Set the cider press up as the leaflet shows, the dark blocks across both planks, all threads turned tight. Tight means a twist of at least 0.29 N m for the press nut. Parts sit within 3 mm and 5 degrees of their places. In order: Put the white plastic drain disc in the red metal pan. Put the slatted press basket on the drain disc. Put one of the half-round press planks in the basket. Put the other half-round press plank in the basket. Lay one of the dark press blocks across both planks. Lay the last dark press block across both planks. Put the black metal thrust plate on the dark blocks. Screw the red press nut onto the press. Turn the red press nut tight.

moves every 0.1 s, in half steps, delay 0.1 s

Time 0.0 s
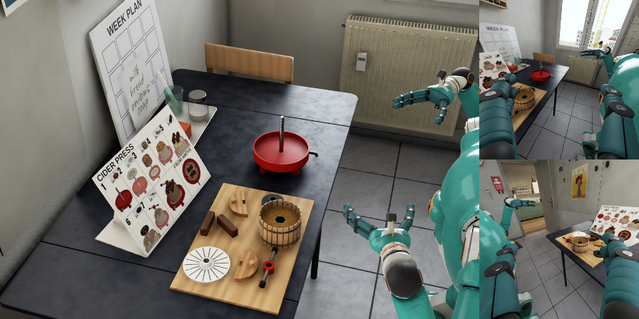C538 R628760628426509433434505575126t500425646i512574647m488574647e710816649 L576750509499512599600496502126t500575645i512426647m488426647e607806424

hold
B502502500
B506507500
B513513500
B519520501
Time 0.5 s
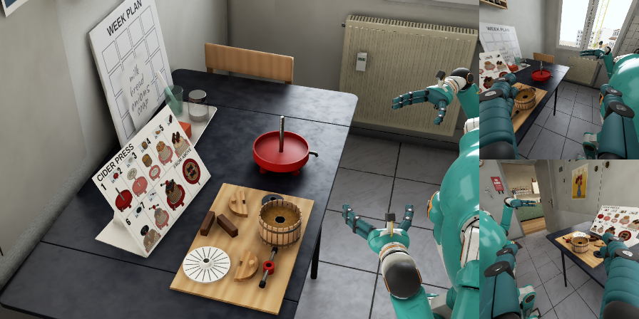C538 R626760627426509433434505575126t500425646i512574647m488574647e708816648 L574750508499512599600497502126t500575645i512426647m488426647e606806423

B525526501
B528530501
B531533501
B533534501
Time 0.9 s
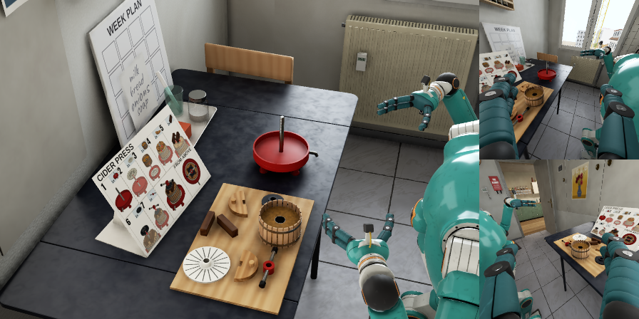C538 R612760619426509433433505574126t500425646i512574647m488574647e696816641 L560750500498512599600496502126t500575645i512426647m488426647e594806416

B533534500
B531533500
B528530501
B525526501
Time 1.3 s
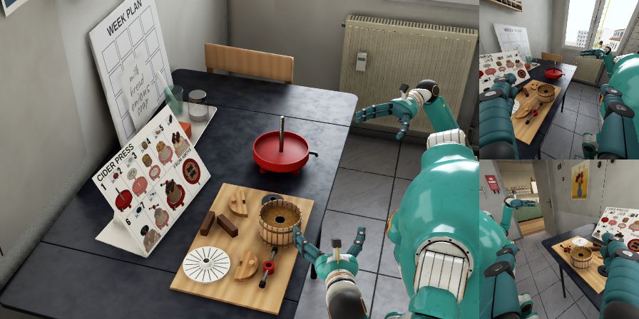C538 R594760609426509433433505574126t500425646i512574647m488574647e678816631 L542750490498512599600496502126t500575645i512426647m488426647e576806406

B521521501
B515515500
B508509500
hold
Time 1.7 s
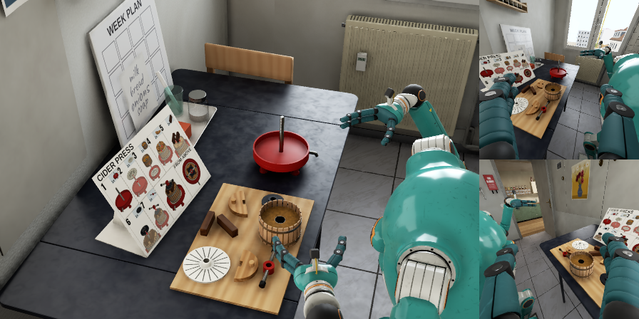C538 R583760603426509433433506574126t500425646i512574647m488574647e666816624 L532750484498512599600496502126t500575645i512426647m488426647e565806399

hold
hold
hold
hold
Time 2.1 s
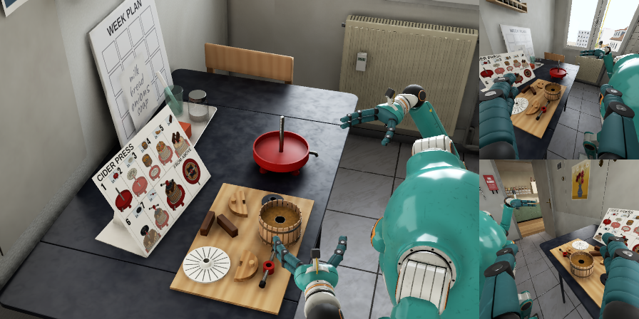C538 R583760603426509433433505574126t500425646i512574647m488574647e665816624 L532750484498512599600496502126t500575645i512426647m488426647e564806399

hold
hold
R488496496504496498500t500502500i500498500m500498500
R470494490507492498500t500511500i500489500m500489500
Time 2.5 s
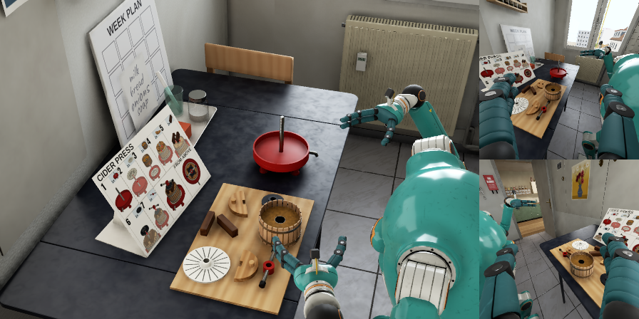C538 R583760603426509433433505574126t500425646i512574647m488574647e665816624 L532750484498512599600496502126t500575645i512426647m488426647e564806398

R448490482511488496500t500512500i500488500m500488500
R428486475515482494500t500510499i500489499m500489499
R407486466519478492500t500507499i500490499m500490499
R394488461519478492500t500506500i500489500m500489500e414400592
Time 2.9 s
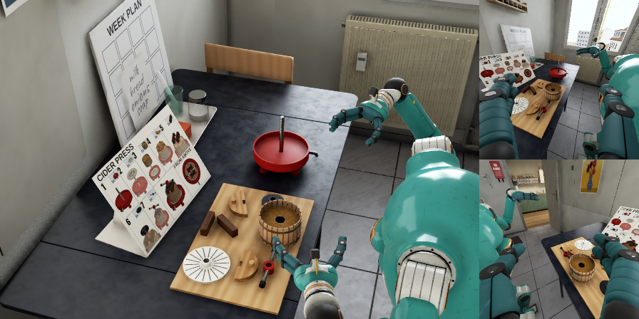C538 R568758597437521425423501564102t500439645i512558647m488558647e652804642 L532750484498512599600496503126t500575645i512426647m488426647e564806398

R391494459520478493500t500506500i500488500m500488500
R392500457519480495500t500506500i500488500m500488500
R396508458517486498500t500508500i500488500m500488500
R403514458514490498500t500508500i500488500m500488500
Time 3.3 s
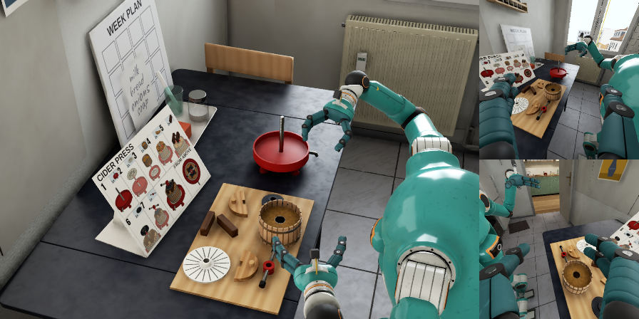C538 R548758588450533420415497553083t500446646i512545646m488545646e636786654 L532750484498512599600496503126t500575645i512426647m488426647e564806398

R411518462514494498500t500509500i500488500m500488500
R416524465514496498500t500509500i500488500m500488500
R416530465513500500500t500509500i500488500m500488500e411478497
R411540462513504500500t500509500i500495500m500495500e397508486
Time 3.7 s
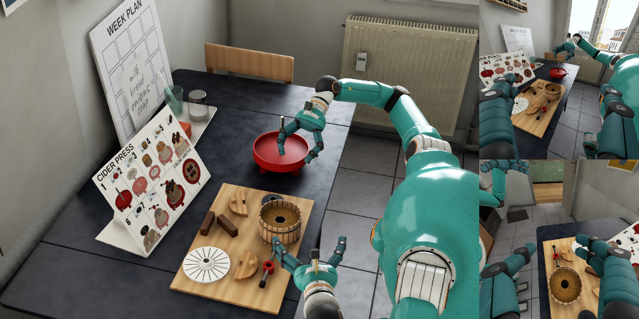C538 R529763581454543422412493548058t500456646i512531647m488531647e619768658 L532750483498512599600496503126t500575645i512426647m488426647e564806398

R407548456512506497500t500512500i500495500m500495500
R409556455512510497500t500512500
R411564454514512498500t500501500i500498500m500498500
R416568455514516498500t500508498i500492498m500492498
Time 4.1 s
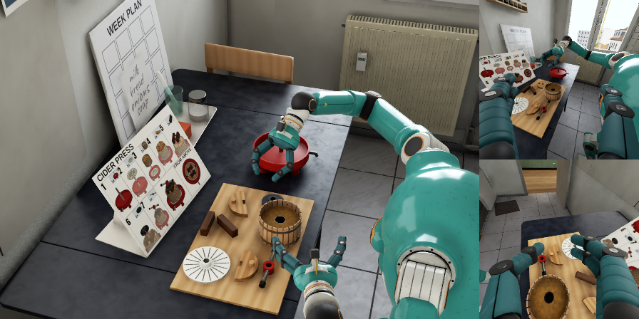C538 R509775572451551429415489551039t500469646i512525647m488525647e598771654 L532750484498512599600496503126t500575645i512426647m488426647e564806398

R419572458512520497500t500505500i500499500m500499500
R423578459510524497500t500509498i500495499m500495499
R428582459510526497500t500501501i500503501m500503501
R431586459511528496500
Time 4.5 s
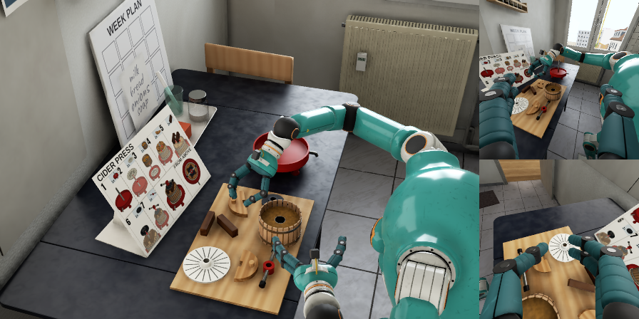C538 R492791564443558442423486562029t500476644i512521646m488521646e582776646 L532750483498512599600496503126t500575645i512426647m488426647e564806398

R434590461509532495500
R437592461508534496500
R442592463508532496500
R451582465506530495500
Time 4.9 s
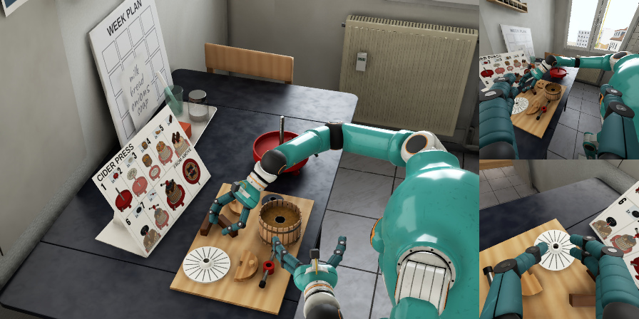C538 R478811557434564461438483577033t500474646i512524647m488524647e569785635 L532750483498512599600496503126t500575645i512426647m488426647e564806398

R461570472505526496500
R473550479504520498500
R484532488501512498500
R493514492501506498500
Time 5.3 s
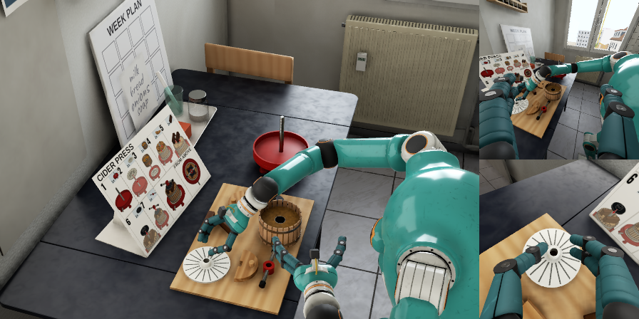C538 R470824553430567475452481585033t500474646i512524647m488524647e562793622 L532750483498512599600496503126t500575645i512426647m488426647e564806398

hold
hold
R498516499
R495532496
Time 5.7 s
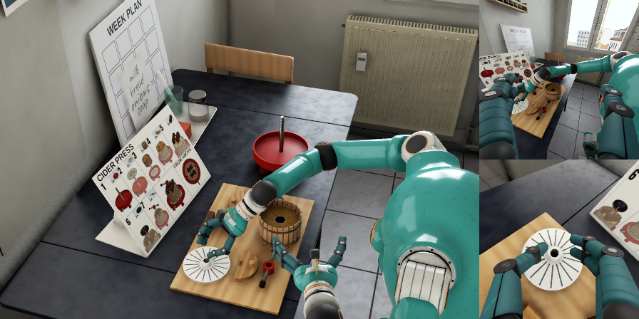C538 R470825552430567477453481586033t500474646i512524647m488524647e561794620 L532750483498512599600496502126t500575645i512426647m488426647e564806398

R496548495
R496552495
R497542498
R498524499t500505500i500496500m500496500
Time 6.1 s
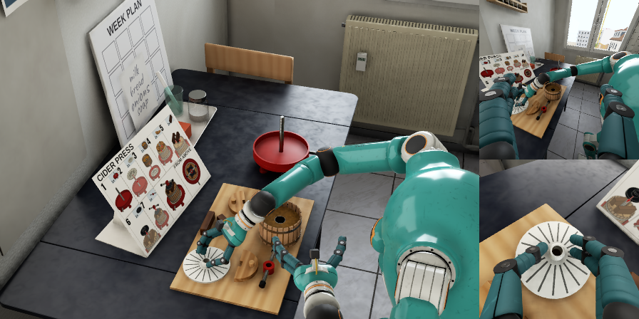C538 R469835551430567476453481586033t500474646i512524647m488524647e562798618 L532750483498512599600496502126t500575645i512426647m488426647e564806398

R500510500t500506500i500495500m500495500
R502508501t500506500i500495500m500495500
Rt500501500i500499500m500499500
Rt500503499i500498499m500497499
Rt500506497i500496498m500494498
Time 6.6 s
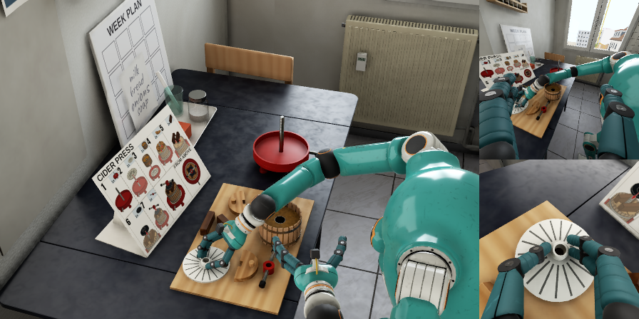C538 R469837551429567476453481586023t500480645i512519646m488521647e563800617 L532750483498512599600496502126t500575645i512426647m488426647e564806398

Rt500507497i500495498m500493498
R500504503
R502496507500502500500t500507498i500497500m500492498e504504501
R505484514498506499500i500498500e505502506
R508466526498512499500t500505499i500499500
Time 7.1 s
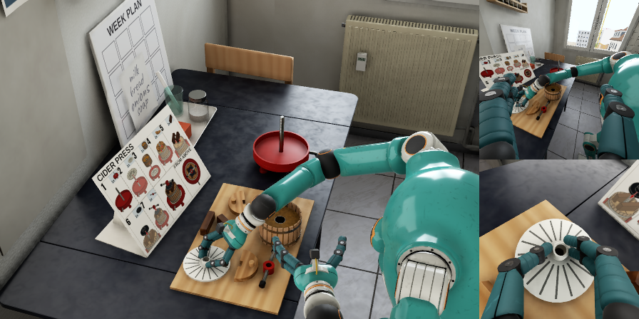C538 R469836552429567477453480586019t500482644i512515645m488521647e563800617 L532750483498512599600496502126t500575645i512426647m488426647e564806398

R513450545500518500500t500502500i500502501m500494499
R520440566500524500500t500501500
R526438584500532500500t500503499
R531438594500536500500t500505498i500500499m500494498
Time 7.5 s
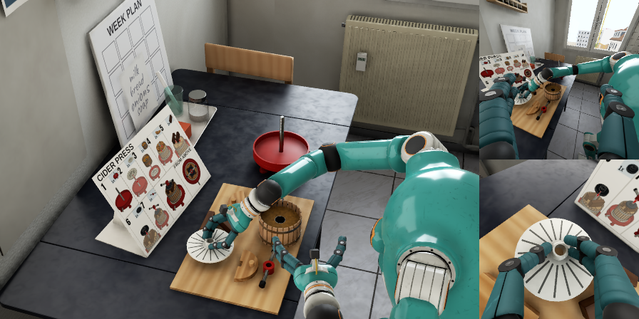C538 R472825563427567488467481593021t500480645i512516646m488521647e565797623 L532750483498512599600496502126t500575645i512426647m488426647e564806398

R531440600500536500500t500506498i500499499
R533442601500536500500t500507498m500493498
R534446600500538500500i500498500m500492498
R534448600501538498500
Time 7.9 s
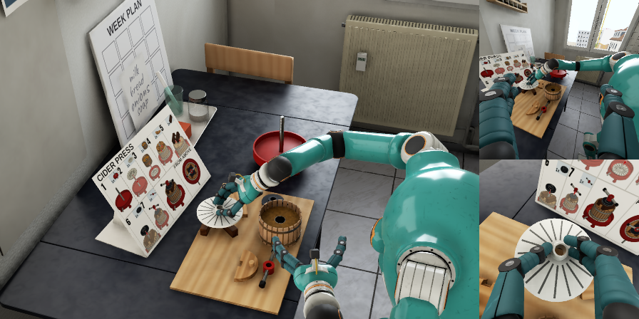C538 R479812586426567508494481598019t500481645i512515645m488521647e571792633 L532750483498512599600496502126t500575645i512426647m488426647e564806398

R535448602501538498500t500507498i500498500m500491497
R536448604500538500500i500498500m500490497
R537452602500536500500t500507498
R539452601500536500500e528474526
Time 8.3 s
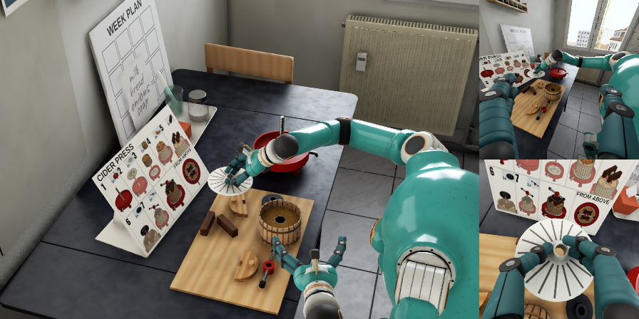C538 R487801609431567529521481596018t500482645i512513645m488521647e577785641 L532750483498512599600496502126t500575645i512426647m488426647e564806398

R539452601500538500500e528470526
R541456600501538498500e533446533
R543456601501538498500e537446531
R546458601500538500500e541442529
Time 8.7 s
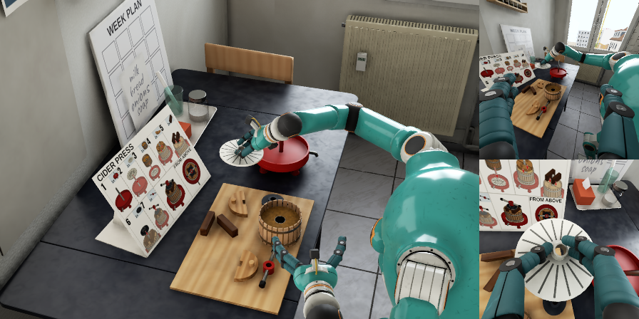C538 R497790634444567549550481584018t500482645i512512645m488521647e586774649 L532750483498512599600496502126t500575645i512426647m488426647e564806398

R549462601498536499500e545442527
R553466602500536500500
R558470598500538500500
R568484593500538500500t500506498
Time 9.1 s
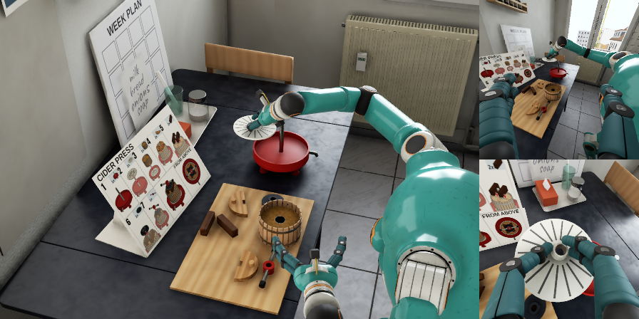C538 R507783654457567561569481570018t500482645i512512645m488521647e593765653 L532750483498512599600496502126t500575645i512426647m488426647e564806399

R572492581500536500500i500501500
R572506563501534498500
R564512544501528498500
R548516527500520500500
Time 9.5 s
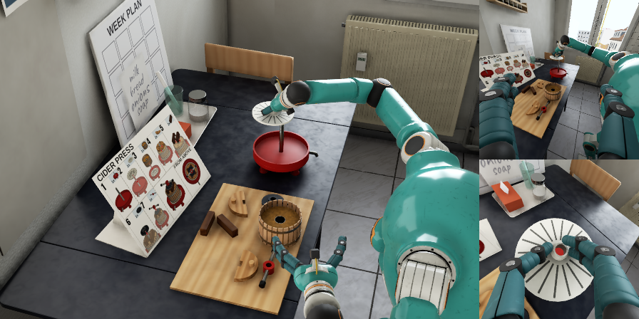C538 R523783670474567570585481549018t500482645i512513645m488521647e604760656 L532750484498512599600496502126t500575645i512426647m488426647e564806399

R533514513500514500500
R516508505t500507498i500499500
R504502501
hold
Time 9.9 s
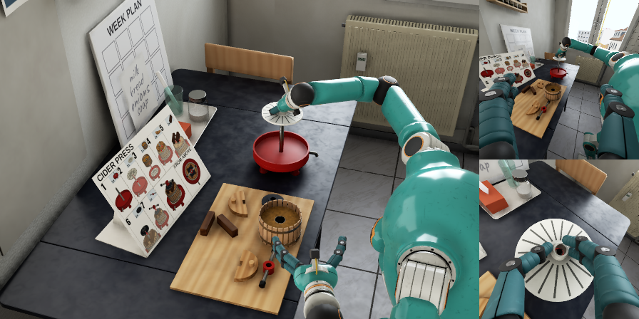C538 R529785673480567572589481542018t500482645i512513645m488521647e609759657 L532750483498512599600496502126t500575645i512426647m488426647e564806399

hold
R500506503t500506498m500491498
R501512506501500498500i500501500
R501518508t500505498m500492498
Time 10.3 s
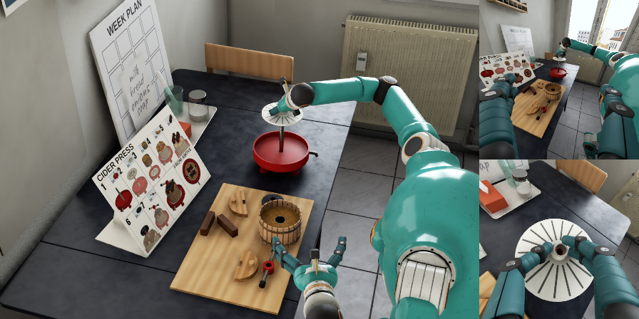C538 R529786673480567572588480542018t500482645i512512645m488521647e609759657 L532750483498512599600496502126t500575645i512426647m488426647e564806399

R501522508500500497500
R501526508t500504499i500501501
R499534504m500491497
R499550502t500505498
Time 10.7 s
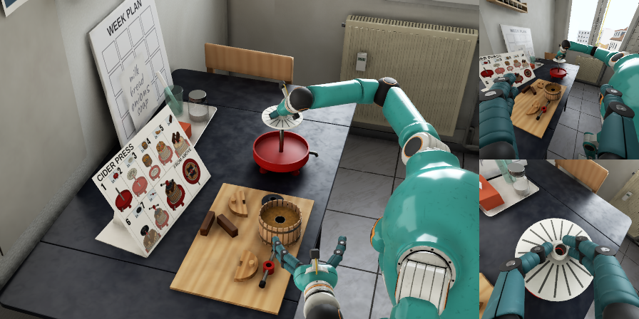C538 R529791675481567572588479542019t500481646i512513645m488521647e610760658 L532750483498512599600496502126t500575645i512426647m488426647e564806399

R500566500
R500580500502500501500t500505498m500493498
R500586500
R500588500t500506498i500500499m500492498
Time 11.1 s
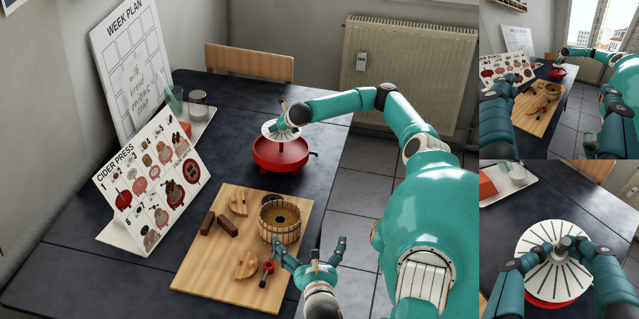C538 R529806675481567572588479542019t500481645i512514646m488520647e611766658 L532750483498512599600496502126t500575645i512426647m488426647e564806399

R498584499
R499572502
R500554500t500507498i500499500m500491498
R500534500t500508498i500498500m500490497
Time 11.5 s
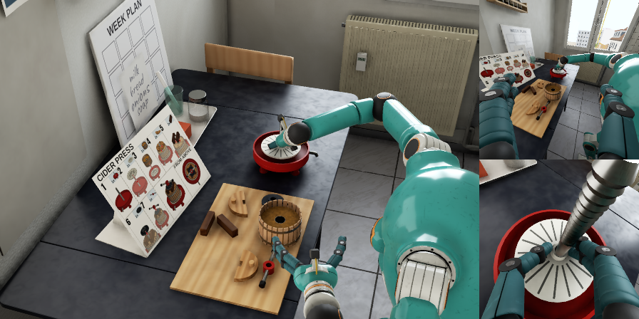C538 R529824675481567572588479542019t500481645i512513645m488521647e610775656 L532750483498512599600496502126t500575645i512426647m488426647e564806399

R499520502t500506498m500492498
R500510500t500502499i500500499m500497499
R500508500t500499500i500502500m500501500
Rt500497500i500504500m500502500
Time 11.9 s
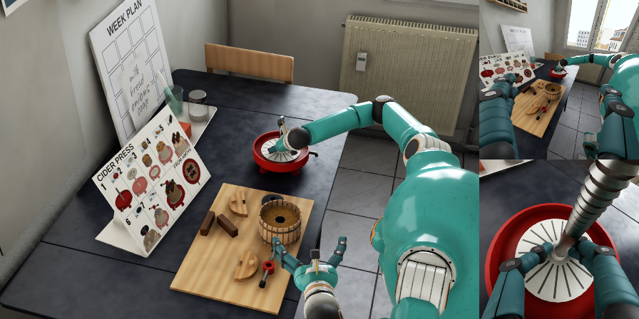C538 R529826675481566573588479542019t500481645i512513645m488521647e610776656 L532750483498512599600496502126t500575645i512426647m488426647e564806399

Rt500496500i500505500m500503500
Rt500494500i500505500m500504500
R500508500498500499500t500491501i500509501m500507500
Rt500489501
Rt500488501i500506501
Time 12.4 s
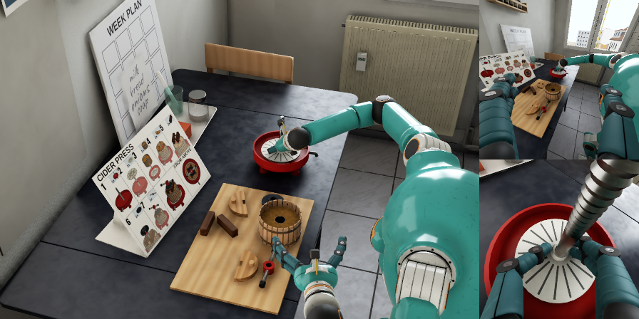C538 R529827675481566573588479542026t500480644i512519645m488525647e610776656 L532750483498512599600496502126t500575645i512426647m488426647e564806399

R500506497t500488502i500504501m500499500
R502500494t500489502
R504492488t500490503
R507478475498496499500
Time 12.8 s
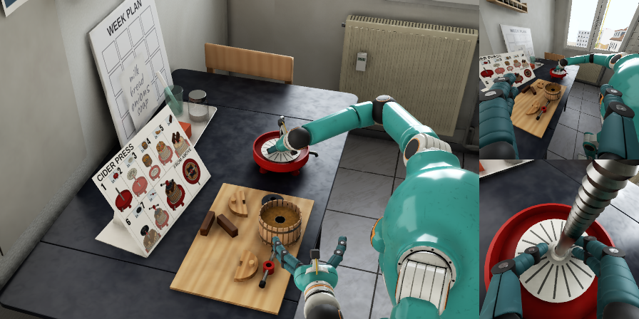C538 R530826675481566572588480542037t500472645i512526646m488528647e610776656 L532750483498512599600496502126t500575645i512426647m488426647e564806399

R505464464498490499500t500497501m500499500
R500458447496478499500t500504499
R494462430493466500500t500500499i500507500m500506500
R484472417491454498500t500491499i500515500m500515500
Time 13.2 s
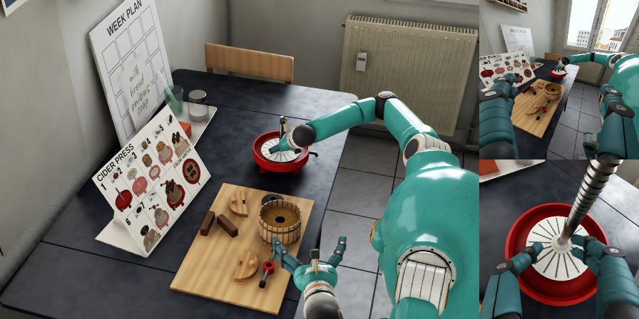C538 R530820667475568569584480550043t500467646i512526646m488527647e612772657 L532750483498512599600496502126t500575645i512426647m488426647e564806399

R475480408488444496500t500481500i500522500m500522500
R470486404488438496500t500476500i500526500m500526500
R469490400488436496500t500476500i500528500m500527500
R470492398488436493500t500476500i500525500m500525500
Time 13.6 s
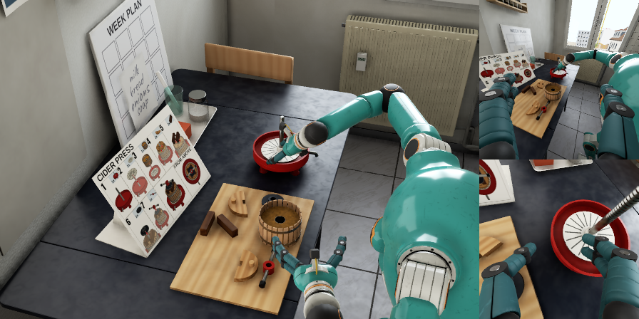C538 R524815644451574545553484583088t500447646i512552647m488552647e616766658 L532750483498512599600496502126t500575645i512426647m488426647e564806399

R471490400489436491500t500485500
R474492399489436491500t500492500i500509499m500509499
R477494399490436490500t500494499
R484496397491436488500t500497499
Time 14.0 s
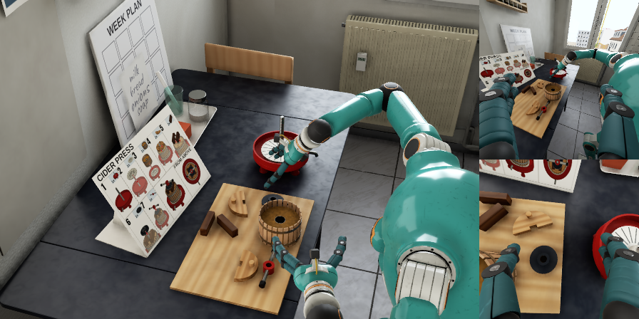C538 R519813624442580517513489599126t500428646i512573647m488573647e613765658 L532750483498512599600496502126t500575645i512426647m488426647e564806399

R489496396494436488500
R501496397495436486500
R513496401498438486500
R523496414499444489500
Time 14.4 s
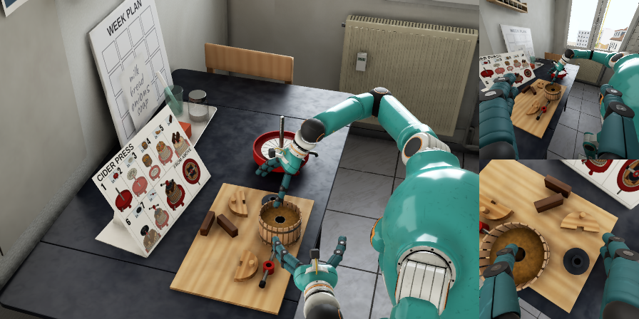C538 R517813601449585486466495594126t500425645i512574646m488574647e604769656 L532750483498512599600496502126t500575645i512426647m488426647e564806399

R528500431499452489500
R527500452499464492500
R519500472501478496500
R511500486500490497500
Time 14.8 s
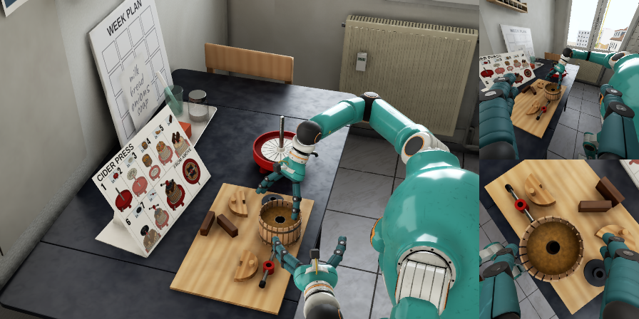C538 R523812585464588470435500576126t500425645i512574646m488574647e597772654 L532750483498512599600496502126t500575645i512426647m488426647e564806399

hold
R500500500500500500500
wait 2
Rt500495498i500505498m500505498
Rt500486492i500514493m500514493
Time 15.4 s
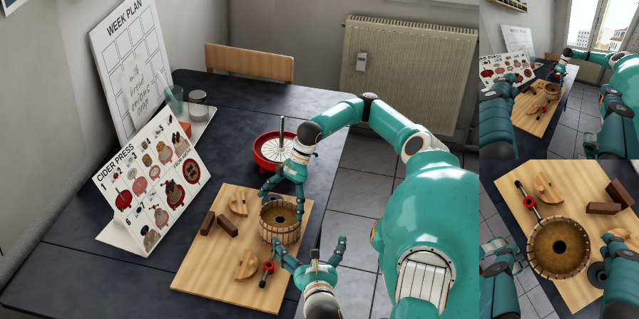C538 R524812583466589468431500573126t500425645i512574646m488574647e596772654 L532750483498512599600496502126t500575645i512426647m488426647e564806399

Rt500478485i500523486m500523486
Rt500479483i500523484m500523484
Rt500485487i500516488
Rt500493493
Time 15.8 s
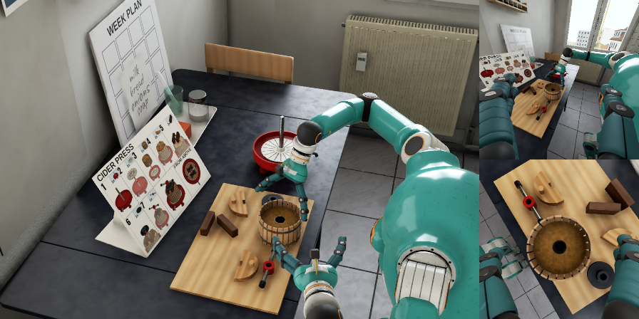C538 R524812583466589468432500573126t500403630i512597633m488597633e596772654 L532750483498512599600496502126t500575645i512426647m488426647e564806399

hold
hold
R502512501t500504504i500495503m500496503
R502526501t500512510i500487508m500487508
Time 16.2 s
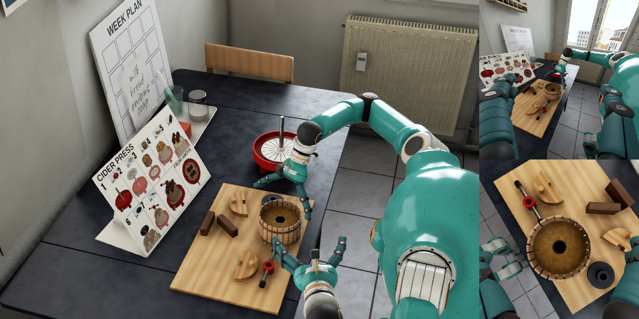C538 R524812583466589468432500573126t500398626i512602629m488602629e597772654 L532750483498512599600496502126t500575645i512426647m488426647e564806399

R503534500t500512510i500487508m500487508
R502534501t500512510i500488508m500489507
R502530501t500511508m500493505
R502524501t500505504i500495504m500494504
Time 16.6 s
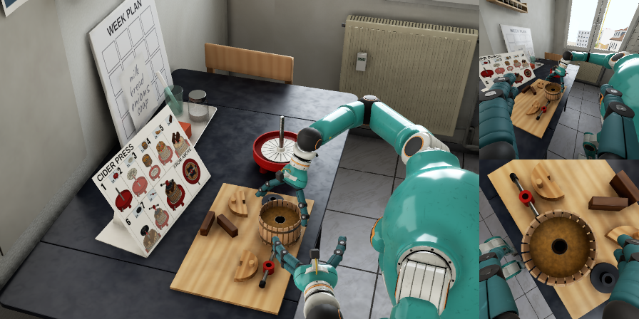C538 R525819583466589468431500573126t500410636i512589637m488589637e598775654 L532750483498512599600496502126t500575645i512426647m488426647e564806399

R500518500t500505503i500495504m500494504
R498514499i500498501m500497501
R500508500t500513506i500491504m500491504
R500504500t500506504i500491505m500493504
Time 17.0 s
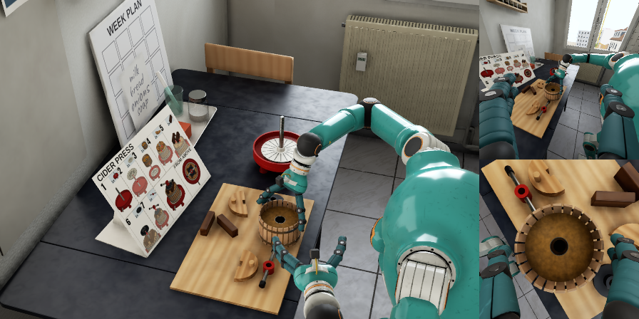C538 R525823583466589468431500573126t500418642i512582642m488582642e598777653 L532750483498512599600496502126t500575645i512426647m488426647e564806399

Rt500509502i500489504m500491504
Rt500507501i500490503m500492503
Rt500495498i500493501m500491502
Ri500498501m500495501
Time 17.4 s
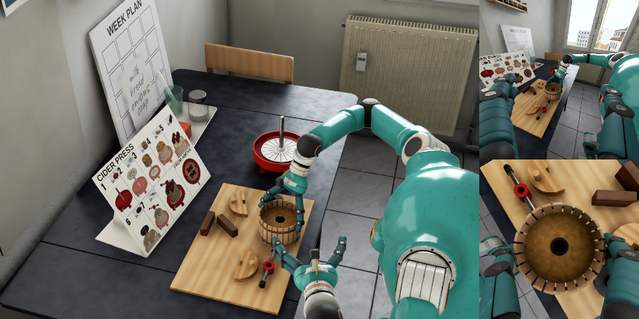C538 R525823583466589468431500573126t500428645i512572646m488573646e598777653 L532750483498512599600496502126t500575645i512426647m488426647e564806399

R500498500t500507503i500490503m500491503
R502488501500502500500t500522507i500481505m500481505
R504476505500506500500t500530507i500474505m500475505
R502454517500516500500t500527506m500475504
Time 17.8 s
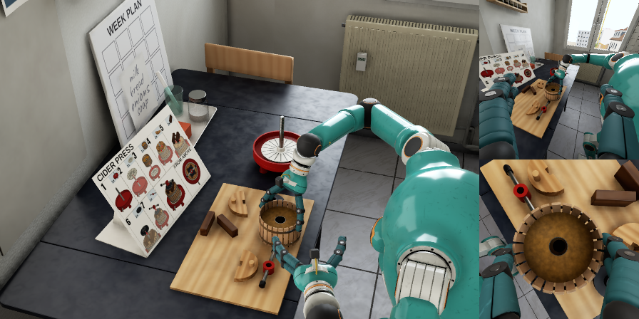C538 R525823584467589468432500573126t500425645i512569647m488568647e598777653 L532750484498512599600496502126t500575645i512426647m488426647e564806399

R501432531499526502500t500531507i500473503m500472503
R505412552500540503500
R509406567500548500500e541424516
R509408580500552500500e546424513
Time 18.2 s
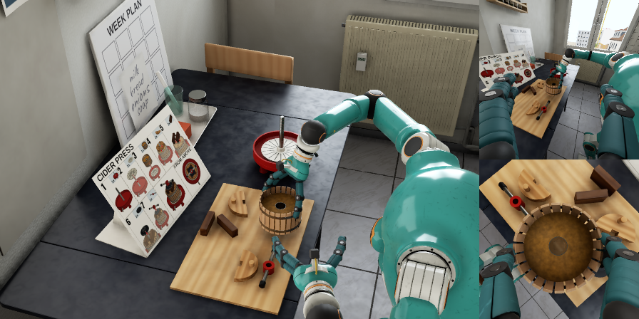C538 R525811591461589476448500585125t500426645i512568647m488567647e602768656 L532750484498512599600496502126t500575645i512426647m488426647e564806399

R508416587500556500500e548428507
R509422593500556500500e553432503
R508424597500556500500e547438498
R509432600500556500500e539448495
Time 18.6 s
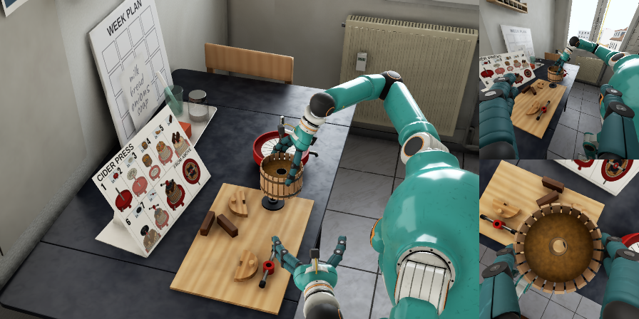C538 R527791613454589496491500600125t500426645i512568647m488567647e615749657 L532750484498512599600496502126t500575645i512426647m488426647e564806398

R507434599500556500500
R507434602500556500500
R508440605500556500500
R508444605502556501500
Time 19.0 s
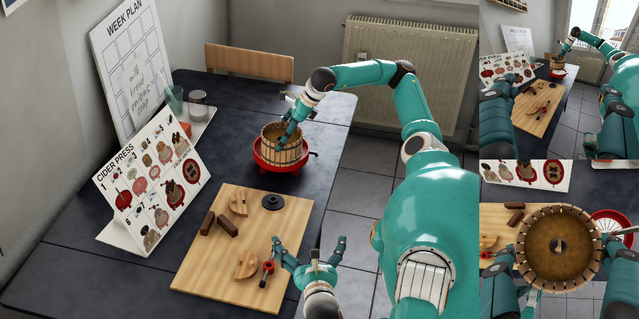C538 R528777636457589515534500594125t500426645i512568647m488568647e620743656 L532750484498512599600496502126t500575645i512426647m488426647e564806398

R508452607500556500500
R507464609500556500500
R505476608500556500500
R505492592501550498500
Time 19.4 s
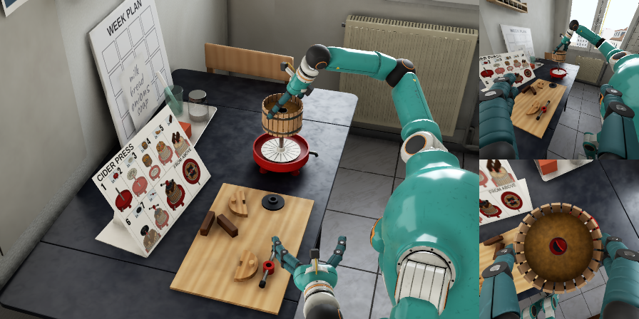C538 R530769657465589530566501575125t500426645i512567647m488568647e618743656 L532750484498512599600496502126t500575645i512426647m488426647e564806398

R504506574503542500500
R502514550502530501500
R501514528502518501500
R501508511501508498500
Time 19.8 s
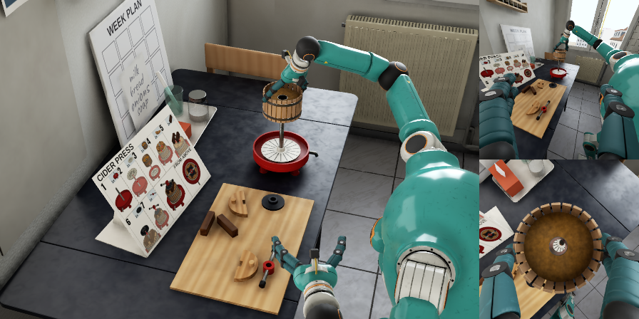C538 R531771675477589540587501549125t500426645i512568647m488568647e613746657 L532750484498512599600496503126t500575645i512426647m488426647e564806398

hold
R500494497502500501500
hold
hold
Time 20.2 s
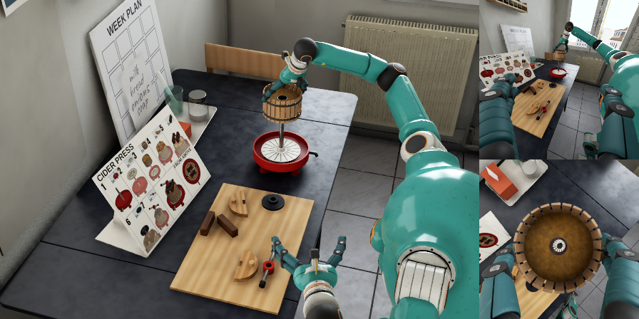C538 R531772676478589541588500547125t500426645i512568647m488568647e613746657 L532750484498512599600496502126t500575645i512426647m488426647e564806398

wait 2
R502500497
R505504496
R505510496
R504514498
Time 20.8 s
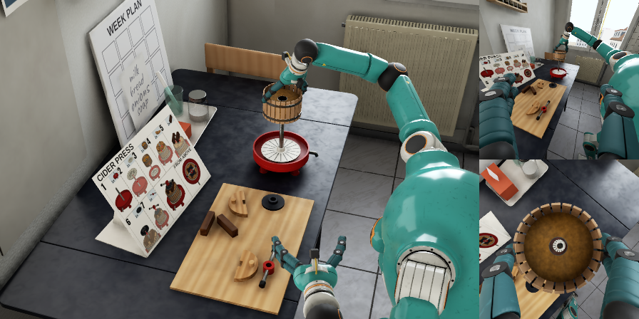C538 R531773675478589541588500548125t500426645i512568647m488568647e614746657 L532750484498512599600496502126t500575645i512426647m488426647e564806398

R502520497500500503500t500530507i500472503m500472503
R501528498
R501542498500500500500
R501558498
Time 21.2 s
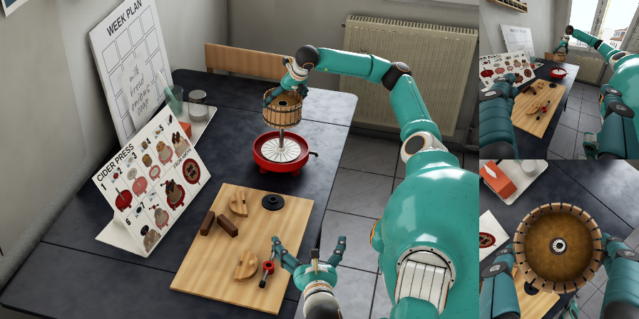C538 R531780675477588541588501548125t500426645i512567647m488567647e617747657 L532750484498512599600496502126t500575645i512426647m488426647e564806398

R501570498
R500578500
R500576500
R500570497
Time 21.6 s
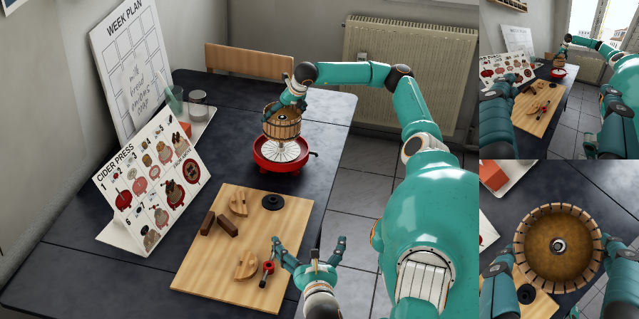C538 R531794675477588541588500548125t500425645i512567647m488567647e619749657 L532750484498512599600496502126t500575645i512426647m488426647e564806398

R500552497
R500532497
R501510498
hold
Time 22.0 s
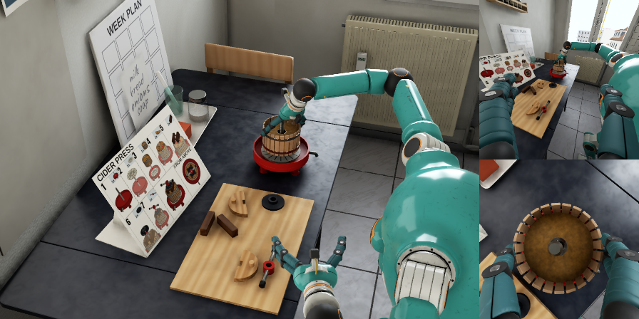C538 R531807675477589541588501548125t500425645i512567647m488567647e619752658 L532750484498512599600496502126t500575645i512426647m488426647e564806398

hold
hold
hold
hold
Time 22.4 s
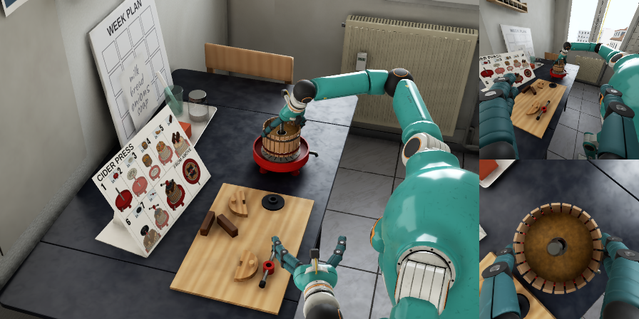C538 R531807675477589541588501548125t500425645i512567647m488567647e619752658 L532750484498512599600496502126t500575645i512426647m488426647e564806398

hold
R501492498
hold
hold
Rt500529506
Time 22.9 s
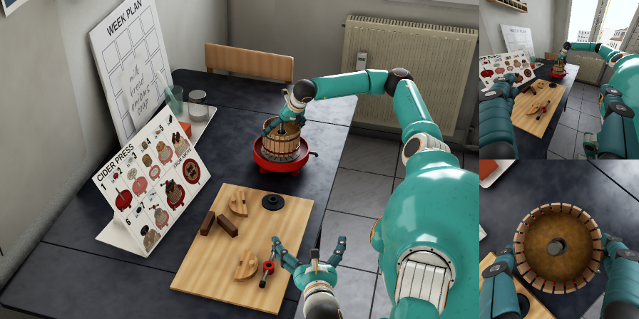C538 R531807675477589541588501548125t500425645i512567647m488567647e619752658 L532750484498512599600496502126t500575645i512426647m488426647e564806398

hold
R501498498
R501500498
R500506497
R500510497
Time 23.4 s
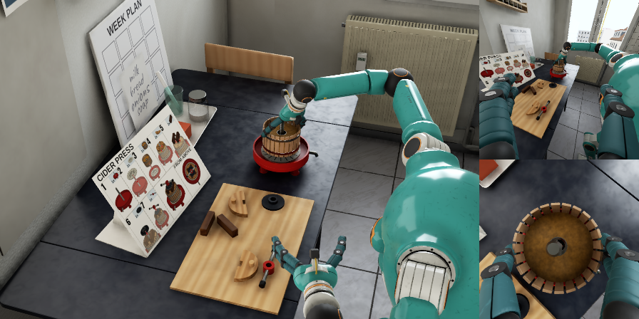C538 R531808675477589541588501548125t500425645i512567647m488567647e619752658 L532750484498512599600496502126t500575645i512426647m488426647e564806398

R500512497
R501508498
R501506498t500514505i500486503m500486503
R501504498t500501500i500500501m500500501
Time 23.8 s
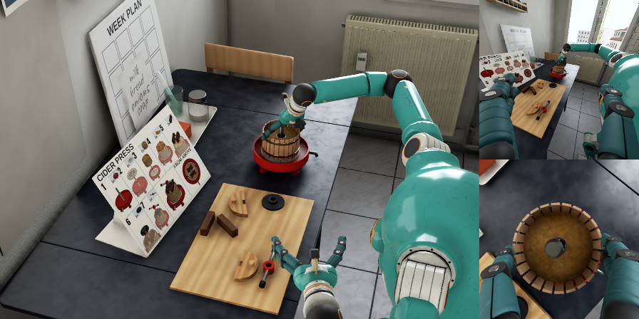C538 R531811675477589541588501548125t500425645i512567647m488567647e619754658 L532750484498512599600496502126t500575645i512426647m488426647e564806398

Rt500499500i500501500m500501500
Rt500498499i500502500m500502500
Rt500497499i500503500m500503500
Rt500494497i500509497m500510497
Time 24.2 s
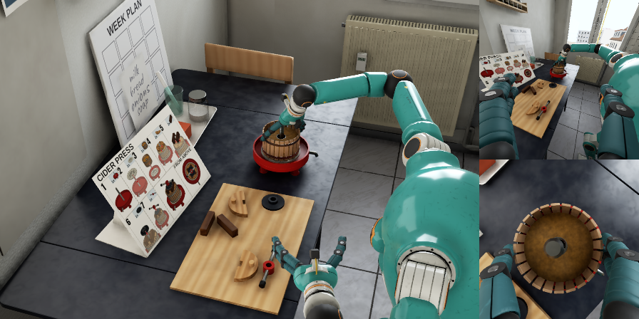C538 R531811675477588541588501548126t500422644i512570647m488570647e619754658 L532750483498512599600496502126t500575645i512426647m488426647e564806399

Rt500494496i500509496m500509496
Rt500498499
Ri500504498m500503498
R500502500
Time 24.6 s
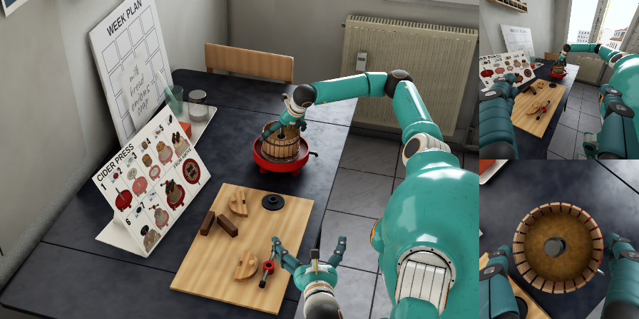C538 R531811675477588541588501548126t500417641i512579643m488579643e619754658 L532750483498512599600496502126t500575645i512426647m488426647e564806398

hold
R500502500
hold
hold
R500492500
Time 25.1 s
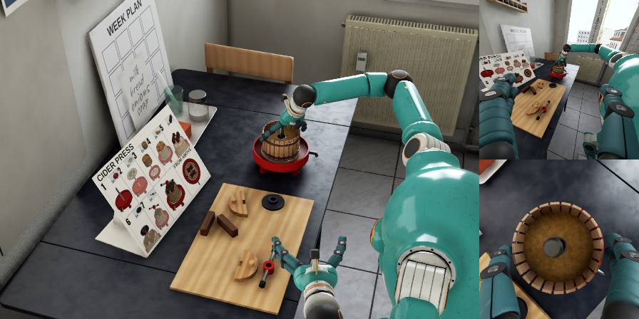C538 R531812675477588541588501548126t500418642i512580643m488580643e619754658 L532750483498512599600496502126t500575645i512426647m488426647e564806399

R501480498
R500466487500498500500
R498460473501496498500t500508504i500496503m500497502
R495458448501494498500t500516504i500488504m500490504
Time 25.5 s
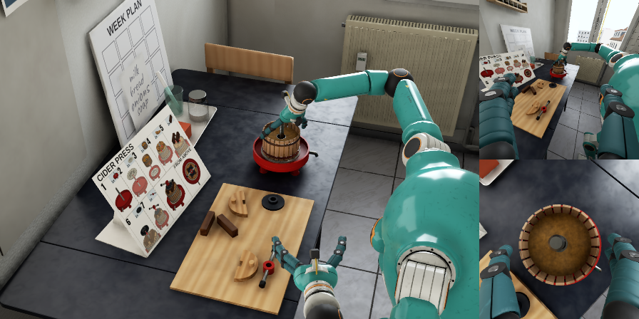C538 R531805672477588541587500549126t500420643i512580644m488579643e619752658 L532750483498512599600496502126t500575645i512426647m488426647e564806398

R492460425502490497500i500487503m500489503
R492468403505486496500t500507500i500489501m500490502e467508500
R491480387505484496500t500500499i500488500m500487501e454518497
R489486380504484495500t500498500i500488500m500488500e436528494
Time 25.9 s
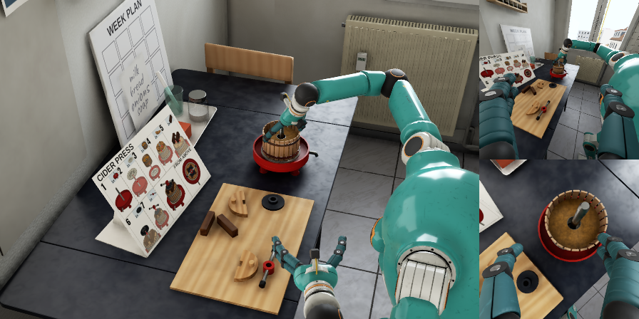C538 R529799652475588541582497557115t500433645i512564647m488565647e612754658 L532750483498512599600496502126t500575645i512426647m488426647e564806399

R487490379504484495500t500506500i500488500m500489500e425534490
R486490378505484496500t500509500i500488500m500489500e415518482
R484494379505484496500t500510500i500488500m500488500e411490474
R486494378504484495500t500509500i500488500m500489500e407472466
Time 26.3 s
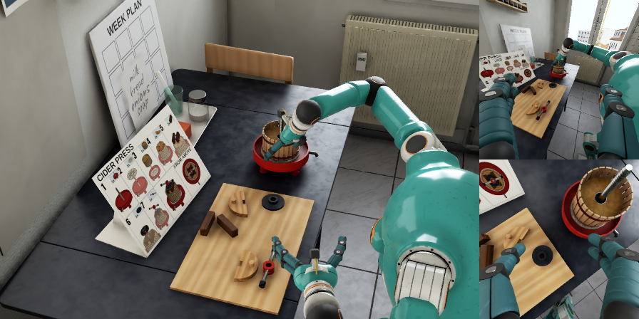C538 R527797629473587541575493565095t500439646i512550647m488553647e599758655 L532750484498512599600496502126t500575645i512426647m488426647e564806398

R486496378504484495500t500509500i500488500m500489500e405462457
R483502378505484496500t500509500i500488500m500488500e402452444
R480502379504484498500t500509500i500488500m500488500e404446434
R480506379502484497500t500510500i500488500m500488500e409444422
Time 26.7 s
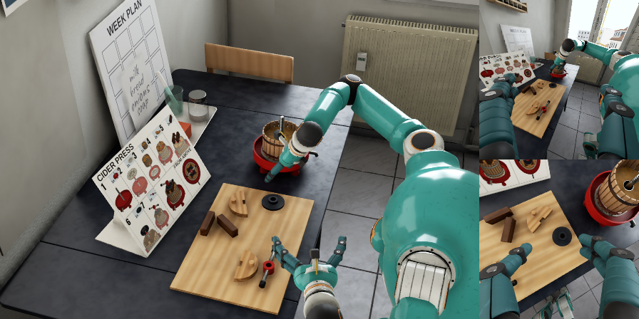C538 R523796602470586542567488573071t500450646i512536647m488539647e578750646 L532750484498512599600496502126t500575645i512426647m488426647e564806398

R478510377504484495500t500510500i500488500m500488500e413436410
R477516379505482496500t500510500i500488500m500488500e419440399
R474522384505484496500t500511500i500489500m500487500e427462395
R468528387504484498500t500512500i500494500m500494500e434490396
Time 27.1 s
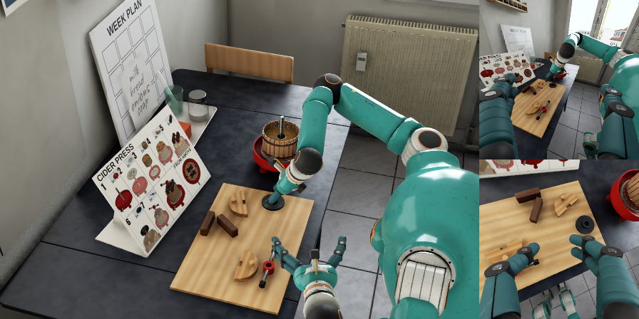C538 R519799576467585541557483580044t500462646i512522647m488525647e559738626 L532750483498512599600496502126t500575645i512426647m488426647e564806399

R466540393504484498500t500512500i500496500m500494500e440518398
R460552404504482498500t500513500e449534405
R455562420506482499500t500503499i500497499m500497499
R457566441506486499500t500510496i500491497m500490497
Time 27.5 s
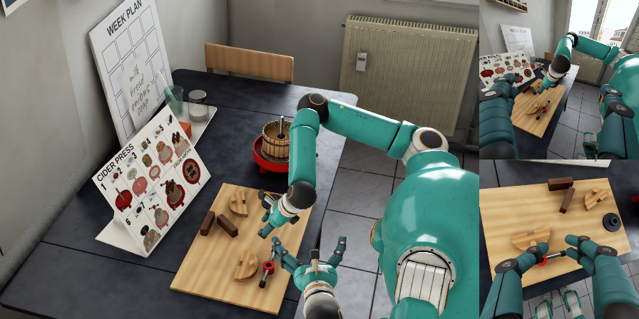C538 R510809554464584541547479586023t500477646i512517647m488517647e546739604 L532750483498512599600496502126t500575645i512426647m488426647e564806398

R461564459503488500500t500504500i500499500m500499500
R469550478500490500500t500509498i500495499m500495499
R479534491500494500500t500499501i500505501m500504501
R491518498t500500501i500504501
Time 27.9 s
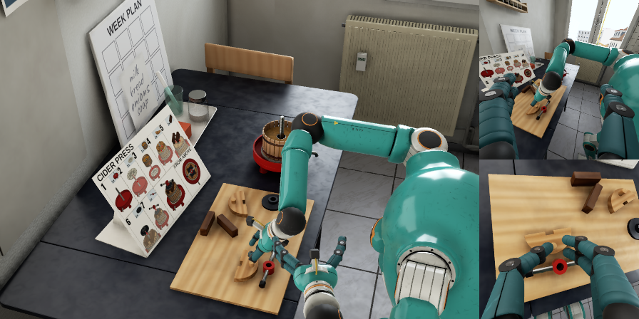C538 R502822547461583540539476589012t500484644i512512646m488513646e541749592 L532750483498512599600496502126t500575645i512426647m488426647e564806398

R498506499500498500500
hold
hold
hold
hold
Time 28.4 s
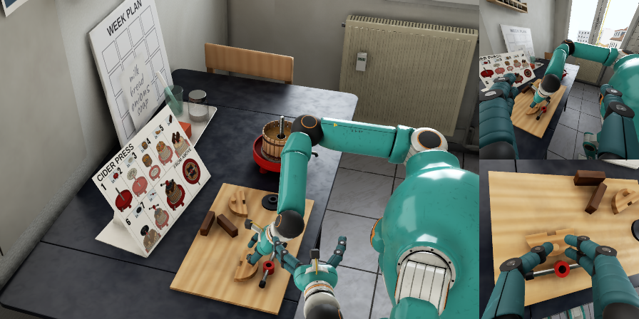C538 R502822546461583540539476589017t500482645i512516647m488516646e541750592 L532750483498512599600496502126t500575645i512426647m488426647e564806398

R499498502
hold
hold
hold
R499514502
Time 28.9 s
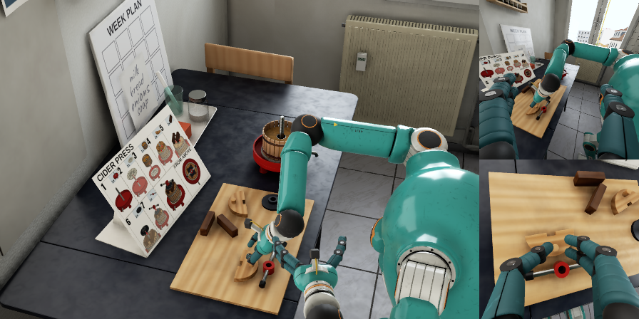C538 R502822547461583540539476589017t500482645i512516647m488516646e541749592 L532750483498512599600496502126t500575645i512426647m488426647e564806399

R496528505
R496544505
R496550505t500504500i500496500m500496500
R499538502t500505500i500495500
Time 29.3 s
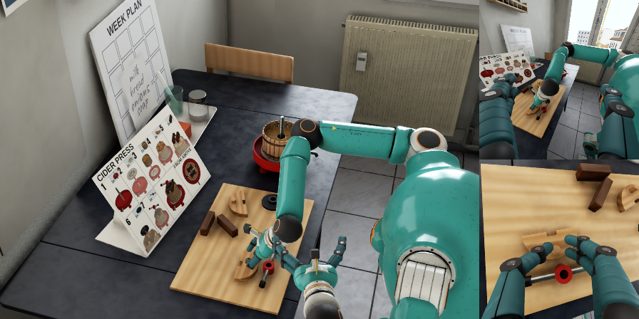C538 R501830548461583540539476589016t500483645i512516647m488516646e541755592 L532750483498512599600496502126t500575645i512426647m488426647e564806399

R500520500t500505500i500495500m500495500
R500510500t500499500i500495500m500495500
Ri500495500m500501500
Ri500495500m500501500
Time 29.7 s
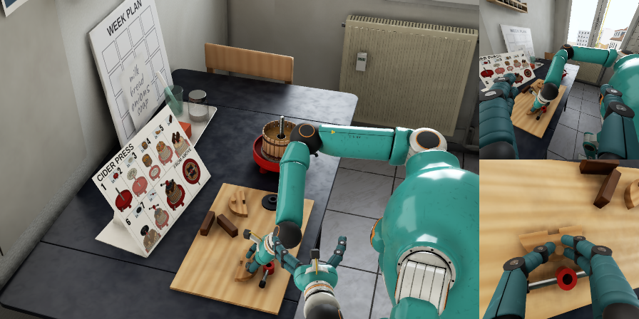C538 R501833548461583540539476589010t500485646i512510647m488513647e540756591 L532750483498512599600496502126t500575645i512426647m488426647e564806398

Ri500495500
Rt500505498i500498498m500495498
Rt500510496i500495497m500491497
Rt500513495i500493496m500488496
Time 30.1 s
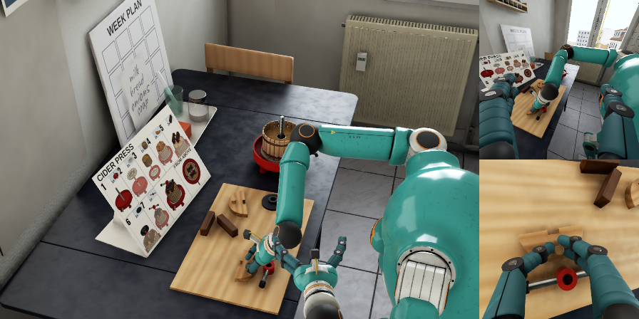C538 R501833548461583540538476589006t500486645i512505646m488513647e540756591 L532750483498512599600496502126t500575645i512426647m488426647e564806398

hold
hold
Rm500487495
hold
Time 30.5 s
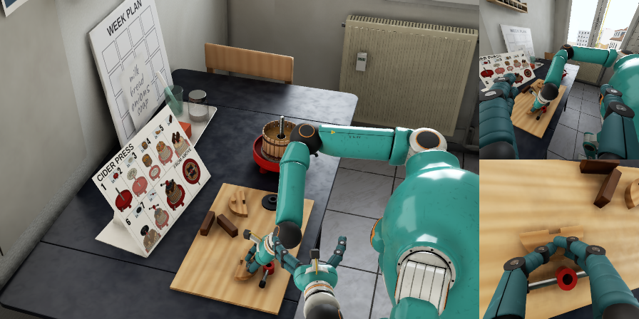C538 R501833548461583540539476589001t500488644i512500643m488513647e540756591 L532750483498512599600496502126t500575645i512426647m488426647e564806398

hold
R500492503
R504480508
R510462520
R518450536
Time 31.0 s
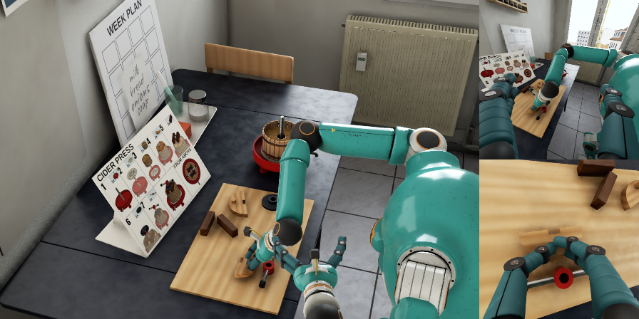C538 R502829550461583539538476589001t500489644i512500643m488513647e541753594 L532750483498512599600496502126t500575645i512426647m488426647e564806399

R527440556500498500500
R535438572
R540442586502498501500e544448590
R544450594502498501500e555454593
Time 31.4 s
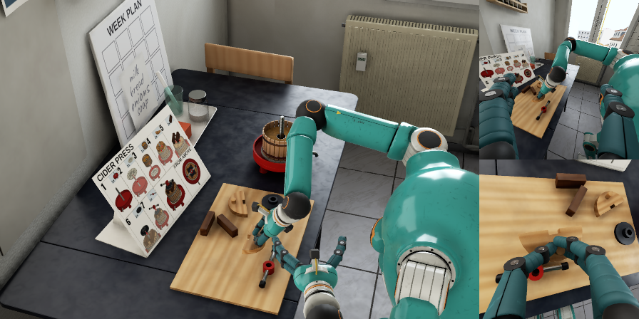C538 R509816565460583539537476590001t500489644i512500643m488513647e548743611 L532750483498512599600496502126t500575645i512426647m488426647e564806399

R544454597500498500500e567460597
R544458600501498498500e575466593
R544462600501498498500e587468590
R545464603501498498500
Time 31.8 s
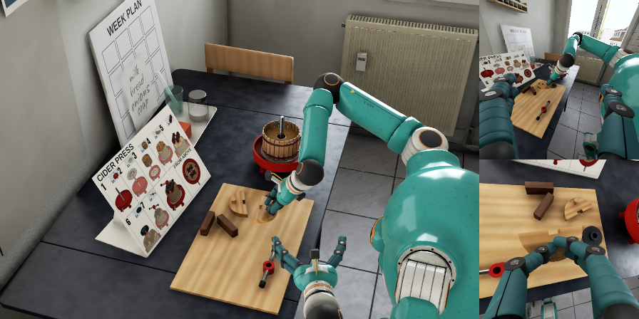C538 R518808583459583538536476590001t500489644i512500643m488513647e560737626 L532750483498512599600496502126t500575645i512426647m488426647e564806399

R545468603501498498500
R543466604502498501500
R543470604t500508497m500486495
R545472605501498498500
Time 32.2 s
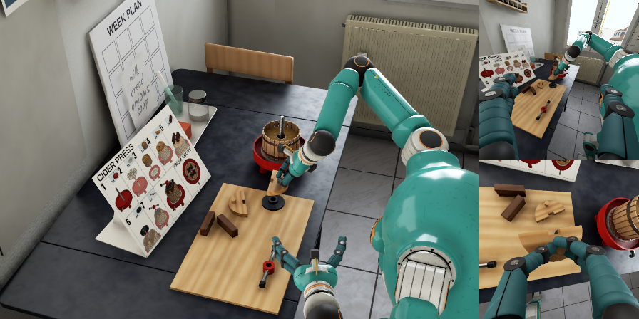C538 R527801605458583537534476591001t500489644i512500643m488513647e583733645 L532750483498512599600496502126t500575645i512426647m488426647e564806399

R544474607501498498500
R541474607
R540476609502498501500
R540480609
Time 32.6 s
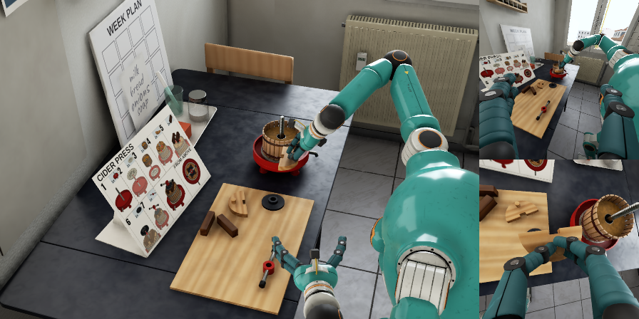C538 R538795631458583537532476592001t500488645i512500643m488513647e621735654 L532750483498512599600496502126t500575645i512426647m488426647e564806399

R539484611501498498500
R533488611e593514488
R524496610500498500500e570518488
R517504606
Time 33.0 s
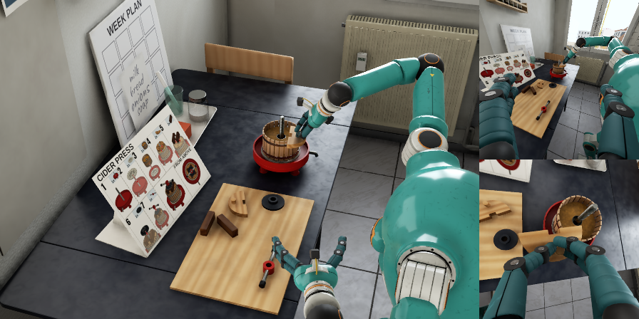C538 R544792652458583536531476592001t500488645i512500643m488513647e638737653 L532750483498512599600496502126t500575645i512426647m488426647e564806399

R506514593502498501500
R497520576
R492520552501498498500
R491516528
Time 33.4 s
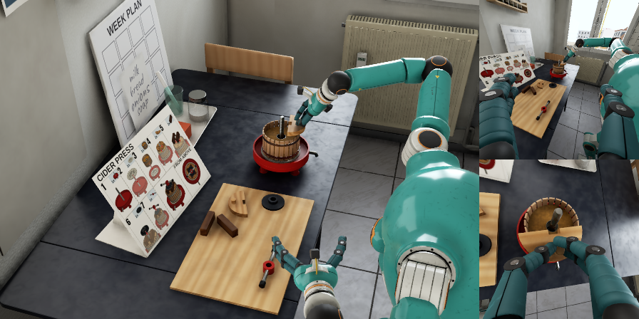C538 R545796672457583535529476592001t500488645i512500643m488513647e644738652 L532750484498512599600496502126t500575645i512426647m488426647e564806399

R493508512t500509497m500486494
hold
R500500500
hold
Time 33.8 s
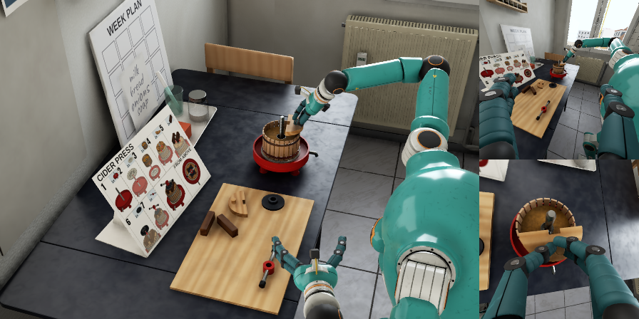C538 R544797674457583536529475592001t500488645i512500643m488513647e643738652 L532750483498512599600496502126t500575645i512426647m488426647e564806399

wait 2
R496502499
R488504499503498500500
R483508499503496500500
R481512498501496498500
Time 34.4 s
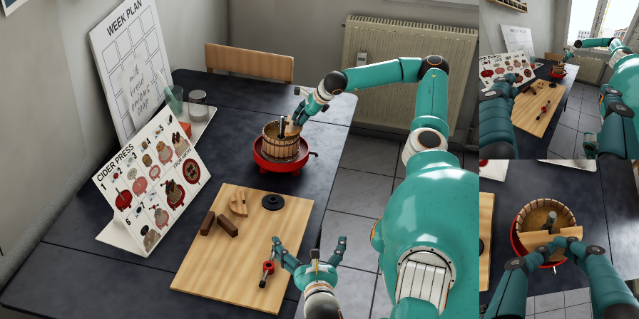C538 R543798674457583536529475592001t500488645i512500643m488513647e641738652 L532750483498512599600496502126t500575645i512426647m488426647e564806399

R487516497501498498500
R494520498
R498528499
R500532500
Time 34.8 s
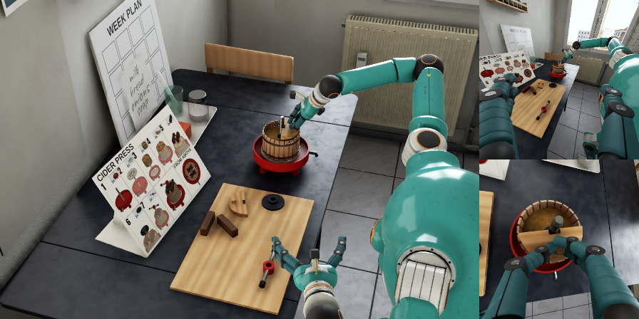C538 R540802673457583536527474593001t500488645i512500643m488513647e638738653 L532750483498512599600496502126t500575645i512426647m488426647e564806399

R500524500
R500514500t500507497i500499500m500488496
R500508500t500502499m500496499
R500504500t500499500i500501500m500501500
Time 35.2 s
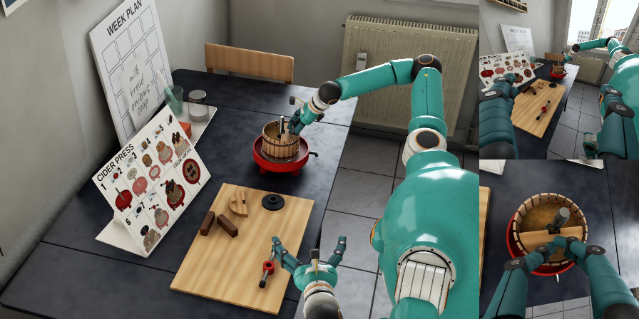C538 R540807673457583536527474593001t500488645i512499643m488513647e637738653 L532750483498512599600496502126t500575645i512426647m488426647e564806399

R500500500t500498500i500503500m500502500
R500496500t500497500i500504500m500503499
Rt500497499i500504500m500503499
Rt500498500
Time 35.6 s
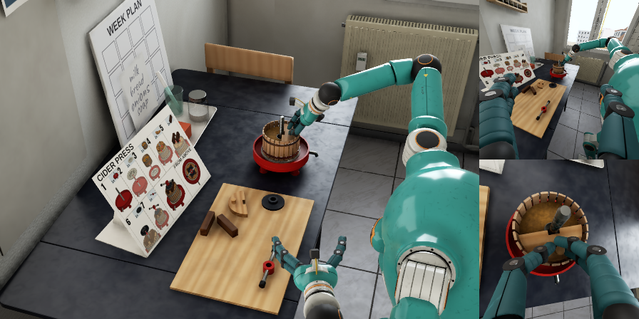C538 R540807673457583536527474593006t500485645i512501643m488515647e637738653 L532750483498512599600496502126t500575645i512426647m488426647e564806399

Ri500508502m500501500
Ri500510503m500499500
Ri500509503
R500492497i500506502
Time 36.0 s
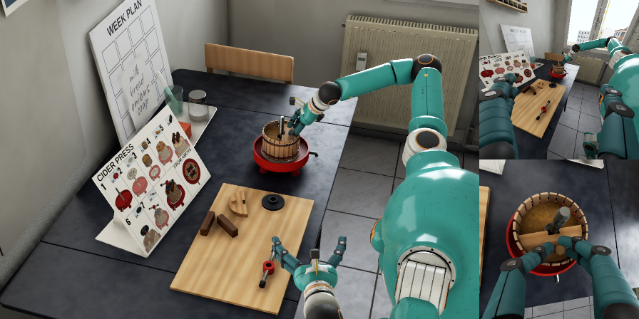C538 R540807673457583536527474593012t500483645i512509644m488517647e637738653 L532750483498512599600496502126t500575645i512426647m488426647e564806399

R499482492500498500500t500499500i500505501
R492476474500496500500
R483476457500492500500m500501500
R465482438500488500500
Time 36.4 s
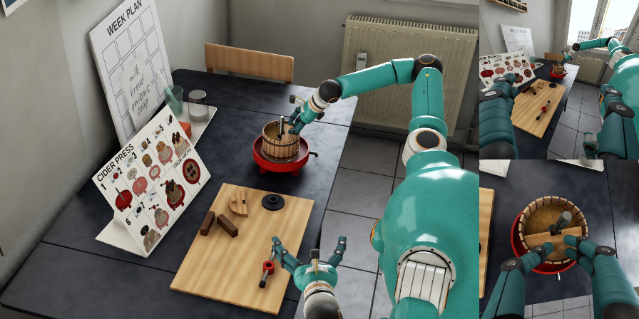C538 R539803671456583535526474593016t500483645i512515646m488516647e637737653 L532750484498512599600496502126t500575645i512426647m488426647e564806399

R449494422500486500500
R434510416500486500500
R426524415498484499500
R421532416497484500500e402496500
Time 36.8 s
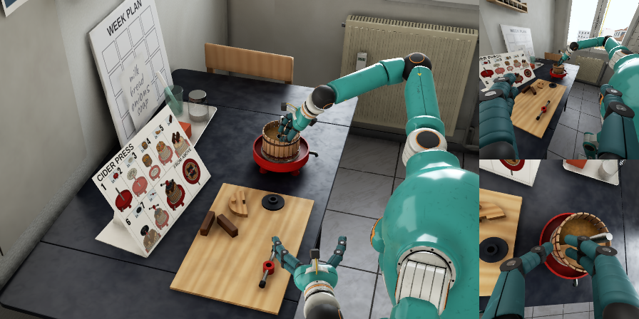C538 R529802655453583531517474595017t500483645i512516646m488517647e627737655 L532750483498512599600496502126t500575645i512426647m488426647e564806399

R420534418499484502500
R418536419499482502500
R420542423497484500500
R419542425499484502500
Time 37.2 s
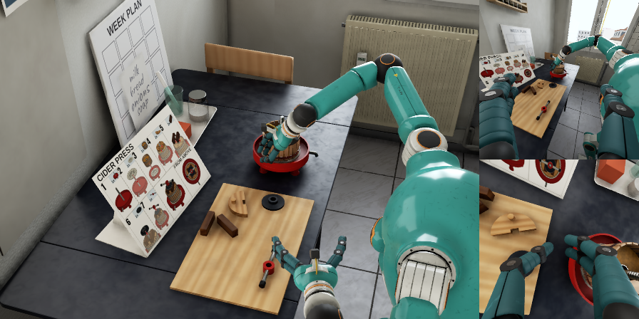C538 R511809637450583524504475597017t500482645i512516646m488517647e605737654 L532750483498512599600496503126t500575645i512426647m488426647e564806399

R419540425499484502500e403514468
R429538432499486502500
R440530444500488500500
R458524460500490500500
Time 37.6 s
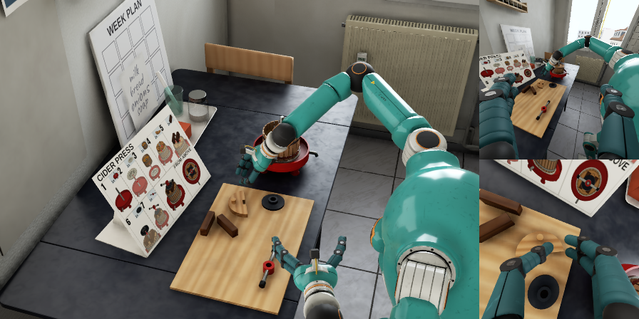C538 R494818621447583518494476597017t500482645i512516646m488517647e584741647 L532750483498512599600496503126t500575645i512426647m488426647e564806399

R471516475499494502500
R487508490
R497502498500498500500
hold
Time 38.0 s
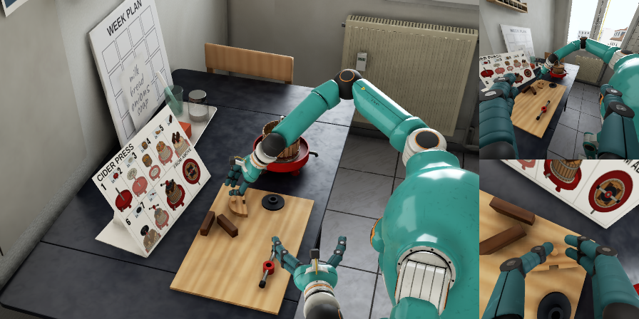C538 R488822615446583515489476596017t500482645i512516646m488517647e576744644 L532750483498512599600496502126t500575645i512426647m488426647e564806399

hold
R504514501
R506530502
R506544502
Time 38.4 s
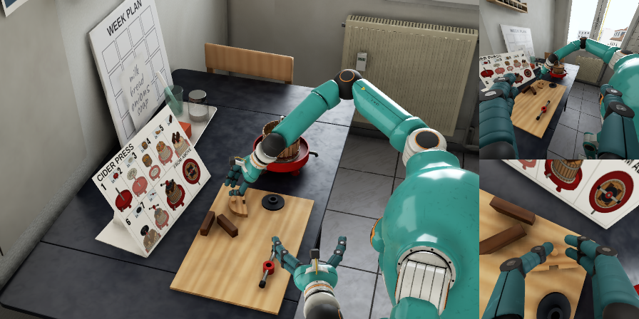C538 R488823615446583514488476596017t500482645i512516646m488517647e576744644 L532750483498512599600496502126t500575645i512426647m488426647e564806399

R504548501t500504500i500496500m500496500
R503538500m500495500
R502522501t500504500i500495500m500495500
R500510500t500499500i500495500m500495500
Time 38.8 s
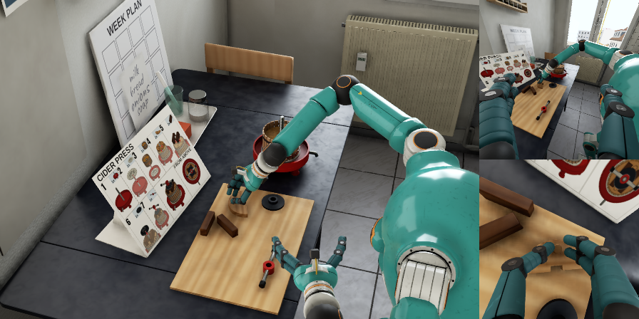C538 R489832615446583514488476596012t500485645i512514646m488514647e575749644 L532750483498512599600496502126t500575645i512426647m488426647e564806399

R500506500i500495500m500499500
Ri500495500m500500499
Ri500495500
Rt500501500i500500499m500498500
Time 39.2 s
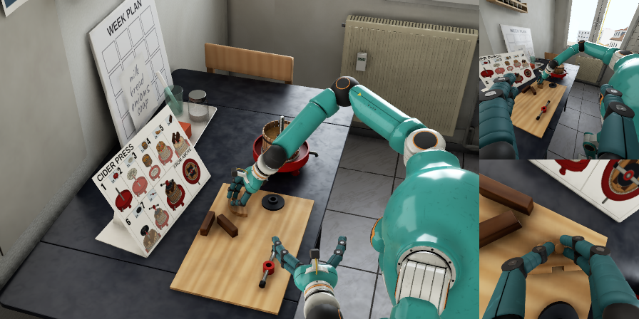C538 R489834615446583514488476596010t500484645i512508647m488513647e575750644 L532750483498512599600496502126t500575645i512426647m488426647e564806399

Rt500506498i500498498m500494498
Rt500510496i500495497m500490497
Rt500512495i500492497m500489496
Ri500494498
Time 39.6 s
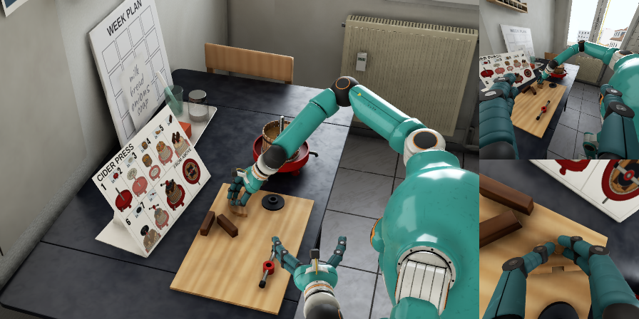C538 R489834615446583514488476596004t500487645i512504644m488512647e575750644 L532750483498512599600496502126t500575645i512426647m488426647e564806399

Rm500488496
Ri500498499
Rm500487495
Rt500510496
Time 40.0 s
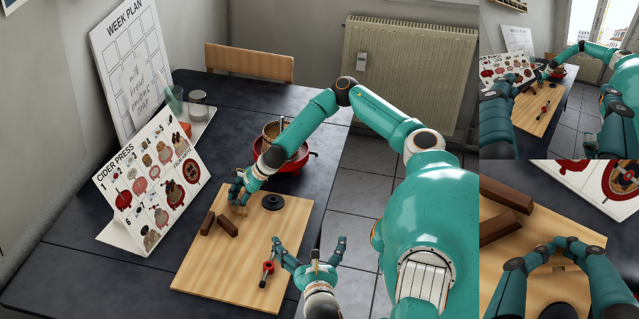C538 R489834615446583515488476596001t500487644i512499643m488512647e575750644 L532750483498512599600496502126t500575645i512426647m488426647e564806399

R502498501
R500490503
R501478506
R503456515500504500500e518468506
R508438529500506500500
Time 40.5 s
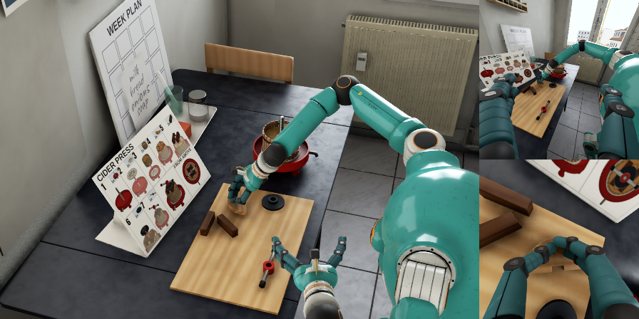C538 R489831616446583515488476596001t500488644i512499643m488512647e576749644 L532750483498512599600496502126t500575645i512426647m488426647e564806399

R513422548500506500500
R521422564498508499500
R522416580500510500500
R524426590500510500500
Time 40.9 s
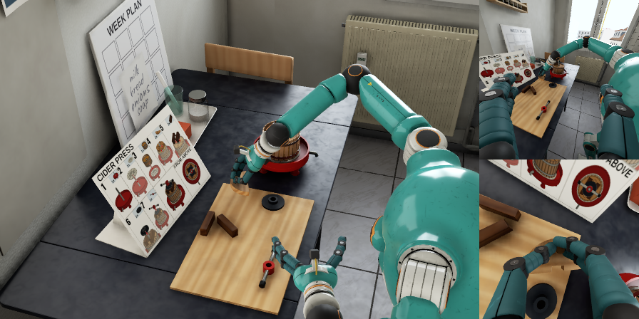C538 R492816626447583517493476597001t500488644i512499643m488512647e585741648 L532750483498512599600496502126t500575645i512426647m488426647e565806399

R528434595500510500500
R531440597500510500500
R536446601500510500500
R540454602500510500500
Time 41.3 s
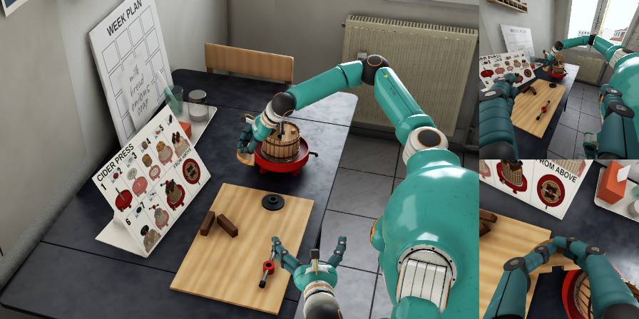C538 R498801646448583521501476597001t500488644i512499643m488512647e598736652 L532750483498512599600496502126t500575645i512426647m488426647e565806399

R547468599500510500500
R554486594500510500500
R554500577500510500500t500509497m500486494
R550512559501508498500
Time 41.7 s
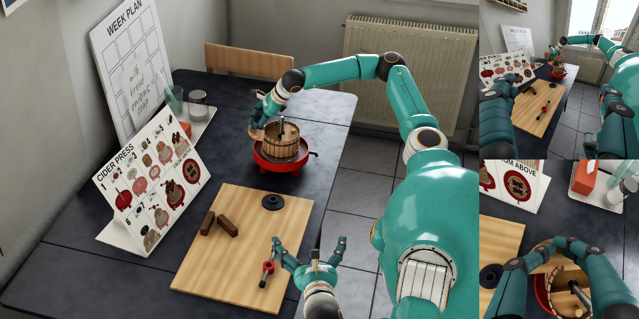C538 R508794668450583524508476597001t500488644i512499643m488512647e611736654 L532750483498512599600496502126t500575645i512426647m488426647e565806399

R539516538503506500500
R527516521
R512510507500502500500
hold
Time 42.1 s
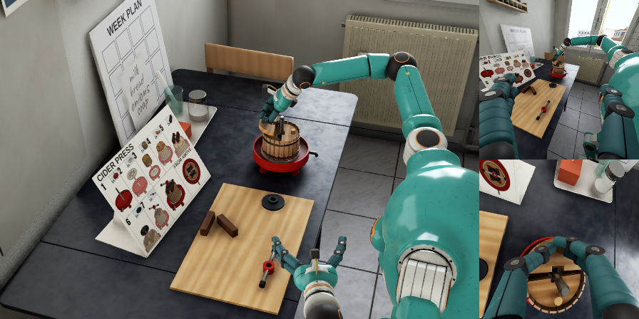C538 R517797677451583527512475596001t500488645i512499643m488512647e618736655 L532750483498512599600496502126t500575645i512426647m488426647e565806399

hold
R500500500
hold
R506502499501500498500
R511504499502498497500
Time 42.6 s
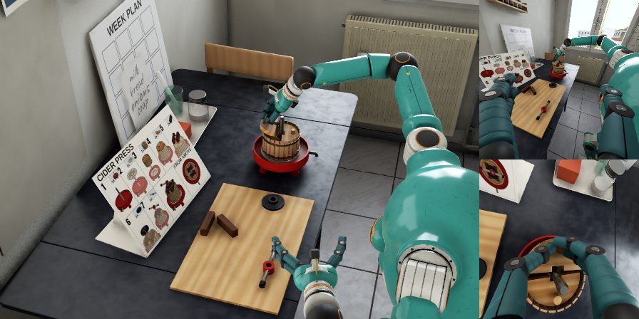C538 R517798677451583527513476596001t500488645i512499643m488512647e619736655 L532750483498512599600496502126t500575645i512426647m488426647e565806399

R517506498504496495500
R518510496504496495500
R512516497502496497500
R506522499
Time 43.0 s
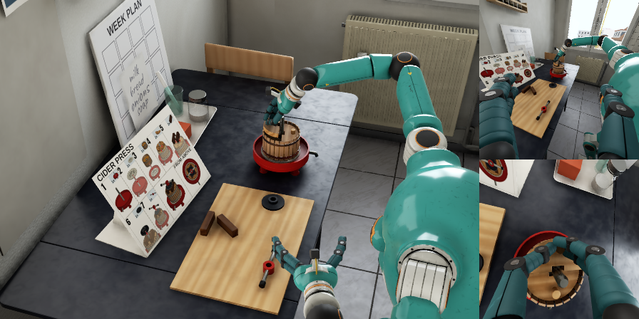C538 R520799676453584528510473596001t500488645i512499643m488512647e621736655 L532750483498512599600496502126t500575645i512426647m488426647e565806399

R502528501
R500530500
R500524500i500498500m500485494
R498516499t500507497i500499500m500488495
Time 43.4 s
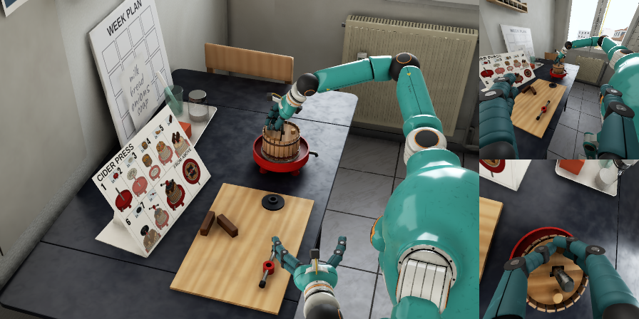C538 R521805676453584528509473596001t500488645i512499643m488512647e620737655 L532750483498512599600496502126t500575645i512426647m488426647e565806399

R500508500t500502499m500496499
R500504500t500499500i500501500m500501500
R500498500t500498500i500503500m500502500
R500496500t500497500i500505500m500503500
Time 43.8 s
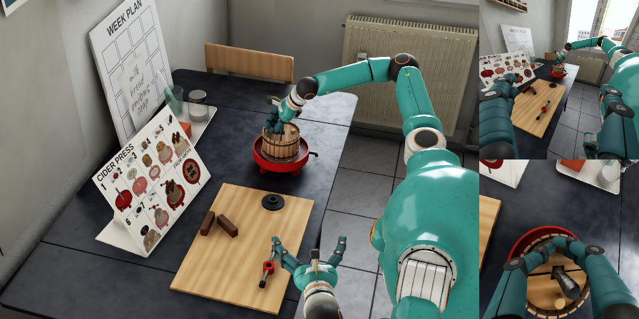C538 R521807676453584528509473596002t500487645i512499643m488513647e620738655 L532750483498512599600496502126t500575645i512426647m488426647e565806399

Rt500497500m500503500
Rt500498500
Rt500499500i500509502m500500499
Ri500510503
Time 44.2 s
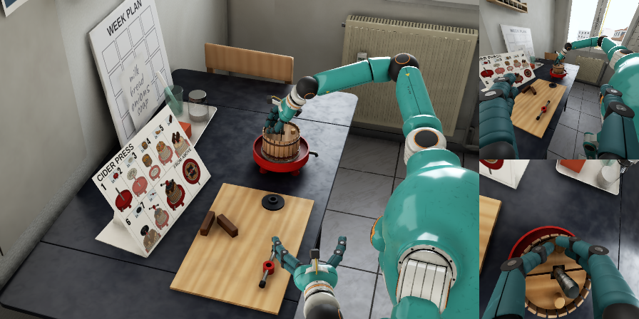C538 R521807676453584528509473596009t500484645i512503643m488516647e620738655 L532750483498512599600496502126t500575645i512426647m488426647e565806399

R500498500i500509503
R500492497i500506502
R498482493498504499500t500496500i500508501m500504500
R491474478498508499500t500492500i500510500m500508500
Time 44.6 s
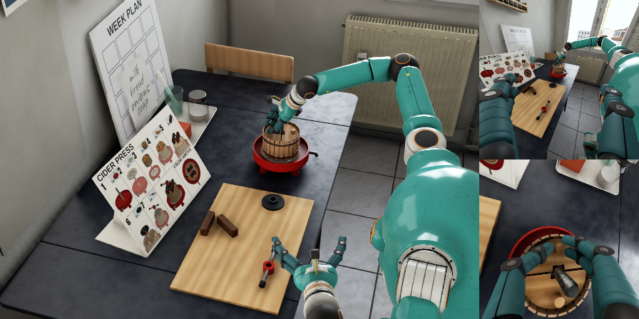C538 R521806676453584528509473596014t500483645i512513646m488516646e620738655 L532750483498512599600496502126t500575645i512426647m488426647e565806399

R485470461496512499500i500508500m500507500
R476476436494516501500
R471486417492522501500t500499500
R465500405492526501500
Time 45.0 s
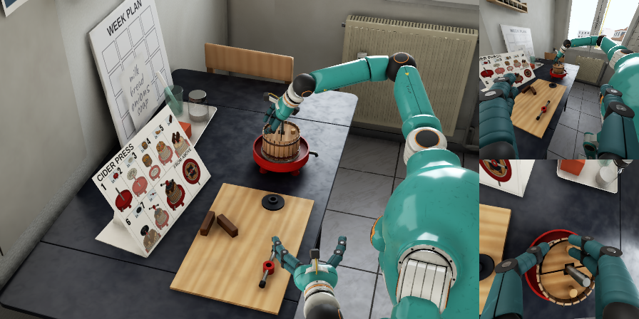C538 R517800665457585530519476595030t500476645i512523646m488523646e614737655 L532750483498512599600496502126t500575645i512426647m488426647e565806399

R461514399492526501500e426494488
R461522397492526501500
R463526398492526501500
R463532398490526503500
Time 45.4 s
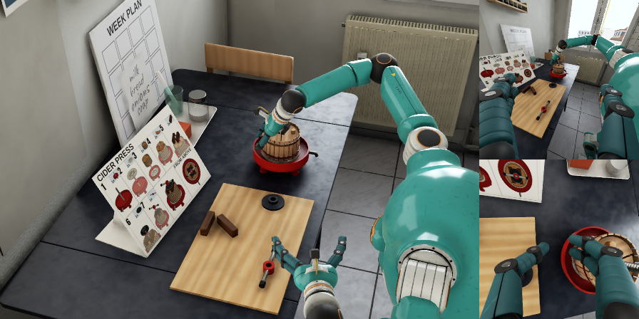C538 R510802646461586532535481592030t500476645i512523646m488523646e601736653 L532750483498512599600496502126t500575645i512426647m488426647e565806399

R463534398492526504500
R463534398492528504500
R464536399490528503500e408518452
R464536399489526504500e413518446
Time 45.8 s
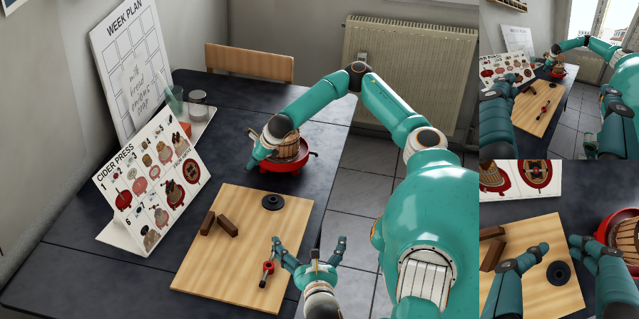C538 R501810622467588535556488582030t500476645i512523646m488523646e576741643 L532750484498512599600496502126t500575645i512426647m488426647e564806399

R463536401491526505500e415520437
R463536401492526507500
R465540402494526505500
R470540411493524502500
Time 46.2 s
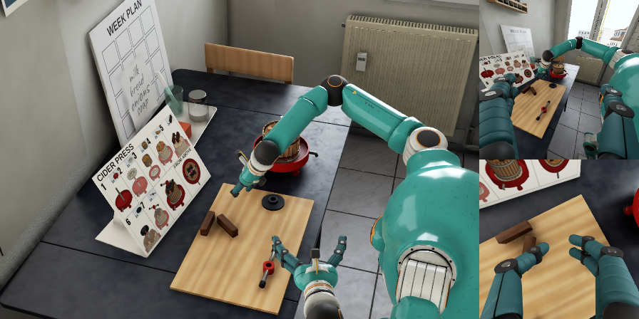C538 R494817603470588536569495572030t500476645i512523646m488523646e563744632 L532750483498512599600497502126t500575645i512426647m488426647e564806399

R473528426494520505500
R482520448495514504500
R487514467498508503500
R494506485499504502500
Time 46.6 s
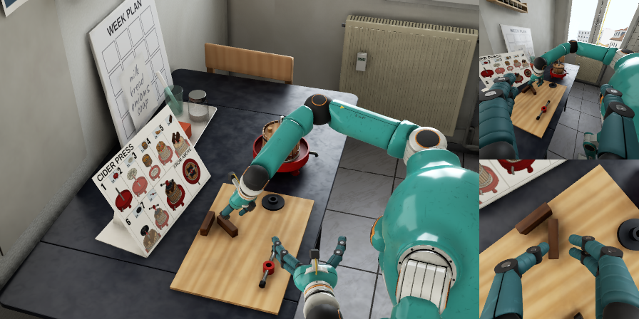C538 R488824587473589536579499561030t500476645i512523646m488523646e552751619 L532750483498512599600496502126t500575645i512426647m488426647e565806399

hold
R500500500
hold
hold
hold
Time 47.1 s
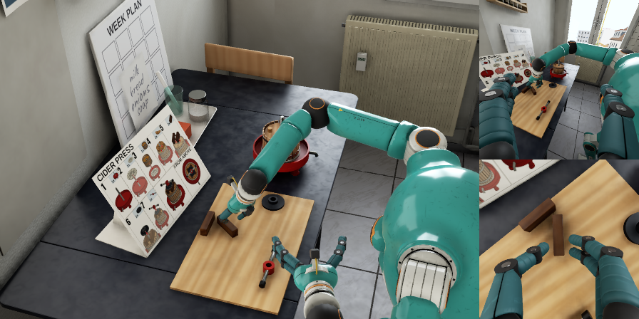C538 R488825585473589536581500559030t500476645i512523646m488523646e550752617 L532750483498512599600496502126t500575645i512426647m488426647e565806399

R499514502
R499528502
R497542500
R497546500
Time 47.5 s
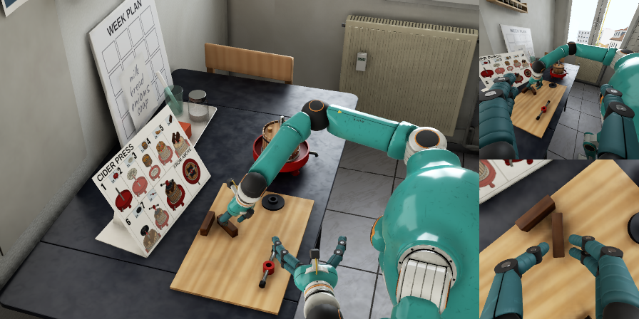C538 R487829585473589536580500559030t500476645i512523646m488523646e550754617 L532750483498512599600496502126t500575645i512426647m488426647e565806399

R499536502
R500518500t500504500i500497500m500496500
R500508500t500508500i500493500m500493500
Rt500504499i500497499m500497499
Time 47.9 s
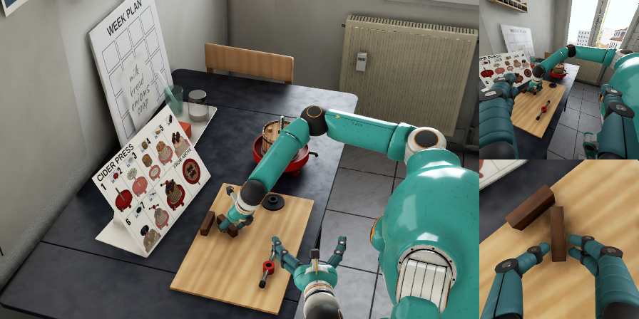C538 R487835585473589536580500559024t500479645i512520646m488520647e550758616 L532750483498512599600496502126t500575645i512426647m488426647e565806399

R500502500t500502500i500498500m500498500
Rt500499500i500496500
Ri500497501m500501501
Ri500499500m500501500
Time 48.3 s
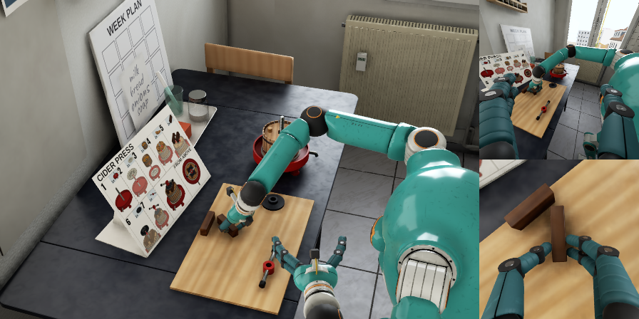C538 R487836585473589536580500559021t500480645i512518646m488519647e550758616 L532750483498512599600496502126t500575645i512426647m488426647e565806399

Rt500506499i500498499m500496499
Rt500511496i500493497m500491497
Rt500515494i500489496m500488496
Rt500513495
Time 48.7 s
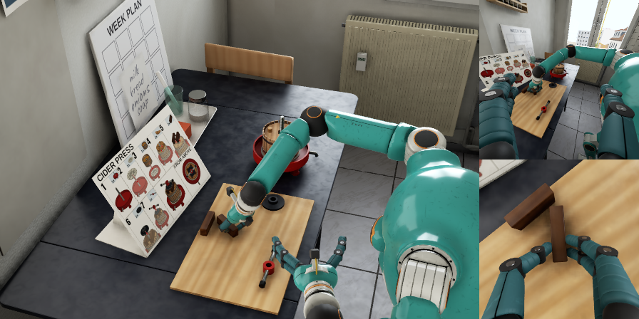C538 R487836585473589536580500559018t500483645i512517646m488518646e550758616 L532750483498512599600496502126t500575645i512426647m488426647e565806399

Rt500513495i500488496m500489496
hold
Ri500489496
R500498500
R502490501
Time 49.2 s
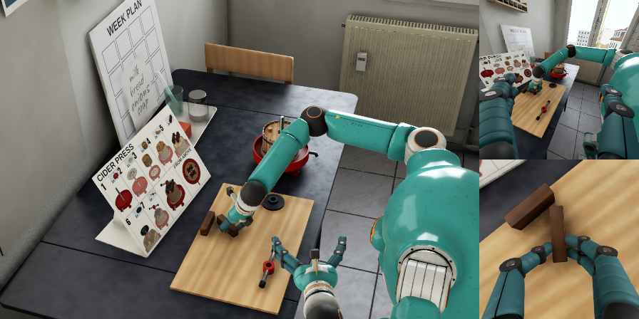C538 R487836585473589536580500559017t500483645i512517646m488517646e550758616 L532750483498512599600496502126t500575645i512426647m488426647e565806399

R502474501500498500500
R504452505500494500500
R507430513500492500500
R513408523500488500500e526440532
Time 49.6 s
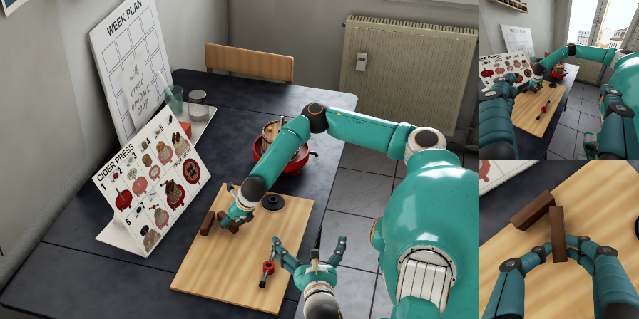C538 R487830585472589536579500561017t500483645i512517646m488517646e551755618 L532750483498512599600496502126t500575645i512426647m488426647e565806399

R520396533500486500500
R529396545500484500500
R536402555500484500500
R541408565500484500500
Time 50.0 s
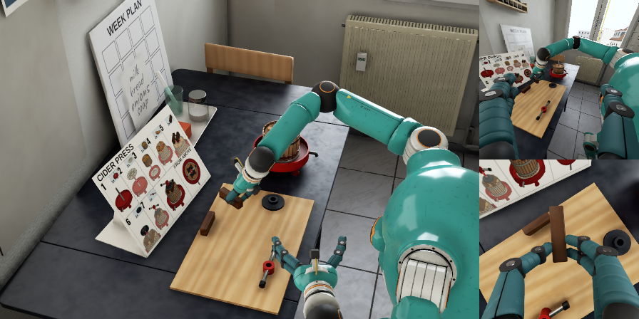C538 R492809592469589533573500569017t500483645i512517646m488517646e559742627 L532750483498512599600496502126t500575645i512426647m488426647e565806399

R545418573501484498500
R549426581501482498500
R551432585500482500500e600468554
R553438592500484500500
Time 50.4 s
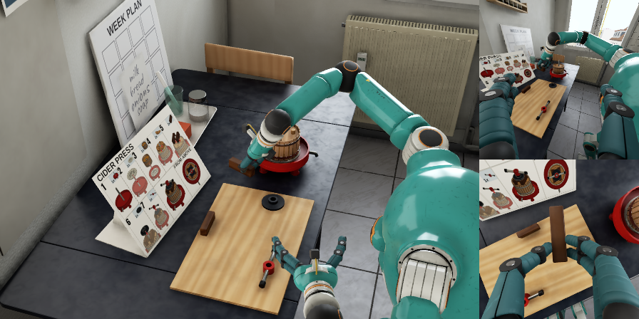C538 R502789610464589528562500579017t500483645i512517646m488517646e582732644 L532750483498512599600496502126t500575645i512426647m488426647e565806399

R556446594500484500500
R558456595501484498500
R558460598501484498500
R559466601500482500500
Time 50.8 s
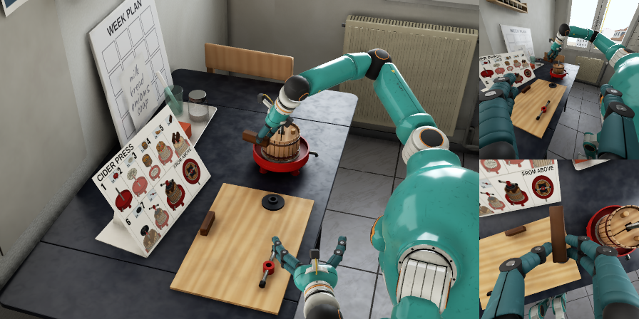C538 R515778630461589523552500585017t500483645i512517646m488517646e606731652 L532750483498512599600496502126t500575645i512426647m488426647e565806399

R561472605502482501500
R559480604503484500500
R559488604501484498500
R558496605500484500500
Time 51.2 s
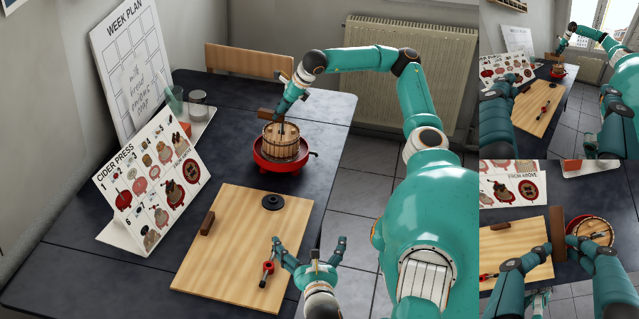C538 R528772652458589518541500591017t500483645i512517646m488517646e626733654 L532750483498512599600496502126t500575645i512426647m488426647e565806399

R556506604500482500500
R551524600501482498500
R542542593503484500500
R527562574502484501500e518512499
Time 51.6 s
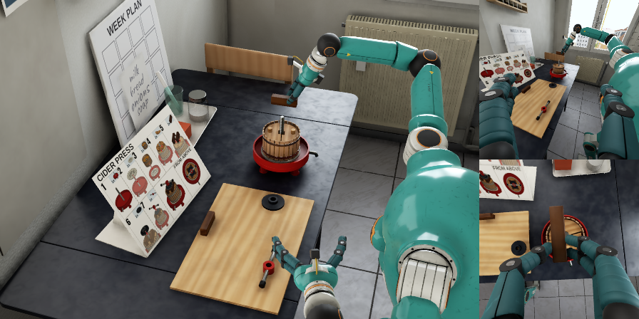C538 R538774672457589513530500595017t500483645i512517646m488517646e636734653 L532750483498512599600496502126t500575645i512426647m488426647e565806399

R512578553500482500500
R496582528500484500500
R487578507503488500500
R485558493503492500500
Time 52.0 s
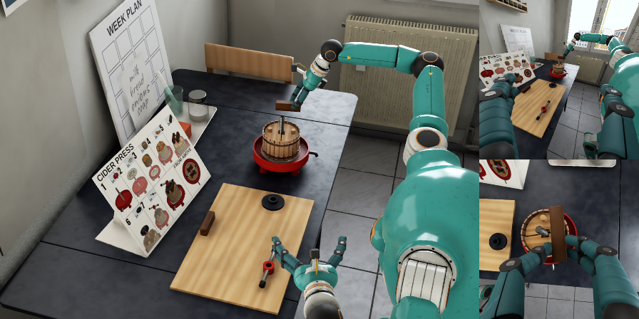C538 R542790684455589508518501598017t500483645i512517646m488517646e637735653 L532750484498512599600496502126t500575645i512426647m488426647e565806399

R489536491500494500500
R494518495
hold
hold
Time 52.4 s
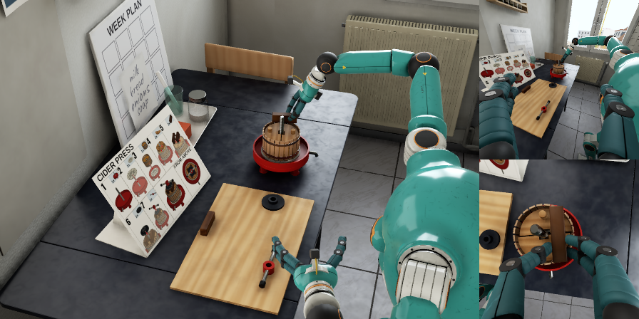C538 R539799683455589506514500599017t500483645i512517646m488517646e634736654 L532750483498512599600496502126t500575645i512426647m488426647e564806399

hold
R496502495500502500500
R493506492500504500500
R492512491500504500500
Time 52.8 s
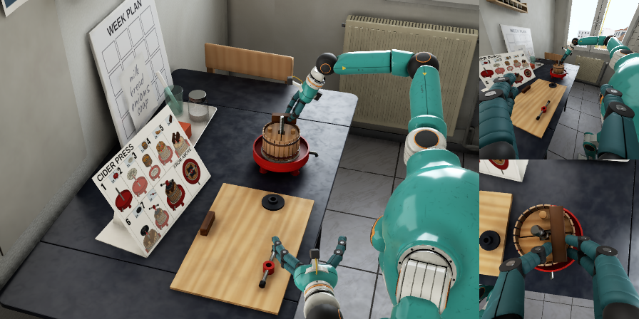C538 R539799682455589507515500599017t500483645i512517646m488517646e634736654 L532750483498512599600496502126t500575645i512426647m488426647e565806399

R492516494499504502500
R495520496
R498522499
R500518500
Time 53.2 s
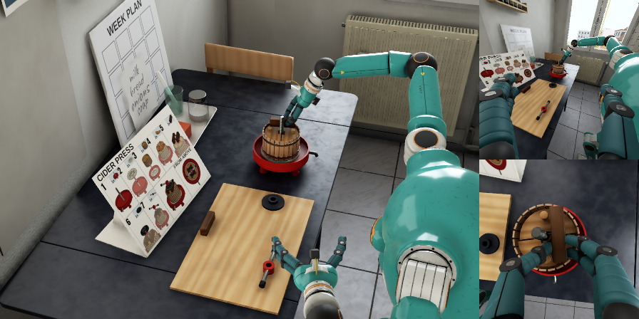C538 R537803681455589507517501599017t500483645i512517646m488517646e633736654 L532750483498512599600496502126t500575645i512426647m488426647e565806399

R500514500t500510496i500492497m500492497
R500508500t500503499i500497499m500497499
Rt500499500i500501500m500501500
Rt500498500i500502500m500502500
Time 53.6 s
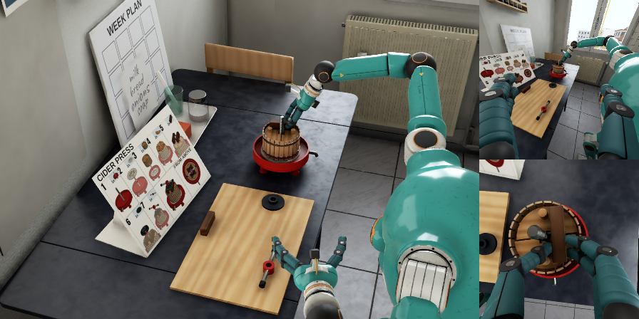C538 R537805681455589507517501599020t500481645i512518646m488518646e633737654 L532750483498512599600496502126t500575645i512426647m488426647e565806399

Rt500498500i500503500m500503500
R500502500i500502500m500502500
Rm500501500
Rt500499500i500501500m500501500
Rt500498500i500502500
R500496500
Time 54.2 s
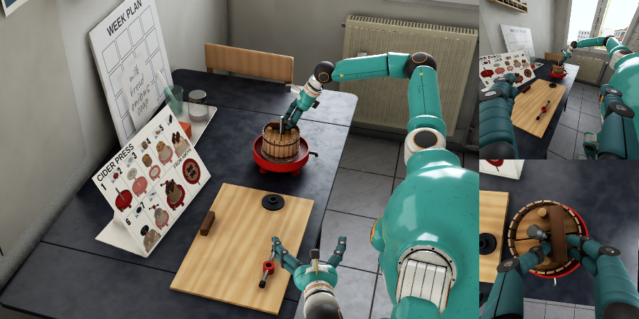C538 R537806681455589507517501599024t500479645i512520646m488520646e633737654 L532750483498512599600496502126t500575645i512426647m488426647e565806399

R501486498
R504470495
R509452489
R505440474501502498500t500491500i500509500m500510500
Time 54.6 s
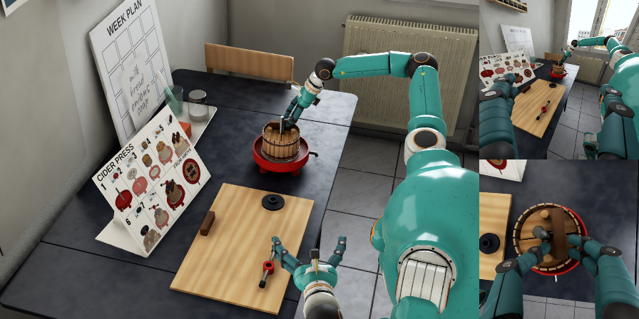C538 R538801680455589507517501599026t500478645i512522646m488521646e634736654 L532750484498512599600496502126t500575645i512426647m488426647e565806399

R499436456t500482500i500517500m500518500
R486446436500502497500t500476500i500524500m500524500
R468464420498502499500t500473500i500527500m500527500
R450486411498504499500t500480500i500521500m500520500
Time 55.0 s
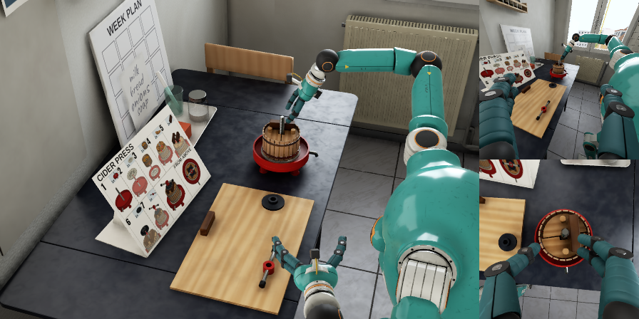C538 R536789669456589508518500598066t500458645i512541647m488541647e636735653 L532750483498512599600496502126t500575645i512426647m488426647e564806399

R438506410m500512500
R431520409500502497500e424498507
R428530409500504497500e415496502
R426532413
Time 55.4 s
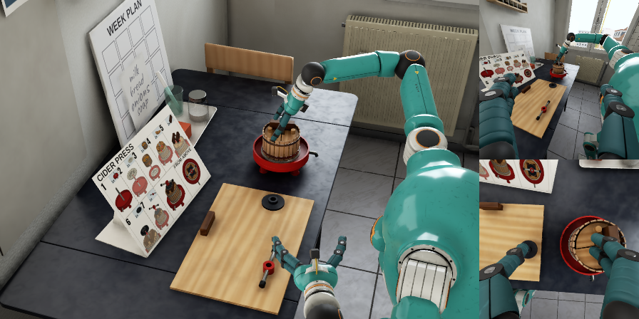C538 R521792647457590509521500598097t500442645i512557647m488556647e619734655 L532750484498512599600496502126t500575645i512426647m488426647e565806399

R426538415498502499500
R427538418498504499500
R428542419
R427544421500502500500
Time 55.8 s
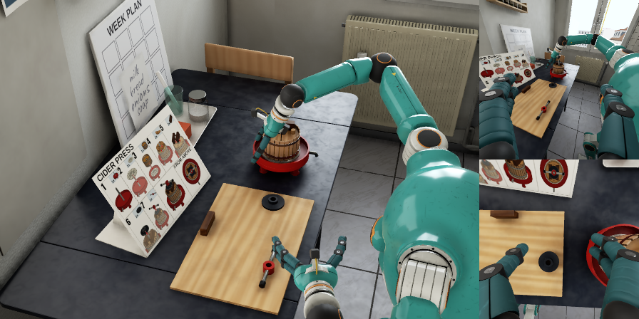C538 R507799631459591510523500597098t500442645i512557647m488556647e603735653 L532750484498512599600496502126t500575645i512426647m488426647e564806399

R425546420500502500500e400512463
R425546420498504499500
R426544423
R427550424498502499500
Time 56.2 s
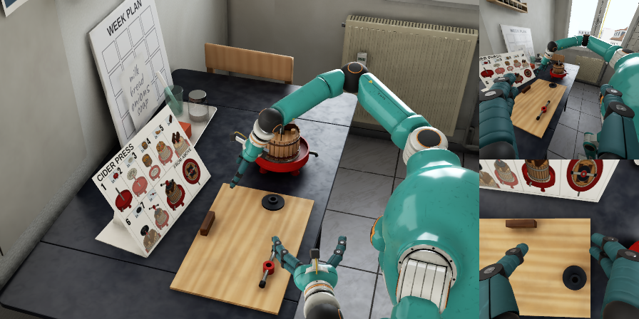C538 R491809614460591510525500597098t500442645i512557647m488556647e580739645 L532750483498512599600496503126t500575645i512426647m488426647e565806399

R425550424500502500500
R429548428500504500500
R439542438
R453532453500502500500
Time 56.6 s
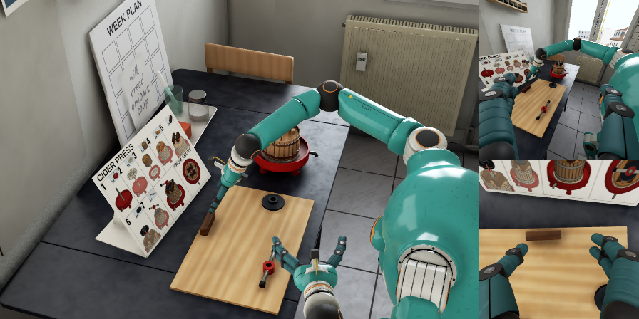C538 R475820598461591511527500596098t500442645i512557647m488556647e561746631 L532750483498512599600496503126t500575645i512426647m488426647e565806399

R469522468
R482512481
hold
R498502499
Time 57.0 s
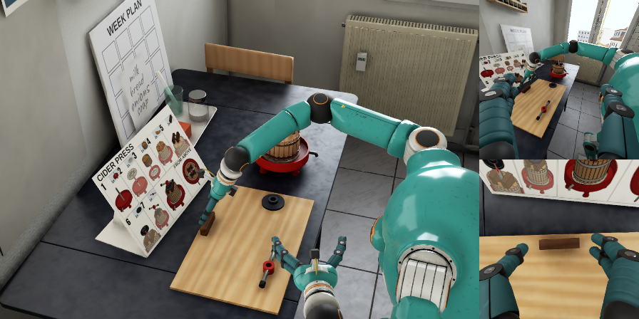C538 R469824592461591512528500596098t500442645i512557647m488556647e554751622 L532750483498512599600496502126t500575645i512426647m488426647e565806399

hold
hold
hold
R500512503
R500528503
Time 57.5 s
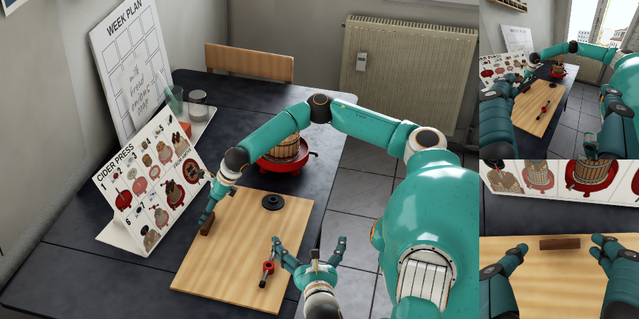C538 R469824592461591511528500596098t500442645i512557647m488556647e554751622 L532750483498512599600496502126t500575645i512426647m488426647e565806399

R499544502
R499548502
R499536502
R500520500t500508500i500496500m500496500
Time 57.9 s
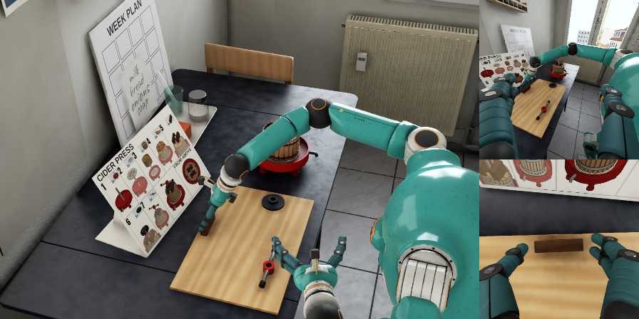C538 R469832593461591511528500596098t500442645i512557647m488556647e553756622 L532750483498512599600496502126t500575645i512426647m488426647e565806399

R500510500t500509500i500489500m500489500
Rt500506500i500489500m500489500
Rt500501500i500495500m500496500
Rt500498501i500499500
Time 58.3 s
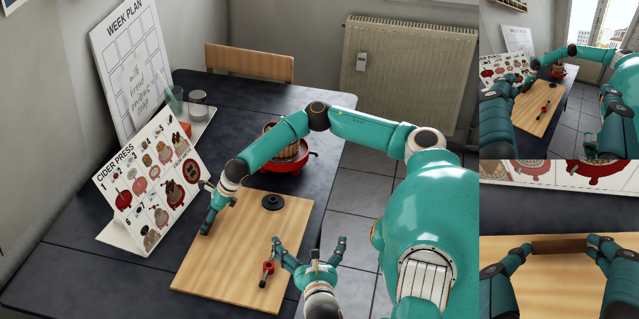C538 R469835593461591511528500596083t500448645i512549647m488549647e553757621 L532750483498512599600496502126t500575645i512426647m488426647e565806399

Rt500506501i500496500m500496500
Rt500513500i500491500m500491500
R500498500t500515500i500490500m500489500
R500490503500502500500t500517499i500486499m500486499
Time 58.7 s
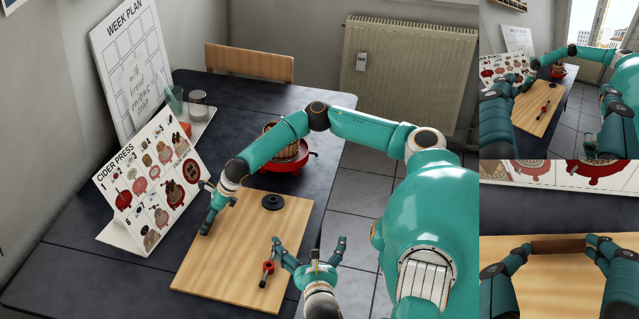C538 R469835593461591511528500596082t500449646i512548647m488548647e553757621 L532750483498512599600496502126t500575645i512426647m488426647e565806399

R505480506500504500500e504480505
R513466520500512500500t500517499m500486499
R522452534500520500500
R531440552500530500500
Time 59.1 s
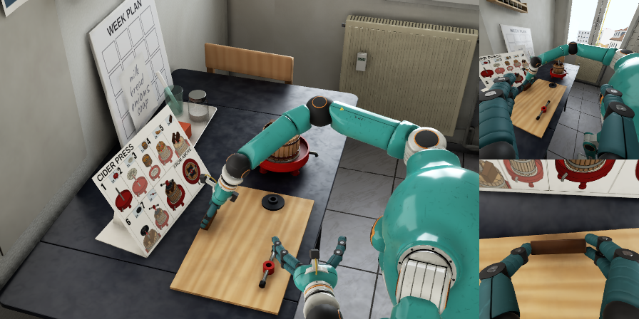C538 R471829596462591514534500594081t500450646i512547646m488547647e554754623 L532750483498512599600496502126t500575645i512426647m488426647e565806399

R540438566498538499500
R548440575498542499500
R553442582501544498500
R555446583501544498500
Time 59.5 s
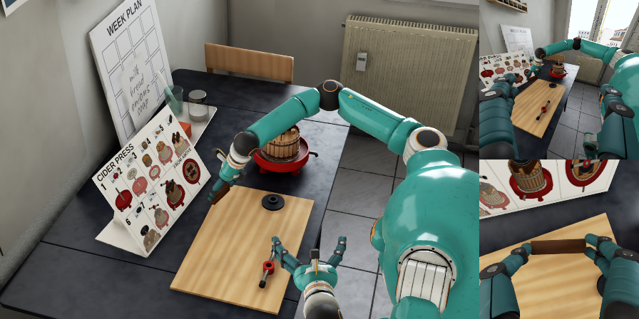C538 R480816611467591524559500581081t500450646i512547646m488547647e561746631 L532750483498512599600496502126t500575645i512426647m488426647e565806399

R556450584500544500500
R559454584500544500500e547468534
R561458585500544500500e546472528
R562462583498544499500e548476527
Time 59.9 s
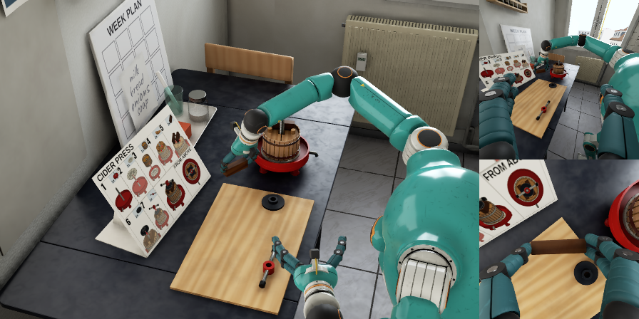C538 R493805629476591533582501557081t500450646i512547646m488547647e572739639 L532750483498512599600496502126t500575645i512426647m488426647e565806399

R566468584500544497500
R568470583501544498500
R570476582500544500500
R576484579500544500500
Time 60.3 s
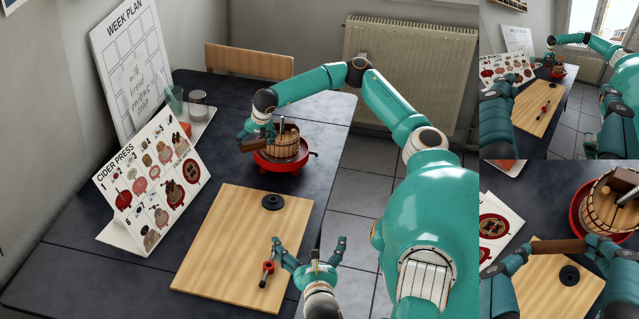C538 R510798650490591539597500522081t500450646i512547646m488547647e586735647 L532750483498512599600496502126t500575645i512426647m488426647e565806399

R580492577501542498500
R573500566501538498500
R562506553500534500500
R548508537500524500500
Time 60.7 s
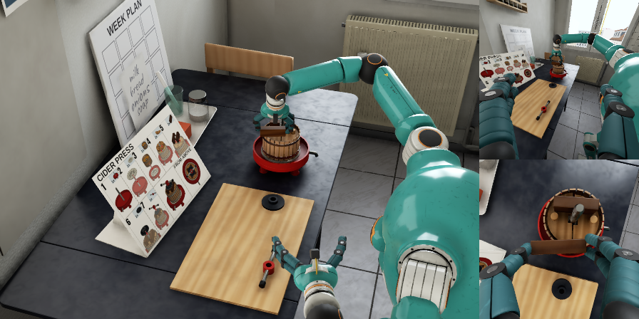C538 R524797663501591541600500496081t500450646i512547646m488547647e595735650 L532750483498512599600496502126t500575645i512426647m488426647e565806399

R531506522498516499500
R514504511
R503502502501502498500
R500500500
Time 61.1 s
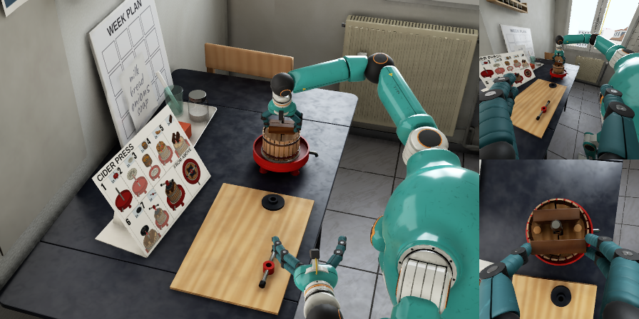C538 R530798667506592540599500486081t500450646i512547646m488547647e600735652 L532750483498512599600496502126t500575645i512426647m488426647e565806399

hold
hold
R499500504501498498500
R500502507501496496500
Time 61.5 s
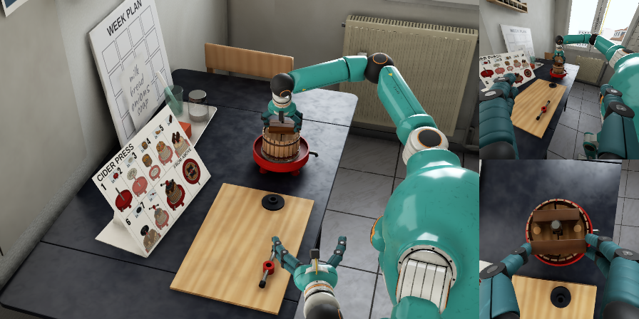C538 R530798668506591541599500486081t500450646i512547646m488547647e600735652 L532750483498512599600496502126t500575645i512426647m488426647e565806399

R500508507
R501514506500498497500
R500518503
R499520502
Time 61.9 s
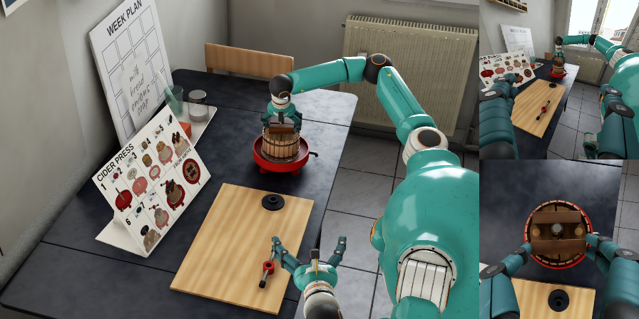C538 R530800669508591541599497489081t500450646i512547646m488547647e599736652 L532750483498512599600496502126t500575645i512426647m488426647e565806399

R500516500
R500512500t500513499i500490500m500490500
R500508500t500504500i500497500m500497500
Rt500499500i500501500m500501500
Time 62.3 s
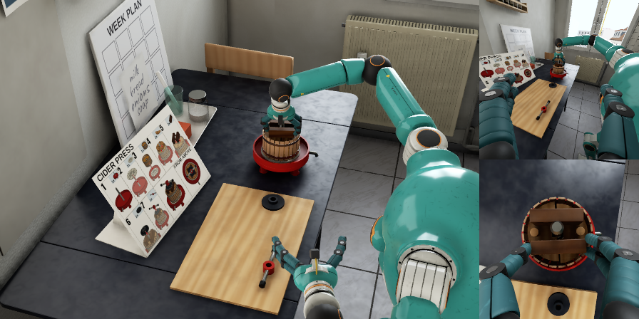C538 R530804669508591541599497488081t500449646i512547647m488547647e599737652 L532750483498512599600496502126t500575645i512426647m488426647e565806399

Rt500498500i500502500m500502500
R500500500t500497500i500503500m500503500
Rt500496500i500504500m500504500
Rt500496500i500506500m500506500
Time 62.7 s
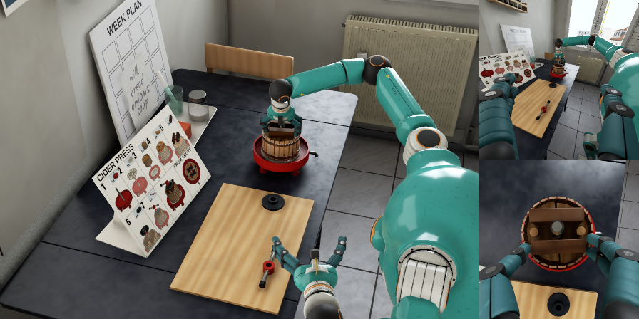C538 R530804669507591541599497489087t500446646i512550647m488550647e599737652 L532750483498512599600496502126t500575645i512426647m488426647e565806399

Rt500498500m500504500
hold
R500498500i500501500m500501500
R500492500e500490497
R499484494500498500500
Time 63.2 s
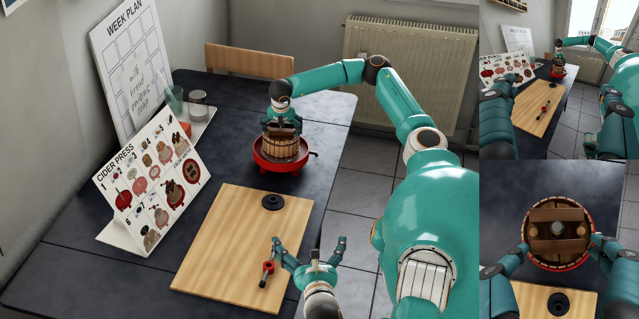C538 R530804669508591541599497489094t500444646i512555647m488554647e599737652 L532750483498512599600496502126t500575645i512426647m488426647e565806399

R498482483497490500500
R496486469493480500500t500505500i500496500m500496500
R491498450487468500500t500513500i500488500m500488500
R486512433484458501500i500488500
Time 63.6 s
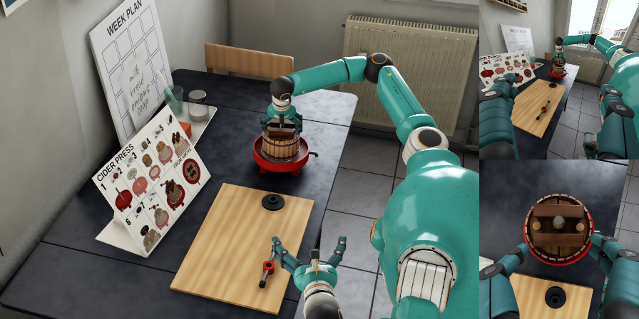C538 R529801664503592538600497499089t500446646i512553647m488553647e600735652 L532750483498512599600496502126t500575645i512426647m488426647e565806399

R484528422481450498500i500488500m500488500
R485542415480444497500t500504500i500488500m500488500
R483552414479442494500t500503500i500488500m500488500
R482554415479444491500t500505500i500488500m500488500e474508495
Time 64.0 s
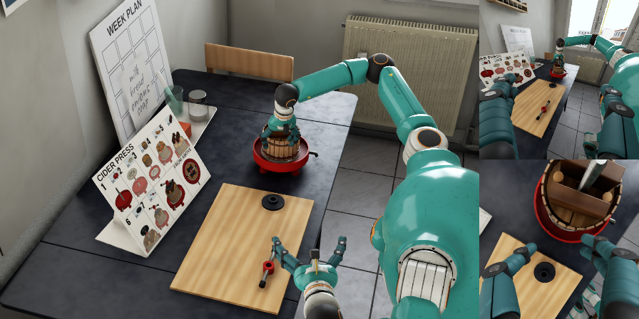C538 R526808646493597524593498538064t500457646i512538647m488537647e599737652 L532750483498512599600496502126t500575645i512426647m488426647e565806399

R482554415480444490500t500510500i500495500m500495500
R482554418481444488500t500512500i500495500m500495500
R483550427484450488500t500501500i500498500m500498500
R485542438487458490500t500503499i500493499m500493499
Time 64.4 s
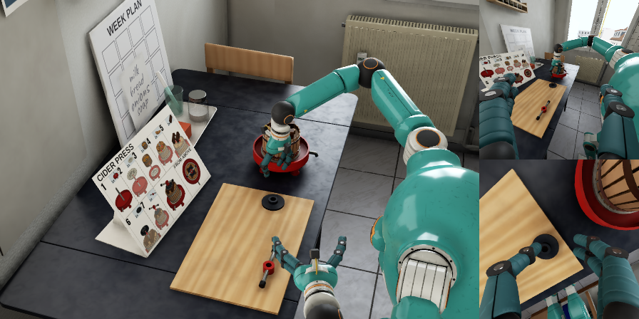C538 R522818630494599509573498569047t500466646i512530647m488530647e593740651 L532750483498512599600496502126t500575645i512426647m488426647e565806399

R490530454490468493500t500504500i500498500m500498500
R495520471494480495500t500506499i500498499m500497499
R497510488497490498500t500511498i500494499m500494499
Rt500501500i500500501m500501500
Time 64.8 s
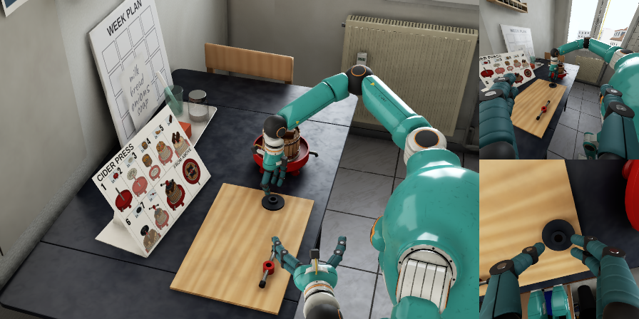C538 R520825619499600500553500585039t500470645i512526646m488526646e585744648 L532750483498512599600496502126t500575645i512426647m488426647e565806399

Rt500499501i500502501m500503501
hold
R500502500
R503514500m500501500
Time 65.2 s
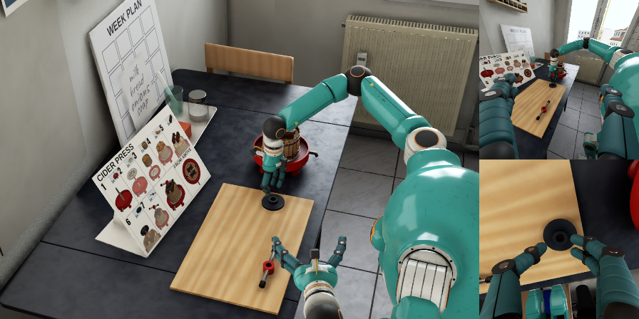C538 R520826619500600500552500585037t500472645i512526647m488526647e585744648 L532750483498512599600496502126t500575645i512426647m488426647e565806399

R504528498i500501500
R504542498
R504546498
R503536500
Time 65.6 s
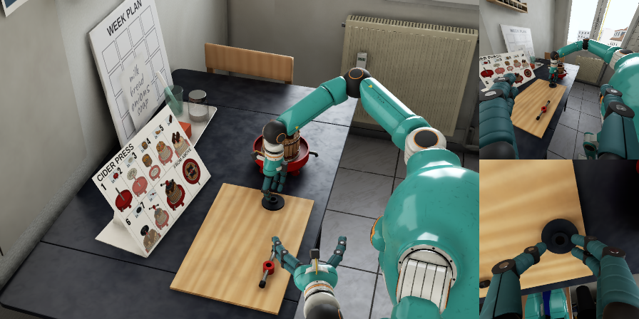C538 R521833619500600500552500585038t500472646i512527647m488527647e584747648 L532750483498512599600496502126t500575645i512426647m488426647e565806399

R500520500t500505500i500495500m500495500
R497508500t500512500i500488500m500488500
R500504500t500512500i500488500m500488500
Rt500504499i500496499m500496499
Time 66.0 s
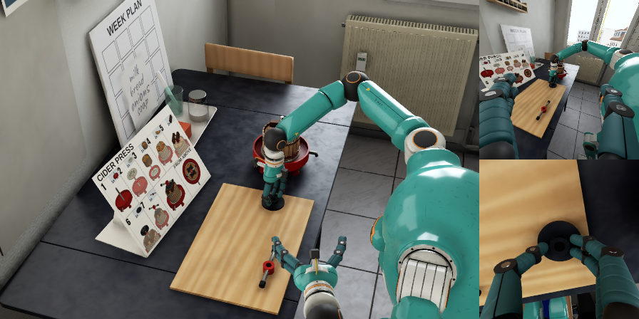C538 R521836619500600500552500585029t500476646i512522647m488523647e583749648 L532750483498512599600496502126t500575645i512426647m488426647e565806399

Rt500512494i500493496m500491496
Rt500521490i500486494m500485493
Rt500524488i500483493m500482492
R500498500t500524489i500482493m500480492
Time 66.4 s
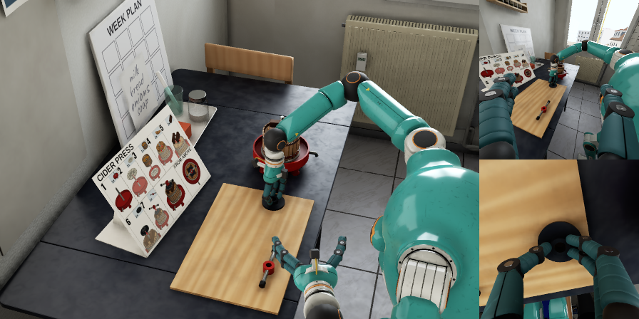C538 R521837619500600500552500585022t500480645i512518646m488520646e583749648 L532750483498512599600496502126t500575645i512426647m488426647e565806399

R499490502
R501478506
R505460516e516476505
R511446529t500519491i500486494e528470509
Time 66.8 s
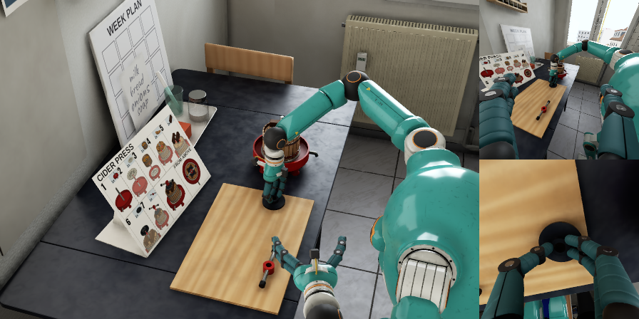C538 R521834620500600500552500585012t500486643i512514645m488516645e585746649 L532750483498512599600496502126t500575645i512426647m488426647e565806399

R514428544e540468511
R519418557e546468513
R520416566
R522420570
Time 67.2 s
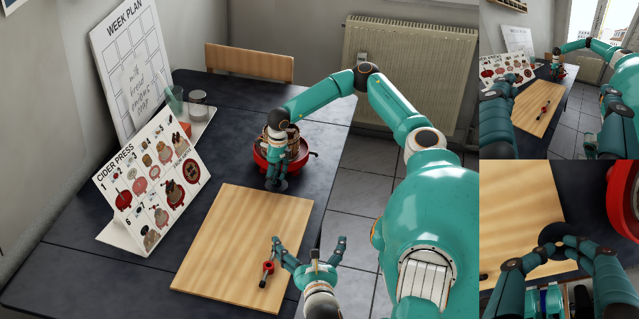C538 R524821628500600500552500585012t500486643i512514645m488516645e592741651 L532750483498512599600496502126t500575645i512426647m488426647e565806399

R524422574
R523422576
R523422576
R524424574
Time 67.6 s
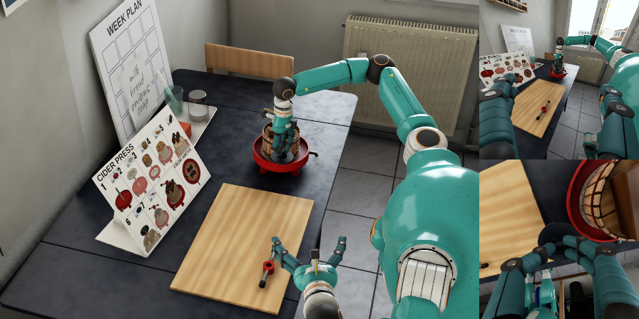C538 R529804644500600500552500585012t500486643i512514645m488516645e602737653 L532750484498512599600496502126t500575645i512426647m488426647e565806399

R523434566
R517444556
R512460540
R508474526
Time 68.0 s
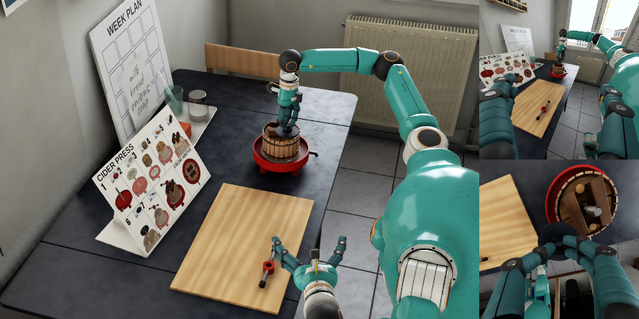C538 R533789659500600500552500585012t500486643i512514645m488516645e608734653 L532750484498512599600496502126t500575645i512426647m488426647e565806399

R503486512
hold
hold
hold
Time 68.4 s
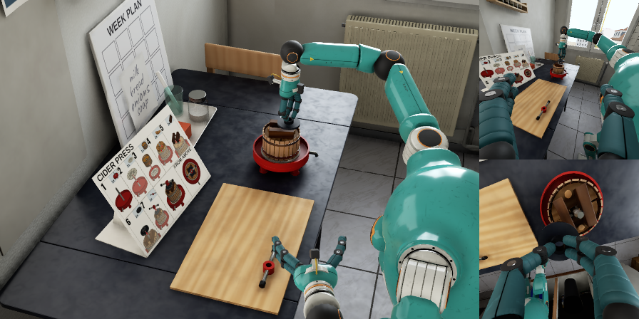C538 R534786662500600500552500585012t500486643i512514645m488516645e608734653 L532750484498512599600496502126t500575645i512426647m488426647e565806399

hold
hold
R501500498
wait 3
R494500521
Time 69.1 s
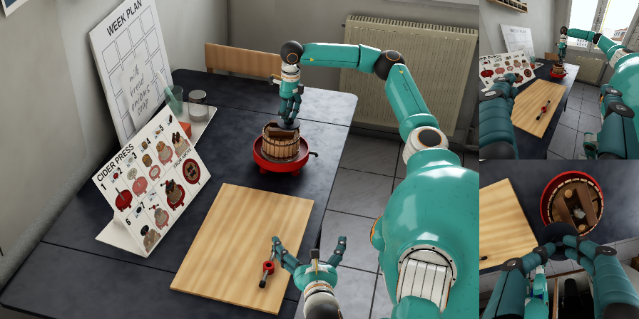C538 R534786662500600500552500585012t500486643i512514645m488516645e608734653 L532750484498512599600496502126t500575645i512426647m488426647e565806399

R488500541
R483500555
R483502558e468498493
R487508543
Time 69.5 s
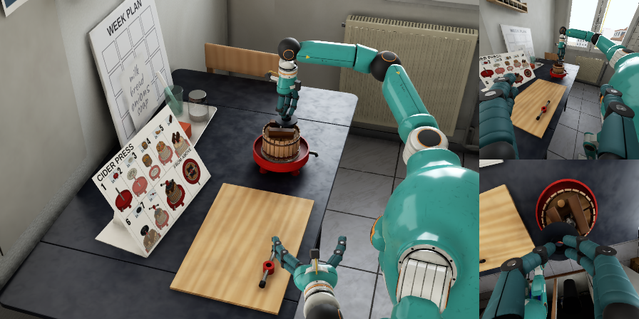C538 R532786670500600500552500585012t500486643i512514645m488516645e604735653 L532750484498512599600496502126t500575645i512426647m488426647e565806399

R493510522
R498518509
R499526502
R500540500
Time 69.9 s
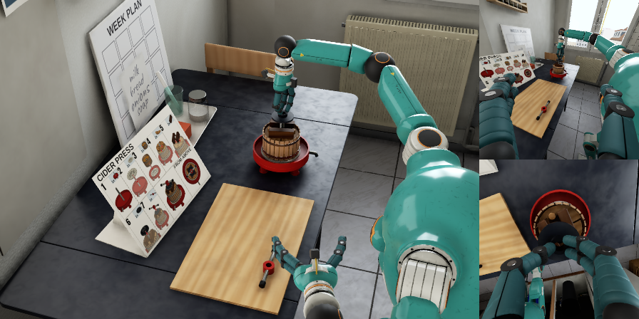C538 R530789676500600500552500585012t500486643i512514645m488516645e601735652 L532750483498512599600496502126t500575645i512426647m488426647e565806399

R501540498
R501530498
R501520498m500483494
R501512498t500511495i500492497m500490497
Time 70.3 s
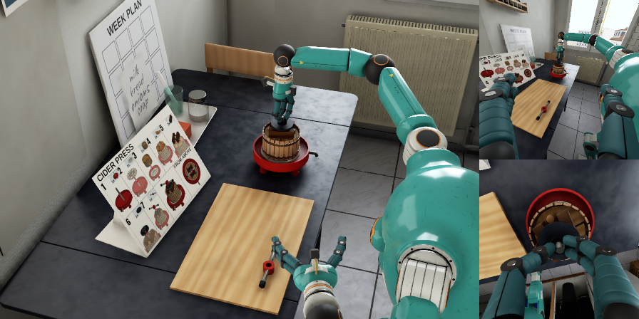C538 R530797676500600500552500585012t500486643i512514645m488516645e601737653 L532750484498512599600496502126t500575645i512426647m488426647e565806399

R501510498t500497500i500504500m500502500
R501510498498500499500t500487502i500513502m500510502
Rt500485502i500515502m500512502
Rt500484503i500511502m500512502
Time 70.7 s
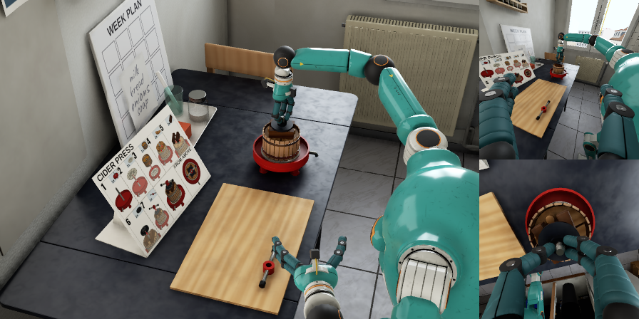C538 R530797676500600500552500585016t500484643i512517645m488518645e601738653 L532750483498512599600496502126t500575645i512426647m488426647e565806399

Rt500491501i500504500m500505500
Rt500498500i500501500m500501500
Rt500502500m500499500
R500498500
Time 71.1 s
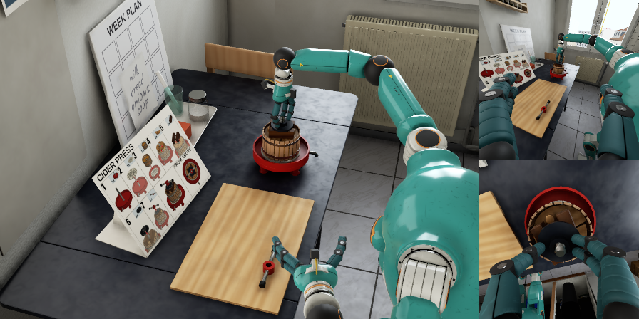C538 R530798676500600500552500585041t500469645i512527647m488528647e601738653 L532750483498512599600496502126t500575645i512426647m488426647e565806399

hold
R500498500
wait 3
R500490500
R500480497500498500500
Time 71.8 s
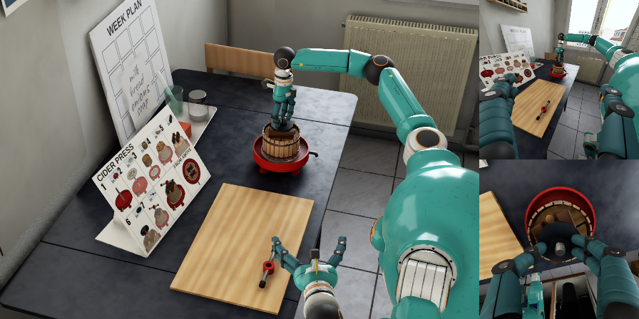C538 R530798676500600500552500585038t500472645i512527647m488527647e601738653 L532750483498512599600496502126t500575645i512426647m488426647e565806399

R499464489500492500500
R497454475500486500500t500499500i500501500m500501500
R495452451500476500500
R492458428501468498500
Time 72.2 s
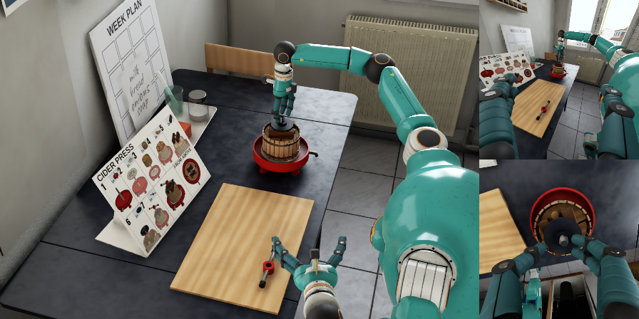C538 R530790672500600500546500589039t500471645i512527647m488528647e602735652 L532750484498512599600496502126t500575645i512426647m488426647e565806399

R490476409501462498500
R488496395500458500500
R489512390500458500500e494490495
R488522387500458500500
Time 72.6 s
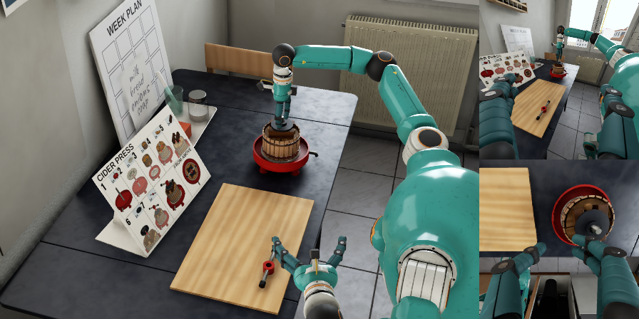C538 R528786654500600501522499598040t500471645i512528647m488528647e602734652 L532750483498512599600496502126t500575645i512426647m488426647e565806399

R487528386498458499500
R487532389498458499500
R486534391499456502500
R486538391499456502500
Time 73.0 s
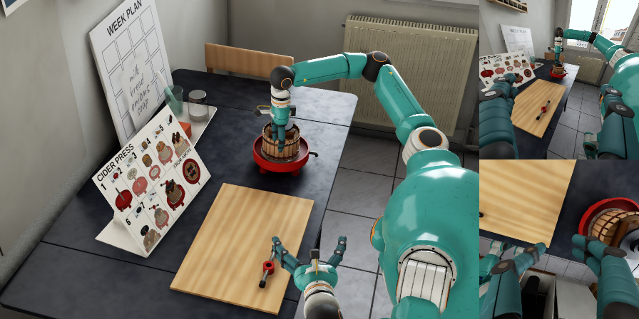C538 R525791630500600501490499599040t500471645i512528647m488528647e596733650 L532750483498512599600496502126t500575645i512426647m488426647e565806399

R486540391498458499500e447502480
R486540393500458500500
R487540392500458500500
R489544393498458499500
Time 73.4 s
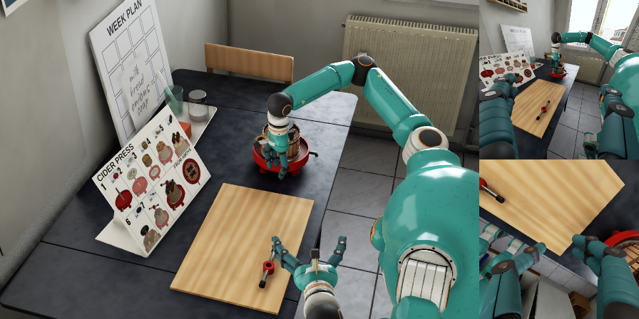C538 R522800606500600501458499591040t500471645i512528647m488528647e585734646 L532750483498512599600496502126t500575645i512426647m488426647e565806399

R486544393499458502500
R486546393499458502500e428516449
R487546392500458500500
R488546395500458500500
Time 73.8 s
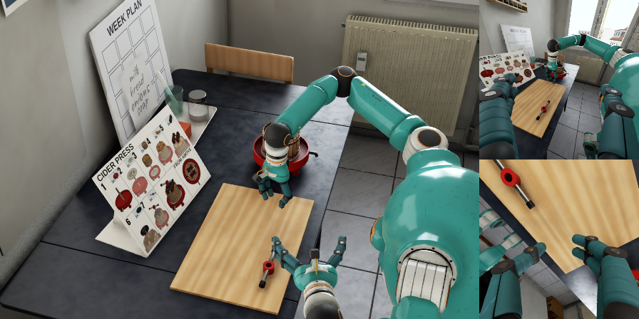C538 R519809583500600500432500573040t500471645i512528647m488528647e569739637 L532750484498512599600496502126t500575645i512426647m488426647e565806399

R488546395499458502500
R488546397499458502500
R488542407500462500500
R490538421500468500500
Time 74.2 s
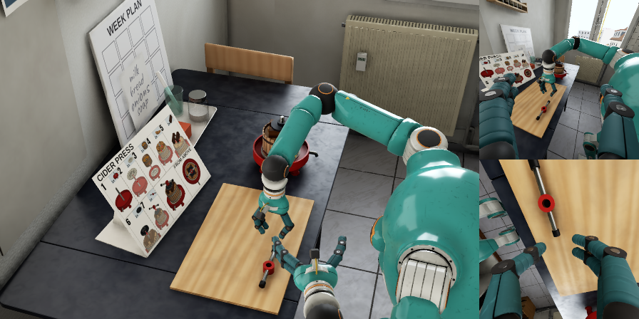C538 R517819560500600500412500548040t500471645i512528647m488528647e554745622 L532750484498512599600496502126t500575645i512426647m488426647e565806399

R496528444498478499500
R497516465497486500500
R498506483499492502500
hold
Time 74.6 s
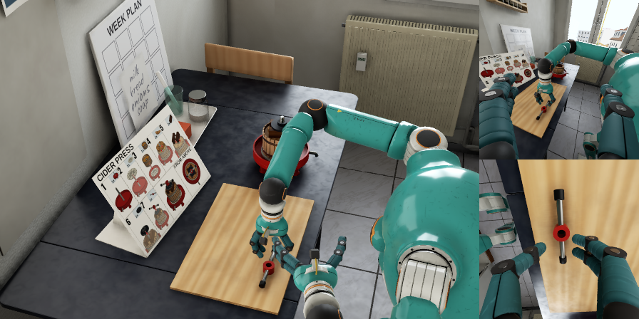C538 R515826547500600500405500531040t500471645i512528647m488528647e548750611 L532750483498512599600496502126t500575645i512426647m488426647e565806399

hold
hold
R497514500e498502496
R496530499e496512495
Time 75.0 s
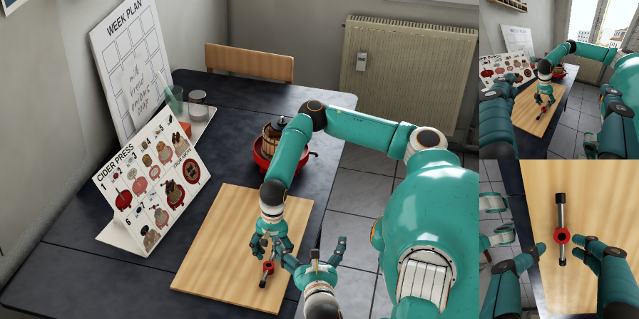C538 R515826546500600500404500530040t500471645i512528647m488528647e547750611 L532750483498512599600496502126t500575645i512426647m488426647e565806399

R496546499e496522495
R494550501
R497538500
R500524500t500504500i500496500m500496500
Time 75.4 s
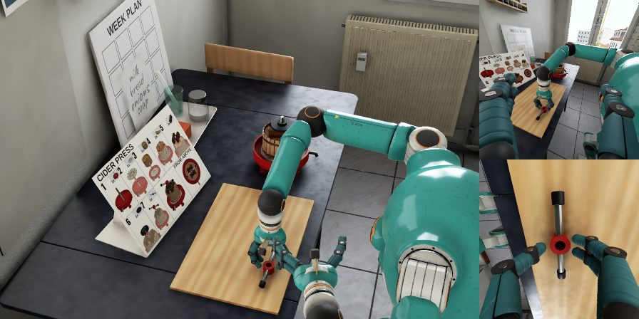C538 R514835546500600500404500529040t500471645i512528647m488528647e546754609 L532750483498512599600496502126t500575645i512426647m488426647e565806399

R500510500t500512500i500488500m500488500
Rt500512500i500488500m500488500
R500500500t500503499i500497499m500497499
Rt500510496i500493497m500494497
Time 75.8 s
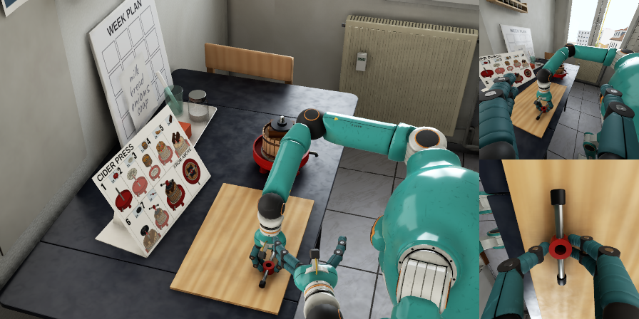C538 R514838546500600500404500530026t500478646i512521647m488521647e546756609 L532750483498512599600496502126t500575645i512426647m488426647e565806399

Rt500519491i500486494m500486494
Rt500524489i500481493m500482493
hold
R500490503t500524490i500480493m500481494
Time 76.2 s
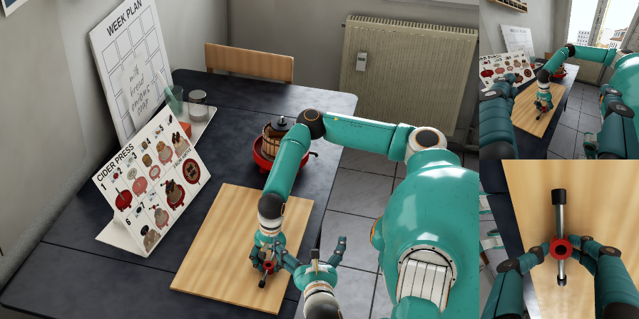C538 R514838546500600500404500530024t500480644i512521646m488520646e546756609 L532750483498512599600496502126t500575645i512426647m488426647e565806399

R501480511500502500500t500523490
R505468529500508500500
R511458549500514500500m500481493
R515450572500518500500
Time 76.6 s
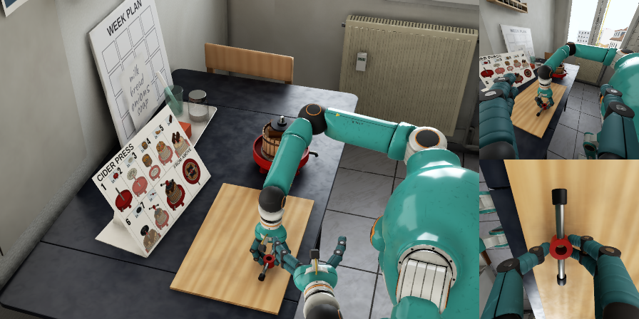C538 R516832552500600500406500535024t500480644i512521646m488520646e549752615 L532750483498512599600496502126t500575645i512426647m488426647e565806399

R518448592500522500500
R520450601500524500500
R521454607501526498500e570464577
R521456610501526498500e575468570
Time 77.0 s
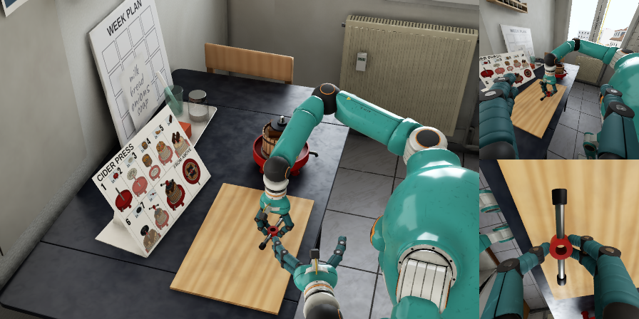C538 R520821573500600500414500551023t500480644i512521646m488520646e562745632 L532750484498512599600496502126t500575645i512426647m488426647e565806399

R521456610500526500500e580472564
R521456610500526500500e580472557
R523462608501524498500e579480548
R523462608501524498500e579482541
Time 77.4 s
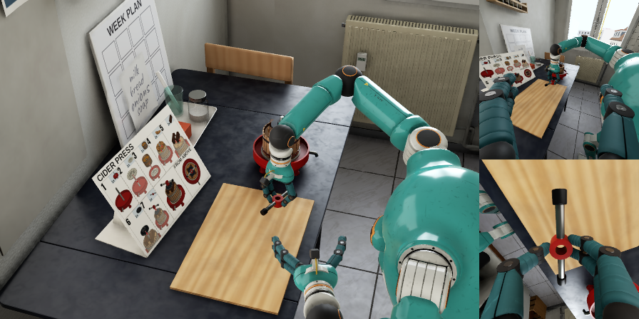C538 R524813594500600500424500565023t500480644i512521646m488520646e576740642 L532750484498512599600496502126t500575645i512426647m488426647e565806399

R521458610500526500500e577484534
R521460610500526500500e578486530
R521458610500526500500e571486522
R521460610501526498500e565490517
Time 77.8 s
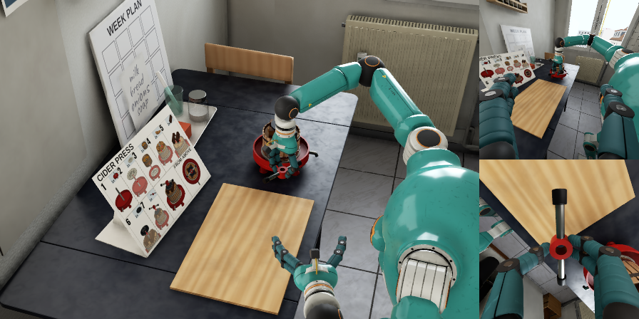C538 R529805618500600499438500578023t500480644i512521646m488520646e593737650 L532750484498512599600496502126t500575645i512426647m488426647e565806399

R521460610501526498500e556492513
R523460608500526500500
R523462608500526500500
R521462610501526498500
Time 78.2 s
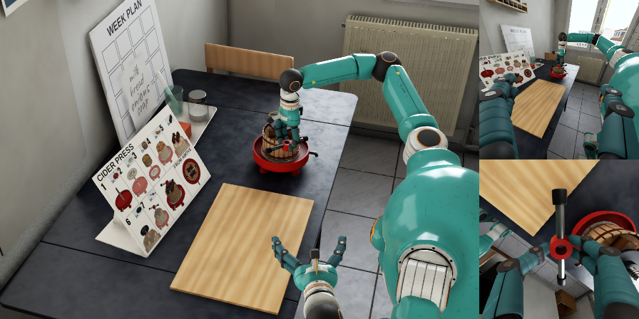C538 R533796642500600499455501589023t500480644i512521646m488520646e606735653 L532750483498512599600496502126t500575645i512426647m488426647e565806399

R521462607503524500500
R520466596502522501500
R518472582500520500500
R510480559500514500500
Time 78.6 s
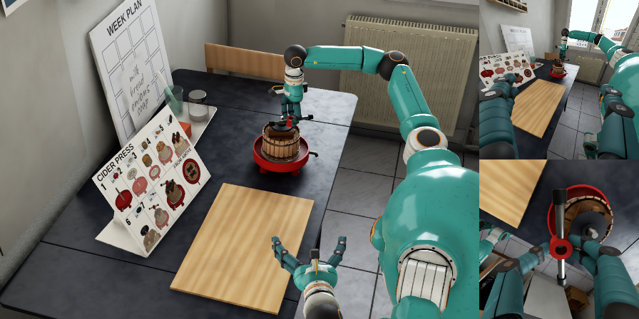C538 R538788666500600499473501596023t500480644i512521646m488520646e611735654 L532750484498512599600496502126t500575645i512426647m488426647e565806399

R506486538503508500500
R502492517503504500500
hold
hold
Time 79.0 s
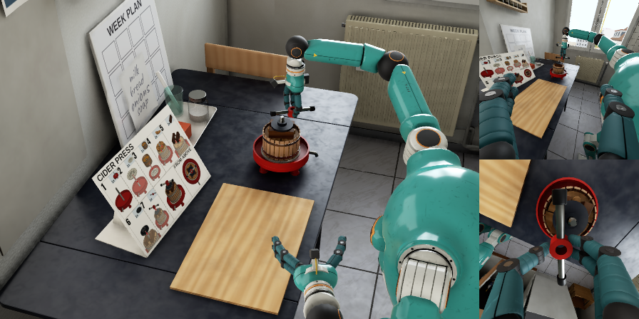C538 R539786671500600500477500597023t500480644i512521646m488520646e611735654 L532750483498512599600496502126t500575645i512426647m488426647e565806399

hold
hold
R500500500
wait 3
R488502506
R473506512502500501500
R465508516e465498493
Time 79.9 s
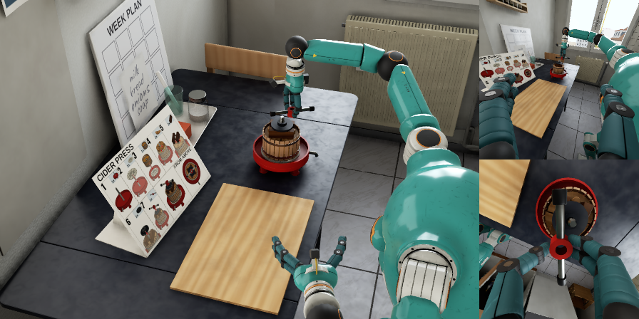C538 R538787672500600500477500597023t500480644i512521646m488520646e610735654 L532750483498512599600496502126t500575645i512426647m488426647e565806399

R468508516
R479508511
R488510509
R495510504
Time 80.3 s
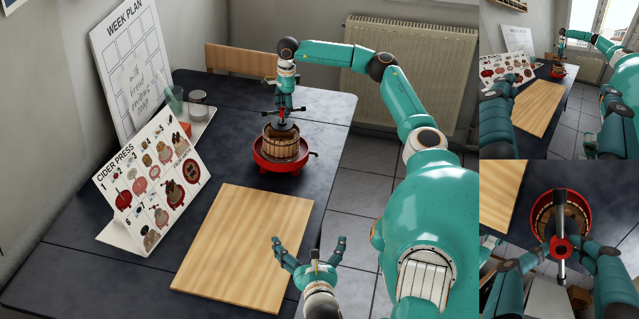C538 R531789675500600501477499597023t500480644i512521646m488520646e602736653 L532750483498512599600496502126t500575645i512426647m488426647e565806399

R497510500
R500508500
R500504500
R501502498
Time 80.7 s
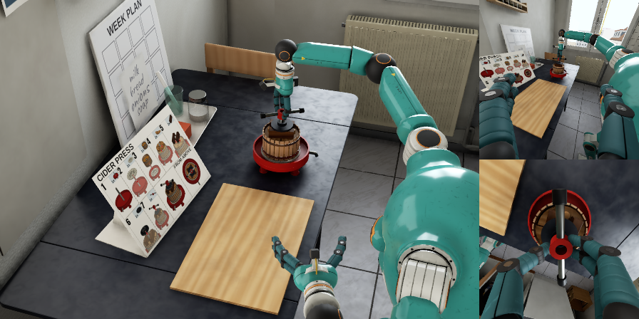C538 R531791676500600501477499597024t500480644i512521646m488520646e602736653 L532750484498512599600496502126t500575645i512426647m488426647e565806399

R501500498
R501500498500500500500
hold
R501500498500502500500
R501500498498512499500t500522491i500479492m500481492
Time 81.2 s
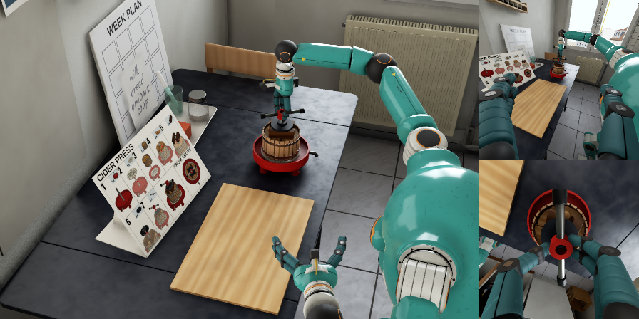C538 R531791676499600502477498597023t500480645i512521646m488520646e603736653 L532750484498512599600496502126t500575645i512426647m488426647e565806399

R500502500498524499500
R498502499498548499500
R498502499500570500500
R498502499500582500500
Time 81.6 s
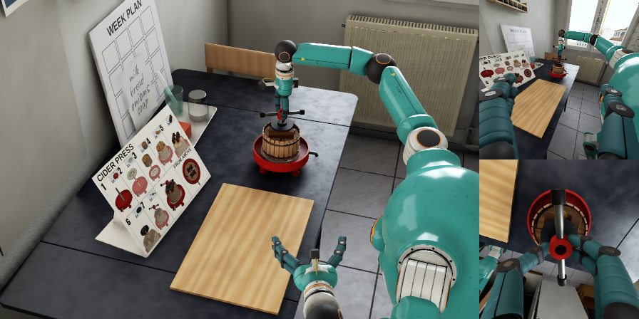C538 R531791676500600502496498600024t500480645i512520646m488520646e602736653 L532750483498512599600496502126t500575645i512426647m488426647e565806399

R498502499497588500500
R498502499497592500500
R497502500498592499500
R497502500498590499500
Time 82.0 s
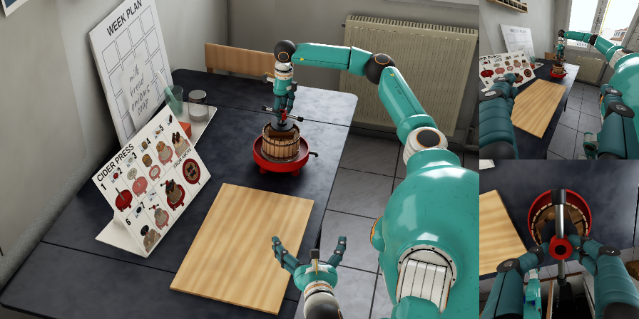C538 R530792676500600501557499582023t500479645i512520646m488520646e601737653 L532750484498512599600496502126t500575645i512426647m488426647e565806399

R497500500498590499500
R499500502500590500500
R499502502500590500500
R499502502499590502500t500520492i500483493m500484494
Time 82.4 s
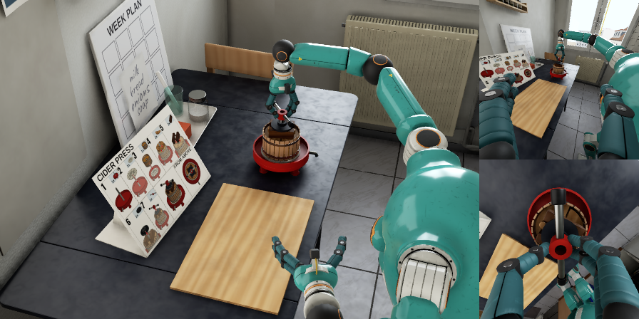C538 R530792676502600501596498528024t500479645i512520646m488520646e600737652 L532750484498512599600496502126t500575645i512426647m488426647e565806399

R499502502497584500500t500508497i500493498m500493498
R499500502498572499500t500499500i500501500m500501500
R499500502500546500500t500498500i500502500m500502500
R500500500500518500500t500497500i500503500m500503500
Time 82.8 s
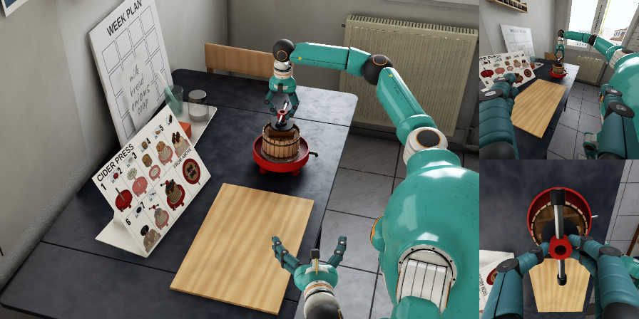C538 R530792676502600499595498468026t500478645i512521646m488521646e599737652 L532750483498512599600496502126t500575645i512426647m488426647e565806399

R500500500t500496500i500503500m500503500
Rt500495500i500505500m500504500
Ri500504500m500504500
hold
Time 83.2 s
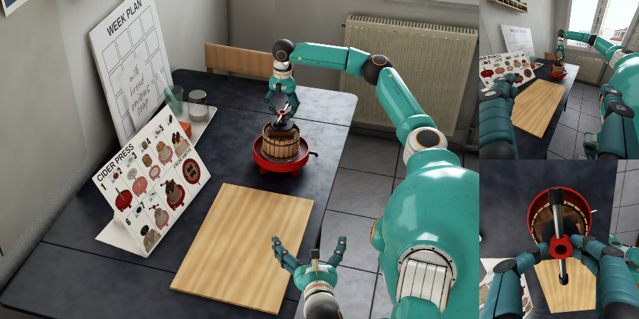C538 R530792676501600499592498461036t500473645i512526646m488525646e599737652 L532750483498512599600496502126t500575645i512426647m488426647e565806399

R500490500
R500476500t500502500i500498500m500498500
R492466494507492500500t500510500i500489500m500489500
R481464485514482498500t500511500i500489500m500489500
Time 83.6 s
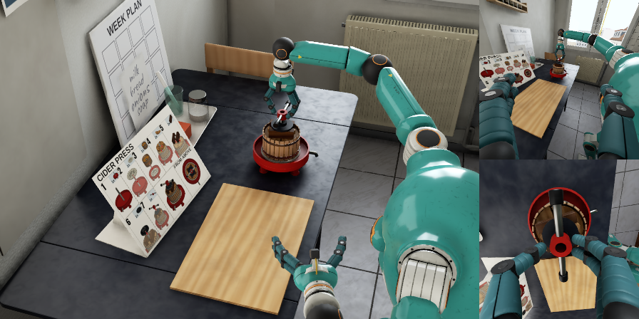C538 R530789676501600499592498461038t500472645i512527646m488527646e599736652 L532750483498512599600496502126t500575645i512426647m488426647e565806399

R467478477525470497500t500511500i500488500m500488500
R457496474532460497500t500502500i500498500m500498500
R455510486538454497500t500509497i500493498m500493498
R459518501538454497500t500504500i500496500m500496500
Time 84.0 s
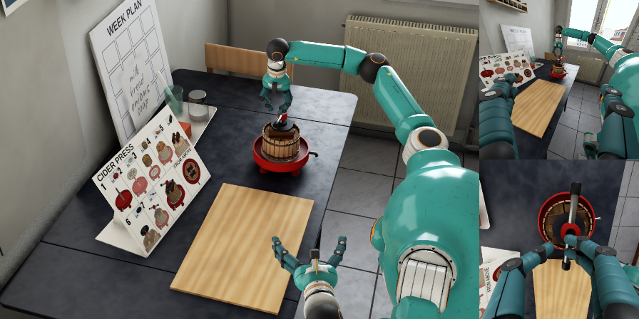C538 R523785673501599516598502481015t500483645i512515647m488515647e596734651 L532750483498512599600496502126t500575645i512426647m488426647e565806399

R469522521532460497500t500508497i500493498m500493498
R479526534524470498500t500498502i500501501m500501501e497504500
R495526536513484500500t500502500i500498500m500498500e506500502
R510518533504494501500t500509496i500493497m500493497e512506507
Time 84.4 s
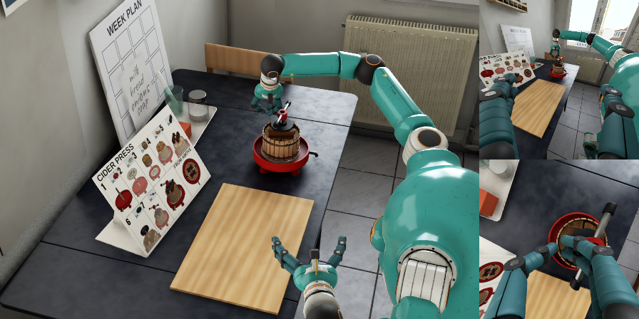C538 R516789677495592539599500511004t500489643i512511645m488510645e593735650 L532750483498512599600496502126t500575645i512426647m488426647e565806399

R542510550t500500501i500500501m500500501e537502514
R573504572t500496502e567498519
R606502549i500504502m500508503
R622502498
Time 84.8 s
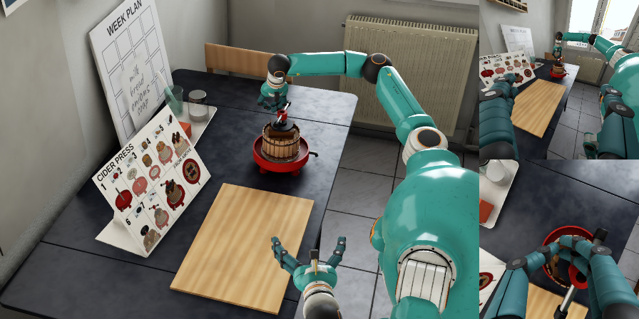C538 R524792688494591541599500514001t500490644i512510646m488507645e601736652 L532750483498512599600496502126t500575645i512426647m488426647e565806399

R603502438m500506501
R562500394m500502501
R500502379
R444502389
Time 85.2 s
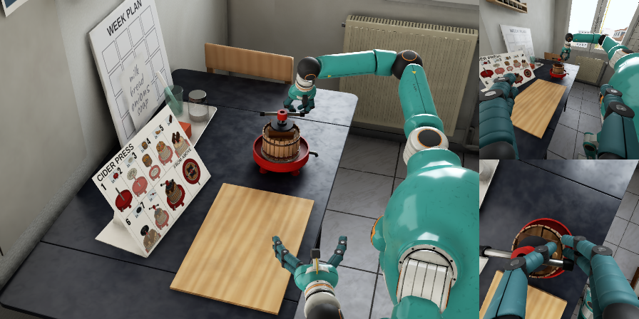C538 R545792674493591541599501514007t500488645i512511647m488513647e621735655 L532750484498512599600496502126t500575645i512426647m488426647e565806399

R400504430
R377502483e375502482
R389504543e397504479
R420500590e432508483
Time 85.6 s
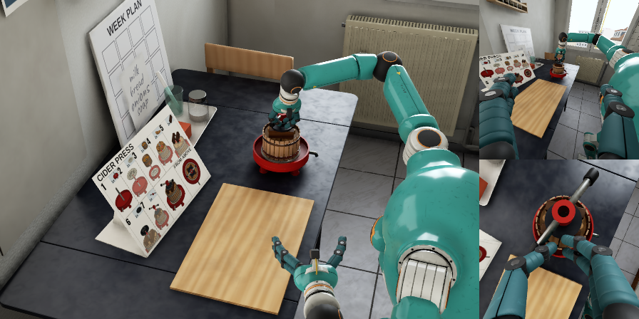C538 R527792663494591540599500514006t500488645i512511647m488512647e603735653 L532750483498512599600496503126t500575645i512426647m488426647e565806399

R480502618e484510498
R536502621e531506512
R589500591m500501500
R623504544
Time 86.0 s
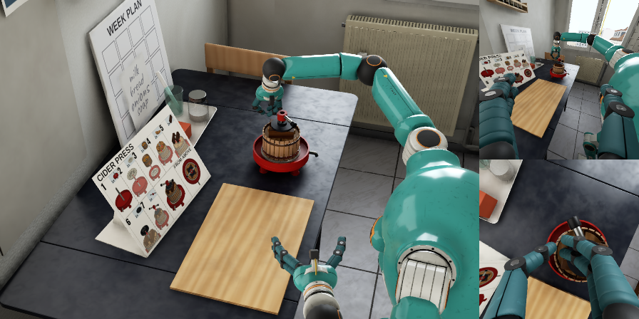C538 R522792687495591540599500514004t500488645i512511646m488507646e602736653 L532750483498512599600496503126t500575645i512426647m488426647e565806399

R623502481m500505501
R596498425m500502500
R543502389
R488504377
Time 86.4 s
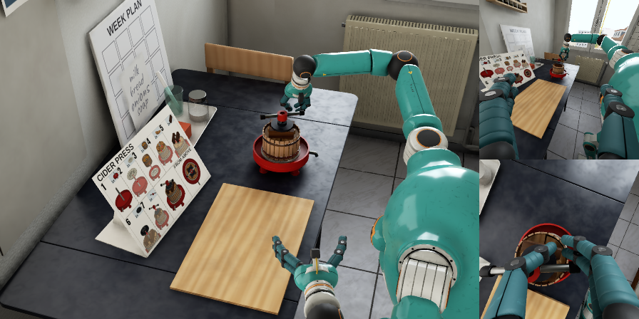C538 R543793682494591540599501514007t500488645i512511646m488512646e621735655 L532750484498512599600496502126t500575645i512426647m488426647e565806399

R431504399
R391502441e383498488
R380502501e383500481
R392502555e400508479
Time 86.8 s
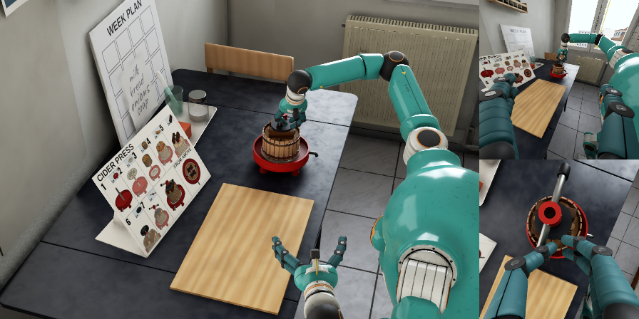C538 R532793662494591540599500514006t500488645i512511646m488512646e608735654 L532750483498512599600496502126t500575645i512426647m488426647e565806399

R437502598e446514488
R489502623e490510500
R552500613
R602502584
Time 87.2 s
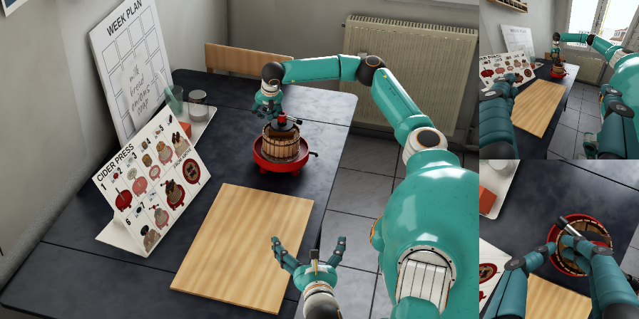C538 R517793680494592540599500514005t500488645i512511646m488509645e595737651 L532750483498512599600496503126t500575645i512426647m488426647e565806399

R624504525m500506502
R621502464
R580500413m500501501
R533502382
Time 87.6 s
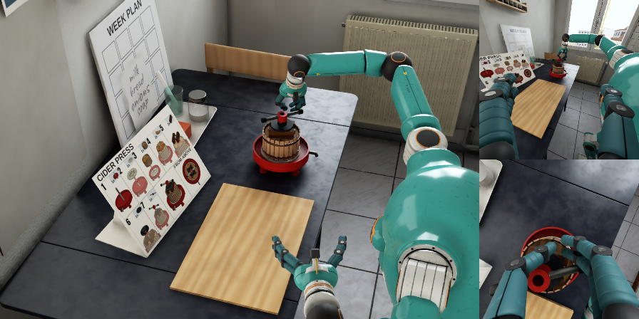C538 R540794686494591540599501514007t500488645i512511646m488511646e618736655 L532750484498512599600496502126t500575645i512426647m488426647e565806399

R469502383
R418502406e404496494
R386502458
R378502514
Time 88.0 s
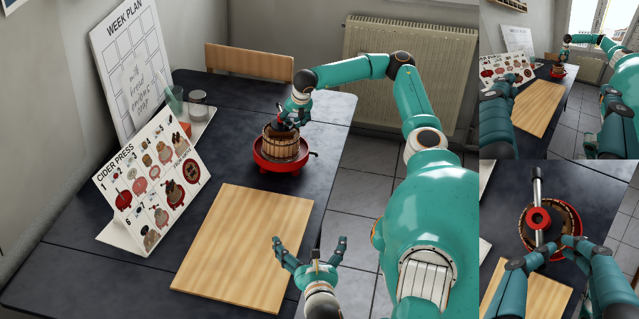C538 R537794663494591540599501514006t500488645i512511646m488512647e613735654 L532750483498512599600496502126t500575645i512426647m488426647e565806399

R405504568
R447502608
R509502623
R564502610
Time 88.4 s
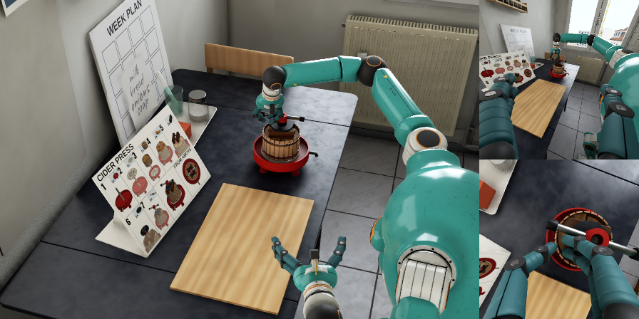C538 R517795678495592540599500514006t500488645i512511646m488511647e595738651 L532750483498512599600496503126t500575645i512426647m488426647e565806399

R610502567m500504501
R631502513m500507502
R610500449m500503500
R573502402
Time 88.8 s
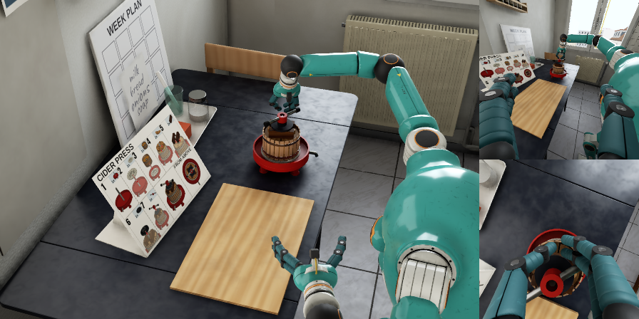C538 R536795689494591540599500514006t500488645i512511646m488510646e613737655 L532750484498512599600496502126t500575645i512426647m488426647e564806399

R511502385
R456502393e444494497
R436504423m500499500
R445500460
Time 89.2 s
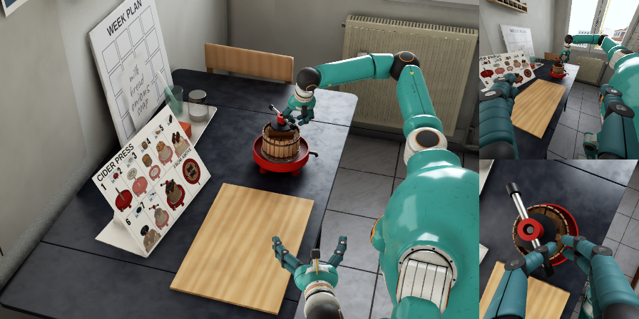C538 R538795665494591540599501514007t500488645i512511646m488512646e613735654 L532750483498512599600496502126t500575645i512426647m488426647e565806399

R471502485
R490500497
R499500502500500500500
hold
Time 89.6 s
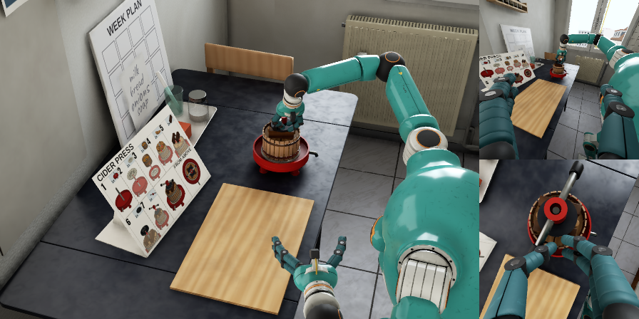C538 R533795662494591540599500514006t500488645i512511646m488511646e609736654 L532750483498512599600496502126t500575645i512426647m488426647e565806399

hold
R500500500
R500496500t500491500i500507500m500507500
R502488501t500480500i500516500m500516500
R504478505497502500500t500471499i500523500m500523500
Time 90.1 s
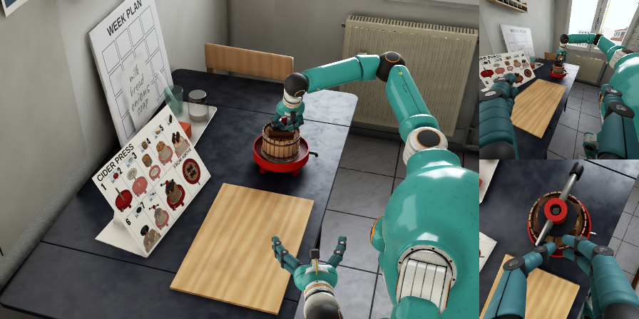C538 R533795662494591540599500514013t500484645i512514646m488514646e609735654 L532750483498512599600496502126t500575645i512426647m488426647e565806399

R504468518490508500500t500472498
R499466534477516500500t500479498m500511500
R491474554464526500500t500490499
R488488561460530499500t500505501
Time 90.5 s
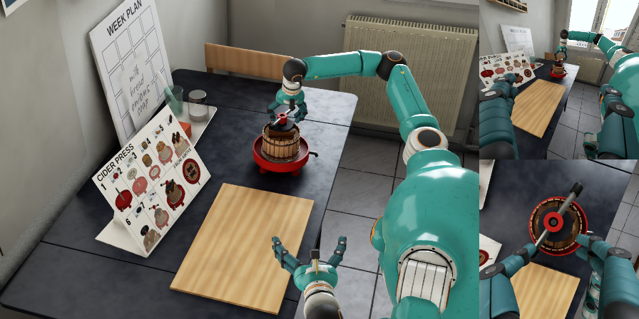C538 R533788667497596529600501505064t500453643i512534647m488534646e610735654 L532750483498512599600496502126t500575645i512426647m488426647e565806399

R487502556460530499500t500510502
R491516541466526502500t500509502
R494528524479518501500t500505501
R498532509490510503500
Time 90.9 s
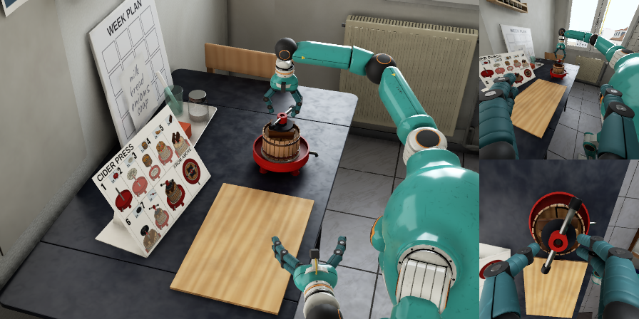C538 R531790677500600503599500484057t500462645i512535647m488535646e602736653 L532750483498512599600496503126t500575645i512426647m488426647e565806399

R500526503
R502516501500500500500
R500508500
hold
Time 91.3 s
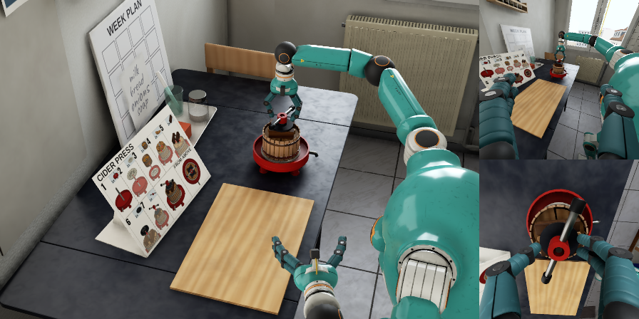C538 R531794677500600500598500481055t500463646i512535647m488535646e602738653 L532750483498512599600496502126t500575645i512426647m488426647e565806399

hold
R500500500500520500500
R503500500500540500500
R503500500500556500500
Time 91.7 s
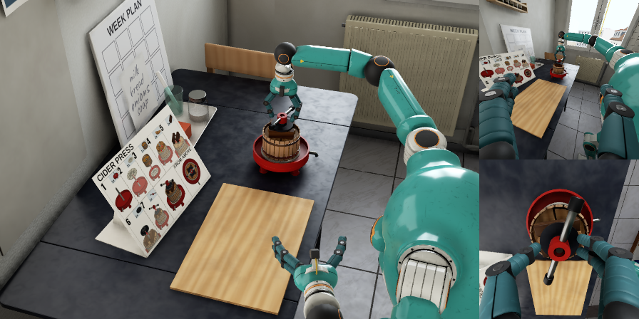C538 R531795677500600500596500472055t500463646i512535647m488535646e601739653 L532750483498512599600496502126t500575645i512426647m488426647e565806399

R504500498500568500500e506492499
R504500498498574499500
R502498497497576500500
R501500498500576500500
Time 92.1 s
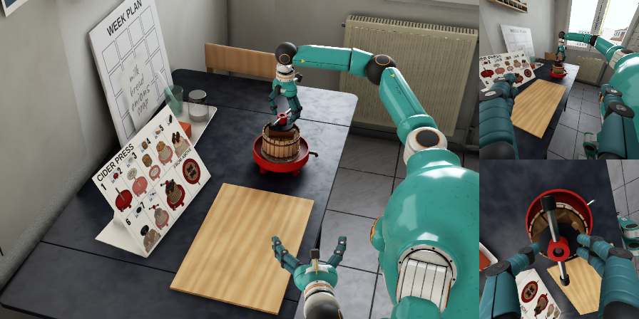C538 R532795677500600500570500429055t500463646i512535647m488535646e602738653 L532750483498512599600496502126t500575645i512426647m488426647e565806399

R501500498500574500500
R501500496500574500500
R501500496498574499500
R501500496498574499500
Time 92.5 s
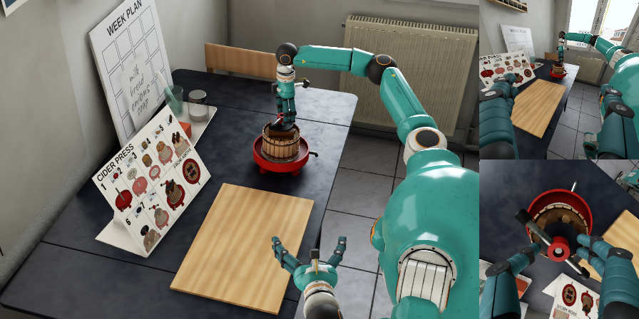C538 R532795676500600501521500402055t500463646i512535647m488535646e603738653 L532750483498512599600496502126t500575645i512426647m488426647e565806399

R501502496500574500500e501492498
R500500497500574500500
R500500497498572499500t500501500
R498500496497562500500
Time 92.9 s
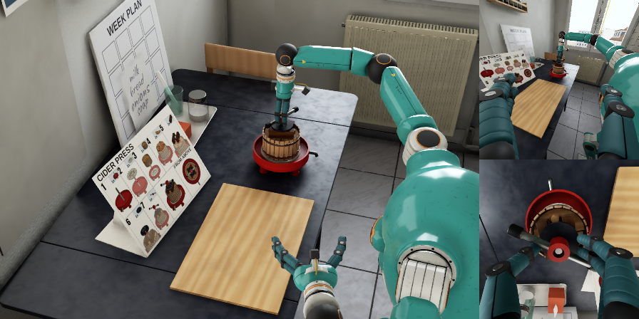C538 R532795676500600500467500406056t500463646i512535647m488535646e603737653 L532750483498512599600496502126t500575645i512426647m488426647e564806399

R500500497500550500500
R500500497500542500500
R500500497500540500500
R500500497500542500500t500501500
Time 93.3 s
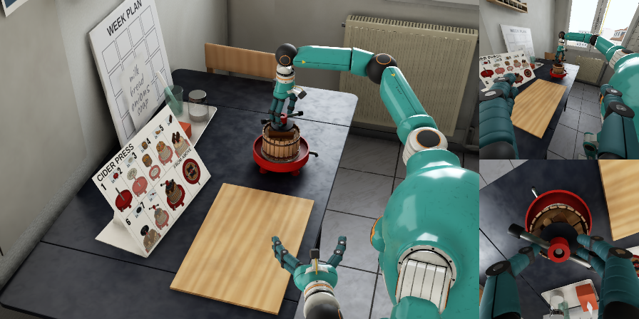C538 R532795675500600500435500424055t500463646i512535647m488535646e603737653 L532750483498512599600496502126t500575645i512426647m488426647e564806399

R498500499500542500500
R497500498498540499500
R497500498498540499500
R497500498500542500500
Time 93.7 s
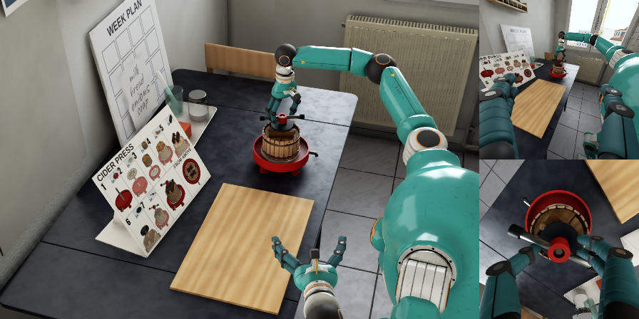C538 R531795675501600500415501447055t500463646i512535647m488535646e602737653 L532750484498512599600496502126t500575645i512426647m488426647e564806399

R500500497500542500500
R500498497499542502500
R500498497499538502500t500502499
R498500496500524500500
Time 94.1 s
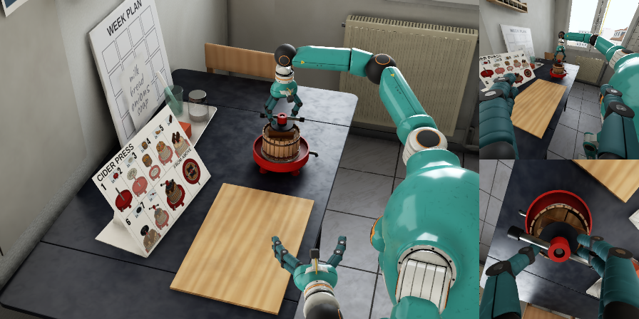C538 R531795675500600500403500476056t500463646i512535647m488536646e602737653 L532750484498512599600496502126t500575645i512426647m488426647e564806399

Re497492498
R501498498500494500500m500498500
hold
Rt500503500
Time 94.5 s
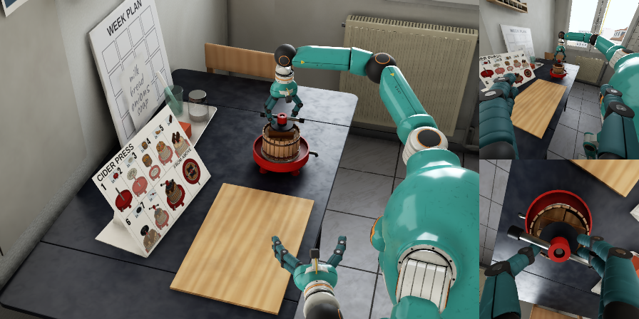C538 R531795675500600500402500478056t500463645i512535647m488536647e602736653 L532750484498512599600496502126t500575645i512426647m488426647e565806399

hold
hold
R500494500500496500500m500498500
R500488500500490500500t500497500i500505500m500502500
R501474498500484500500t500487500i500513500m500512500
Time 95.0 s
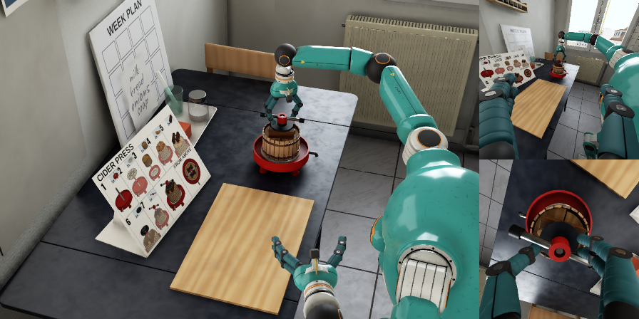C538 R531794675500600500403500475056t500463645i512536647m488536647e602736653 L532750484498512599600496502126t500575645i512426647m488426647e565806399

R504462501502480501500t500477500i500521500m500522500
R521452506506486505500t500480500i500518500
R540446511513492510500t500489500
R568452517521498519500
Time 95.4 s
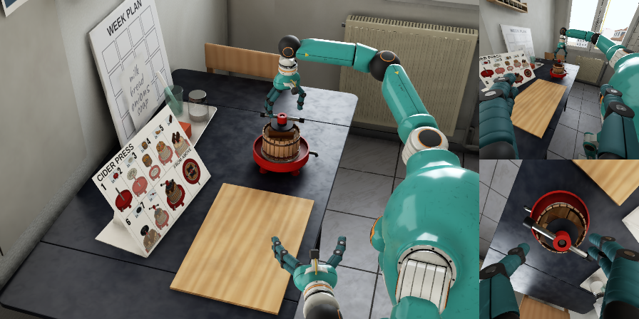C538 R534786675497600503406498465096t500442646i512555647m488556647e605734653 L532750483498512599600496502126t500575645i512426647m488426647e565806399

R588460523526500525500
R597468525528500526500
R591474522527500524500
R571482517521500519500
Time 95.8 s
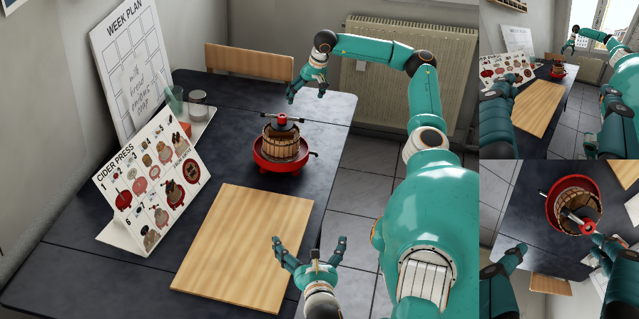C538 R552777681479595522408488463100t500441646i512558647m488558647e632734654 L532750484498512599600496502126t500575645i512426647m488426647e565806399

R545488510513500513500
R521494506506500505500
hold
hold
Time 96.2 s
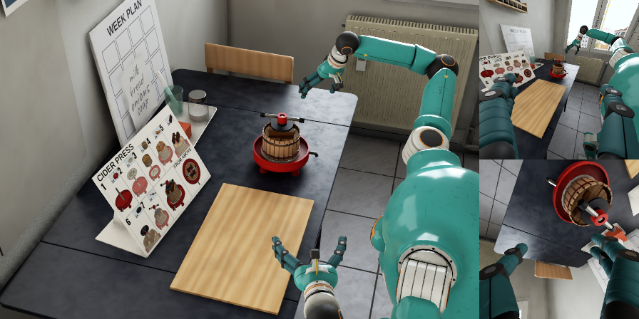C538 R560775683472591530409484462100t500441646i512558647m488558647e648736650 L532750483498512599600496502126t500575645i512426647m488426647e565806399

hold
hold
hold
hold
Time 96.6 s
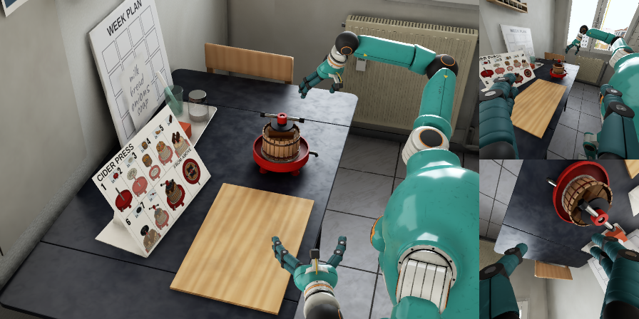C538 R560775683472591530409485462100t500441646i512558647m488558647e648736650 L532750483498512599600496502126t500575645i512426647m488426647e565806399

hold
hold
hold
hold
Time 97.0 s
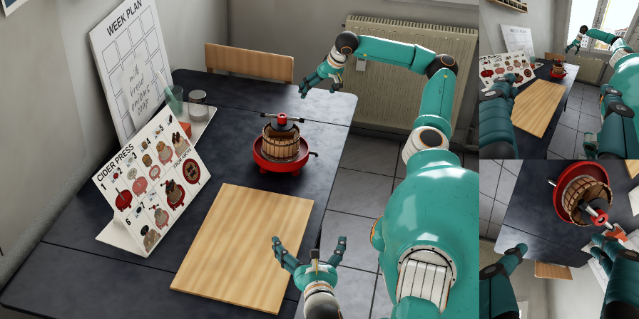C538 R560775683472591530409485462100t500441646i512558647m488558647e648736650 L532750483498512599600496502126t500575645i512426647m488426647e565806399

done
